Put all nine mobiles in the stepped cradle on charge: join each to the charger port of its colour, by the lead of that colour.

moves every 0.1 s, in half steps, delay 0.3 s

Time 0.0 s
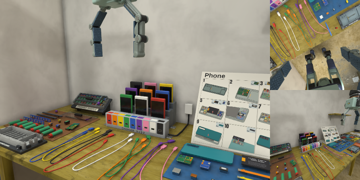C512 R493509370501600500572499431138e430419312

hold
B505501500
B518504500
B533508500
B542511500
B540510500
B528507500
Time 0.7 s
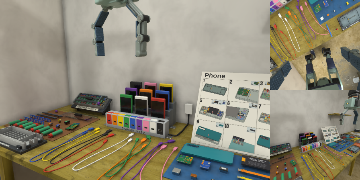C512 R495509373501600500572499431138e431419315

B511503500
hold
hold
hold
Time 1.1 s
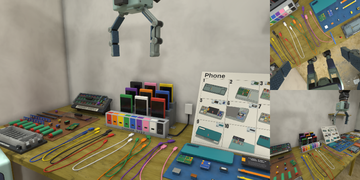C512 R503509388501600500572499431138e440419329

hold
hold
R491500506500498500500
R479500516500496500500
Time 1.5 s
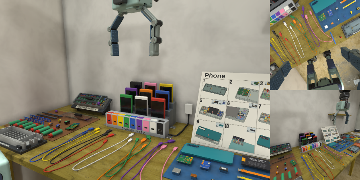C512 R502509387501600500572499431138e440419329

R461500534500492500500
R447500545498490502500
R430500558498486502500
R421500565498484502500
R414498570499482504500
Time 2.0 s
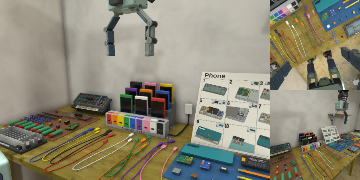C512 R498509390501600500575499433138e439419329

R418500568499484504500
R428500562500486502500
R438500550500488502500
R457498535500490502500
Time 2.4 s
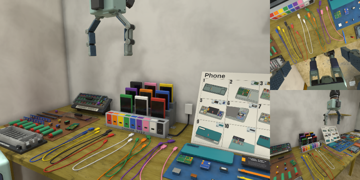C512 R482509404500600498582499442138e439419333

R474500522
R488500510502498502500
R495500503
hold
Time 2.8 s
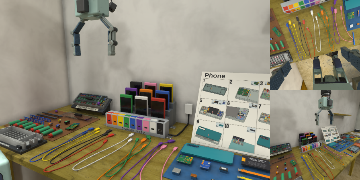C512 R469509415499600497587499450138e440420338

hold
R502502500
R502510500e502510500
R500522500e502524500
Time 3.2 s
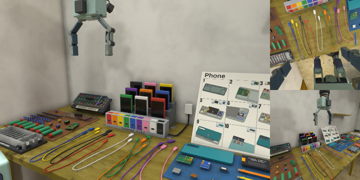C512 R467509417498600497587500451138e440420338

R500534500e500536500
R500540500e500540500
R500548500e502542502
R500552500e502542502
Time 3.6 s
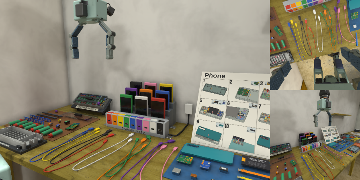C512 R467511417498600497587500451138e441423338

R498548500e502542500
R498542500e500542500
R500540500e500542500
R500542500e500542500
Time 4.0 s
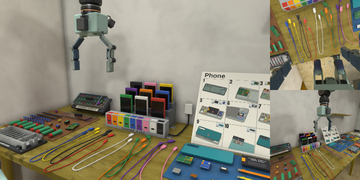C512 R467523417498600497587500451138e441431339

R500540500e500542500
R500540500e500542500
R500542500e500542500
R500542500e500540502
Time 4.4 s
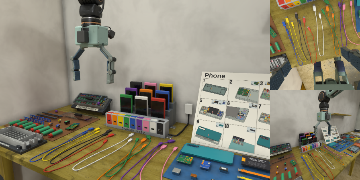C512 R467532417498600497587500451138e441441338

R502538500e500540500
R500540500e500542500
R500542500e500542500
R500540500e500542500
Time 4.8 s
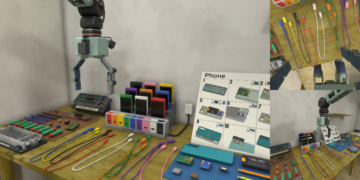C512 R467540417498600497587500451138e441449338

R500540500e500542500
R500542500e500542500
R500538500e498540500
R500528500e498540498
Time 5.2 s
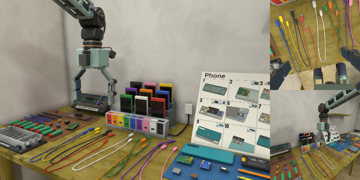C512 R467550417498600497587500451138e441458338

R500514500e498526498
R500506500
R500502500
hold
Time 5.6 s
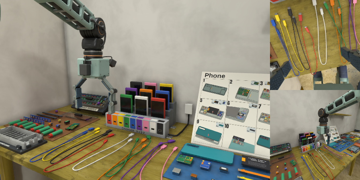C512 R467557417498600497587500451138e441467338

hold
hold
R500508500e500508500
R500522500e500522500
R500536500e500536500
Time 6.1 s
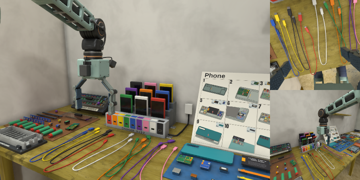C512 R467557417498600497587500451138e441469338

R500540500e500542500
R500536500e500538500
R500522500e500524500
hold
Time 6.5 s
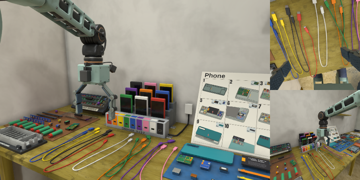C512 R467563417498600497587500451138e441473338

hold
hold
hold
R504500501502508498500
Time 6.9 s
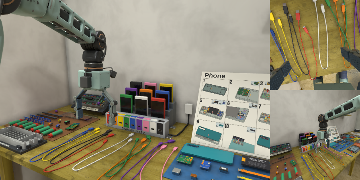C512 R467567417498600497587500451138e441478338

R508500503504518499460
R515500507506530499460
R523500510511544498460
R528498511516558499500
R532500512518564499500
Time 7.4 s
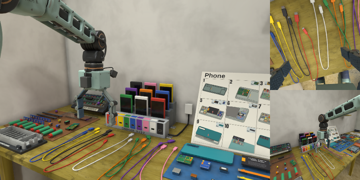C512 R468567417499600499584501446138e440478338

R532502514518566501460
R532504516520566504460
R532506514521568508460
R534508512521568510460
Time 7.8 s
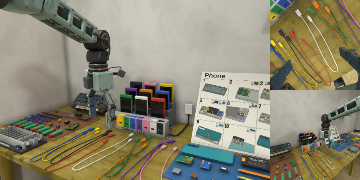C512 R473566419500600508561506421132e439477335

R534508514522566512460
R532508514522564514500
R534508514523566517500
R532510514523566518500
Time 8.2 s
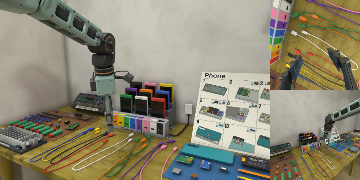C512 R481568422504597523508523403070e437477332

R532508514525564521500
R532510514524564523500
R532514512524562525500
R530518512525560529500
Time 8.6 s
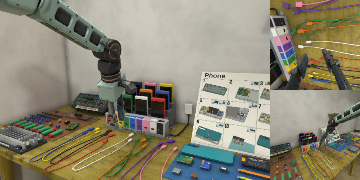C512 R488570426507593537459537416045e437476331

R526522511527558531500
R523526510527558531500
R521530508526556533500
R521530508526554535500
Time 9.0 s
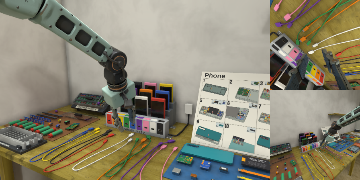C512 R495573428510586550420537453045e438477331

R519528508524548533500
R515524507521538528500
R511518504516528521500
R508510503510518514500
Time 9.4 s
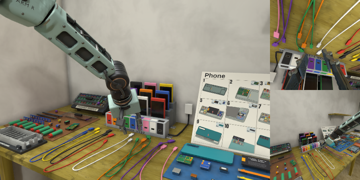C512 R500579430513578561402519497045e441477332

R502504502505508507500
hold
R500498500500500500500
hold
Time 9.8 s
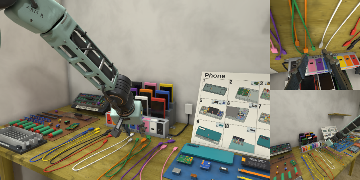C512 R502583431515572567402503519045e445478333

hold
R503504507500500500475
R503508515
R505514525500502500500
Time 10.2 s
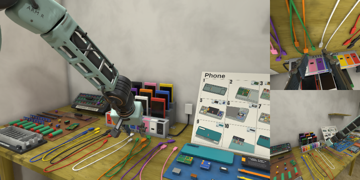C512 R502583431515572568402501522045e445478333

R508518532
R508520532500502500500
R506520523
R502518513
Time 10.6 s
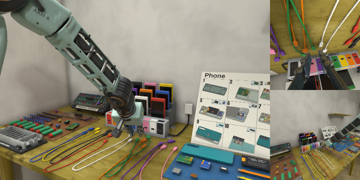C512 R503584434516572568403501522020e448479335

R502512502
R499508494
R498502487
R497500481
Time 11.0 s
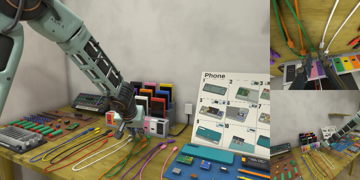C512 R505589439516572567403501523020e453481339

R496500479
R497502483
R498500489
R499502494
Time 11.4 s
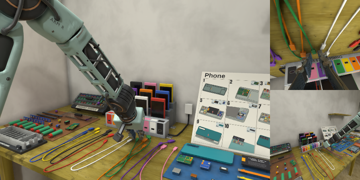C512 R504590437517572568403501523020e453481338

hold
hold
R500500500500500500480
hold
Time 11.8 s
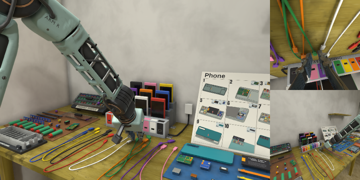C512 R504590434517572568403501523020e452480337

hold
hold
hold
hold
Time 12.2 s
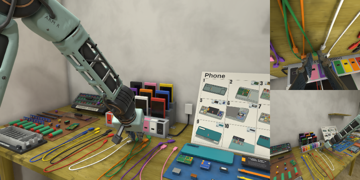C512 R504590434516572568403501523018e452480337

hold
hold
R500492500
R500484502
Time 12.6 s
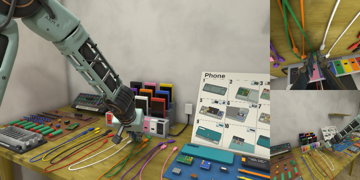C512 R504590434516572568403501523011e452480337

R499470504499496496500
R497460508498492489500
R493454517496480479500
R491454529492470468500
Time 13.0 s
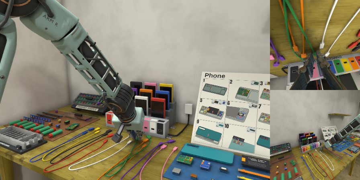C512 R504588434517572568403501523011e450480337

R491458537488460455500
R488462543487452447500
R485464546485448446500
R485464546484446444500
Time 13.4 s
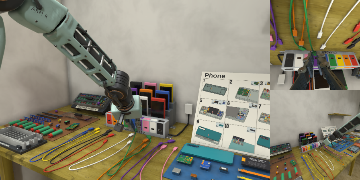C512 R503580437518572567402513512011e445478335

R485464546484448444500
R485464546484448444500
R485464546482448444500
R485464548480446443500
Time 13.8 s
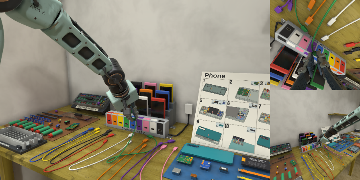C512 R500571447522572566420551470011e443478337

R487464546480446443500
R487464546482448444500
R487464546480448445500
R485464546478448445500
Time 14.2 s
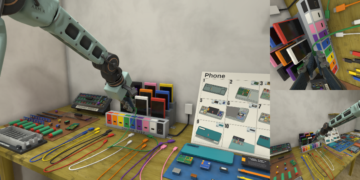C512 R497563458526572565465570437011e441479341

R485462546478448445500
R485464546477448447500
R488466545477448447500
R486466544477450447500
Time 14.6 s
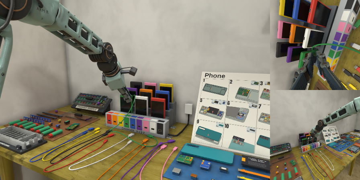C512 R494555468530571564521560423011e441480346

R486470542478454451500
R487478538480458456500e515514527
R493492527485470469500e513512519
R497504518491480480500
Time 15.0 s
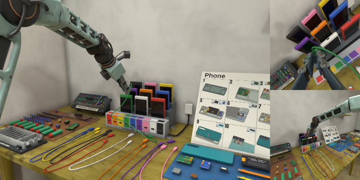C512 R491547478533570563568528432011e442482351

R496510509496490489500
R497512504499496496500
hold
hold
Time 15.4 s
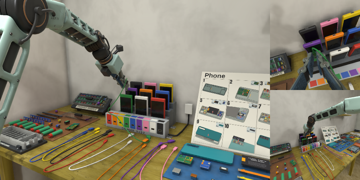C512 R489545484536569563586501449011e445485356

R502500498
hold
R500500500
hold
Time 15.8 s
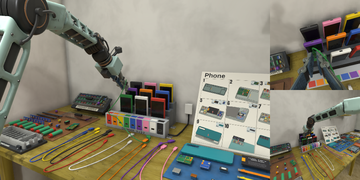C512 R489546484536569563587499451011e445485356

hold
hold
hold
hold
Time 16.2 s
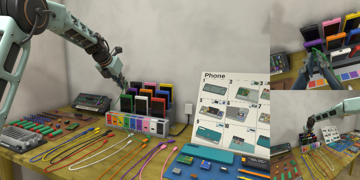C512 R489546484536569563587499451011e445485356

R500504500500500502500
R498508500
R498512500
R498514500
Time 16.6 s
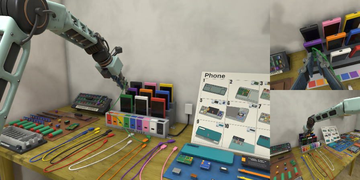C512 R489546484536569563587499451011e445485356

R500516500
R500514500498500502500
R500516500
R500522500495500503500
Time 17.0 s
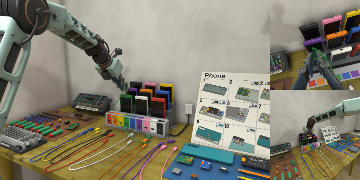C512 R489549484535569563587500451011e445485357

R500526500493500503500
R500530500
R500532500
R500534500491500504500
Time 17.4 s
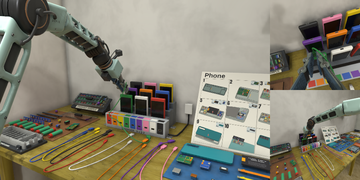C512 R489549484535569563587500451010e445485357

R500536500
hold
hold
R500538500
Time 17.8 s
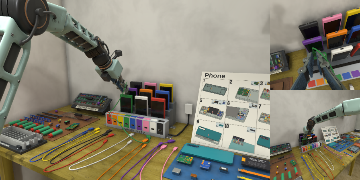C512 R489550484535569563587500451010e445485357

R500542500
R500546500
R500550500
hold
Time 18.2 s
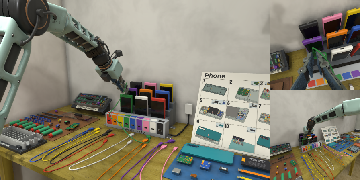C512 R489550484535569563587500451010e445486357

hold
hold
hold
R500540500491500504500
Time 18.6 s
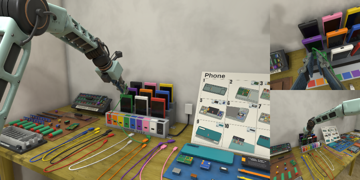C512 R489551484535569563587500451010e445486357

R500536500
R500528500493500503500
R500520500
R500512500496500501500
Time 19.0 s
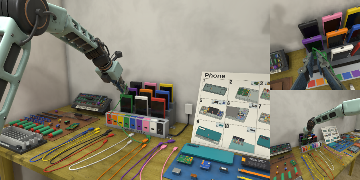C512 R489551484535569563587500451010e445485357

R502506502498500502510
R500502500498500500508
R500498500
R500494498500500500500
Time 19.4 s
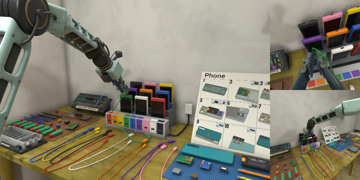C512 R489551484535569563587500451010e445485357

R500496498
R497492493
R490484486
R485478471498500502500
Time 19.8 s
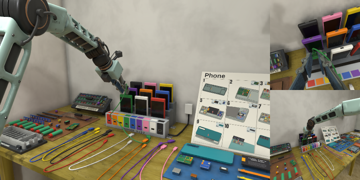C512 R489551484535570563587500451019e445485357

R480476454496500501532
R483478438491498502500
R487488424487498506500
R505508416484498509500
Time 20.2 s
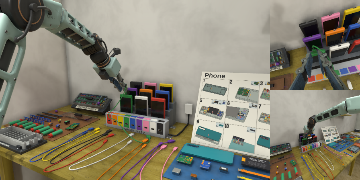C512 R487548481535570562587500451019e443483353

R522524413482496509500
R542540414480496509500
R554550418480496509500
R561556422480496509500
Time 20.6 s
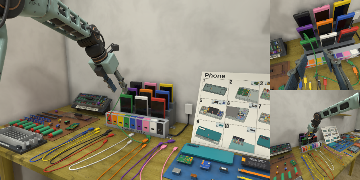C512 R485546463530577556588500453051e440479342

R562558428482496509500
R563564443482496509500
R564568461482496509500
R562568483482498509500
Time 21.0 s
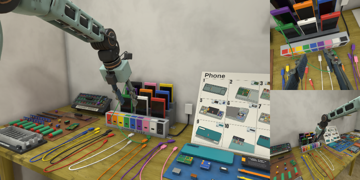C512 R497557446524586545590499456051e441478338

R558562496484498507500
R542546504489498504500
R526530503
R510512502498500500500
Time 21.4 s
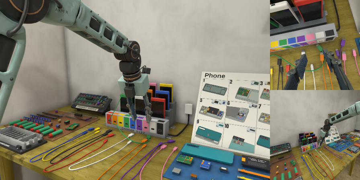C512 R510571438516592535591500458051e451482343

hold
R500500502
hold
hold
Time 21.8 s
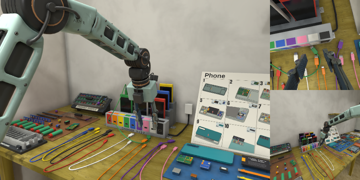C512 R515577439515594531591499459051e458486348

hold
R500504500502496500474
R502508500506492499500
R504516503511486498500
R502520502515480497500
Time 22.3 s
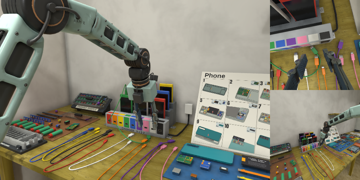C512 R515577439515594531591499459051e458486348

R504526503519476497500
R504526503519476495500
R504526503515480495500
R501524504513484494500
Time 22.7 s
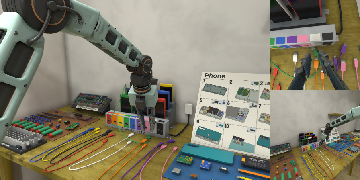C512 R515581439512591541596501471025e460485345

R503524505509490498500
R501520504504496499500
R499516506502498500500
R499510504
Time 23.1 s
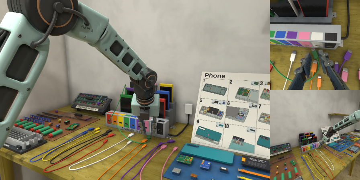C512 R516586440509586551599499483025e465486341

hold
R500500500
R500500500500500500475
hold
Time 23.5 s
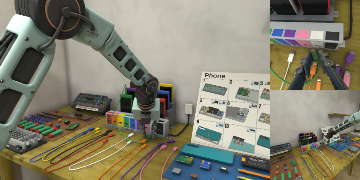C512 R516589441508585553599499486025e468488341

hold
hold
hold
hold
hold
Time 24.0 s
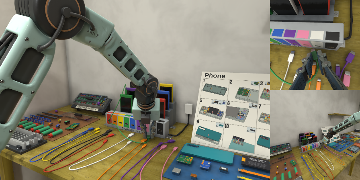C512 R516589441508585553599499486016e468488341

hold
R498494498
R497488495
R487482496500504500500
R476478500498508500500
R454476508498514500500
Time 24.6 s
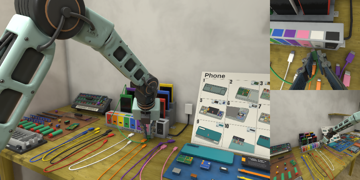C512 R516589441508585553599500486015e468488341

R436480515498520500500
R420486524498526500500
R413490529498530500500
R417494531500530500500
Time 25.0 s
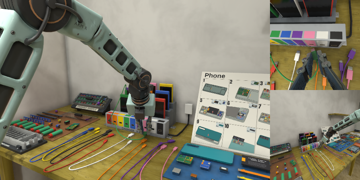C512 R513585441511585552598499481015e461484340

R429494532500526500500
R451498532502520500500
R473500527502512500500
R490502519
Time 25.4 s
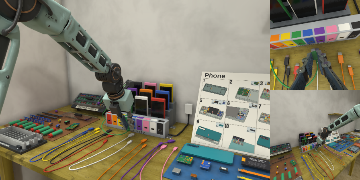C512 R494582447522585548592499460015e445481344

R500502512500502500500
hold
hold
R500500500
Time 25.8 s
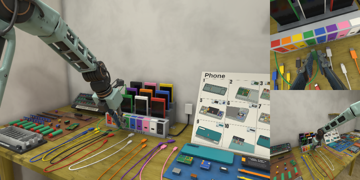C512 R487581453527584547588499452015e441481348

hold
hold
R501500504
R504500509502500502500
R506500513
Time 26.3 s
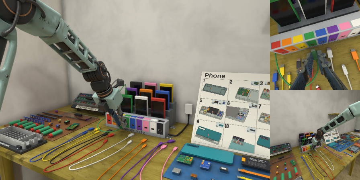C512 R487582454527584546587499451015e441481349

R508500514
R508500514
R508500514
R508500514502500498500
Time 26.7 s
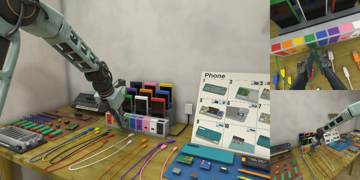C512 R488582456526584547587500451015e443482350

R509498518
R512498523
R515498527507502497500
R517500532
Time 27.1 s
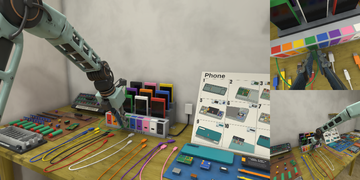C512 R489582457526585546587500451015e444483352

R518500534
hold
hold
R515498527
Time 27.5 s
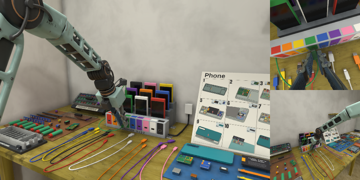C512 R489582457525586545587500451015e444483353

R511498520
R504498509509500496500
R500498500507500497500
R499496496502500498500
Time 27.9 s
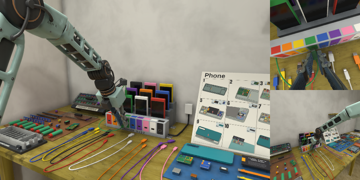C512 R489582457525586545587500451015e444483353

R497496495
R500498502
R504500509
R508500512
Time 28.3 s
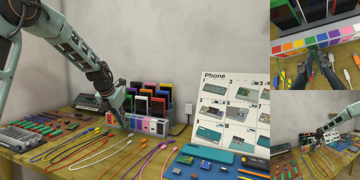C512 R489581457526584547587500451015e443482351

R509498516502500500500
R511498520504502499500
R514498525507502497500
R515498529509500496500
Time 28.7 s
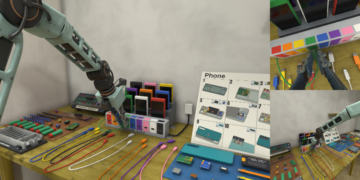C512 R489581457526585546587500451015e443483352

R517498532
R519498532
R519498532
hold
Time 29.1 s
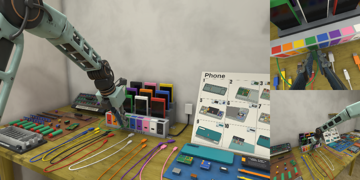C512 R489581457525585545588500452015e444483352

hold
R516498525
R511498518509502496500
R507498507
R500498498504502499500
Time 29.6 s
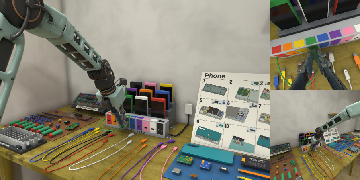C512 R489581457525586545588500452015e444483353

R499500494
R497504493
R500506502
R504502509
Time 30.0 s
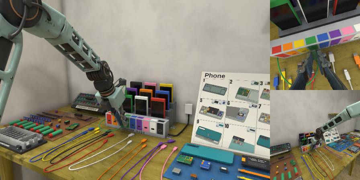C512 R489581457526584547587500451015e443483351

R508502512500500500500
R510500514502500498500
R512500521
R516500525505500497500
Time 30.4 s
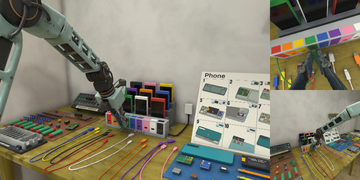C512 R488582457526584547587500451015e443483351

R517500528
R519500532
R519500532509502496500
R519500532511502496500
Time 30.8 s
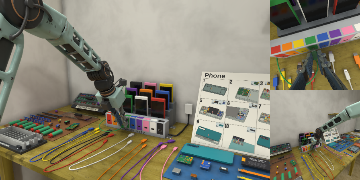C512 R489582457526585545587500451015e444483353

hold
hold
R516496525
R513496519509502496500
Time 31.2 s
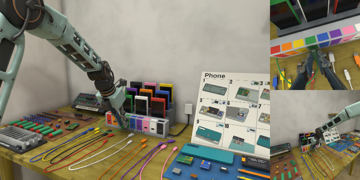C512 R489582457525586545587500452015e444484353

R506496509
R502496500505502497500
R499492494
R496492489500500500500
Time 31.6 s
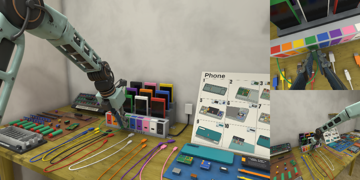C512 R489583457525585546587500451015e444483353

R497494493
R503496505
R506496511
R506500511502500500500
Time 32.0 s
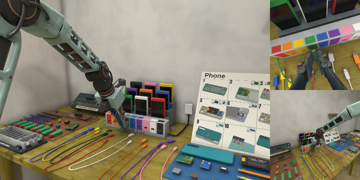C512 R488581456527584547587500451015e442482350

R506500511
R509500518
R512500523505500497500
R516500525
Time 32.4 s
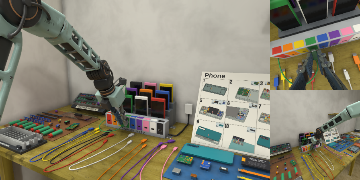C512 R489581457526585547587500451015e443483351

R517498528
R519498530
hold
hold
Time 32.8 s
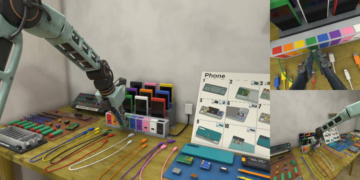C512 R488581457526585546587500451015e443483352

hold
R516496523
R511496516
R508496510
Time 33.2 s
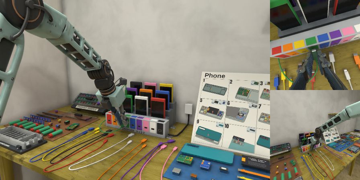C512 R489581457525586545587500451015e444483353

R504494503507500497500
R499494494502500498500
R496496487
R491502484
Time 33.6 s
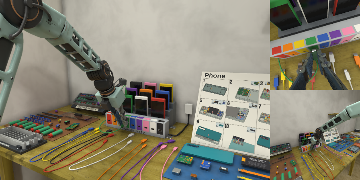C512 R489581457526585546587500451015e443483352

R492500486
R496500491498500502500
R499500496
hold
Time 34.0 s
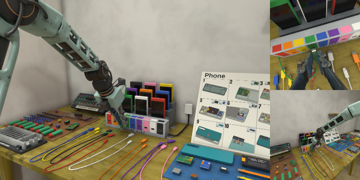C512 R488581455527584547587500451015e442482349

hold
R500500502498500502500
R499500504495500503500
R503502507491500504500
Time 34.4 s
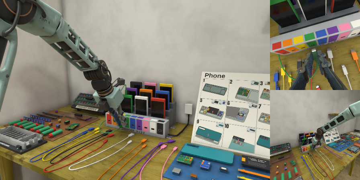C512 R487581454526585546587500451015e442481349

R503502507487500506500
R505502507486498508500
R503500507486498508500
R503500507489498506500
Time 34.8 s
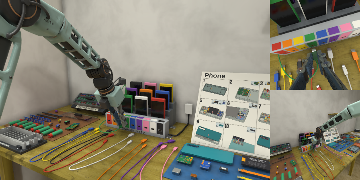C512 R487581455524587542587500451015e443482350

R504502509491500504500
R506502511
R508500514
R506500511
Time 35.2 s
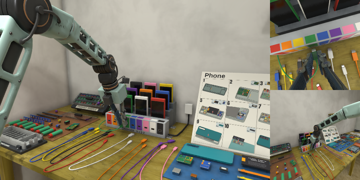C512 R488581456519592534588500452015e447485355

R505500507
R503500507
hold
hold
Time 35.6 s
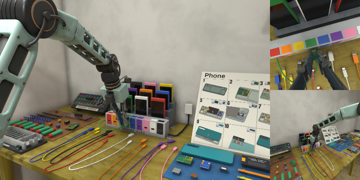C512 R489581458518593532588500452015e448487359

R504500509
R506500511
R507500516
R509500518
R511500520
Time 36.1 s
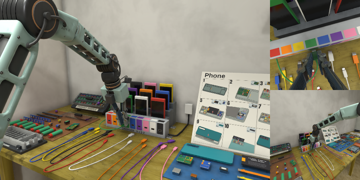C512 R490581458518593531588499452015e449487359

R510500522
hold
hold
hold
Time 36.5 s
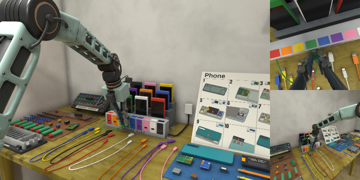C512 R490581459517594530588499452015e449488360

R510500522
R512500525
hold
R513502527
R512502525
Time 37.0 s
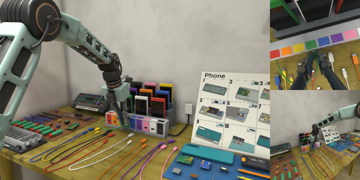C512 R490581459517594530588499452015e450488361

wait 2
R509500518
R507500516
R504500511507498497500
R501500506507498497510
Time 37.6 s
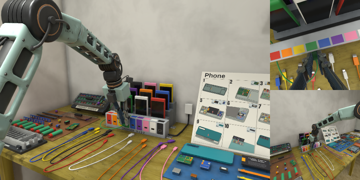C512 R490581460517594530587499451015e450489362

R500500502504498499506
R500500500
R502500498502500498500
R500498498
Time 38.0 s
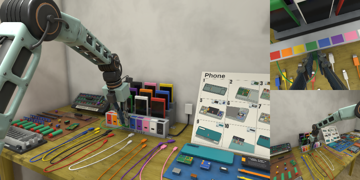C512 R490581460518593531588499452015e449488360

R498492498
R497484493
R492472486
R489464482500502500500e493484472
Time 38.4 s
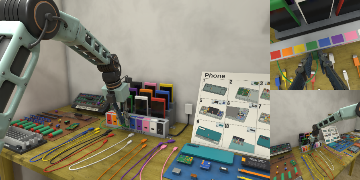C512 R490581460518593533588500452021e449487359

R490474486e504490476
Re519498485
Re526504491
R502500500500500500500e528504491
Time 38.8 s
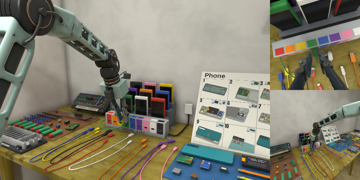C512 R489577458518593533588500452021e447485356

R500498500e528504489
Re530506489
Re532508490
R496490491502502500506e519500483
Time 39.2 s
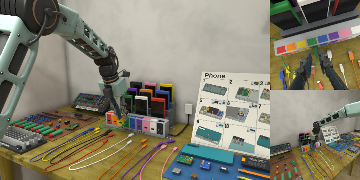C512 R488574457519593533587499451021e452485353

R483464472502506498500
R466448451505510497500
R452456438505512495500
R445478433505514495500
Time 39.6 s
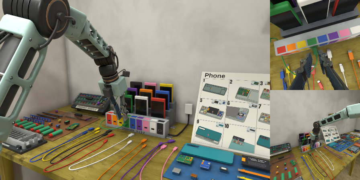C512 R488574456519593533587499451023e458486350

R435502433505514497500
R432524439505514497500
R439544456507514495500
R455556480507514495500
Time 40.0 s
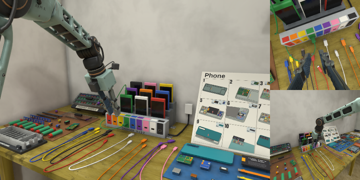C512 R478565444525590535583499444027e442478337

R479562504505512497500
R496564522502508498500
R511554530502504500500
R519544530502502500508
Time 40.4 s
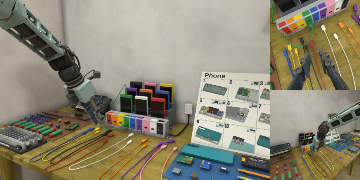C512 R466573434532587537576499435027e431476330

R523530529
R520516524
R515506517
R510500510
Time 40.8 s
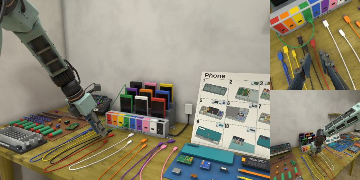C512 R467585440535586537573500432028e440478340

hold
hold
hold
R505498505500500500492e512504502
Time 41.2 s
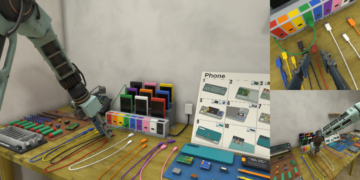C512 R470587444535586537573500432035e444480344

R512498512
R521500520
R524500525498498502500
R524502525
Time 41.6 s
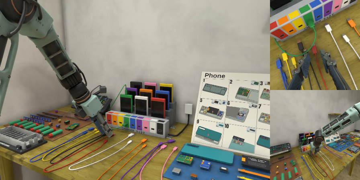C512 R472587444535586537573500432030e445480344

R520506522
R514510515
R507510507
R496506497
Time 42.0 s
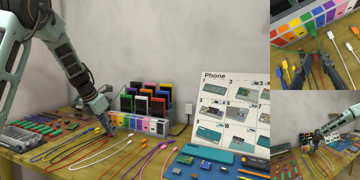C512 R476587450534587536574500433027e450483348

R490504490
R487502483
R485502483
R488502486
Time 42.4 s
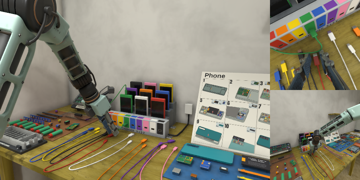C512 R477589450534587537574500433027e451484350

R491502492
hold
hold
R500500500
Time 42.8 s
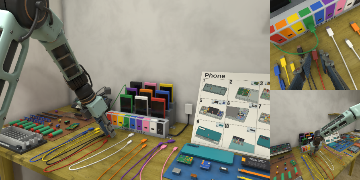C512 R474589447534587537574500433027e449482347

R500500500500500500473
hold
R500500500
hold
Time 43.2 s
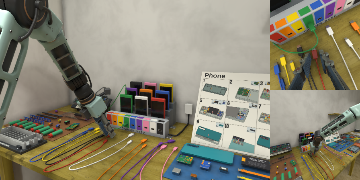C512 R474589447534587537574500433027e449482347

hold
hold
hold
hold
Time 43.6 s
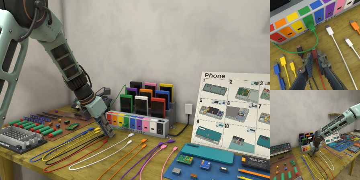C512 R474589447534587537574500433015e448482347

R497498495
R492498488
R483496481500496500500
R473494479500492500500
R458490486500486500500
R447492500500480500500
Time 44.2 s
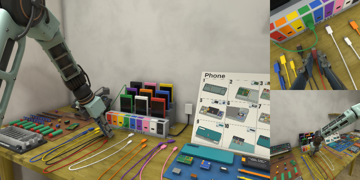C512 R473589445534587537574500433015e447482346

R444492518500478502500
R449494531500478502500
R468496541500484500500
R492498545500492500500
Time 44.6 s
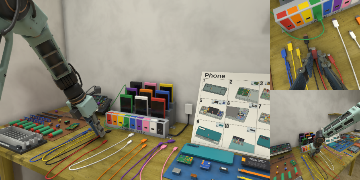C512 R463587444529586541582500442015e443480342

R511500549500496500500
R524500549
R524494545e533520530
R521488540502500500500
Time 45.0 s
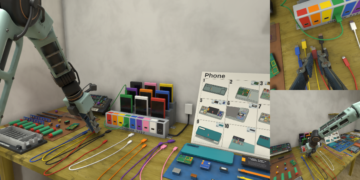C512 R458586452525587543587500450015e446481346

R519484532
R514482525
R507484516
R504490509
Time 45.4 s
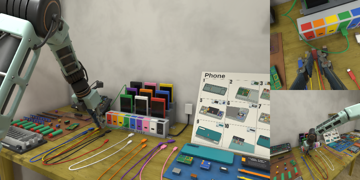C512 R463585462524587543587500451015e453486353

hold
hold
hold
R500498500
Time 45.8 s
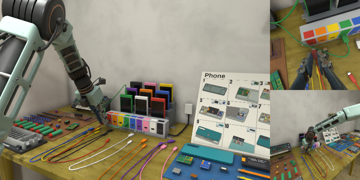C512 R465582465525587543587500451015e454487355

hold
hold
hold
hold
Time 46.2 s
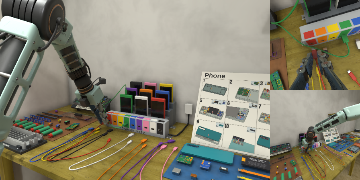C512 R465582465525587544587500451015e454487355

hold
hold
hold
hold
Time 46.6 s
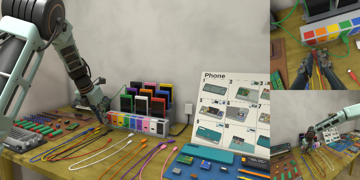C512 R465582465525587544587500451015e454487355

hold
R503500505
R506502509
R508502514
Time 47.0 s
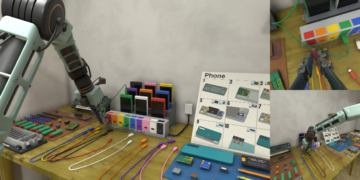C512 R465582465525587544587500451015e454487355

R508500514
R508500514
R508500514
R507500516502500498500
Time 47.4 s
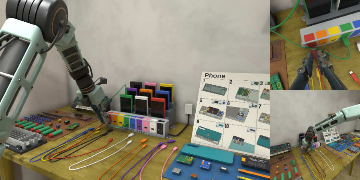C512 R466582467525587543587500451015e455488356

R511500518
R512500523
R515502527
R517502530507498497500
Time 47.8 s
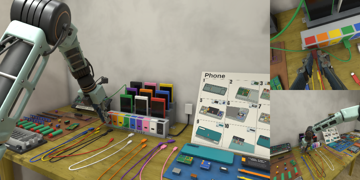C512 R467582469525587543587499451015e456489358

R517502530
R515502527509500498500
R515500527
hold
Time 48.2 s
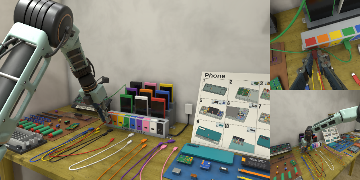C512 R467582470524588542587499451015e457490360

hold
hold
hold
hold
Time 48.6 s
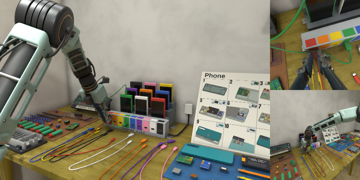C512 R468582470524587542587499451015e457491360

hold
hold
hold
R512500521
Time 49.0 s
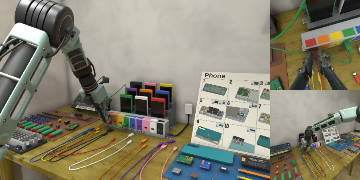C512 R468582470524587542587499451015e457491360

R511500518
R508500514507500497500
R505500507504500499510
R503500505502500498506
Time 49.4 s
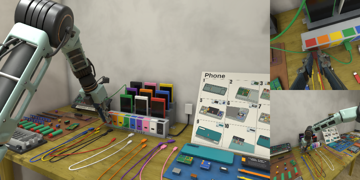C512 R468582470524587542587499451015e457490360

R500502498502500500500
R497500495
R499498496
R499494496
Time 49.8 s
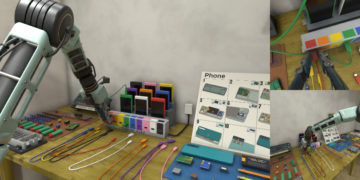C512 R468582471525587543587499451023e457490359

R495488493
R492480486500504502500
R491476480501508504500
R494482487503508505500e511496482
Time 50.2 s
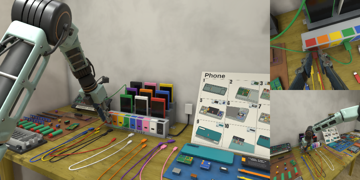C512 R468581470524587544587500451021e456489358

R497492495e536510492
Re545518500
Re546520502
Re548524503
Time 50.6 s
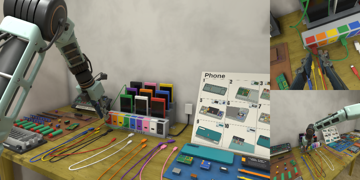C512 R466577467524586544585503447021e456487354

Re550528503
R500500500500500500523e550530503
R496494489505512507500e530512489
R489486472511530518500e500486469
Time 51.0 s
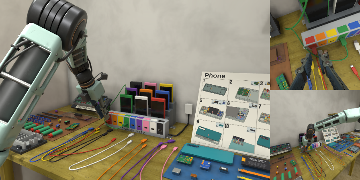C512 R466577467524587544585503447021e466491354

R481486460515546527500e475468457
R480494456518558534500e464462455
R484500454519564538500e460462452
R490500455519564540500
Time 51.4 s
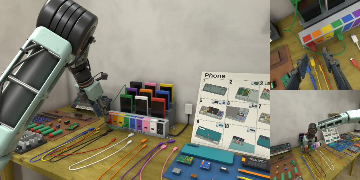C512 R464575463523586545576513436044e471493351

R497500453519566542500
R502496454517564540500
R507496452517564540500
R511494453517562542500e453480449
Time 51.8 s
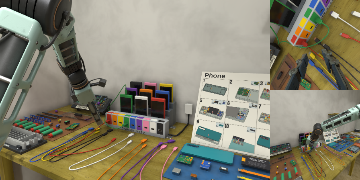C512 R461575455521585548538538415044e463485340

R513494454515560541500e469488449
R512496455515558539500e480492452
R510496455515558539500e491494450
R515494454515560541500e500498447
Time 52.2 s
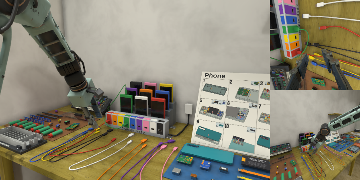C512 R463574443518584550476554419044e450479329

R518496459515560541500e504502454
R518504469514560543500e494500468
R520516481514562545500e471496493
R525526495512562547500e460492521
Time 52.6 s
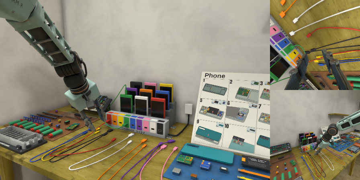C512 R465574433516583553430547447044e447477318

R528528505512558543500e465494536
R527526509511550539500
R521524508508540532500
R515518507504528521500
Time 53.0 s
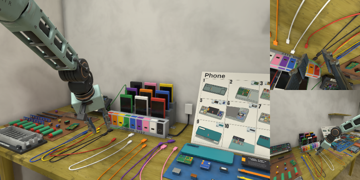C512 R470578430513582555403522490044e442477316

R508510503502516511500
R504504503
hold
R500500500500500500500
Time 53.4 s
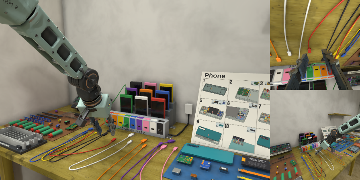C512 R474582431511582557402501518044e440476323

hold
hold
R502504502500504500476
R507508505498508500500
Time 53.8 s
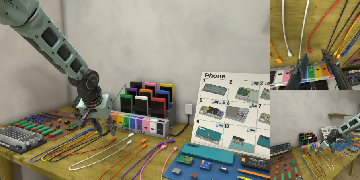C512 R474582432511581557402501519044e441476323

R509512508498510500500
R511514508498512500500
R513514508500514500500
R511514508500512500500
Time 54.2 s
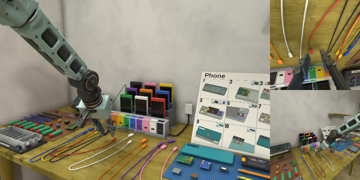C512 R475583432514582556403501523027e439476325

R507512505498508500500
R505510505498506500500
R506510503500506500500
R506510503500506498500
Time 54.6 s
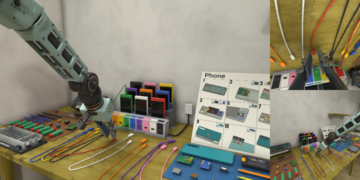C512 R478586434518582554405500531020e440477329

R506514503
R503516505
R504514503500502500500
R500508502
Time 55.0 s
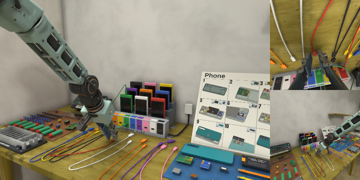C512 R479588435520582554406501534020e438477333

hold
hold
R500506500498500500490
R500506500498500500490
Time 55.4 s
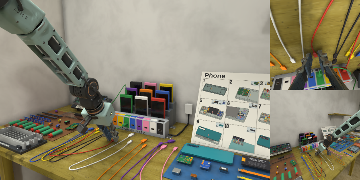C512 R479590436521582554406501535020e438477336

R500506500500500500490
R504504499500500500487
R502504498
hold
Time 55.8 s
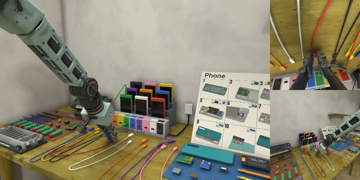C512 R479590436521582554406501535011e437477336

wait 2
R500498498
R502488498
R504472503498496498500
R505460505497490493500
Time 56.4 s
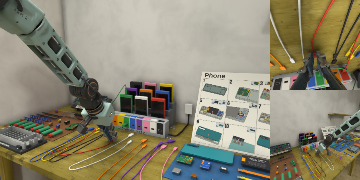C512 R479590436521582554406501535011e437477336

R513456508497480483500
R522456514496468475500
R531460520494456466500
R536464523491448458500
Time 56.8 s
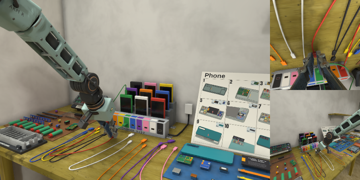C512 R480585436521582553405504532011e436477334

R538466525490446453500
R540466526491444452500
R540466524489444451500
R540466524489444451500e506502509
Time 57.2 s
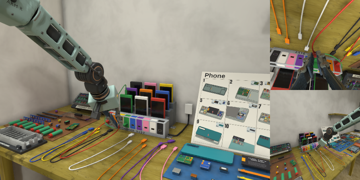C512 R485577439523580556403524507011e436477333

R540466524487446449500
R538468525487446449500
R540468524487448449500
R540466524485448446500
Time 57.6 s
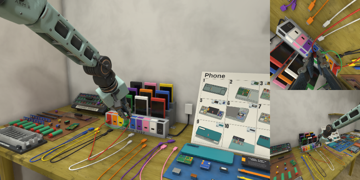C512 R495568445528575560428557461011e438477334

R540464526484448444500
R540466526483450446500
R538468525485452446500
R538468523483452446500
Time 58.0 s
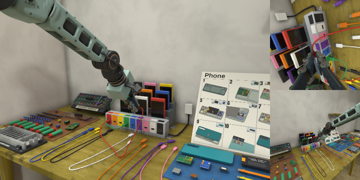C512 R503561450532571563474571434011e441478336

R540466524482452444500
R540466524482452444500
R540466524482454444500
R538468523482458444500
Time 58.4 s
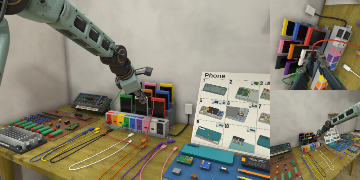C512 R512554456535566567528560425011e446479337

R534474523483462448500
R531482518484468454500
R524494513488476467500
R515506509492484478500
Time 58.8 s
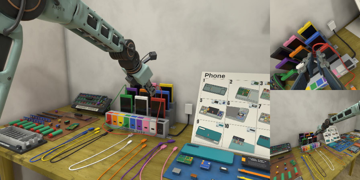C512 R520547461538561570572527436011e452481339

R508512503496492489500
R502510502
R500506500
hold
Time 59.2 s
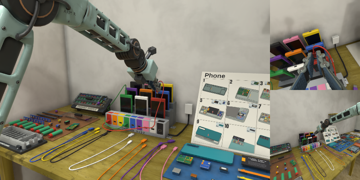C512 R526545464540558571587501450011e457483340

hold
hold
hold
hold
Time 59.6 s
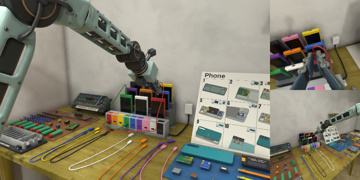C512 R526547464540558571587499451011e457483340

hold
hold
hold
R500504500498500498500
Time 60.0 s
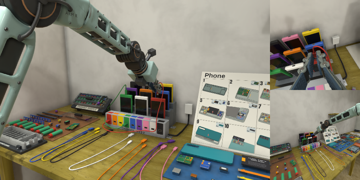C512 R526547464540558571587500451011e457483340

R500510498499500496500
R500514498499500496500
R500516498499500496500
R500516500
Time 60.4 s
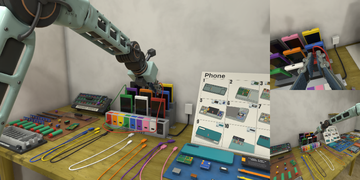C512 R526547464541558571587498451011e457483341

R498514500
R500516500498500502500
R500522500
R500526500493500503500
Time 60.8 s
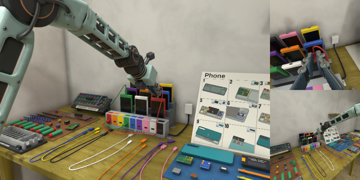C512 R526550464542556571587496451011e456483342

R500532498
R500538500
R500542498493500507500
R500546498
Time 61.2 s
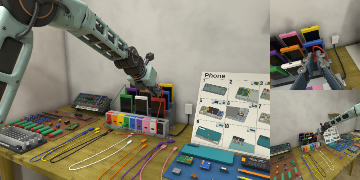C512 R526550464543556571587495451011e456483342

R500546500489500506500
hold
hold
hold
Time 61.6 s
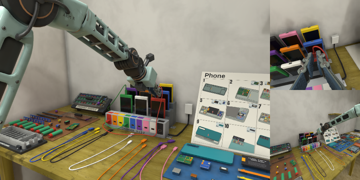C512 R526551464543555572587496451011e456483343

hold
R500536500
R500532500493500505500
R500526500
R500518500495500503500
R500510500
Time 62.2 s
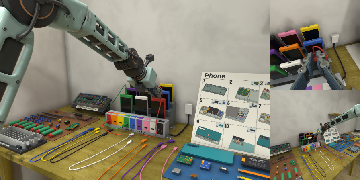C512 R526552464543556571587495451011e456483343

R500504500498500502510
R500502502500500502508
hold
R500496498
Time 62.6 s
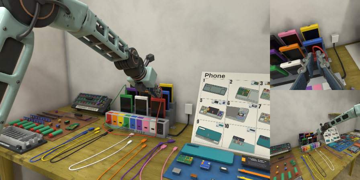C512 R526552464543557570587496451011e456483343

R497494493
R492490488
R487488483
R490490486e499496482
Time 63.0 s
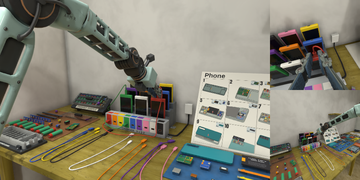C512 R526551463542557570587496451019e456483342

Re513502484
Re521504488
Re523504488
R502500500e523506488
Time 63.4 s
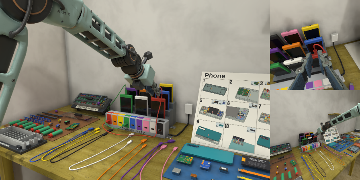C512 R524549461542557570587496451019e454482339

R496498497500500500508e519504485
R476492485498502502500e496494477
R451486471495502503500
R423492466491502506500
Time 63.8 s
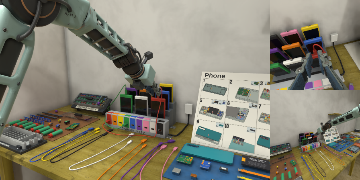C512 R524550461542557570587496451019e459483336

R409508465488502510500
R400524467486502512500
R398534469484504511500
R398544469484504511500
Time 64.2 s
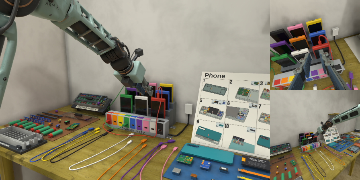C512 R512548455541562567586497450027e453480331

R400548469484504511500
R400552469484504511500
R403554472484502511500
R408560471486502512500
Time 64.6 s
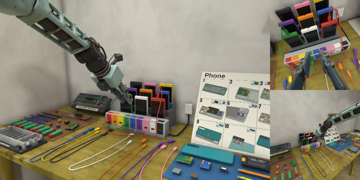C512 R490556448538572559585498447027e438476329

R413564474486504512500
R424568480486504510500
R441570487486504508500
R465566500491502506500e574514540
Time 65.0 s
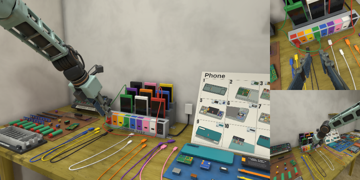C512 R469568442533580550584499445027e430476329

R485558514495502505508e573518546
R505542525497500504500
R518528534
R528516538
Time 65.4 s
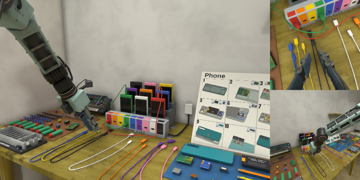C512 R459582440531585542582499443027e441477334

R531506540
R528500538
R524500535
R516500525
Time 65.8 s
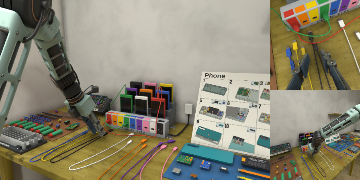C512 R463588448530586541582499443035e452482343

R510500514
R503498507
hold
R500500500
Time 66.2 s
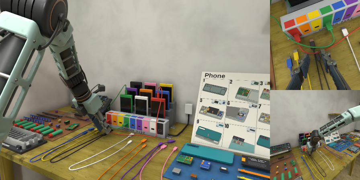C512 R467588454530586541582499443035e458486349

hold
R500500498500502500496
R497500493
R492500486
R488500479498500502500
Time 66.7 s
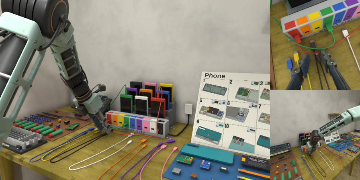C512 R468588454530586541582499443035e458486349

R486500475493500505500e503496486
R490504478488500510500e521508496
R496508487483502513500
R502506498481502513500
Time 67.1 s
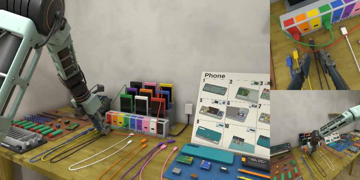C512 R467588452530586541582499442031e456485347

R507506507486502510500
R513504519493500507500
R515502529
R518502534
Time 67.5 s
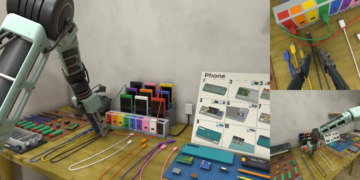C512 R465588449524592532581499442031e462487349

R520502536500500498496
R518502534
R515502529
R512500523
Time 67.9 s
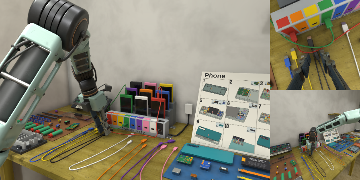C512 R468589454520594527581500442031e467492354

R507502516
hold
hold
R500500502
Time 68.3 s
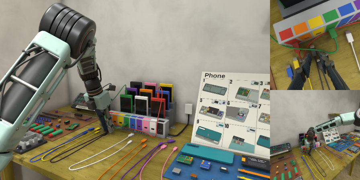C512 R472590460520594527581499442026e469496359

hold
hold
hold
hold
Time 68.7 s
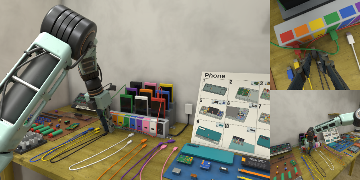C512 R472590461521594527581499442026e469496360

R500500502500500500473
hold
hold
hold
hold
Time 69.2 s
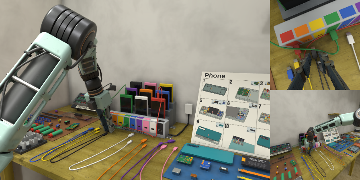C512 R472590461521594527581499442023e469496360

hold
hold
hold
R498496498
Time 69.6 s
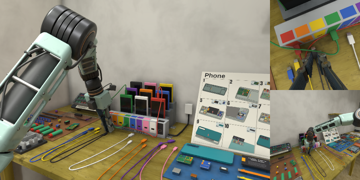C512 R472590461521594527581499442015e469496360

R496492491
R492486478e500486478
R488482463
R491480448500496500500
R499480437
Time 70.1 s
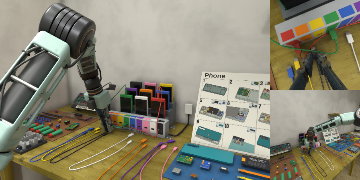C512 R472589460521594527581499442015e469495359

R519480430500496502500
R539480430500494502500
R559482436
R570484442498496500500e505492440
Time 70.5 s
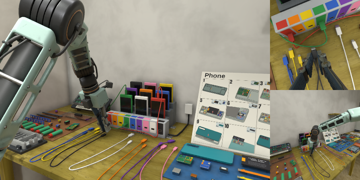C512 R470584448520594528582499443015e466489349

R578490451498494500500e520502449
R585494459500494500500e526506458
R592498466500496500500e533512465
R591502470500496500500e538518470
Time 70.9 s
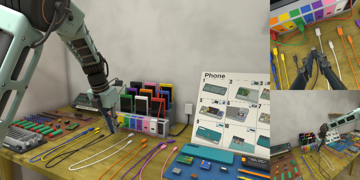C512 R483581434519594529585500447015e464484333

R586504475500496498500e537520476
R571502478e532516479
R552500483500498498500e523512486
R534500490
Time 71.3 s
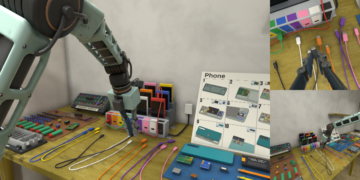C512 R502581427517594530587500450015e471487325

R517500495
hold
hold
hold
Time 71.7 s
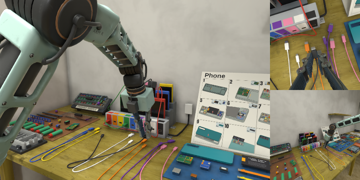C512 R512581424517594530587500452015e477490322

R504504513
R507506526
R515508539498500500500
R518506546
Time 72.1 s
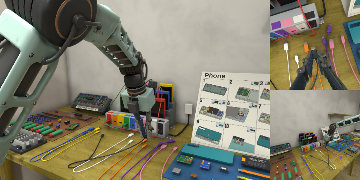C512 R513581423518594530587499451015e477490322

R521508542
R522504535
R525502521
R525500509
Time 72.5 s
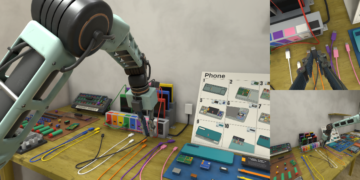C512 R516583432517594529587499452015e481494329

R523500498
R518498493
R511498494
Re507506497
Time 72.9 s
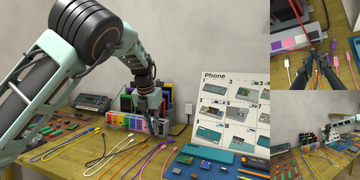C512 R521583436518594529587499452015e485497333

hold
hold
R500500500
hold
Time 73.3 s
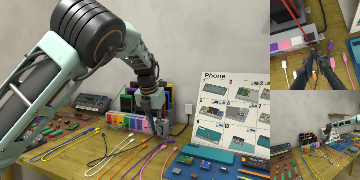C512 R523583435518594530587499452015e486498332

R502500502
R505500505
R506500509
R506500511
R506500513
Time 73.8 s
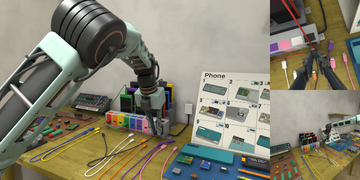C512 R523583435518594530587499451015e486498332

R508500514502502500500
R509500516
R511500520504500499500
R512500523
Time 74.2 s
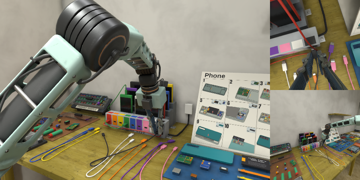C512 R525583437518594529587499451015e487500334

R513500527507500495500
R515502529
R514500525
R514500525
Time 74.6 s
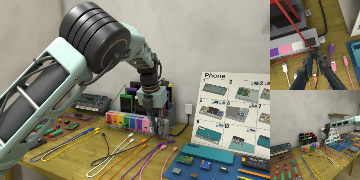C512 R525583438517594528587499451015e488501336

hold
hold
R512500523
R511500518507500497500
R508500514
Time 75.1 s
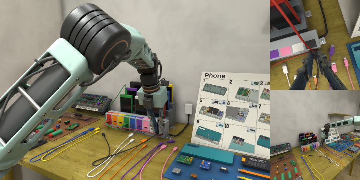C512 R525583439517594528587499451015e488501337

R504500509505500497510
R501500504502500498506
R500500502
R499500496
hold
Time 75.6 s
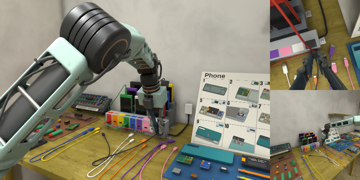C512 R525583439517594529587499451016e488501337

R498494498
R497488495
R494476489502504502500
R491466484503508505523
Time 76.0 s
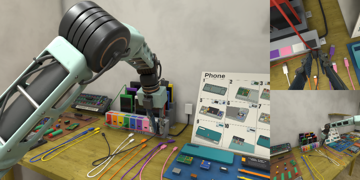C512 R525583439518594530587499451021e488500336

R482454474506518511500e481478468
R476446467511532518500e473472456
R469444460515546527500
R458452462518556534500
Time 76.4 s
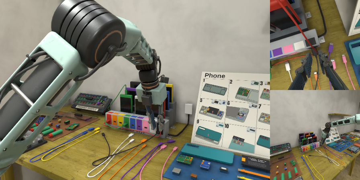C512 R524578437517594530586501448023e485498333

R448466472517558538500
R436480484517560542500
R427496499514560543500
R421506510512560545500e459478488
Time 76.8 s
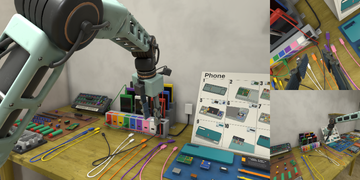C512 R517567429511593536563522426044e477490323

R416510515512560547500e463482493
R416510513512558547500
R416512513509556548500
R418514515507556550500
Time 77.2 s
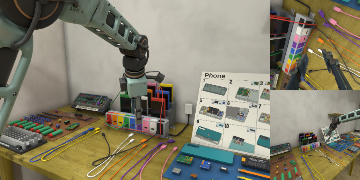C512 R502565428501589545515544411044e466484318

R427518521505554552500
R434526527503554551500
R449538535502552553500
R459548543502550553500
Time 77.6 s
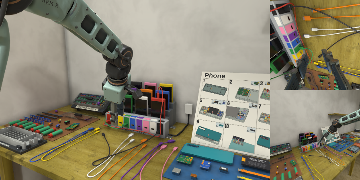C512 R484568431492584553460546421044e457480318

R472550544501544551500
R478546541498538544500
R486534530499526530500
R490522519499516518500e532518512
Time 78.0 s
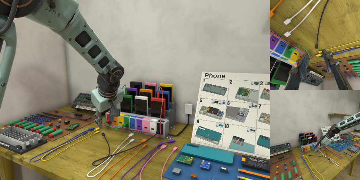C512 R473574438484579560423527443044e460481322

R497510508501508508500e518510503
R500502502e506502501
R500500500500500500500
hold
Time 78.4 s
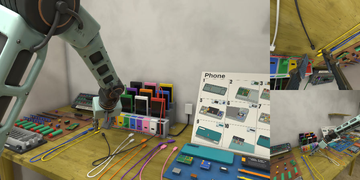C512 R469583446477573564406501466044e470486327

R500500500500500500476
R502504502500498500500
R501512506
R502520509500496498500
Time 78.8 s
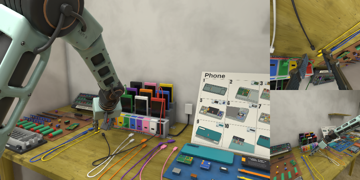C512 R469584446477573565406500467044e471487327

R502524511500496498500
R500524510
R499520508
R499514504
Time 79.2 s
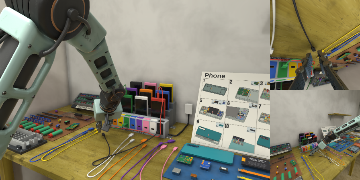C512 R469586447477573565406501465020e473488329

R502508502
hold
R498500500
R498500500500500500480
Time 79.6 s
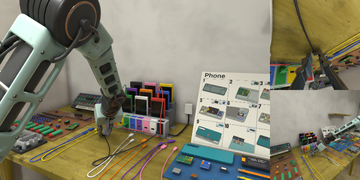C512 R469590449476573564407501464020e476490332

hold
hold
hold
hold
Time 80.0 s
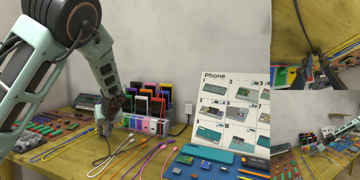C512 R469591449476573564407501465016e477491332

hold
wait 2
R500492500
R500482500500498500500
R500464500501496496500
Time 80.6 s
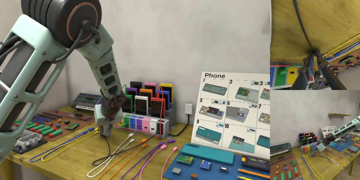C512 R469591449476573564407501464011e476491332

R502448502502492488500
R502430502504484476500
R501420504508476465500e443470479
R505412507511466453500
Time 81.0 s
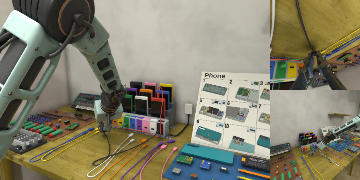C512 R469585449476573564407503462011e474489331

R506410513510460445500
R511414526509456441500
R519424538507456440500
R531432554505454438500
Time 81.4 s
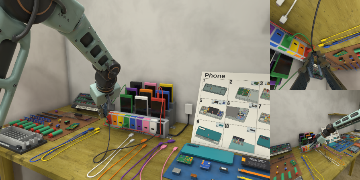C512 R470570450484575564418526449011e461482327

R535442565503456438500
R540446572501456437500
R540448572501456439500e533522551
R542446573499456437500e534528557
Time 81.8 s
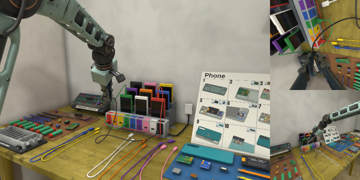C512 R475551460498577564466560427011e454480330

R544450573495456438500e529530564
R543456577493456438500e523534573
R544464579491456437500e518540581
R542474579489458439500e511548583
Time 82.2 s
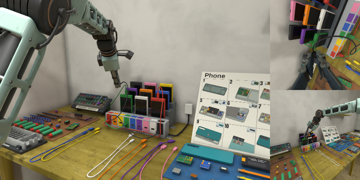C512 R483539475512576564521561424011e461485342

R544482581489460439500e504554588
R542492579488462443500e496556587
R538498570487466451500e488556579
R529506552491476462500e491542561
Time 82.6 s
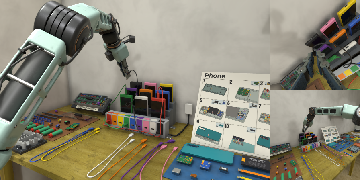C512 R493532492525574563567533434011e466494360

R518514534495486475500
R509510516498492487500
R503510507
R500506500
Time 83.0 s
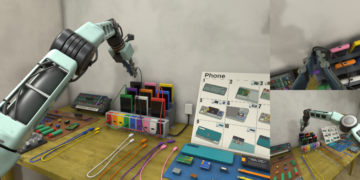C512 R500532505535570562586503449011e464506377

hold
R500500500500500500500
R500500500
hold
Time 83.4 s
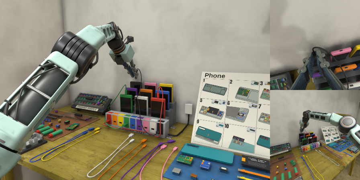C512 R501534507535569563587499452011e465508379

R500502500
R500508502
R500514502
R500516502
R500516500
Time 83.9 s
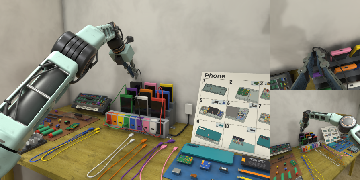C512 R501534507536569563587499452011e465508379

R500516500500500502500
R500522500497500504500
R500526500
R500532500493500503500
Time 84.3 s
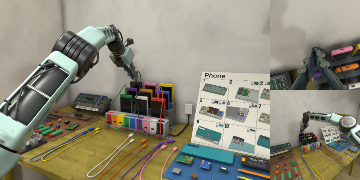C512 R501537507536569563587499452011e465507378

R502536502
R502540502
R500536502493500503500
hold
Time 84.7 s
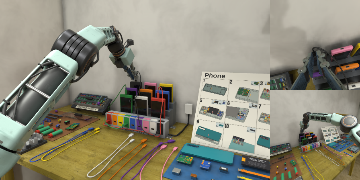C512 R501537507535568564587500452010e466507377

R500538502491500504500
hold
hold
R502534502
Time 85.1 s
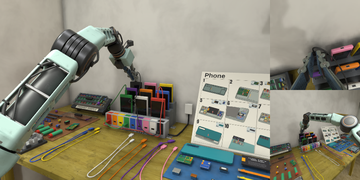C512 R501538507536568564587500452010e466507377

R502530502
R500524502493500503500
R500516502496500501500
R500510502498500500500
R502504502498500500510
R500502502500500500508
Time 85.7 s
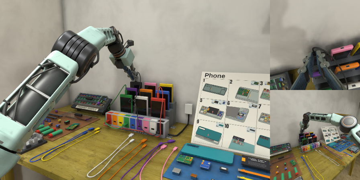C512 R501538507535569563587500451010e466507377

R500500502
R500494498
R497492493
R493488484
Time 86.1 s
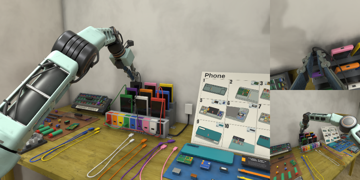C512 R501539507535569563587500451018e465507377

R489480474498500500508
R484474454498500502500
R480474433495502503500
R482478409493502505500e498444420
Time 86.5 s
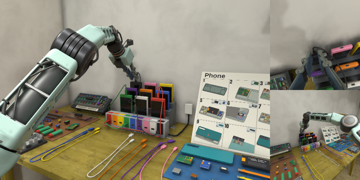C512 R500537505535569563587500451019e465505376

R480488399491502506500e496446412
R483500391491502506500
R484514397489502506500
R492536399489502506500
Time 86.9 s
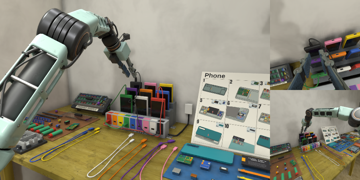C512 R496532492535571561587500451027e464495363

R497552406489502506500
R503564409488504508500
R504572413488504508500
R506576412489504506500
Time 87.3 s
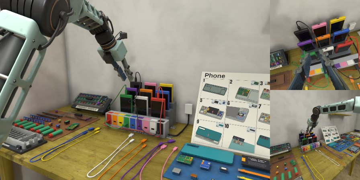C512 R493535469533576556586500449027e459484343

R504574411489502506500
R506574412489502506500e465488467
R508574414489504506500
R514574421489504506500
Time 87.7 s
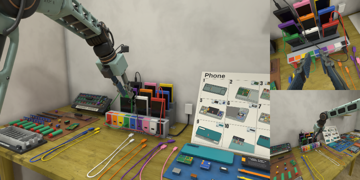C512 R494550450531581549585500447027e450479332

R521574431489502506500
R532574445491502504500
R535570464491502504500
R532560492
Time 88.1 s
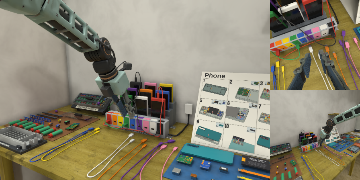C512 R496566432529586542583500445027e443477326

R529550509496502501508
R522534522
R520522526
R514510521
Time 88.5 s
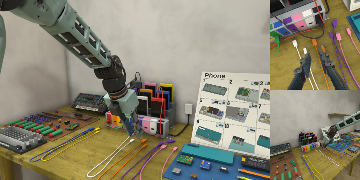C512 R503581424526589537583499444027e453479326

R510502514
R505500507
hold
hold
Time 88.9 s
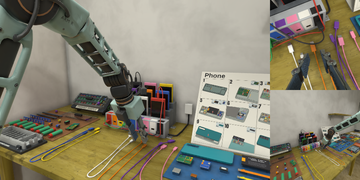C512 R507587428526589536582499443035e461483331

R505500505500498500492
R508502512500494500500
R512508514500492502500
R509512516500494502500e534518504
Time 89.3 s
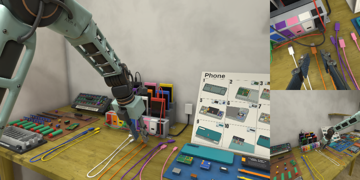C512 R507587429526589536582499443035e462483332

R508514512
R503510505500498500500
hold
R500502500
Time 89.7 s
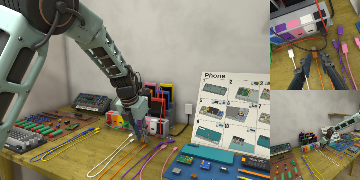C512 R510589433524590537585499447027e467486332

R500502500500500500473
hold
hold
hold
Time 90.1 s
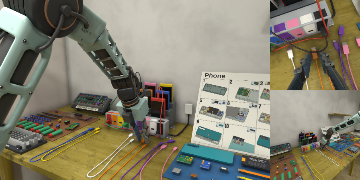C512 R510590433524590537585499448027e469487333

hold
hold
hold
hold
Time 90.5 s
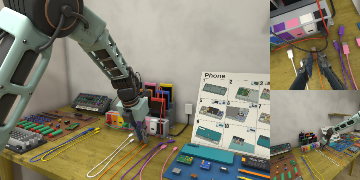C512 R510590433523590537585499448015e469487333

R498496498
R497490493
R490482488
R482476487
R469468492
R455464500
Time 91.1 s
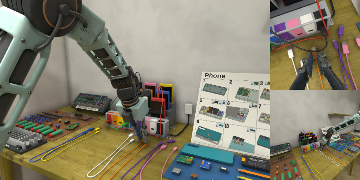C512 R510589432524590537585499448015e468486332

R441464510498498500500
R429466522
R425474533500498500500
R425480541500496500500
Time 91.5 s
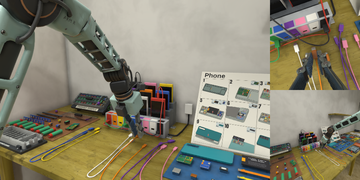C512 R503582431524590537585499448015e461482329

R428490550
R431500556500498502500e515510537
R439504558e523514543
R447506555
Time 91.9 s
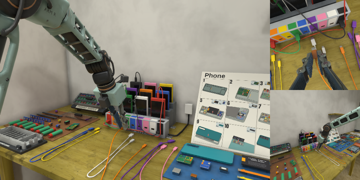C512 R488576437524590537586498449015e453480332

R460508554502498500500
R477510547500498500500
R490510541
R497514536
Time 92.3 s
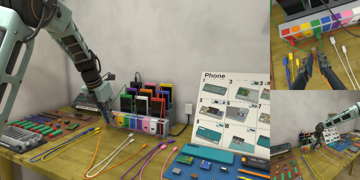C512 R476576448523590537587499450015e456483341

R503518527
R505520519
R506514511
R503510507
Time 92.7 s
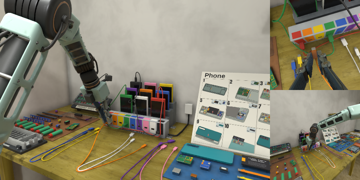C512 R471579459522590537587499451015e460487350

hold
hold
hold
hold
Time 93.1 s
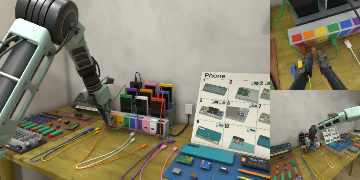C512 R472582462522590537587499451015e461489353

R503500505502500500500
R506498509
R510498514
R510498514
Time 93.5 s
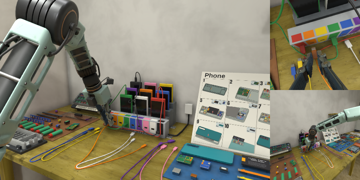C512 R472583462522590538587499451015e461489353

R509498516502500500500
R507500516
R507500516502500498500
R511500518
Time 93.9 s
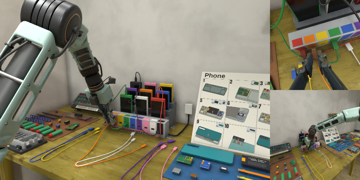C512 R474582464522590538587500451015e463490355

R512500523504500499500
R514500525507500497500
R515500527
R514500525
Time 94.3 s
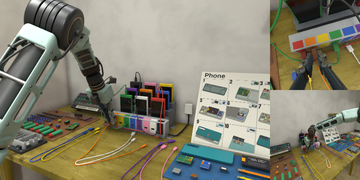C512 R475582466522590538587499451015e464491357

hold
R514500525509500498500
hold
hold
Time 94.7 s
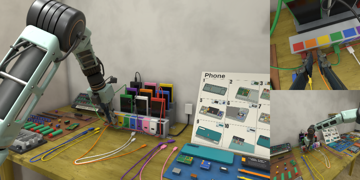C512 R475582467522590537587499451015e464492358

hold
hold
hold
hold
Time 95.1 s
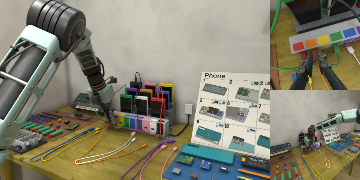C512 R475582467522590538587499451015e464492358

R512500523e508506501
R511500520507500497500e506504501
R509500516
R506500509504500499510
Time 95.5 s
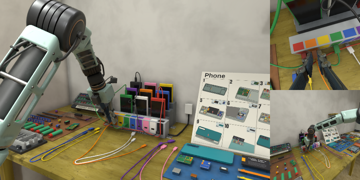C512 R475582467522590538587499451015e464492358

R503500505504500501506
R500500500502500500500
hold
R496498497
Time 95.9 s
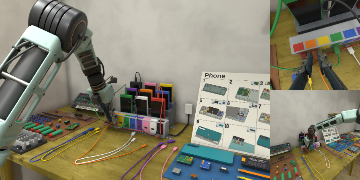C512 R476582467522590538587500451020e465493357

R496496497
R497490495
R496480489500498498500
R495472481499494496523
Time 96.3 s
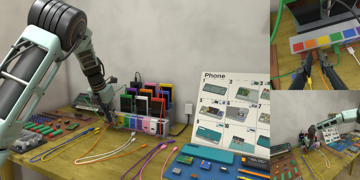C512 R475582467522590539587500451021e465492357

R496466469496482491500
R495468458493468484500
R499472449490454476500
R503478442487444471500
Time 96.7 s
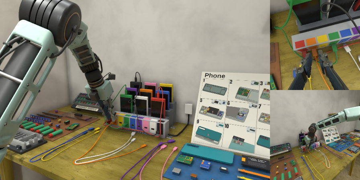C512 R474577464522589539589497455023e463490354

R508480434483436468500e481476436
R510480437484434467500e479478435
R515482440484436467500e477482439
R523480443482436466500e480486441
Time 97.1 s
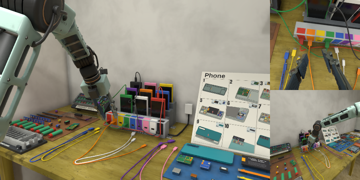C512 R474572452525588540597478490044e458484342

R533480443482436464500e495494440
R539480444480436464500e520502437
R540482446480438464500
R542480447480434464500
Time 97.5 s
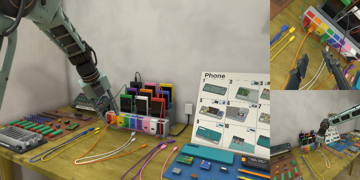C512 R478567439527587541581456539044e453480328

R542482449480436464500
R542486451480438464500
R540498461478438463500
R540514471476438463500
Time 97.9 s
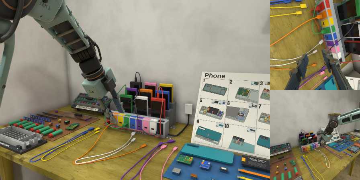C512 R485564429530586542545448573044e461482314

R539534485477438461500
R536546494478440463500
R535554500478440463500
R534556502476442463500
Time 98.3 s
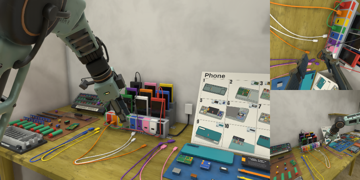C512 R495565420533584543486459590044e473490303

R532552504478446465500
R526544503481454470500
R518530501488468479500
R512518502492480488500
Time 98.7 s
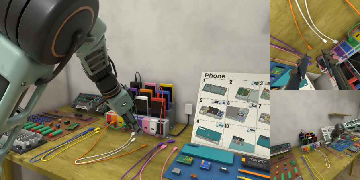C512 R502576419536582544439485578044e481495304

R506510499497490493500
hold
hold
hold
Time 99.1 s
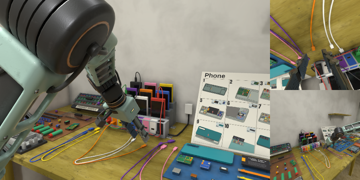C512 R506582420537582545423500563044e485497305

R502504502498506502476
R503512505498510502500
R504522509498512502500
R506526509500514502500
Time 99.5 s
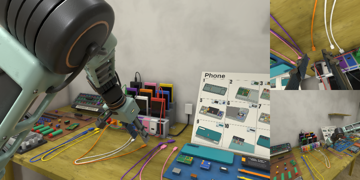C512 R506582420537581545422501563044e485497305

R506528509500512500500
R505524505500506500500
R504518503
R504510503
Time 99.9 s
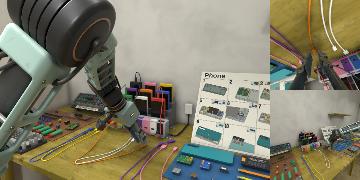C512 R507587421540582540429501570020e484496311

hold
hold
R500502500500500500480
hold
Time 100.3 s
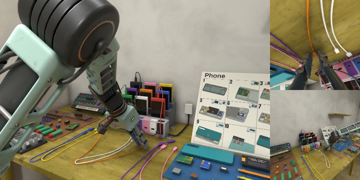C512 R508590422541582539430501571020e485496315

hold
hold
hold
hold
hold
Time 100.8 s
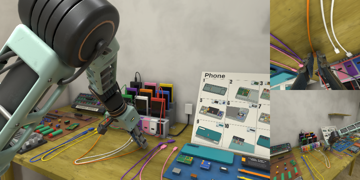C512 R508590422541582539430501571011e485496315

hold
R500492500
R500482500500502500500
R498466500502504502500
R494450499505510505500e488492479
R489432496514520511500
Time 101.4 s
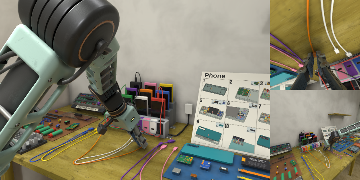C512 R508590422541582539430501571011e485496315

R483422495522530514500
R477412494529542522500
R471410493536550527500
R469408490537552529500
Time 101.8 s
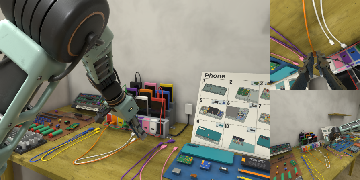C512 R507580422541582540436494577011e482494310

R471408493537552531500
R475414502537550533500
R480420511539550534500
R490432531539550534500
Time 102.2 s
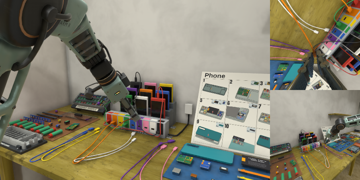C512 R501560420542578546470464588011e472490301

R503446551536548535500
R515456572538548537500
R522462581538546537500
R523466586540546538500
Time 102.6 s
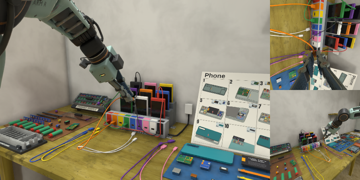C512 R497543423542574552514438577011e466487298

R525466588540546538500
R525468588540544538500
R525472586537544539500e500500569
R525482588539544542500e522510569
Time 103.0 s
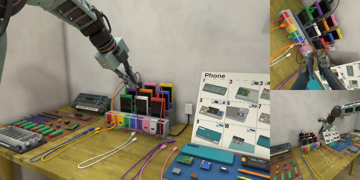C512 R501534439541571558556431545011e459482312

R525498588539542542500
R525516588539542544500
R524530590539540544500
R521540585535538541500
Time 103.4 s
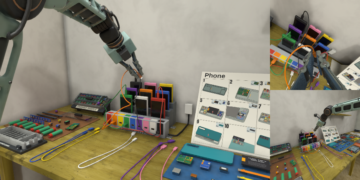C512 R506528458541565564584445502011e459481328

R517542574532532538500
R514542557525524529500
R511540539517516519500
R505530517508508510500e509512516
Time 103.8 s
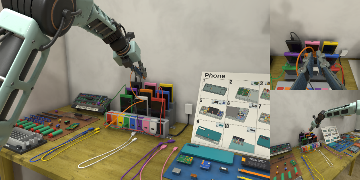C512 R511532477541559569591478465011e464486342

R501522506
hold
hold
hold
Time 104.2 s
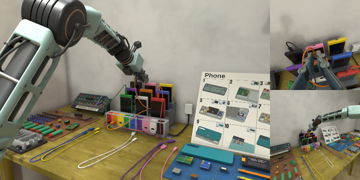C512 R513539486541556572587499451011e467490350

hold
hold
R502506498500500502500
R502512498
R502516498500500502500
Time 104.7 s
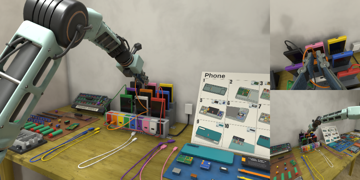C512 R513540486541556572587499451011e467490350

R500516498500502502500
R500516498
R498514500500500502500
R500514500
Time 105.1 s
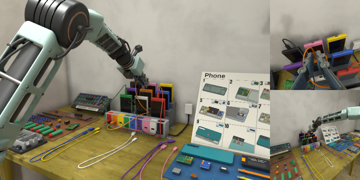C512 R514543485540557572587500451011e467491350

R500520500
R500526500495500503500
R500532502
R500538500493500505500
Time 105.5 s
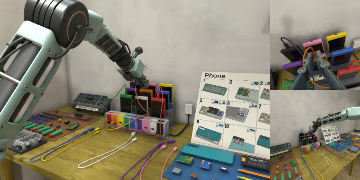C512 R514544485540556572587501451011e467491350

R500542500491500504500
R500544500
R502546500
hold
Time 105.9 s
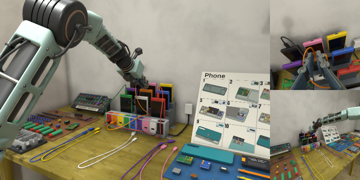C512 R513545485540556573587501451011e467491351

hold
R502538502489502506500
hold
R502536500
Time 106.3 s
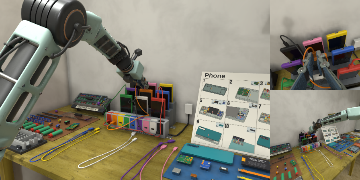C512 R513546485541555573587500451011e466490351

R502532500493500505500
R502526500
R502518500495500503500
R502510500498500502500
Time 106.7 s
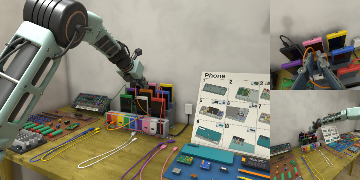C512 R513546485541556572587500451010e467491351

R502504500498500502510
R502502500500500502508
hold
R496496497500500500500
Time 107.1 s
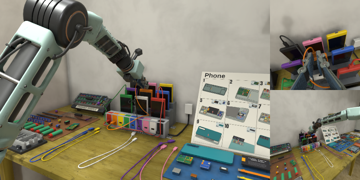C512 R513546485540557572587500451011e467491351

R495494495
R491490484
R485484471498500500508
R476480451494498501500
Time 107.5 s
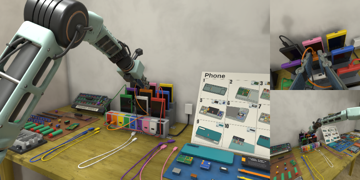C512 R513546485540557572587501451019e467491351

R470484433489496502500
R463492416485494505500e478472433
R457504403480492507500e475474428
R461522401478490508500e473478434
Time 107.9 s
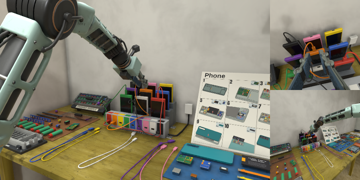C512 R509542477539559570587500451027e463487345

R462538408478490508500e476484445
R467554413478490508500
R471564415478490508500
R474570420478490510500
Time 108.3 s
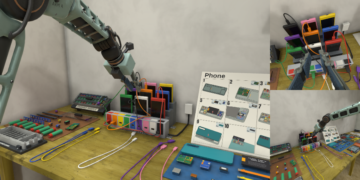C512 R501545457532570564590498457027e457481330

R476576420478488510500
R484582434478488510500
R491586452480490509500
R500588476482490507500e556522516
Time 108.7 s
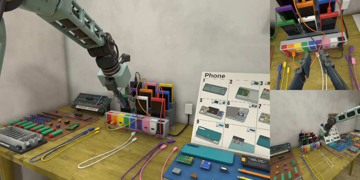C512 R494559439524581554593497464027e453479321

R509582498487492506500
R511570518491496504500
R510550532495498503508
R513528541
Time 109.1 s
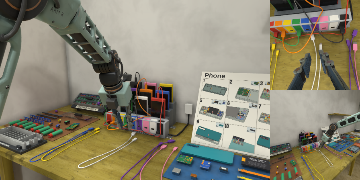C512 R493577431515588545596498471027e461482319

R514516543
R512506545
R511502541
R509500528
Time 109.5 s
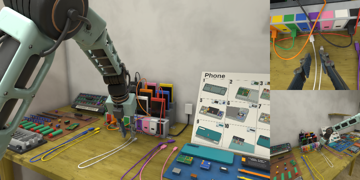C512 R496587436512590542596500473027e472488329

R505500517
R502498509
hold
hold
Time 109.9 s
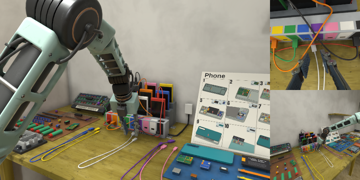C512 R498587445512590542596499473035e476491336

hold
R501502504500500500492
R502504509
R502510511
R504512513500500498500
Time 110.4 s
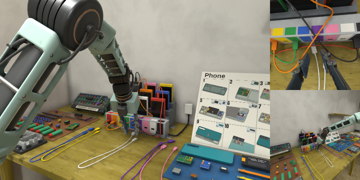C512 R498587446513590542596499473035e476491336

R504510511
R502508509
R501504506
R501502506
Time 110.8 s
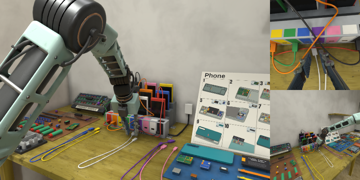C512 R499589448513590542596499473027e477493339

hold
hold
R502500502500500500473
Re508506499
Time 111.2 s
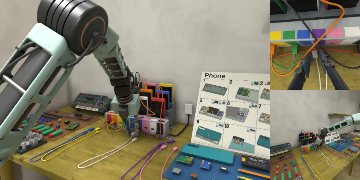C512 R499590450513590542596499473027e478494340

R500502500
hold
hold
R500500500
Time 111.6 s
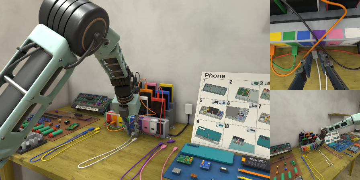C512 R500590450513590542596499473018e479494340

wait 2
R497498495
R494496489
R490492476500502500500
R491488462500506500500
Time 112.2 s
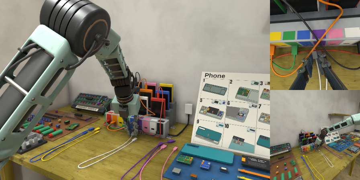C512 R499590450513590542596499473015e479494340

R500484447500514500500
R513482439500520502500
R532484437500522502500
R547488446500522500500
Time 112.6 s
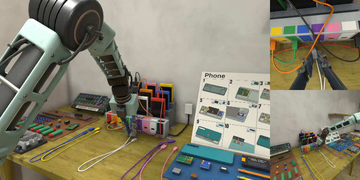C512 R498588445514590542596498471015e475491336

R551494467500518500500
R549498489500512500500
R541498512
R530494526500502500500
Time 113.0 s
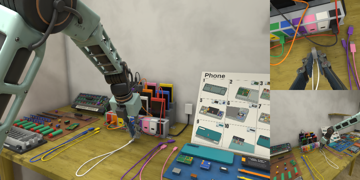C512 R504585432520589540590499456015e467485328

R523492531e527518517
R520490526
R513490519
R508492512500500498500
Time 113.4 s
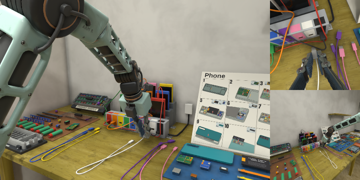C512 R512584433522590539587500452015e471487330

hold
R502498502
hold
hold
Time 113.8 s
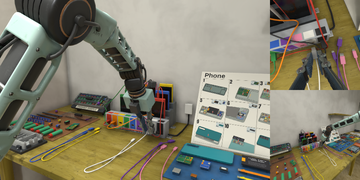C512 R515582437522590539587499451015e474489332

hold
R503502505
R506504509498500500500
R508504514498500502500
R507502516
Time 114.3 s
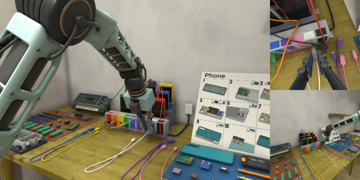C512 R515582438523589539587499451015e474489332

R508500514
R508500514
R509500516502500498500
R511500518
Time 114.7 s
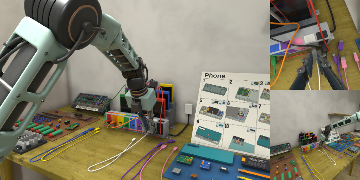C512 R517583440522590537587499451015e476491335

R512500523505500497500
R515500527
R517502530
R517502530509498496500
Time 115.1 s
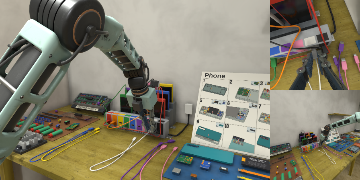C512 R517582441522590537587499451015e478492336

R515502529
hold
hold
R512500521
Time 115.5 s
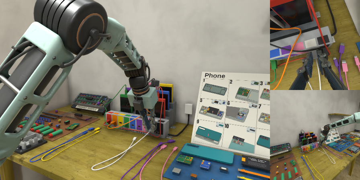C512 R518582442522591536587499451015e478493338

R509500518507500497500
R506500513505500497500
R503500507504500499510
R501500504502500498506
R500500500
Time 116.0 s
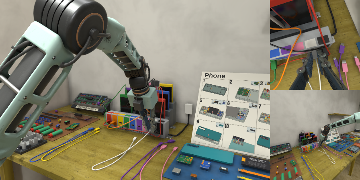C512 R518582442522591537587499451015e478493338

hold
R500498498
R499492496
R497486493
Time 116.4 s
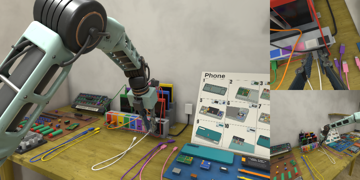C512 R518582443522590537587499451021e478493337

R494474489502504502500
R489466482505512507523
R482462474510528514500e471476468
R479464472517542519500
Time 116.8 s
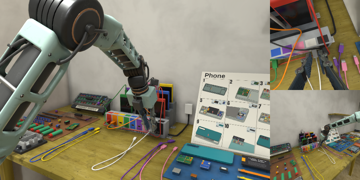C512 R518581442522590537587499451021e476492336

R477468471520554526500
R475470469522562533500
R473472469524566535500
R473472469524566537500
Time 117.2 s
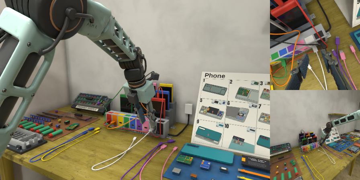C512 R514573437522589540575511435044e469486330

R470476474524564537500
R468478476523562539500
R462480483523562539500
R463486489523560541500
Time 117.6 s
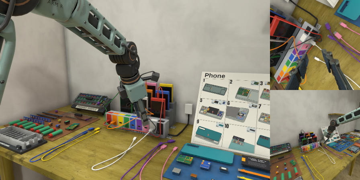C512 R509567430521586546531539413044e454479325

R466498496523560543500
R475510502523560543500
R486524510522560545500
R495534515524560547500
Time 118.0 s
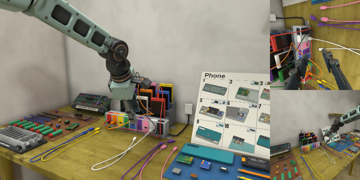C512 R501563426520583552478556420044e434476326

R503540517524560547500e572504475
R505544519522558547500
R507544520522558549500
R502546521522556549500
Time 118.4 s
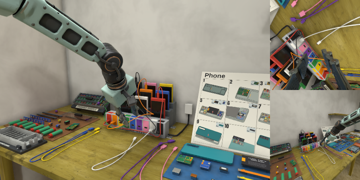C512 R498567428518579558429552452044e433476327

R503542519520552546500
R505536515517546540500
R504526511513532529500
R501516506509520518500
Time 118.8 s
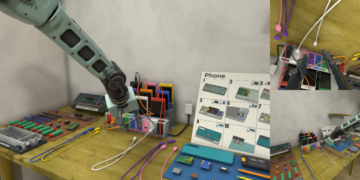C512 R499576431517576563405530490044e449478324

R502506502504510509500
hold
hold
hold
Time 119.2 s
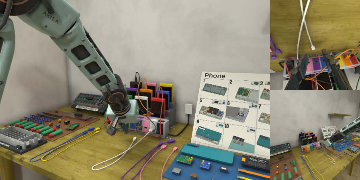C512 R500583434517572567403502523044e457480324

R504506503500498500476
R505512505
R505520507498500500500
R505522507
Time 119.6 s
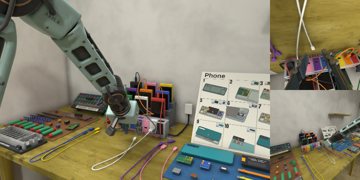C512 R500583435517572567403501524044e458481324

R504522509
R505520507
R501514504
R500508502
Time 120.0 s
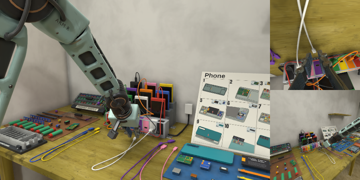C512 R501588436517572567403501524020e461482326

R500504500
hold
hold
R500500500500500500480
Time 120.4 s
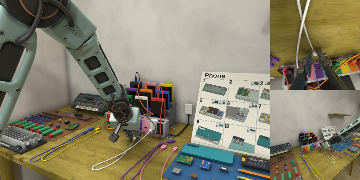C512 R501590437517572567403501524020e465484327

hold
hold
hold
hold
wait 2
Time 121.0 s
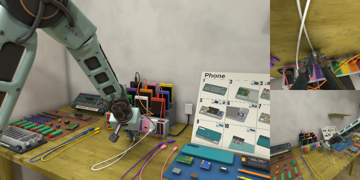C512 R501590437517572567403501524011e465484327

hold
R500492500
R500484500
R498468498499496496500
R496456497498490489500
R491444496496480479500
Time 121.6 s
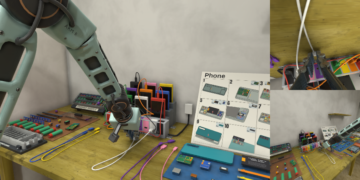C512 R501590437517572567403501523011e464484327

R487438494492470468500
R485438493490458455500
R486440497487450447500
R490444508486448445500e452492497
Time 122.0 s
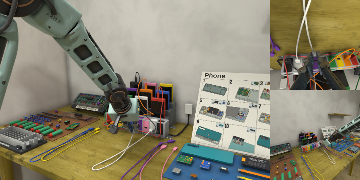C512 R500581437518572567402510516011e455480326

R494444519484448444500e465496504
R501444529483448446500
R504444535482446444500
R507446538482446444500
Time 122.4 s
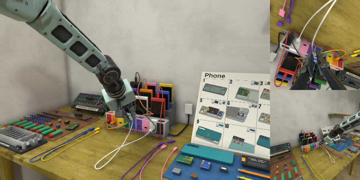C512 R498569436521572566410540485011e441477324

R507446538482448444500
R507444538482448444500
R505446538480448445500
R507450538480448445500
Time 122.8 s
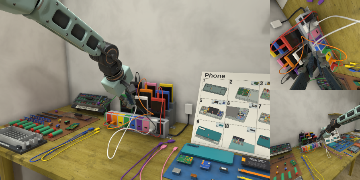C512 R498556443525572565453568444011e440476325

R509456542480448445500
R514470545480448445500e555516520
R515484550478448445500e562520528
R520498557478448445500
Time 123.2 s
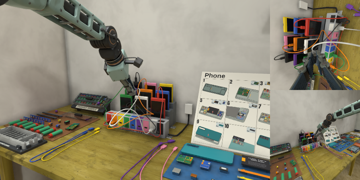C512 R499544451529571564508565424011e446478327

R520508559477452447500
R522516557479454449500
R520518548480458456500
R516522535484470467500
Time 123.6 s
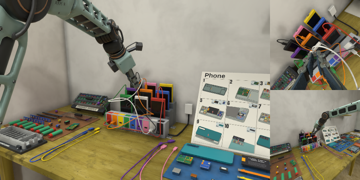C512 R503540462532570564559538429011e458482333

R508522524492480478500
R502518511496490489500
R502512502
R500506500
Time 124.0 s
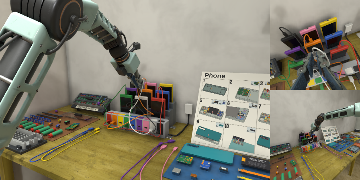C512 R507544473535570562585504447011e467488343

hold
hold
R500504500
R500510500
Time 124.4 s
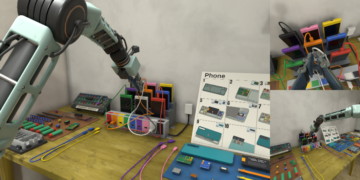C512 R507546474536569563587499451011e468489344

R500514500
R500516500
R500514500498500500500
R498514500
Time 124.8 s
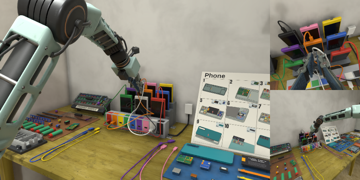C512 R507548474536569563587499451011e468489344

R498516500e510506502
R500520500498500502500e512508502
R500524500495498503500
R500530498493500503500
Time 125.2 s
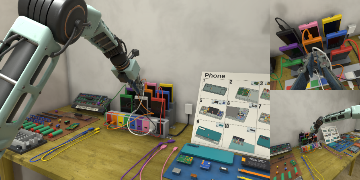C512 R507550474536569563587498451011e468489345

R500536498
R500540498491500504500
R500542500
R502544500
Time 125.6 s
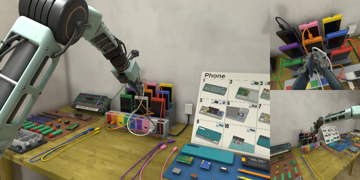C512 R507551474537568563587498451011e469489345

hold
hold
hold
R500534498
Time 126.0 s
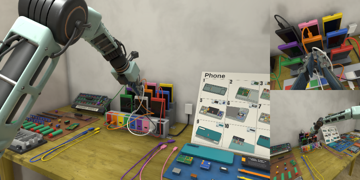C512 R507552474537568563588498452011e469489345

R500530498
R500524500493500505500
R502518500495500503500
R500510500
R500504500498500502510
R502502500500500500508
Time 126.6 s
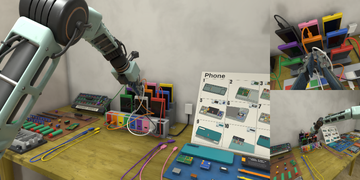C512 R507552474536569563588498452011e469489345

R500496500
hold
R498496498
R496492491
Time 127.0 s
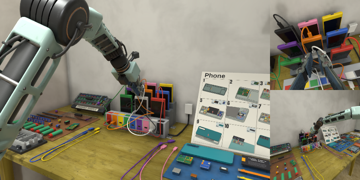C512 R507552474536569563588498452019e469489345

R489484484500500502532
R476480473498502502500
R464480463495502503500
R446484453493502505500
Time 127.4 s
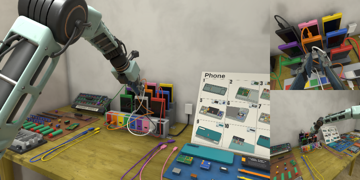C512 R507551474536569563588498452019e468489344

R433492445489502506500e456474463
R420508449486502508500
R419526457486502510500
R415544466484502509500
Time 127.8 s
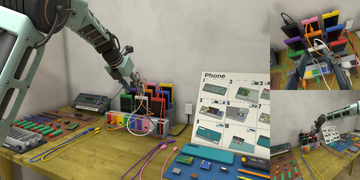C512 R499547466535571560587499451051e461484338

R417556477484502509500
R417566485484504509500
R421568489484504509500
R424572502484504509500e526518547
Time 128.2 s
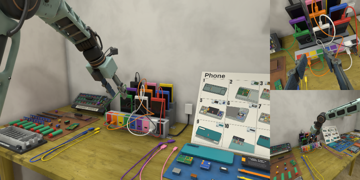C512 R482551456532579553586499449051e451480334

R436574515486502510500e537528562
R450570527486502508500e538534570
R464560532489502506500
R476544530493502505500
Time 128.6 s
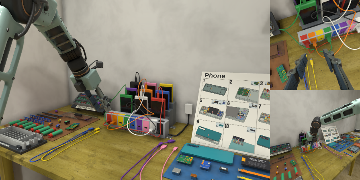C512 R465566454528586543585499447051e452481341

R488526520495502503500
R496512511
R500504502500500502500
hold
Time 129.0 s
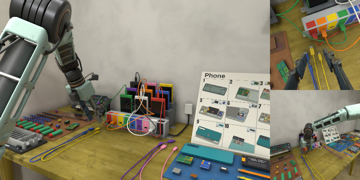C512 R456579461524590535584498445051e458488355

hold
R503506507500498500476
R507512516
R512520525500498500500
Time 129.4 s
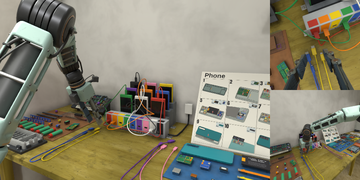C512 R456580462524591534583499445051e459490357

R515526529500496500500
R515530527
R509528520
R507522516
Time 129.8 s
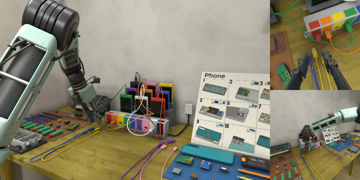C512 R457582464523591534584499446038e461492360

R506522511
R501522504
R497518495
R494518491e510500492
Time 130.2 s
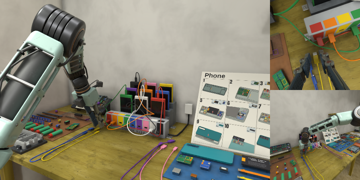C512 R459587468523591534585498447027e462495364

R493510484e508496487
R489510480e502494490
R491512482e497496493
hold
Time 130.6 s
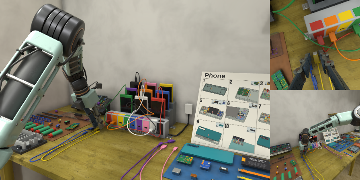C512 R458588468523591535585499447027e462495364

R496512491496498501473
R497512493
hold
hold
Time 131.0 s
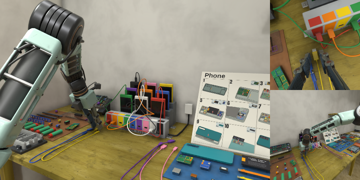C512 R457588466523590536585500447027e462493362

hold
hold
hold
hold
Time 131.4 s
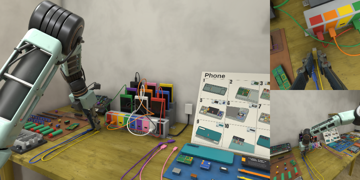C512 R456589466522591536585500448015e462494362

R501504492
R502498488
R501484486
R501468484
R512456480500498500500
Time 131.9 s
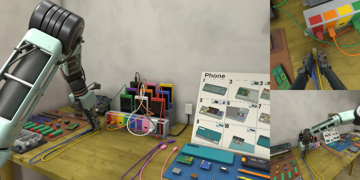C512 R456588465522591535585500448015e462494361

R527454474
R547456474500496500500
R561464477500496498500
R570478486500496500500
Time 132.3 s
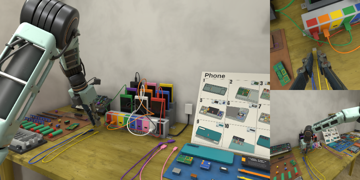C512 R458582461522591535586499448015e461491357

R568492494e530506483
R557508502500498500500e531512496
R542518506e524514504
R527524509e515512509
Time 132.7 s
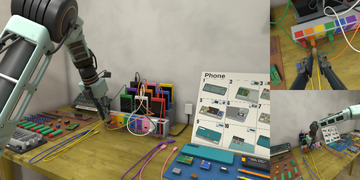C512 R472575457521591536587499451015e463488348

R515526509e510510510
R505520505e506506509
R502514502e503504505
Re502502502
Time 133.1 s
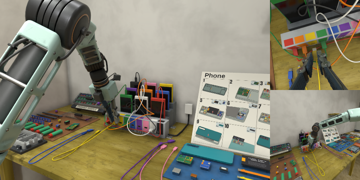C512 R480579458520591536587499451015e469491348

R500502500
hold
hold
R501500504
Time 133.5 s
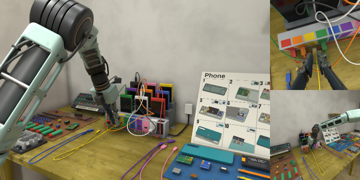C512 R480581458521591536587499451015e470492350

R505498507502500498500
R506498509
R506498511
R506500511
R506500511
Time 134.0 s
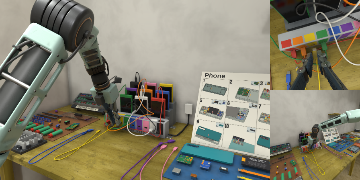C512 R480581459521591536587499451015e470492350

R504500509
R504500509
R504500509502500498500
hold
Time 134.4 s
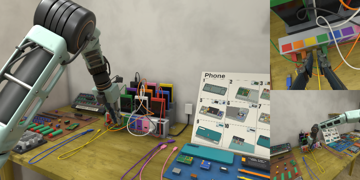C512 R482581461521591536587499451015e471493352

hold
R502500502
R498500498
R497502493504498499500
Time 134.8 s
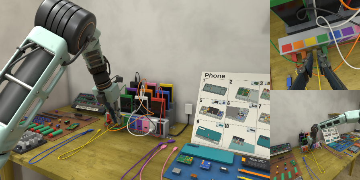C512 R482581461522591535587498451015e471493353

R494502491505498497500
R497500493507498497500
R500500500507498497500
R505502507
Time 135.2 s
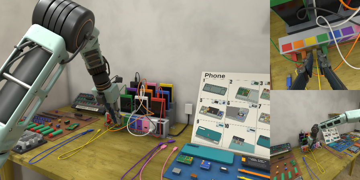C512 R481581461522590537587499452015e470492351

R504500511
R504500509
R507498507
hold
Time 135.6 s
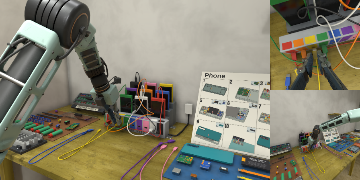C512 R481581461523588541588499453015e468491349

hold
R504500503
R500500498
R499498496
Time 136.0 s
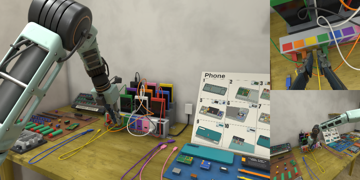C512 R481581461522589540588499453015e469491350

R499498494
R500498500
R503498507
R504500509
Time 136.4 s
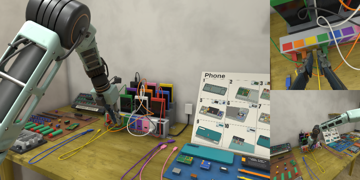C512 R481581461523588541588499453015e468491349

R506500509
hold
hold
R501500504
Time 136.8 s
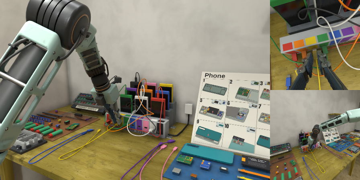C512 R481581461523589540588499453015e469491350

R500500498
R498502498e501498494
hold
R502502502
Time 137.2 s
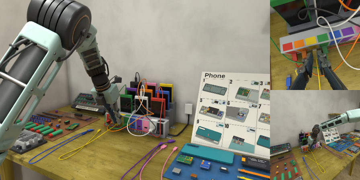C512 R481581461523589540588499453015e469491350

R504500509
R508500512500500498500
R509500516
R512500523507500497500
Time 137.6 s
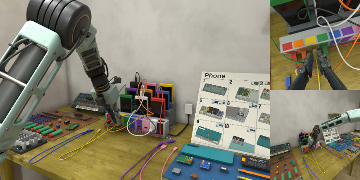C512 R481581461523588541588499453015e469491349

R515500527
R517500530
R521500530
hold
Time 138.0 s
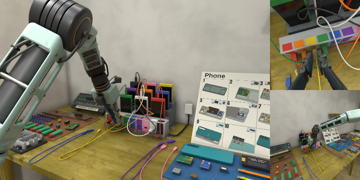C512 R481581461523589539588498452015e469492351

hold
hold
hold
R515508509502500498500
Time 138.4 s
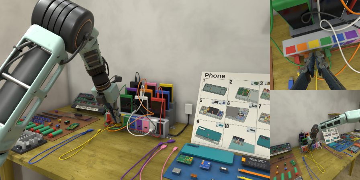C512 R482580464523588541588499453000e470493352

hold
hold
hold
R512506502
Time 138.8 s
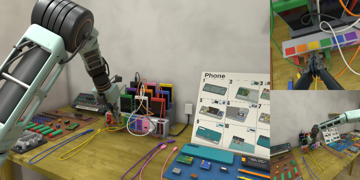C512 R482580464523587543588499453000e470492352

R509506498500502498526
R504502489
R495494483
R488488479
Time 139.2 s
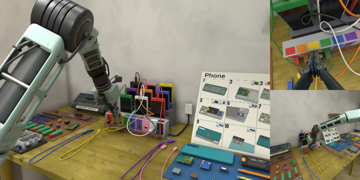C512 R482580464523587543588499453000e470492351

R489488482
R494490489
hold
hold
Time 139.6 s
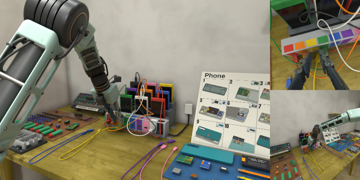C512 R482580461524587543588499453026e467490348

hold
R500500500497508504500
R498502500495516507500
R496504499492526509500e504512525
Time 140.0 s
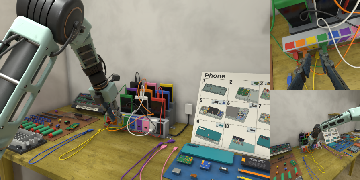C512 R481578460524587543588499453026e466489347

R498504498490536510500
R498506498488538510500
R496506499488538510500
R496504499491532506500
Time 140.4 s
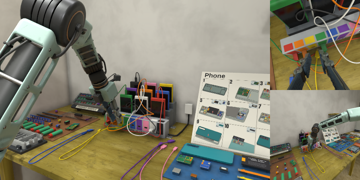C512 R480578460525589539584500445026e466490350

R498502498493522503500
R498502498496512501500
R500502500
hold
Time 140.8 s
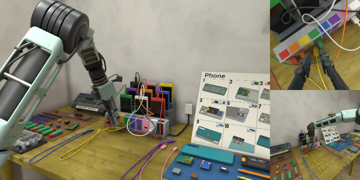C512 R480579459527594523564500423026e465493358

hold
R504500503497500504496
R506500503497500506500
R508506503497500506500
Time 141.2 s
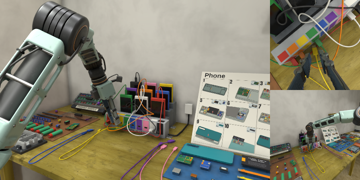C512 R480580459527594519559499419026e465494360

R506512503497500506500
R505518505
R503518505
R504518503
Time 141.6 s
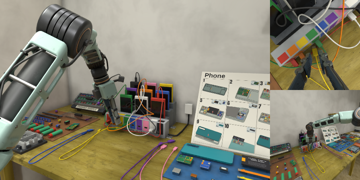C512 R481580459525595518559500419022e467496361

R506518503
R504514503
R504510503
R502506500
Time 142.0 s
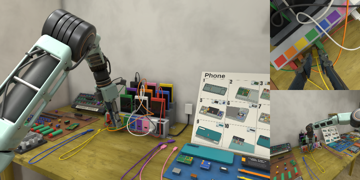C512 R482584460523596517559500419022e468498363

hold
hold
hold
R500500500500500500478
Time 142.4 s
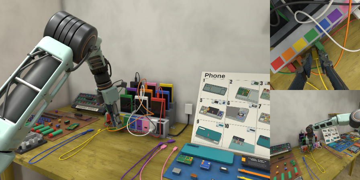C512 R482586461523596517559500419022e469498364

hold
hold
hold
hold
hold
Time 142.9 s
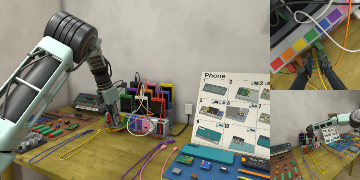C512 R482586461523596517559500419016e469498364

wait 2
R500498500502496498500
R498496498505490497500
R496490497509484494500
R497488495512480490500e499476463
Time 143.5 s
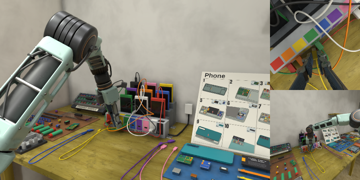C512 R482586461523596517559500420015e469498364

R497488495514478488500e495476458
R496490497514476488500e491476460
R496490497514476488500e486476465
R497492495513478486500
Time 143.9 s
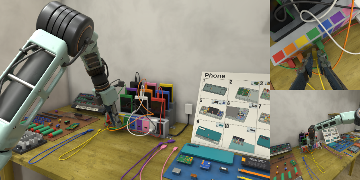C512 R481585460526593527569502428015e468495358

R497498495513478486500
R497498495513478486500
R497498495510484490500
R496500497507488493500
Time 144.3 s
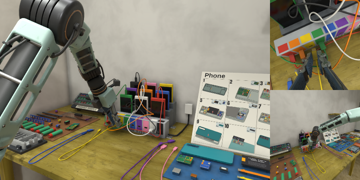C512 R481583459529587541581501441015e465489350

hold
hold
hold
R502500502498500500500
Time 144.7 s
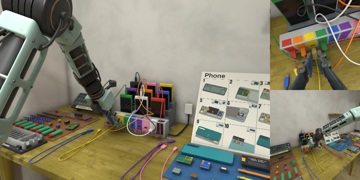C512 R480583458529582550587499450015e461486346

R505500505
R507500507498500500500
R506500509498500500500
R506500511
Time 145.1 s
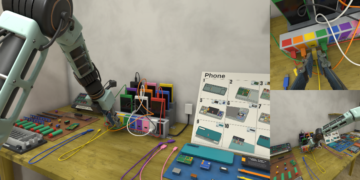C512 R480583459529582550587499451015e461486346

R506502511
R504500509
R504498509
hold
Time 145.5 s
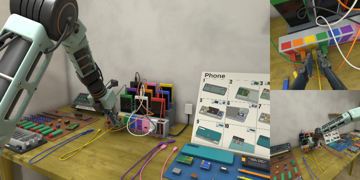C512 R481583461529582549587498451015e463487347

hold
R501498504
R498498500
R496498497
R497498495
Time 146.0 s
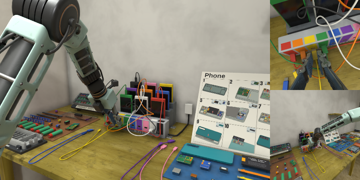C512 R481583461529583548587498451015e464488348

R500498502
R502498509
R504500509
R504498509
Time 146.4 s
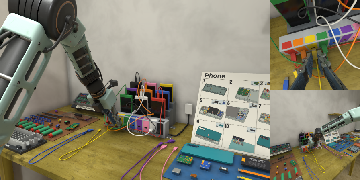C512 R481583460529582549587498451015e462487347

hold
R503498507
hold
hold
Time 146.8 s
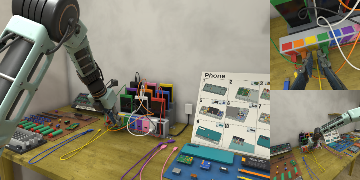C512 R481583461529583548587498451015e463488348

R504498509
R506498511
R509498516
R511498518
R512498523
R515500527
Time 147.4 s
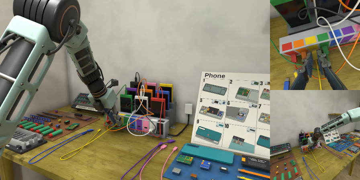C512 R481583461529583548587498451015e464488349

R517500530
R519500532
hold
hold
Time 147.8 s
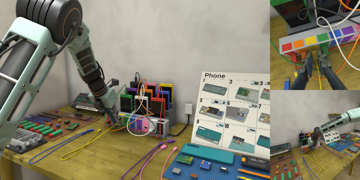C512 R481583461528584546587498451015e465489350

R518500534511498496500
R518502534511498494500
R520502536514498492500
hold
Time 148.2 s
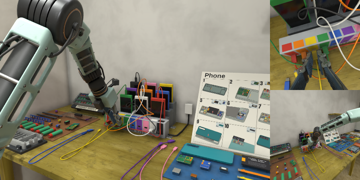C512 R481583462528584546587498451015e465489350

R520500536511498494500
hold
R513498527
hold
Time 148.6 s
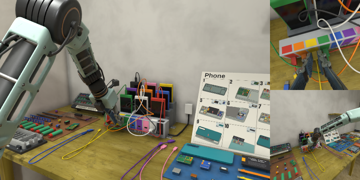C512 R482583463529582548587498451015e464489350

hold
R512498525
R511498520507500497500
R507498516506500499500
R504496509504500499510
R501496504502500500506e503500496
R498498500e505500497
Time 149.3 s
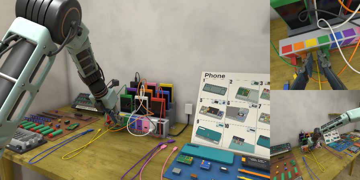C512 R482583463530582549587497451015e464489350

R499502496
R497500495
R499494496
R497488493500502500500
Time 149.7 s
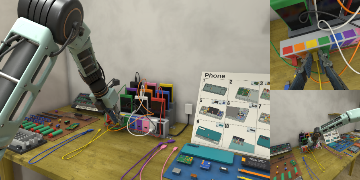C512 R482583463529582549587498451021e465489349

R494476489500504502500
R489464484503510507523
R486454485509522516500
R486450487512534525500
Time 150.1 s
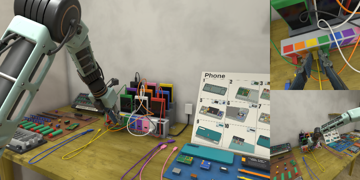C512 R482582462529582549587498451021e464488348

R481448492516546533500
R478452496519554538500
R470452499521560542500
R466456498521562542500
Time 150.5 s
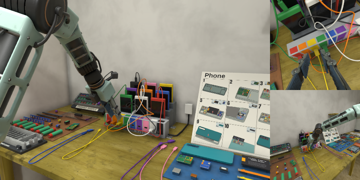C512 R479572459528582549578511438041e459484342

R462456497520562544500e464488483
R460458497518560544500
R466466496518560544500
R466476496518562544500
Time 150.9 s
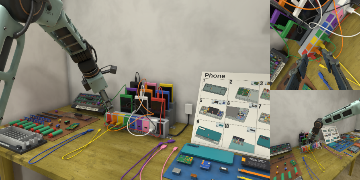C512 R473562458525582551537540416044e450480339

R472496497518562546500
R480520498516560546500
R488542500516560546500
R490554500516562546500
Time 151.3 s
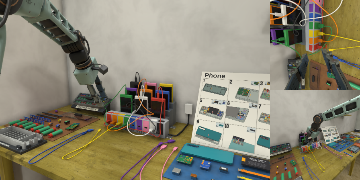C512 R465554457522582553481557420044e442478335

R492558499514562545500
R492558499512560545500
R494546499510548536500
R496534499507534528500
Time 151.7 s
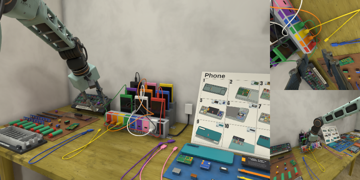C512 R462562457518582555431550447044e441478336

R496526497506528523500
R496528497506528521500
R496528499507528520500
R494526501507528520500
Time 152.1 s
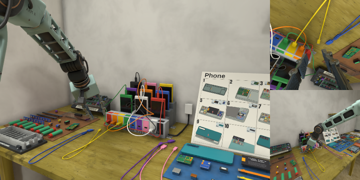C512 R461571457516582555408533478044e442479339

R496526499504528521500
R498526500504526521500
R500524498503522517500
R500516498502516511500
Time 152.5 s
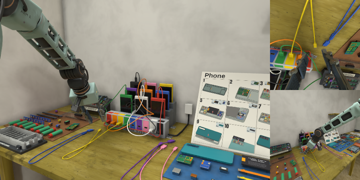C512 R459577457514581557401515502044e436478342

R498506500501508506500
hold
R502500500
hold
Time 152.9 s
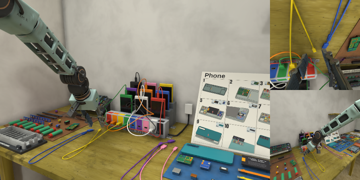C512 R459582457512581557402503517044e432479345

R502502500500500500476
R503506505
R504512509502498500500
R506520513502494500500e504508521
R507524516502494500500e504510525
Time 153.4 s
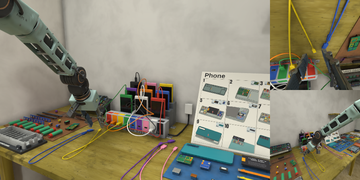C512 R459582457512581557402501519044e432479345

R503524515e504508523
R505520507e505506517
R501514504e504504511
R500508502e503502507
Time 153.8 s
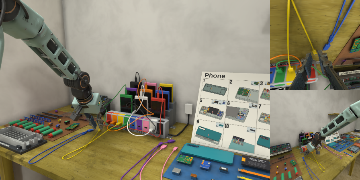C512 R460586460510581558401501516020e433481349

Re499500504
R500502500
hold
hold
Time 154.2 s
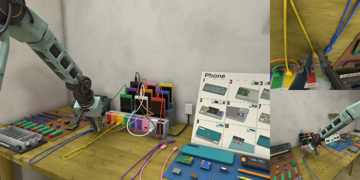C512 R461589461510581558401501516020e434482352

R500502500500500500490
R500502500500500500490
R500502500500500500480
hold
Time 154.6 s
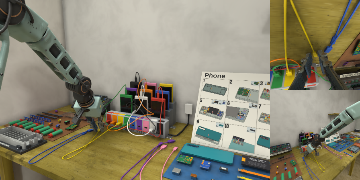C512 R461589461510581558401501516020e434481352

hold
hold
hold
hold
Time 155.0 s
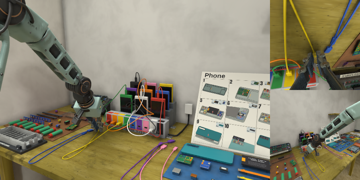C512 R461590461510581558401501516011e434481352

R502492500
R502484500
R502468500500496498500
R505454497499490494500
R513438494499482484500
R520428491499472473500
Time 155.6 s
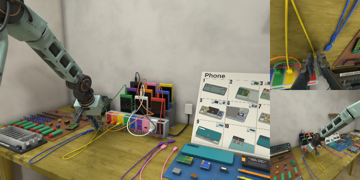C512 R461587461510581558401501516010e434481351

R529422487497460463500
R537418485496452455500
R543422488497450451500
R548430495495450450500
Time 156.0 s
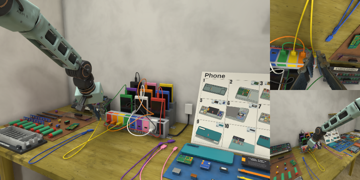C512 R464574459512580559401516499010e432479344

R558434505493450448500
R567442514493450448500
R571448521493450448500
R575450524491450448500
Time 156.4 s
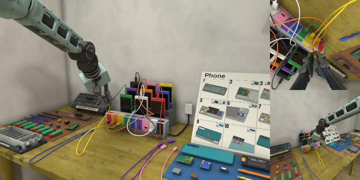C512 R474557457518577562421548463010e432477336

R575450526490452445500
R577450526490452443500
R575454524490454445500
R577452526488454445500
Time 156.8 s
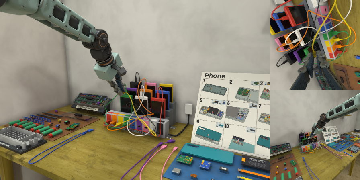C512 R489545461524573564463568437010e435477338

R576454528486454445500
R574460530486456445500
R577470534486456445500
R574482542486458445500
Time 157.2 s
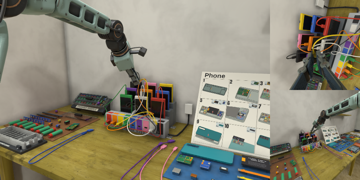C512 R506535466530568566515565426010e440479344

R576494549486458445500
R574502550484460444500
R569508547485464448500
R557512543486470455500
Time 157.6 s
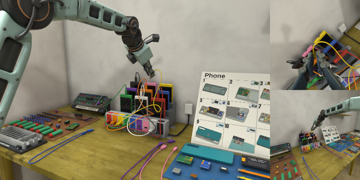C512 R522529475535564569561540432011e449484352

R541516530490480466500
R527518521494486477500
R513514508
R504512503
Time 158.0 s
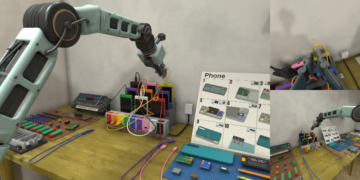C512 R536531484539559570585506447011e460492361

R498506500500500500500
hold
hold
R500504498500500498500
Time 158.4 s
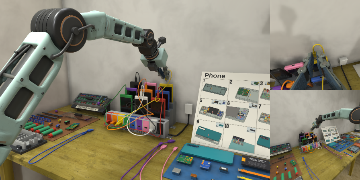C512 R538534486540558571587499451011e463494363

R500510498498500498500
R500514498498500498500
R500516500
R500518500
R500518500498500502500
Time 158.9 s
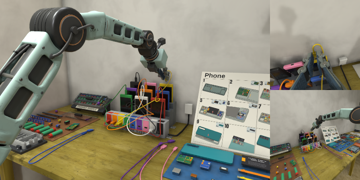C512 R538535486541557571587498451011e462494363

R500524500
R500530500493500503500
R500534500
R502540500493500505500
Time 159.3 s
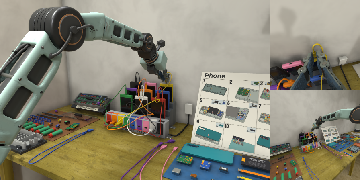C512 R538537486542557571587497451010e462494363

R502544500491500506500
R502546500
R500546500
hold
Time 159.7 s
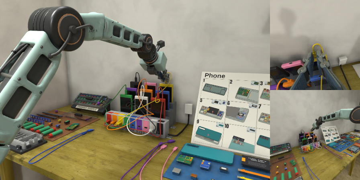C512 R538538486542556571587497451010e462494363

hold
hold
R502550500
R502554500
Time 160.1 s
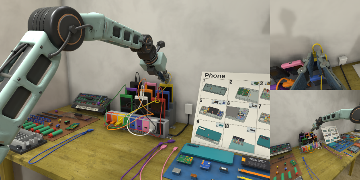C512 R538538485542556571587497451010e462494363

R502558500
R502560500
R502558502
hold
hold
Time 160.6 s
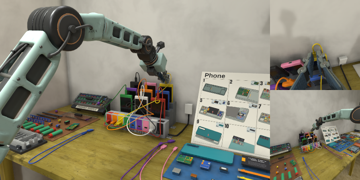C512 R538539486543555572587497451011e462494363

hold
R502552500
R502548500
R502540500491500506500
R502532502
R502522502493500503500
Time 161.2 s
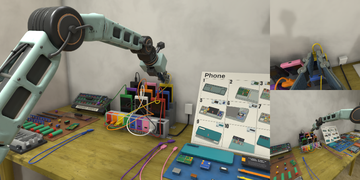C512 R538539485542556572587497451010e462494363

R502514500
R500506500498500502500
R502502500498500502510
R502500500500500502508
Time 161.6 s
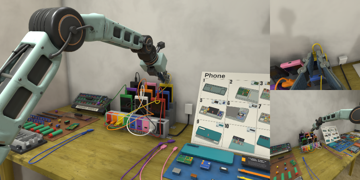C512 R538539486542557571587497451010e462494363

R500498500500500500500
R496496497
R495494493
R489490484
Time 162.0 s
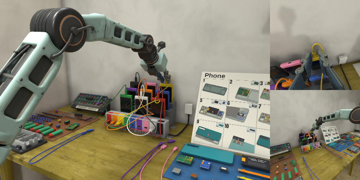C512 R539539486541557571587498451019e462494363

R478482476498500502508
R457478470495500503500
R435480464493500503500
R415486464491500504500
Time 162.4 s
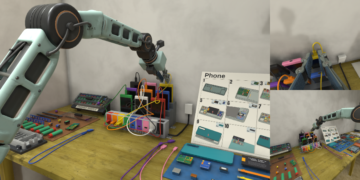C512 R537537483541557571587497451019e461492361

R403494466489502506500
R400510469488502508500
R398522469488500508500
R400536467486500508500
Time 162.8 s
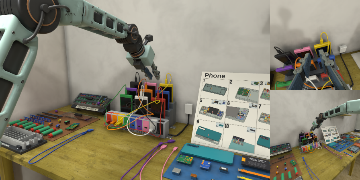C512 R524533477540561568587497451027e452485354

R402542470486502508500
R402548470486502508500
R404546470486500508500
R404548470486500508500
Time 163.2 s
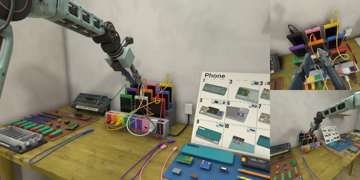C512 R500539469537569562587498450027e441480347

R404548470488502508500
R406550470488502508500
R410552471486500510500
R414560472486500510500
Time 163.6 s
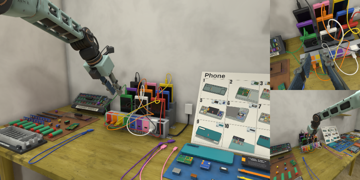C512 R479549463534576555586498450027e434478342

R419566475486500508500
R423574476489502506500
R429578479488502508500
R442576485491500506500
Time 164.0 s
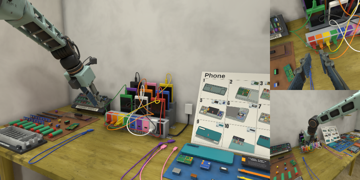C512 R459561457529583548586499449027e431478340

R460568497491500504500
R480558509
R498546520497500504508
R512532525
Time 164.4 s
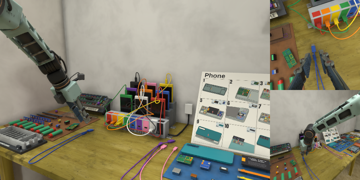C512 R446575453526587542586499448027e429479344

R515520527
R512508521
R508504514
R504500509
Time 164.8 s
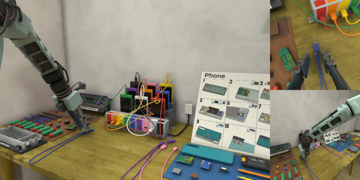C512 R445586457525589539586499448035e429481353

hold
hold
hold
R502500500498502502492
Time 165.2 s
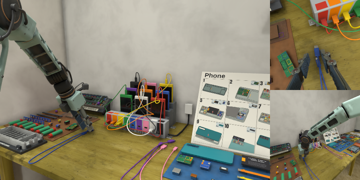C512 R447587460525589539586499448035e430483356

R506502501493506505500
R512506502491508506500
R514510503491510506500
R508510503493506505500
R504508503
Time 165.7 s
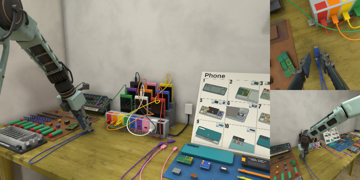C512 R447587460524590537585499447027e431483357

R502504500
R500502500500500500500
hold
R500500500500500500473
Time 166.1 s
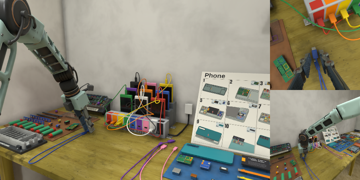C512 R449589461522592531582499443027e433485361

hold
hold
hold
hold
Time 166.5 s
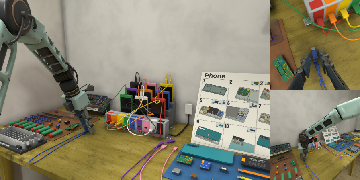C512 R449589461522592531582499443022e433485361

hold
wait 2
R498494498
R499490494
R507484485
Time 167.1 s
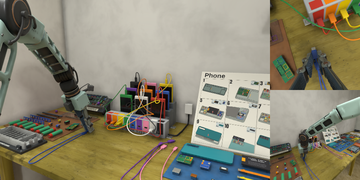C512 R449589461522592531582499443015e433485361

R517482477502498500500
R530484461502496498500
R540490448503496496500
R551496442505496497500
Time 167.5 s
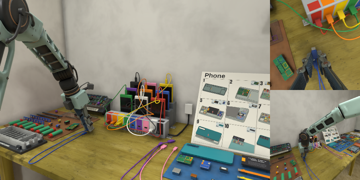C512 R450587459522592531582499443015e433484359

R562498438505494497500
R570500442505494497500
R572500450503496496500
R577502459503496496500
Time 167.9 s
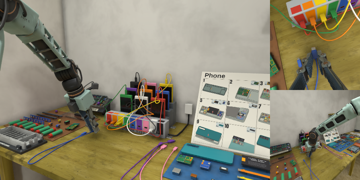C512 R460585447523591535584500446015e433480348

R573500467503496496500
R564502481503496496500
R553500498
R540500515
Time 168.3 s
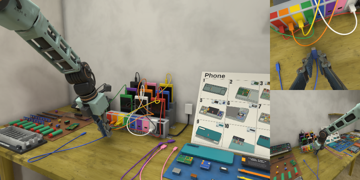C512 R475585437524589539586499450015e435478339

R530500526500500498500
R526500533502500498500
R524500535
R522498535
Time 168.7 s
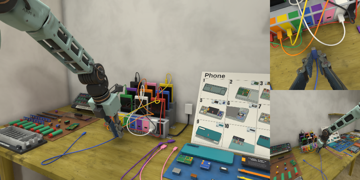C512 R486585437524588540587499451015e438478340

R520494534
R517492528
R514490525
R509492518
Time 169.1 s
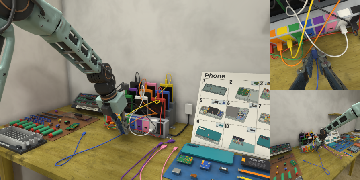C512 R491585444524588541587499451015e442480346

R506492511
hold
hold
hold
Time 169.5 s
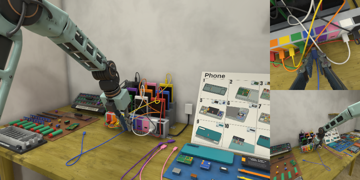C512 R494583449524588541587498451015e444482350

R501500504502500500500
R503500507504500499500
R506500509504498499500
R506500511504498499500
R506500513
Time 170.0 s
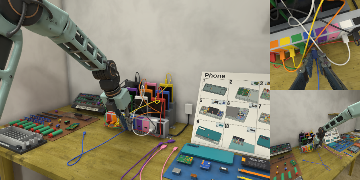C512 R494583449525588541587499451015e444482350

R506500511
R506500509
R505500507
hold
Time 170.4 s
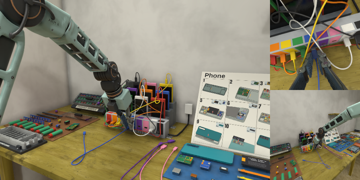C512 R495583452525586544588499452015e445482351

hold
R504502509
R506502511504500499500
R509502516
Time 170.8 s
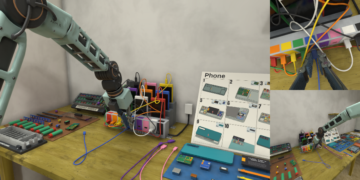C512 R496583453525587543588499452015e446483352

R511502518
R511502520504500499500
R514502525507500497500
R513502527
R514502525
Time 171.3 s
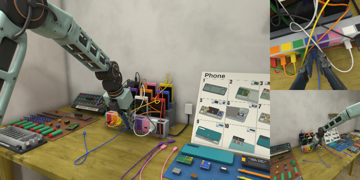C512 R496583453524587544588500452015e446483352

R512502523507500497500
hold
hold
R511502520
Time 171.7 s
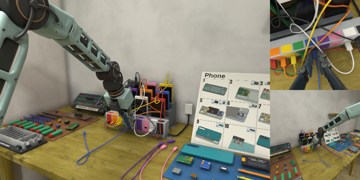C512 R497583454525586544588500452015e447484353

R509502518505500497500
R508502514502500498500
R504500509502500500510
R503500505502500500506
R498502498500500500500
hold
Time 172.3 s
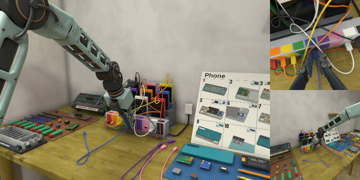C512 R497583454525586544588499452015e447484353

hold
R499496496
R497490493
R494478487500502500500
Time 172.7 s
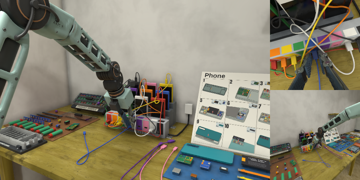C512 R497583455525586544588500452021e446483353

R490470478498502500518
R485456463498506502500
R481450448498508502500
R482448434498512502500
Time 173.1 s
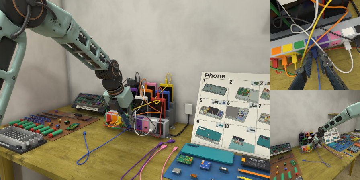C512 R496581453525586544587500451021e445482351

R487450426498516502500
R505466428497518504500
R529482430495518503500
R560502438495520503500
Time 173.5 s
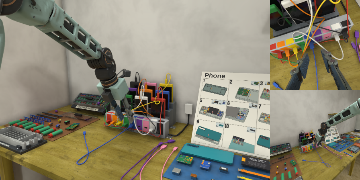C512 R492570442527587542584500446039e438478339

R580516452498520502500
R592526466498520502500
R593530482498518502500
R595536501498518502500
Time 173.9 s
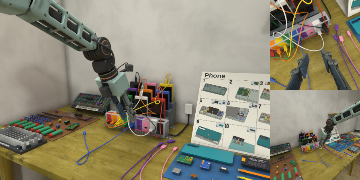C512 R498566427530588536576501435039e434476331

R592540521498518500500
R582536531498518498500
R569532533500516498500
R550522526500512498500
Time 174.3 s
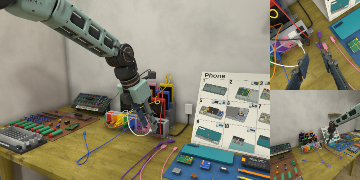C512 R518572423533589531566501425039e442478339

R530514516
R513506508500502498500
hold
hold
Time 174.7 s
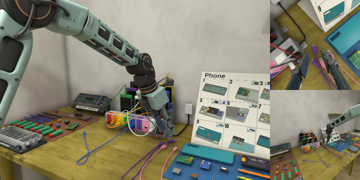C512 R533579429537589525557500418039e452484351

hold
R500506502500500500488
R501516504
R503526505502502500500
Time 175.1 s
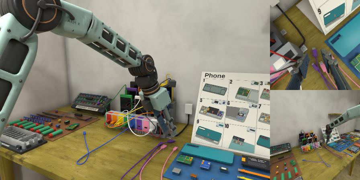C512 R535580430538589525556500417039e453485352

R505534505
R505532505
R505526505
R502516502
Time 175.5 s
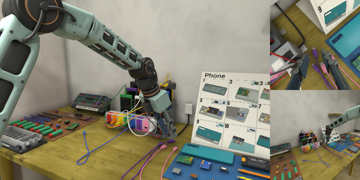C512 R535583430538589525556500417039e454486354

R502510502
hold
R500502500
R500500500500500500473
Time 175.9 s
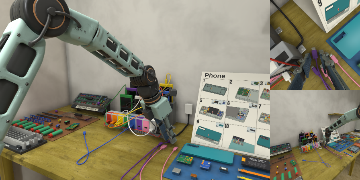C512 R536588431538589526556500417027e456488356

hold
hold
hold
hold
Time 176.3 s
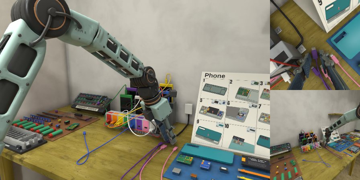C512 R536589431538589526556500417025e456488356

hold
hold
hold
R496496497
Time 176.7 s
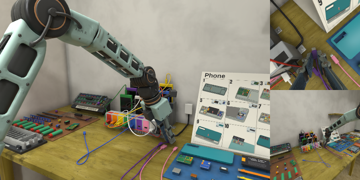C512 R536589431538589526556500417015e456488356

R493492493
R484486485500496500500
R474482477498492500500
R457482470498484500500
R439486466500478502500
R425492468500474502500
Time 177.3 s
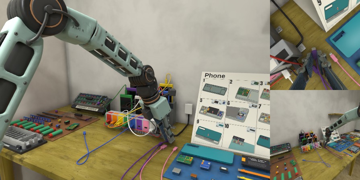C512 R534587430538589526557500418015e455486354

R415496474500472500500
R411500486500472500500
R411500498500474500500
R416500513500476500500
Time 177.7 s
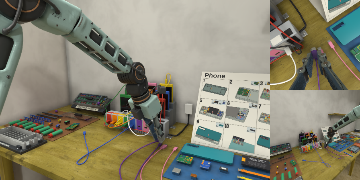C512 R522584423533589531568500427015e448481344

R424500525500476500500
R443498534502480500500
R464496540502486500500
R484498542
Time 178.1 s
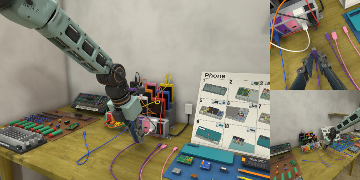C512 R503584423528588538581499441015e440477336

R503500541500496500500
R513500539
R515498537
R517496538
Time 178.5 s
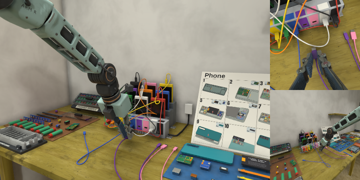C512 R494584431524588541587499451015e440478337

R518496536502500500500
R517494532
R513492527
R511492520
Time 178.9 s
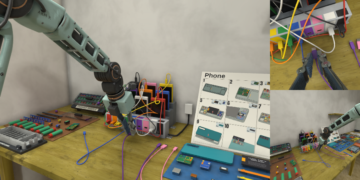C512 R498583439523588541587499451015e444480344

R508496514
R503498505
hold
hold
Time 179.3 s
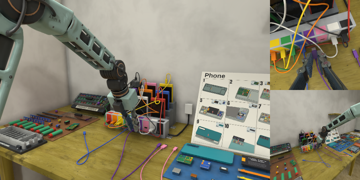C512 R501582445523588541587500451015e447482347

hold
R502500502502500498500
R503500505505500497500
R505500507505502497500
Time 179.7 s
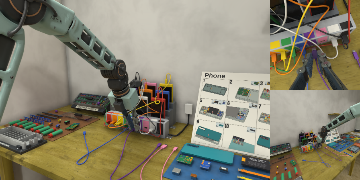C512 R501582446523588542587500451015e447482348

R504500509503502496500
R504502511
R506500511
R506500509
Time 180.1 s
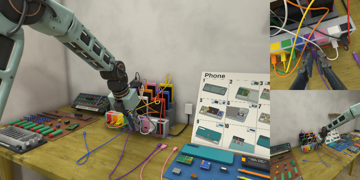C512 R502582447525586544587500451015e447482348

R505500507502500500500
R503500507
hold
hold
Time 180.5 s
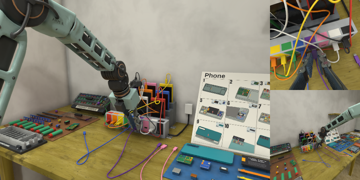C512 R503582448526586543587499451015e447482349

R504500509
R506500511502500498500
R508500514505500497500
R509500518
R512500521
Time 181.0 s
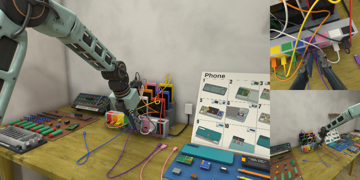C512 R503582449525586544587499451015e448483350

R514500523505500497500
R516502525507500495500
R515502527
hold
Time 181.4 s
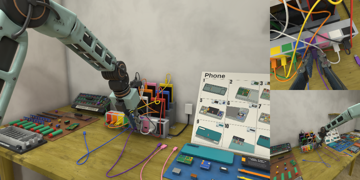C512 R503582449526586544587499451015e448483350

R512500521507500497500
hold
hold
R511500518
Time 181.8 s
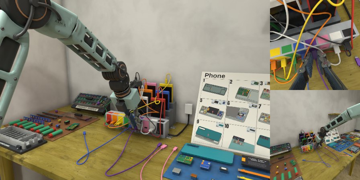C512 R504582450526586544587499451015e448483351

R507500516505500497500
R506498511504500499500
R503498507502500500510
R502498502500500500506
R500498500
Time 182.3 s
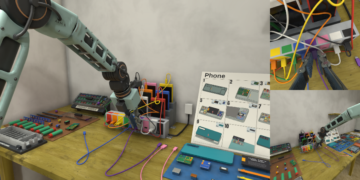C512 R504582450526586544587499451015e449483351

R497500495
R497498495
R497492495
R496482491
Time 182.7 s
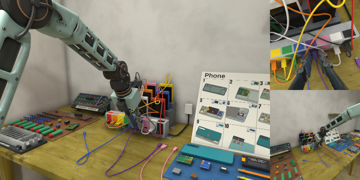C512 R504582450526586544587499451021e449483351

R490470478500502500500
R484460465498502502522
R478454445498504502500
R476452431497506504500
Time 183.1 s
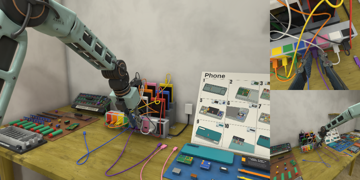C512 R503580449526586544587499451021e447482349

R484456420495508503500
R503470417493508503500
R532490427493508505500
R561508434493508505500
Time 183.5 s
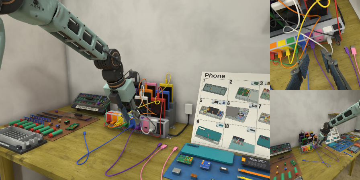C512 R499571438526586543586500449043e440478338

R582528452493508503500
R589540468495510503500
R586546483495508503500
R579544492496508501500
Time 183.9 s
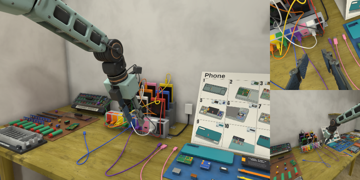C512 R504567422526589538583500444043e436476330

R553534502
R532522502498504500500
R516510501
hold
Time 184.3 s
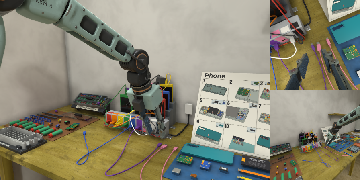C512 R523577417526591533579500439043e447479338

hold
hold
R503512507495500503477
R506524513493502507500
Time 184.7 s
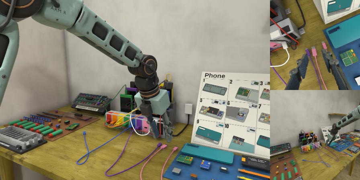C512 R527580417526591532578499437043e450481341

R507534518490502510500
R505532515490502508500
R504526511
R501520504498500502500
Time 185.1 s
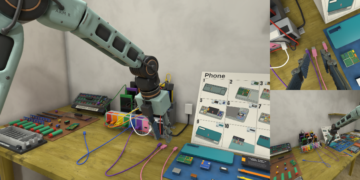C512 R528582419524593529578499437029e453482344

R502510498
R505504495
R510502492
R512502490500500500505
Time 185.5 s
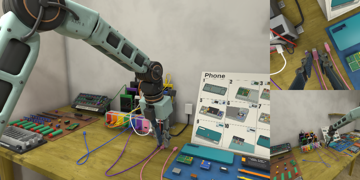C512 R529588421521595524577499436020e457485349

R510500492
hold
hold
hold
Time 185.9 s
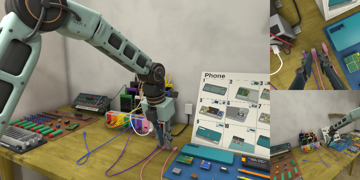C512 R530588420521595524577499436020e458485349

hold
R500500500503500496500
R498502498505502495500
R496502497507502495500
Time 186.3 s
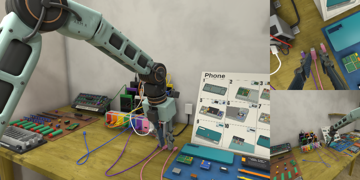C512 R531588419521595524577499436025e458485348

R496502497507502493500
R498504498507502493500
R498502498507502495500
hold
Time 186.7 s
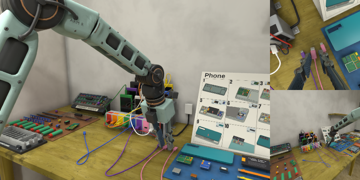C512 R531589419524593527577499436025e457484347

hold
hold
R500502500500500500475
hold
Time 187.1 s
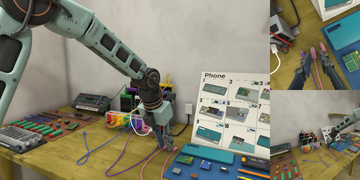C512 R530589418527591531576499435025e455483345

hold
hold
hold
hold
hold
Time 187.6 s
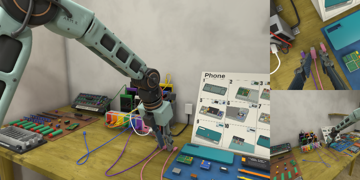C512 R530589418527591531576499435025e455483345

hold
hold
hold
hold
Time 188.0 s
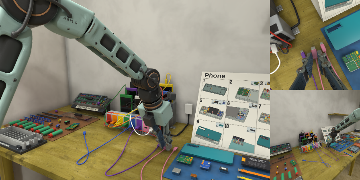C512 R530589418527591531576499435015e455483345

hold
R500494500
R498486500
R489474504500496500500
R478468510500492500500
R461462521500488500500
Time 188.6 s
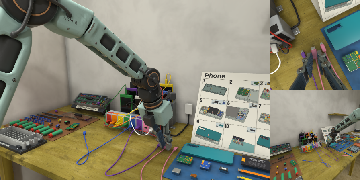C512 R530589418527591531576499435015e455483345

R447464533498484500500
R438468548500482500500
R437476554500482500500
R447484553500486500500
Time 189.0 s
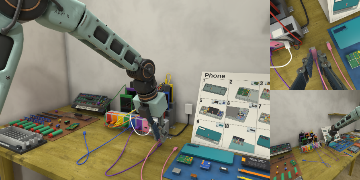C512 R524581422525591533580499440015e451481342

R458492549500490500500
R470504543
R479512537
R491518529502500500500
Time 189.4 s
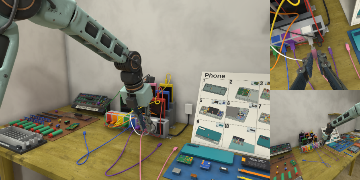C512 R512577433522591535586499450015e448481343

R498522522
R499518514
R501512508
hold
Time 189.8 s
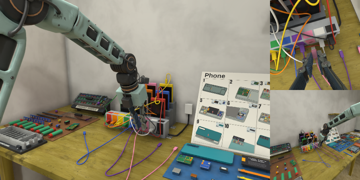C512 R508579440521591535587499451015e448482347

hold
R500500500
hold
hold
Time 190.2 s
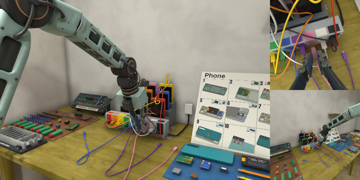C512 R509582442521591536587499451015e450483350

R501500504
R503500507
R504502509
R506500511
R506500511
R506500511
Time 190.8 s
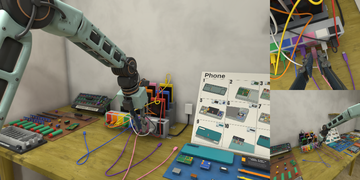C512 R509582443521591536587499451015e450483350

R504500509
R504500509
hold
hold
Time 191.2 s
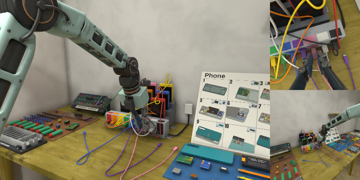C512 R510582444521591535587499451015e451485352

R506500511
R508500514503500496500
R509500516505500497500
R511502520
R512502525507500497500
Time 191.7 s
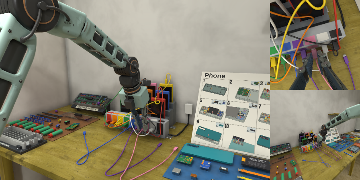C512 R510582445521591535587499451015e452485353

R513502527
R515502529507500495500
R517502532
hold
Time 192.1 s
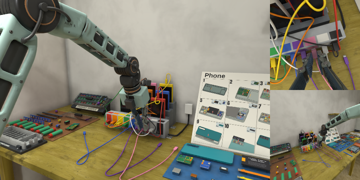C512 R510582445521591535587499451015e452485353

R512500525509498496500
hold
hold
R510500522
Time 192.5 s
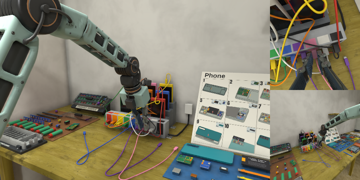C512 R511582446521591535587498451015e453486354

R509500518507500497500
R508500514505500497500
R504500509502500498510
R503500505502500498506
R500500502
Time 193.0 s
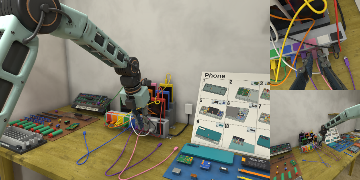C512 R511582446521591535587499451015e453486354

R497500495
R498496498500500500500
R499492496
R498484491
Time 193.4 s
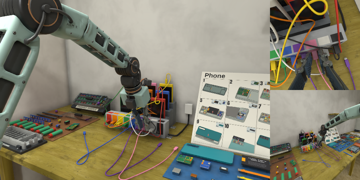C512 R511582447522591535587498451021e452486354

R495472485504508503500
R495466481505518505523
R500466476510532512500
R503468470515546517500
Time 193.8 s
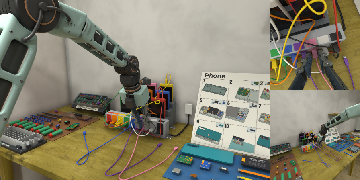C512 R511581446522591535587498451021e451485352

R510472465520558522500
R510476465524566525500
R512482466524570527500
R512484466524568527500
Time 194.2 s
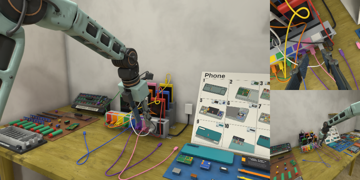C512 R510574441522590537577507437041e447481347

R516488466525568529500
R520492467527568529500
R522500467527564529500
R524506468527564529500
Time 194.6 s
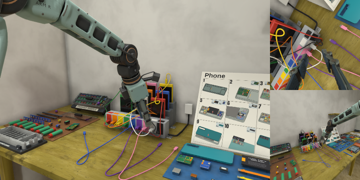C512 R513569433526587542529534411044e442479340

R528508469527564531500
R526508470527562531500
R526510468529562532500
R528510471530562534500
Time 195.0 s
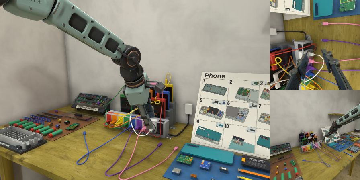C512 R518568426529584547475553419044e440477335

R527514474530562534500
R526518478528560534500
R528524483530560536500
R529528487532558536500
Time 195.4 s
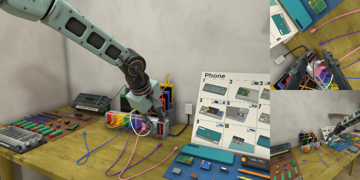C512 R523570419532580551431556455044e440477333

R526530489532558536500
R526530493532556536500
R526528493530554536500
R522524492525544529500
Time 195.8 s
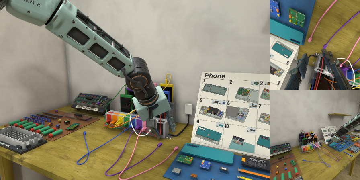C512 R528574415534577554409542498044e443478334

R515516497519532520500
R509510498512520514500
R504504499507510507500
R502500498
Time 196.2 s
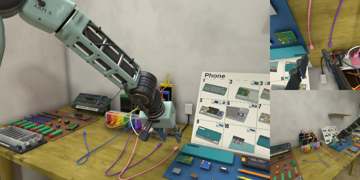C512 R534581413537573557411509546044e448479337

hold
hold
R502506502500500500471
R503512505
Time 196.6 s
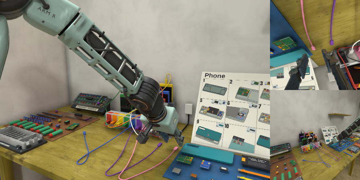C512 R536583413538572558416500554044e449479337

R507520507
R509522508498500500500
R509524508
R505520507
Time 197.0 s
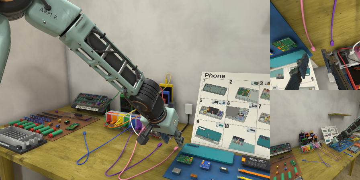C512 R536584413538572558416500554038e450480338

R503514505
R502508502
hold
hold
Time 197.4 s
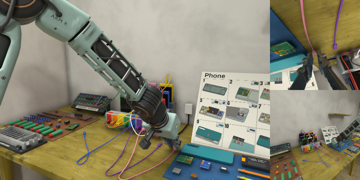C512 R538589415538572558416501554015e454482341

hold
R502500500500500500485
hold
hold
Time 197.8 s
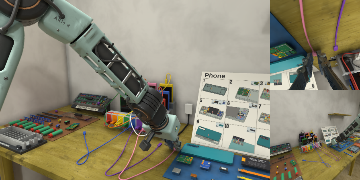C512 R538590415538572558416501554015e454482341

hold
hold
hold
hold
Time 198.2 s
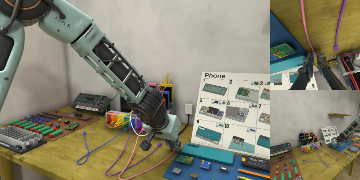C512 R538590415538572558416501554011e454482341

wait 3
Re506502491
hold
R500494500
R498484500
R496468499498496498500
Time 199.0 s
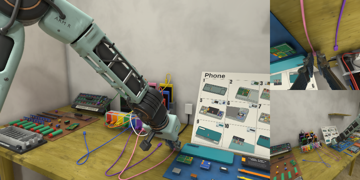C512 R538590415538572558416501554010e455482340

R492456501497492495500
R477442502490482486500
R467432500486472477500
R453426502481460468500
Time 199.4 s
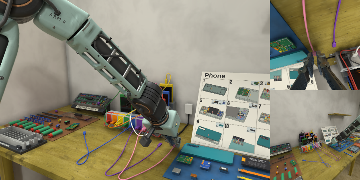C512 R538585415538572558415502553010e453481339

R447424502478452463500
R446428508475450461500
R450430515475450459500
R455430532475448459500
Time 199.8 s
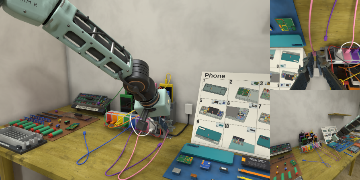C512 R531572416538572558408520534010e442477332

R465434546475448459500
R470436562475448459500
R476438567477448457500
R478438573477448457500
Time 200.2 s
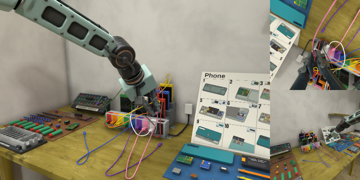C512 R519555421537572559416554488010e432476324

R480438574477448457500
R478438575475448457500
R479442571477450457500
R480444574477450457500
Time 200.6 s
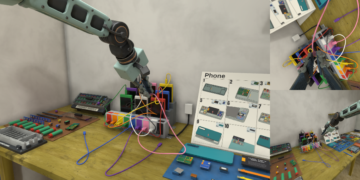C512 R514541435537571560449569449011e433476326

R484450574477450457500
R494464578477450457500
R505480582478448455500
R516498588478448455500
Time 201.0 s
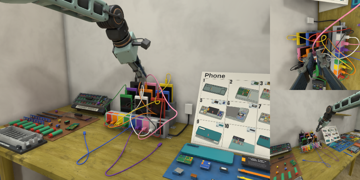C512 R510528451537571560496566425011e437477334

R523508594480448456500
R526514592479450458500
R528514591480450456500
R527518586479452458500
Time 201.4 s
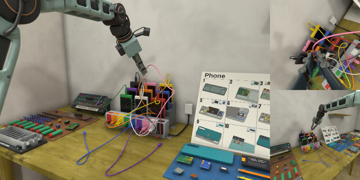C512 R512525470536571561544544422011e444482348

R524520578483458462500
R516522558487468471500
R511522539491478480500
R505518519498490489500
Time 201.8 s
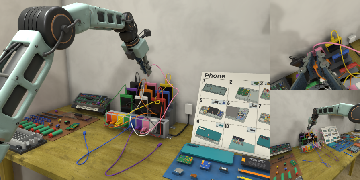C512 R518529489536570562579513440011e455493365

R503512507
R500506498
R500502498500500500500
hold
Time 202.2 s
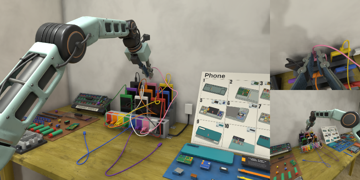C512 R520533496536569562587499451011e459500374

hold
hold
hold
hold
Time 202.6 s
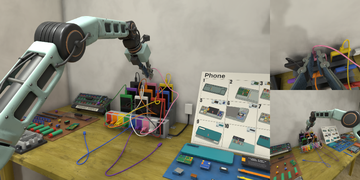C512 R520533496536569563587499451011e459500373

hold
hold
hold
hold
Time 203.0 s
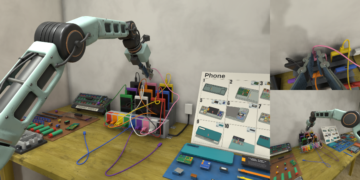C512 R520533496536569563587499451011e459500373

R500506500498498498500
R502512502496498497500
R502514502
R500516500498500498500
R500516500
R500516500
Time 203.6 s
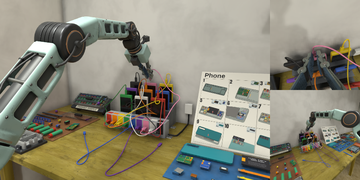C512 R520535496536569562588498452011e459500373

R500522500498500502500
R500526500495500503500
R500532500
R500538500493500505500
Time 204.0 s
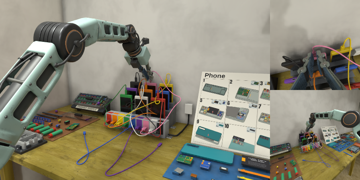C512 R520537496537569563587496452011e458500373

R500544500
R502550502491500504500
R500546500
R502550502489500506500
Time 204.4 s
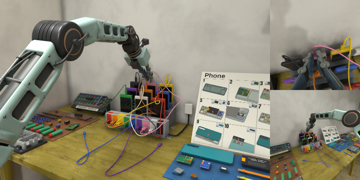C512 R520537496537568563588497452010e458499373

hold
hold
hold
R500548502
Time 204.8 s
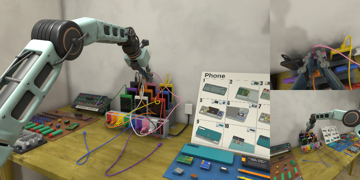C512 R520538496537568564588497452011e458499372

R500544502
R502536502491500504500
R502528502
R500518500493500503500
R500510500496500501510
R500504500498500502508
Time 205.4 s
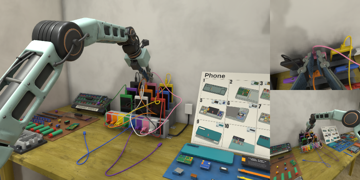C512 R520538496537568563588497452011e458499373

R502498502
R500492500
R498496500
R497494495
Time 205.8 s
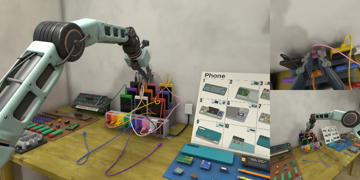C512 R520539496537569562588497452017e459500373

R494488489
R490482478504504503500
R486480467504510509526
R485478450509520518500
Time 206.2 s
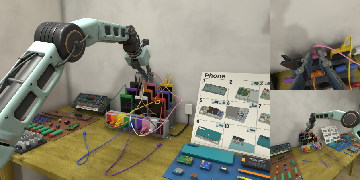C512 R519538496536570562588497452019e459500373

R483482438515532529500
R483486426521542539500
R484492420524550547500
R488500421525552549500
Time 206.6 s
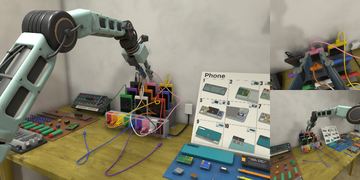C512 R517534489537569562583505445032e455493366

R490508423525554549500
R494520424525554549500
R497530428525554549500
R502542431524554549500
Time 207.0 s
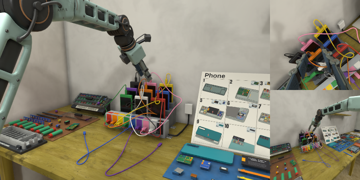C512 R513532472536569563553540425045e447483351

R504550436523554551500
R506554436525554551500
R508554436525554549500
R506554434524554547500
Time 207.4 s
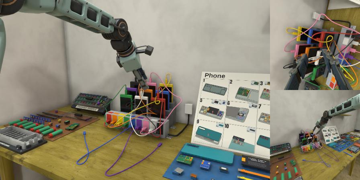C512 R512537458536569563509564424045e440479340

R506554436524552549500
R506552436525552549500
R507554438524552549500
R509556443524554547500
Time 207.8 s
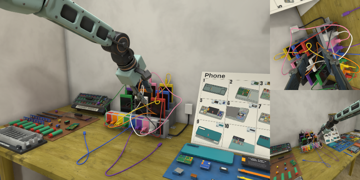C512 R514548444535570562456571445045e437477333

R513560452524554547500
R519568461524554549500
R525570472524552549500
R524566480520548544500
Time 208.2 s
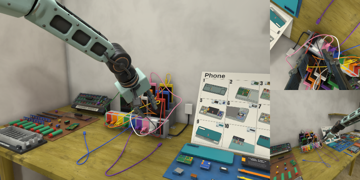C512 R515561429534570562415552489045e435476329

R524560482519542538500
R516542491514530525500
R511526494507520516500
R505512497502510509500
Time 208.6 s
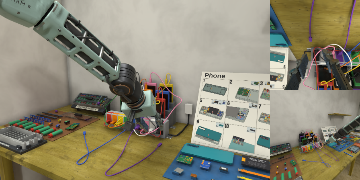C512 R520576422533571562407517531045e441477332

hold
hold
hold
R502506502500500500476
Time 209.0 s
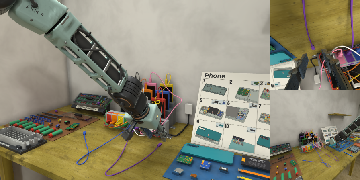C512 R522582421534571562412501547045e445478335

R505512505
R507520507
R509526508500502500500
R507524507
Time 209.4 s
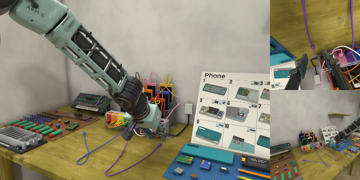C512 R522582421534571561412501547045e445479335

R505522507
R503514505
R501508504
R500502502
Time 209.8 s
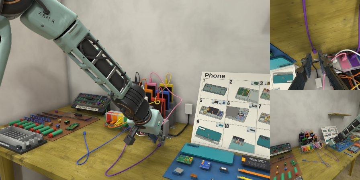C512 R524587422534572561412501548021e449480339

hold
hold
R500500500500500500479
hold
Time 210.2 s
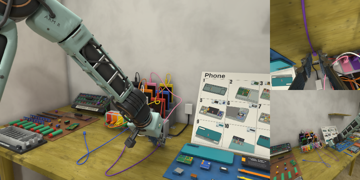C512 R524590423534571561412501548021e450481340

hold
hold
hold
hold
hold
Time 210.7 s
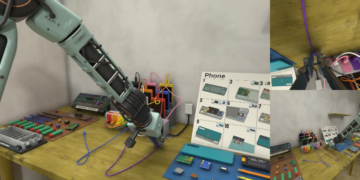C512 R524590423534571561412501548011e450481340

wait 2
Re494500509
Re487500518
Re484502521
Re484502521
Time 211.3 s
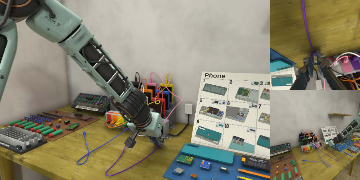C512 R524590423534571561412501548011e450481340

Re484502521
Re482504523
R500502500e481506525
Re481506525
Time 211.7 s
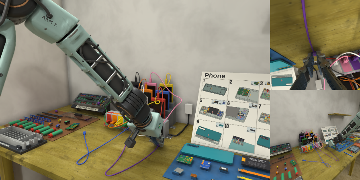C512 R524590423534571561412501548011e447481344

Re481506527
Re478506529
Re476508532
Re473512536
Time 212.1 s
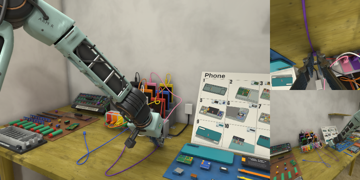C512 R524590423534571561412500548011e443482349

Re472514540
Re472518544
R502502500e469522547
Re466526551
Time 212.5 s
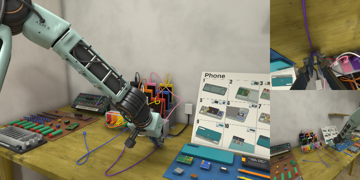C512 R524590423534571561412500548011e438483356

Re465530557
Re466534555
R502494500e476520530
R500484500e487502502
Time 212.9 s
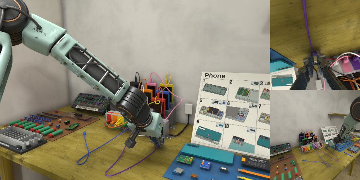C512 R524590423534571561412500548011e432488365

R498468500498496498500e487486481
R492454499495492493500
R484438497491482484500
R474428495488472475500e462468440
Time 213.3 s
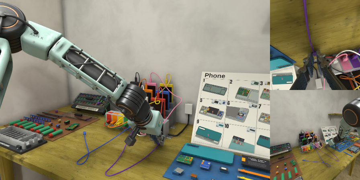C512 R524587423534571561412501548011e427492372

R465422493484462467500e453470436
R456418494479454460500e444476437
R453422502477450457500e439490454
R452430516477450457500
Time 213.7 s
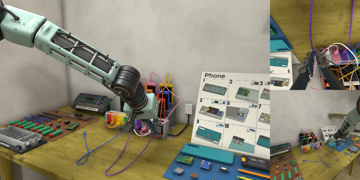C512 R520574422534571561407517533010e421486362

R455436534477450457500
R454438549476450455500
R456446561476450455500
R455450567477450457500
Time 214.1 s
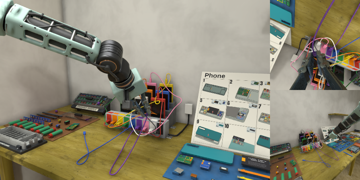C512 R511559423534571561410545498011e408484352

R457452569477450457500
R455452567478450455500
R455450567480450456500
R455450569477450457500
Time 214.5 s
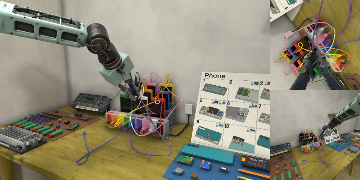C512 R501545437535571561443568454011e400486353

R456450571477450457500
R461454570477450457500
R473464568477450457500
R482478576478448455500
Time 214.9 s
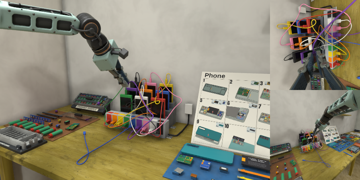C512 R493536450535571561483569430011e397488354

R500498579479452458500
R514510580479452458500
R525522584478450455500e543528565
R531526583479452458500e545534567
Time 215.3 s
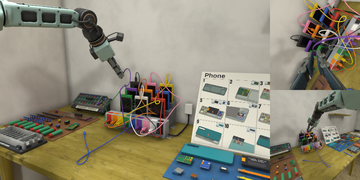C512 R486528468535570562538550422011e401489360

R529532576481456462500e544534559
R525532566484462467500e540532550
R518530548489472474500
R512528533493482482500
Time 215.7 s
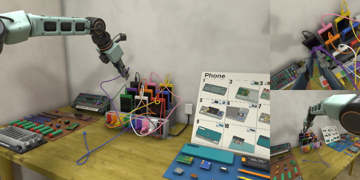C512 R491532486536570562575518436011e410495374

R507520516498490491500
R501514504
R500506498
hold
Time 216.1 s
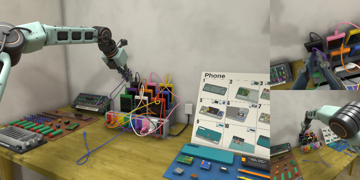C512 R495538495536570562587499451011e417501382

hold
hold
hold
hold
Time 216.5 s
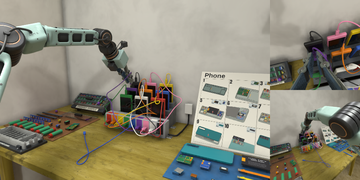C512 R495540495536569563587499451011e417501382

hold
hold
hold
hold
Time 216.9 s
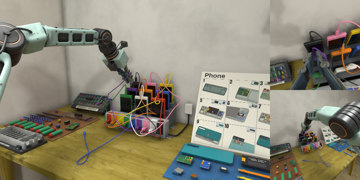C512 R495539495536569563587499451011e417501382

R500506500
R502510500498500498500
R502514500
R500516500
R500518500
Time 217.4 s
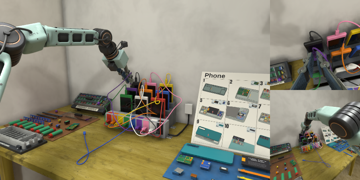C512 R495540495536569562587499451011e417501382

R500518500498502500500
R498522500496502501500
R500528500
R500534500493498503500
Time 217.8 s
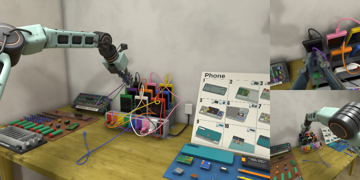C512 R495542495537569562587498451011e416501382

R500540500
R500544500491500504500
R500550500489502506500
R500552500
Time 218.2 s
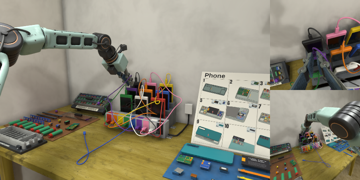C512 R495543495538568563587497451010e416501382

R500550500
hold
hold
R500548500
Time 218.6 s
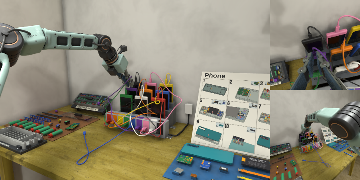C512 R495544495538568563587497451011e416502383

R502544500489500506500
R502536502491500504500
R502528502
R500518500493500503500
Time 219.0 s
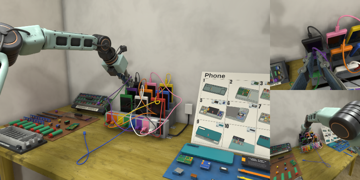C512 R495544495538568563587497451010e416501382

R502510500495500503510
R500504500496500501508e499508508
R502494502
R498492500500500500500
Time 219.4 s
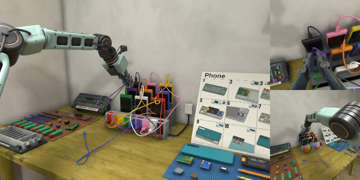C512 R495544495537568563587497451010e416501382

R500496498
R497494495
R492486490
R485474481503504505500
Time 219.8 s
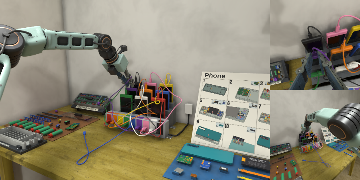C512 R495544495537570562587497451019e416502383

R480466476504508511500
R485476483504508509500e503476474
Re521474475
R500500500500500500500e531476477
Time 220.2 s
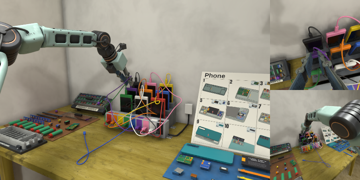C512 R493541493537569562587499450019e414500380

Re533478478
Re534480480
Re534482480
Re532486481
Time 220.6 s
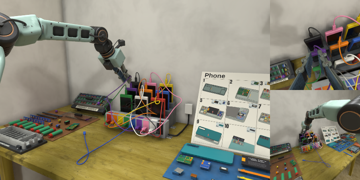C512 R492538491536570562585503447019e417495375

Re532488483
Re533488484
Re533490486
Re531492485
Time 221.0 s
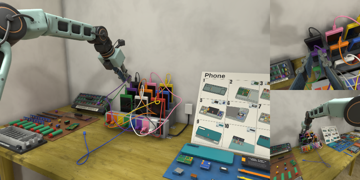C512 R491538491536570562585503447019e424491371

R500500500e531494487
Re531494487
Re530496489
Re530498489
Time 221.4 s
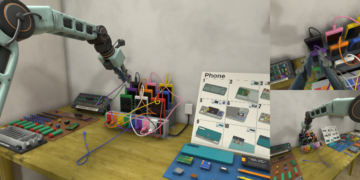C512 R491538491536570562585503447019e431489367

Re530498489
R500498498e532498490
Re532500490
R495492495503504507525e525498488
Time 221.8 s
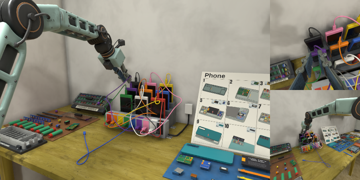C512 R491538491536570562585503447019e438488365

R474468485510516522500e506490479
R454450473515530539500
R442456463519540552500
R436478460520544559500
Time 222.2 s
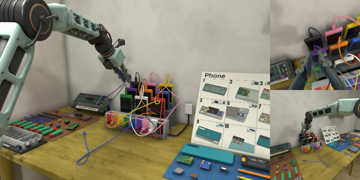C512 R491538491536570562584505446022e444488363

R435506454520546559500
R432528449517548560500
R429542444517550564500
R431546443515550564500
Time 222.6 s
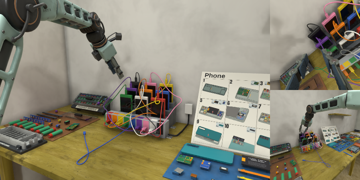C512 R479529483527572564559540430044e440483354

R433550443511548563500
R437552446509548563500
R446562449508550565500
R458572454506548564500
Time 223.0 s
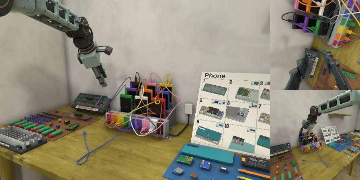C512 R465537472518573566507566425044e434478341

R469584458504548566500
R478588463503548564500
R482592466501548563500
R484588467499544561500
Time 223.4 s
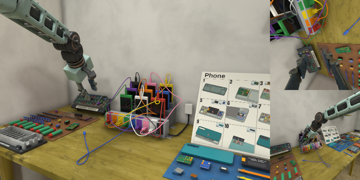C512 R454548462508573567456563436044e430476331

R485584469498542557500
R489572474497538550500
R489552482497526536500
R494530489498516522500
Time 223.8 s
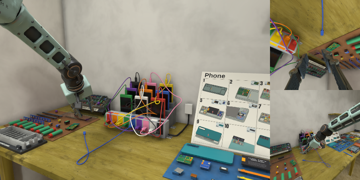C512 R448570453496573569411529465044e431476332

R497514495
R498504500499502504500
hold
hold
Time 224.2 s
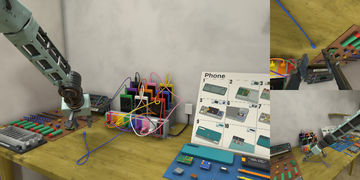C512 R446581449491572569401502484044e433477335

R501504504500496500477
R502512509500490500500
R506520513500486500500
R505526515500484498500
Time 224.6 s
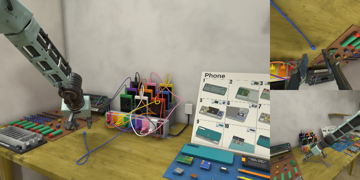C512 R446582449490572569401500485044e433477335

R504526513500488498500
R500522510
R499518506
R499512504500500500500
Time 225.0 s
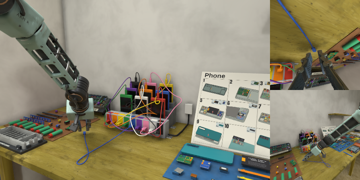C512 R447586451484572568403501476021e437479341

hold
hold
R500500502500500500479
hold
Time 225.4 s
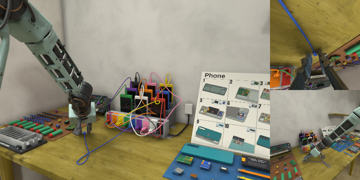C512 R447590453482572567403501474021e439480345

hold
hold
hold
hold
hold
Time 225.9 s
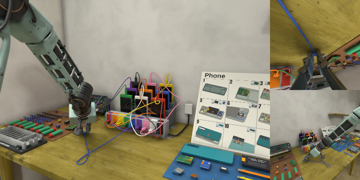C512 R447590453482572567404501474011e439480345

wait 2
Re513500496
Re524500492
Re526502493
Re524502492
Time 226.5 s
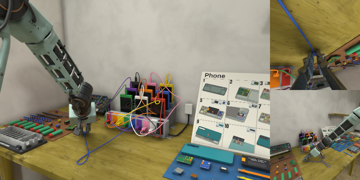C512 R447590453482572567404501474011e439480345

Re526502493
Re526504491
R500498500e528504489
Re530504489
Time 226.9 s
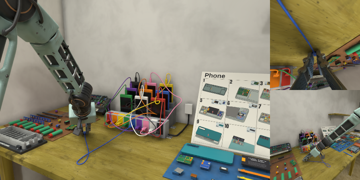C512 R447590453483572567403501474011e444480344

Re532506490
Re532506490
R500498500e530506491
Re530508491
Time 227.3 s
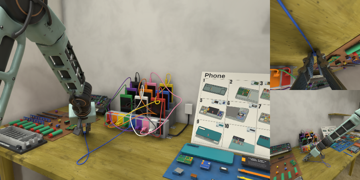C512 R447590453483572567404501474011e450481342

hold
Re526508493
hold
Re523508494
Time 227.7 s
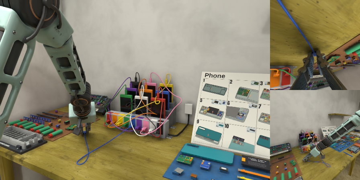C512 R447590453483572567404501474011e457483340

hold
hold
Re517506495
hold
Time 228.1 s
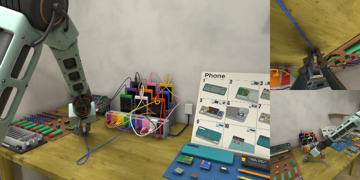C512 R447590453483572567404501474011e461484339

R502498500
R500494500
R500486500e502498490
R502472498502498498500e491492480
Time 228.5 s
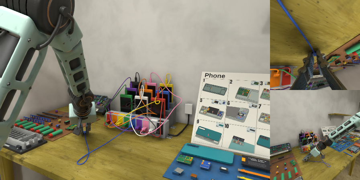C512 R447590453482572567404501474011e464485338

R507458495503496494500e474484473
R514442488503490486500
R526432480504484476500
R531432473506478469500
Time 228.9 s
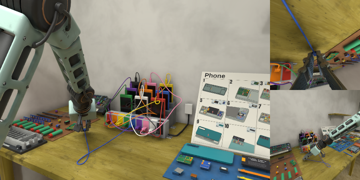C512 R447586453483572567404502473011e463484336

R534440472504474466500
R536444472503474464500e472492452
R542440471503472462500e487496449
R546438472505472460500
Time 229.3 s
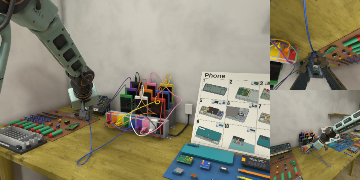C512 R453572448488573567410521461011e452479326

R553436479504470458500
R559440488502468456500
R567444500500466453500
R575446512498466453500
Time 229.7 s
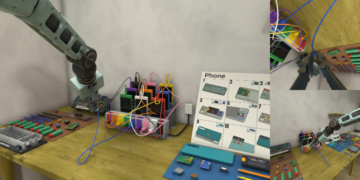C512 R462559442495574567430546445011e448478315

R580450519498466453500
R579452523499466451500
R581452523497466451500
R579452523495466452500
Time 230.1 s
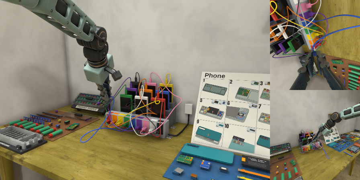C512 R477547443503575566466563430011e450479312

R580452521494466454500
R582452521495466452500
R580458527493468452500e550520527
R576466530493468452500e551524532
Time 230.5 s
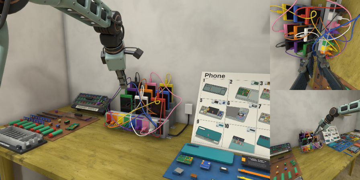C512 R494536447512575565508565424011e456480317

R572482540490468453500e549528542
R570498550488466453500
R566516561488468453500
R563524566488468453500
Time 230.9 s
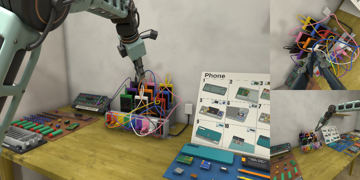C512 R511528453522573565548550428011e468485323

R557530565488470455500
R550532558489474459500
R539530544491480470500
R525530529493486480500e520526526
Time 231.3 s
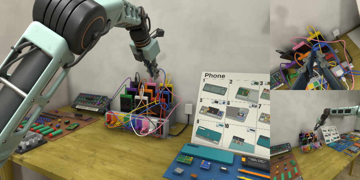C512 R525531466530572563577521440011e478493337

R514524515498492489500
R503514507501498496500
R500506500
hold
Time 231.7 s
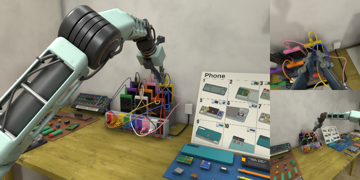C512 R533538474535570563587501451010e483500346

R500500500500500500500
hold
hold
R496504501
R491510504
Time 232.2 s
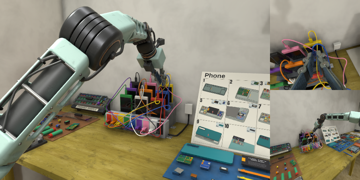C512 R533539475536569563587500451010e484500347

R489514506498500500500
R491514504
R495514503
R498512502
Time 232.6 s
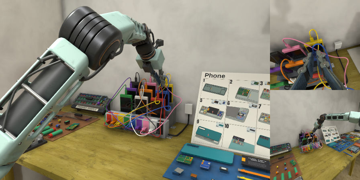C512 R531541475536569563587500451010e484500347

R500508498
R505502497
R507498497
R507500497
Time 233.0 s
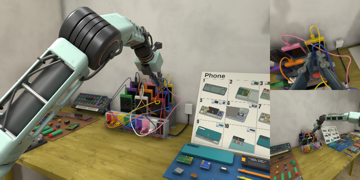C512 R531543476536570562587499451010e483500348

R505500497
hold
hold
R500504500
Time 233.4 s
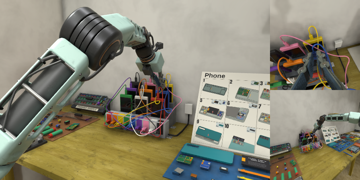C512 R532543475536570562587499451011e484500347

R502506500
R502512500
R500518498
R500522498496500501500
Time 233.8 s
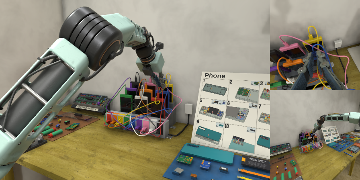C512 R532544475536569563587499451010e484500347

R500526500
R502532500
R502538500493500505500
R502542500
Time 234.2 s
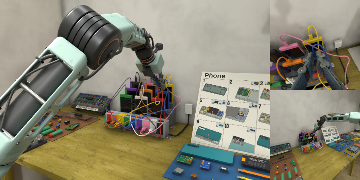C512 R532544475536569563587499451010e484500346

R500546500
R502550500
R500548500489500506500
R502548500489500506500
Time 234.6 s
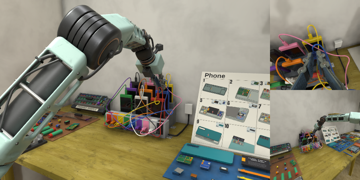C512 R532545475536568563587499451011e484500346

hold
hold
R502546502
R502542502
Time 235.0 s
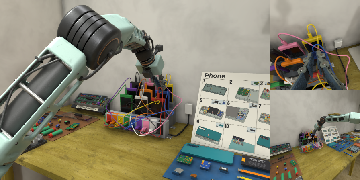C512 R532545475537568564587499451011e484500346

R500536500491500504500
R500528500
R502518500493500503500
R502510502495500503510e509508504
R502504502498500502508
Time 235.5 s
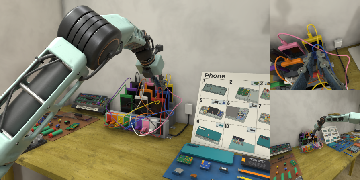C512 R532545475536568563587499451011e483500346

R502500502
hold
R498496500500500500500
R497496495
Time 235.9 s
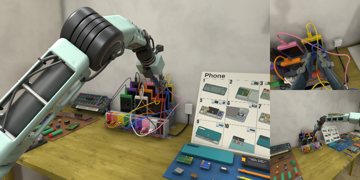C512 R532546475536570562587499451018e484501346

R496490491
R491480484
R488472477
R485458471
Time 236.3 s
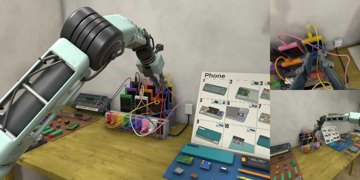C512 R532545475536569562587499451019e484500346

R480450466500500500531
R476446455
R471452448
R463462438498498502500e468470443
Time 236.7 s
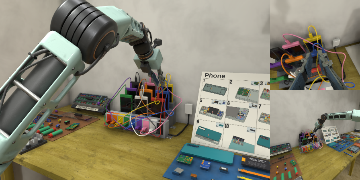C512 R529539470536569562587499451019e481496342

R453476432493498503540e466472443
R445494435486500508540
R437512446479500512500
R431528455470498517500
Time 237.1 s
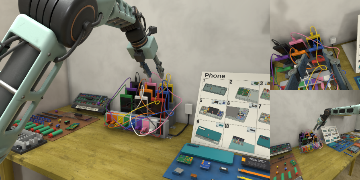C512 R523529459536570562587499451050e474489331

R426540460463498522500
R430542469463500522500
R440536475468500519500e515512541
R457526482475500512500
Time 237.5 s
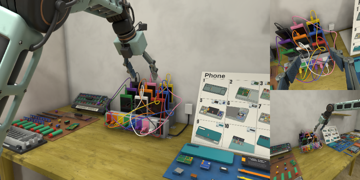C512 R510530447530580552587499451090e467485326

R472520489484498509500
R487508496
R496504497498500502500
hold
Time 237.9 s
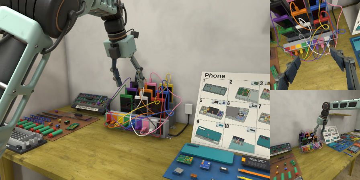C512 R497537441519593533587499451090e469486333

hold
hold
hold
hold
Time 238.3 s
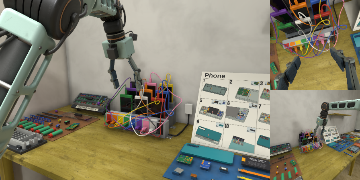C512 R495538440517594530587500451090e469487334

hold
hold
hold
hold
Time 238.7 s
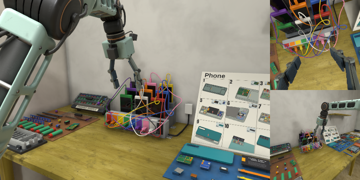C512 R495538440517594530587500451090e469487334

hold
hold
hold
hold
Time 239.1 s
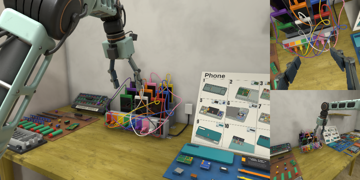C512 R495538440517594530587500451090e469487334

done
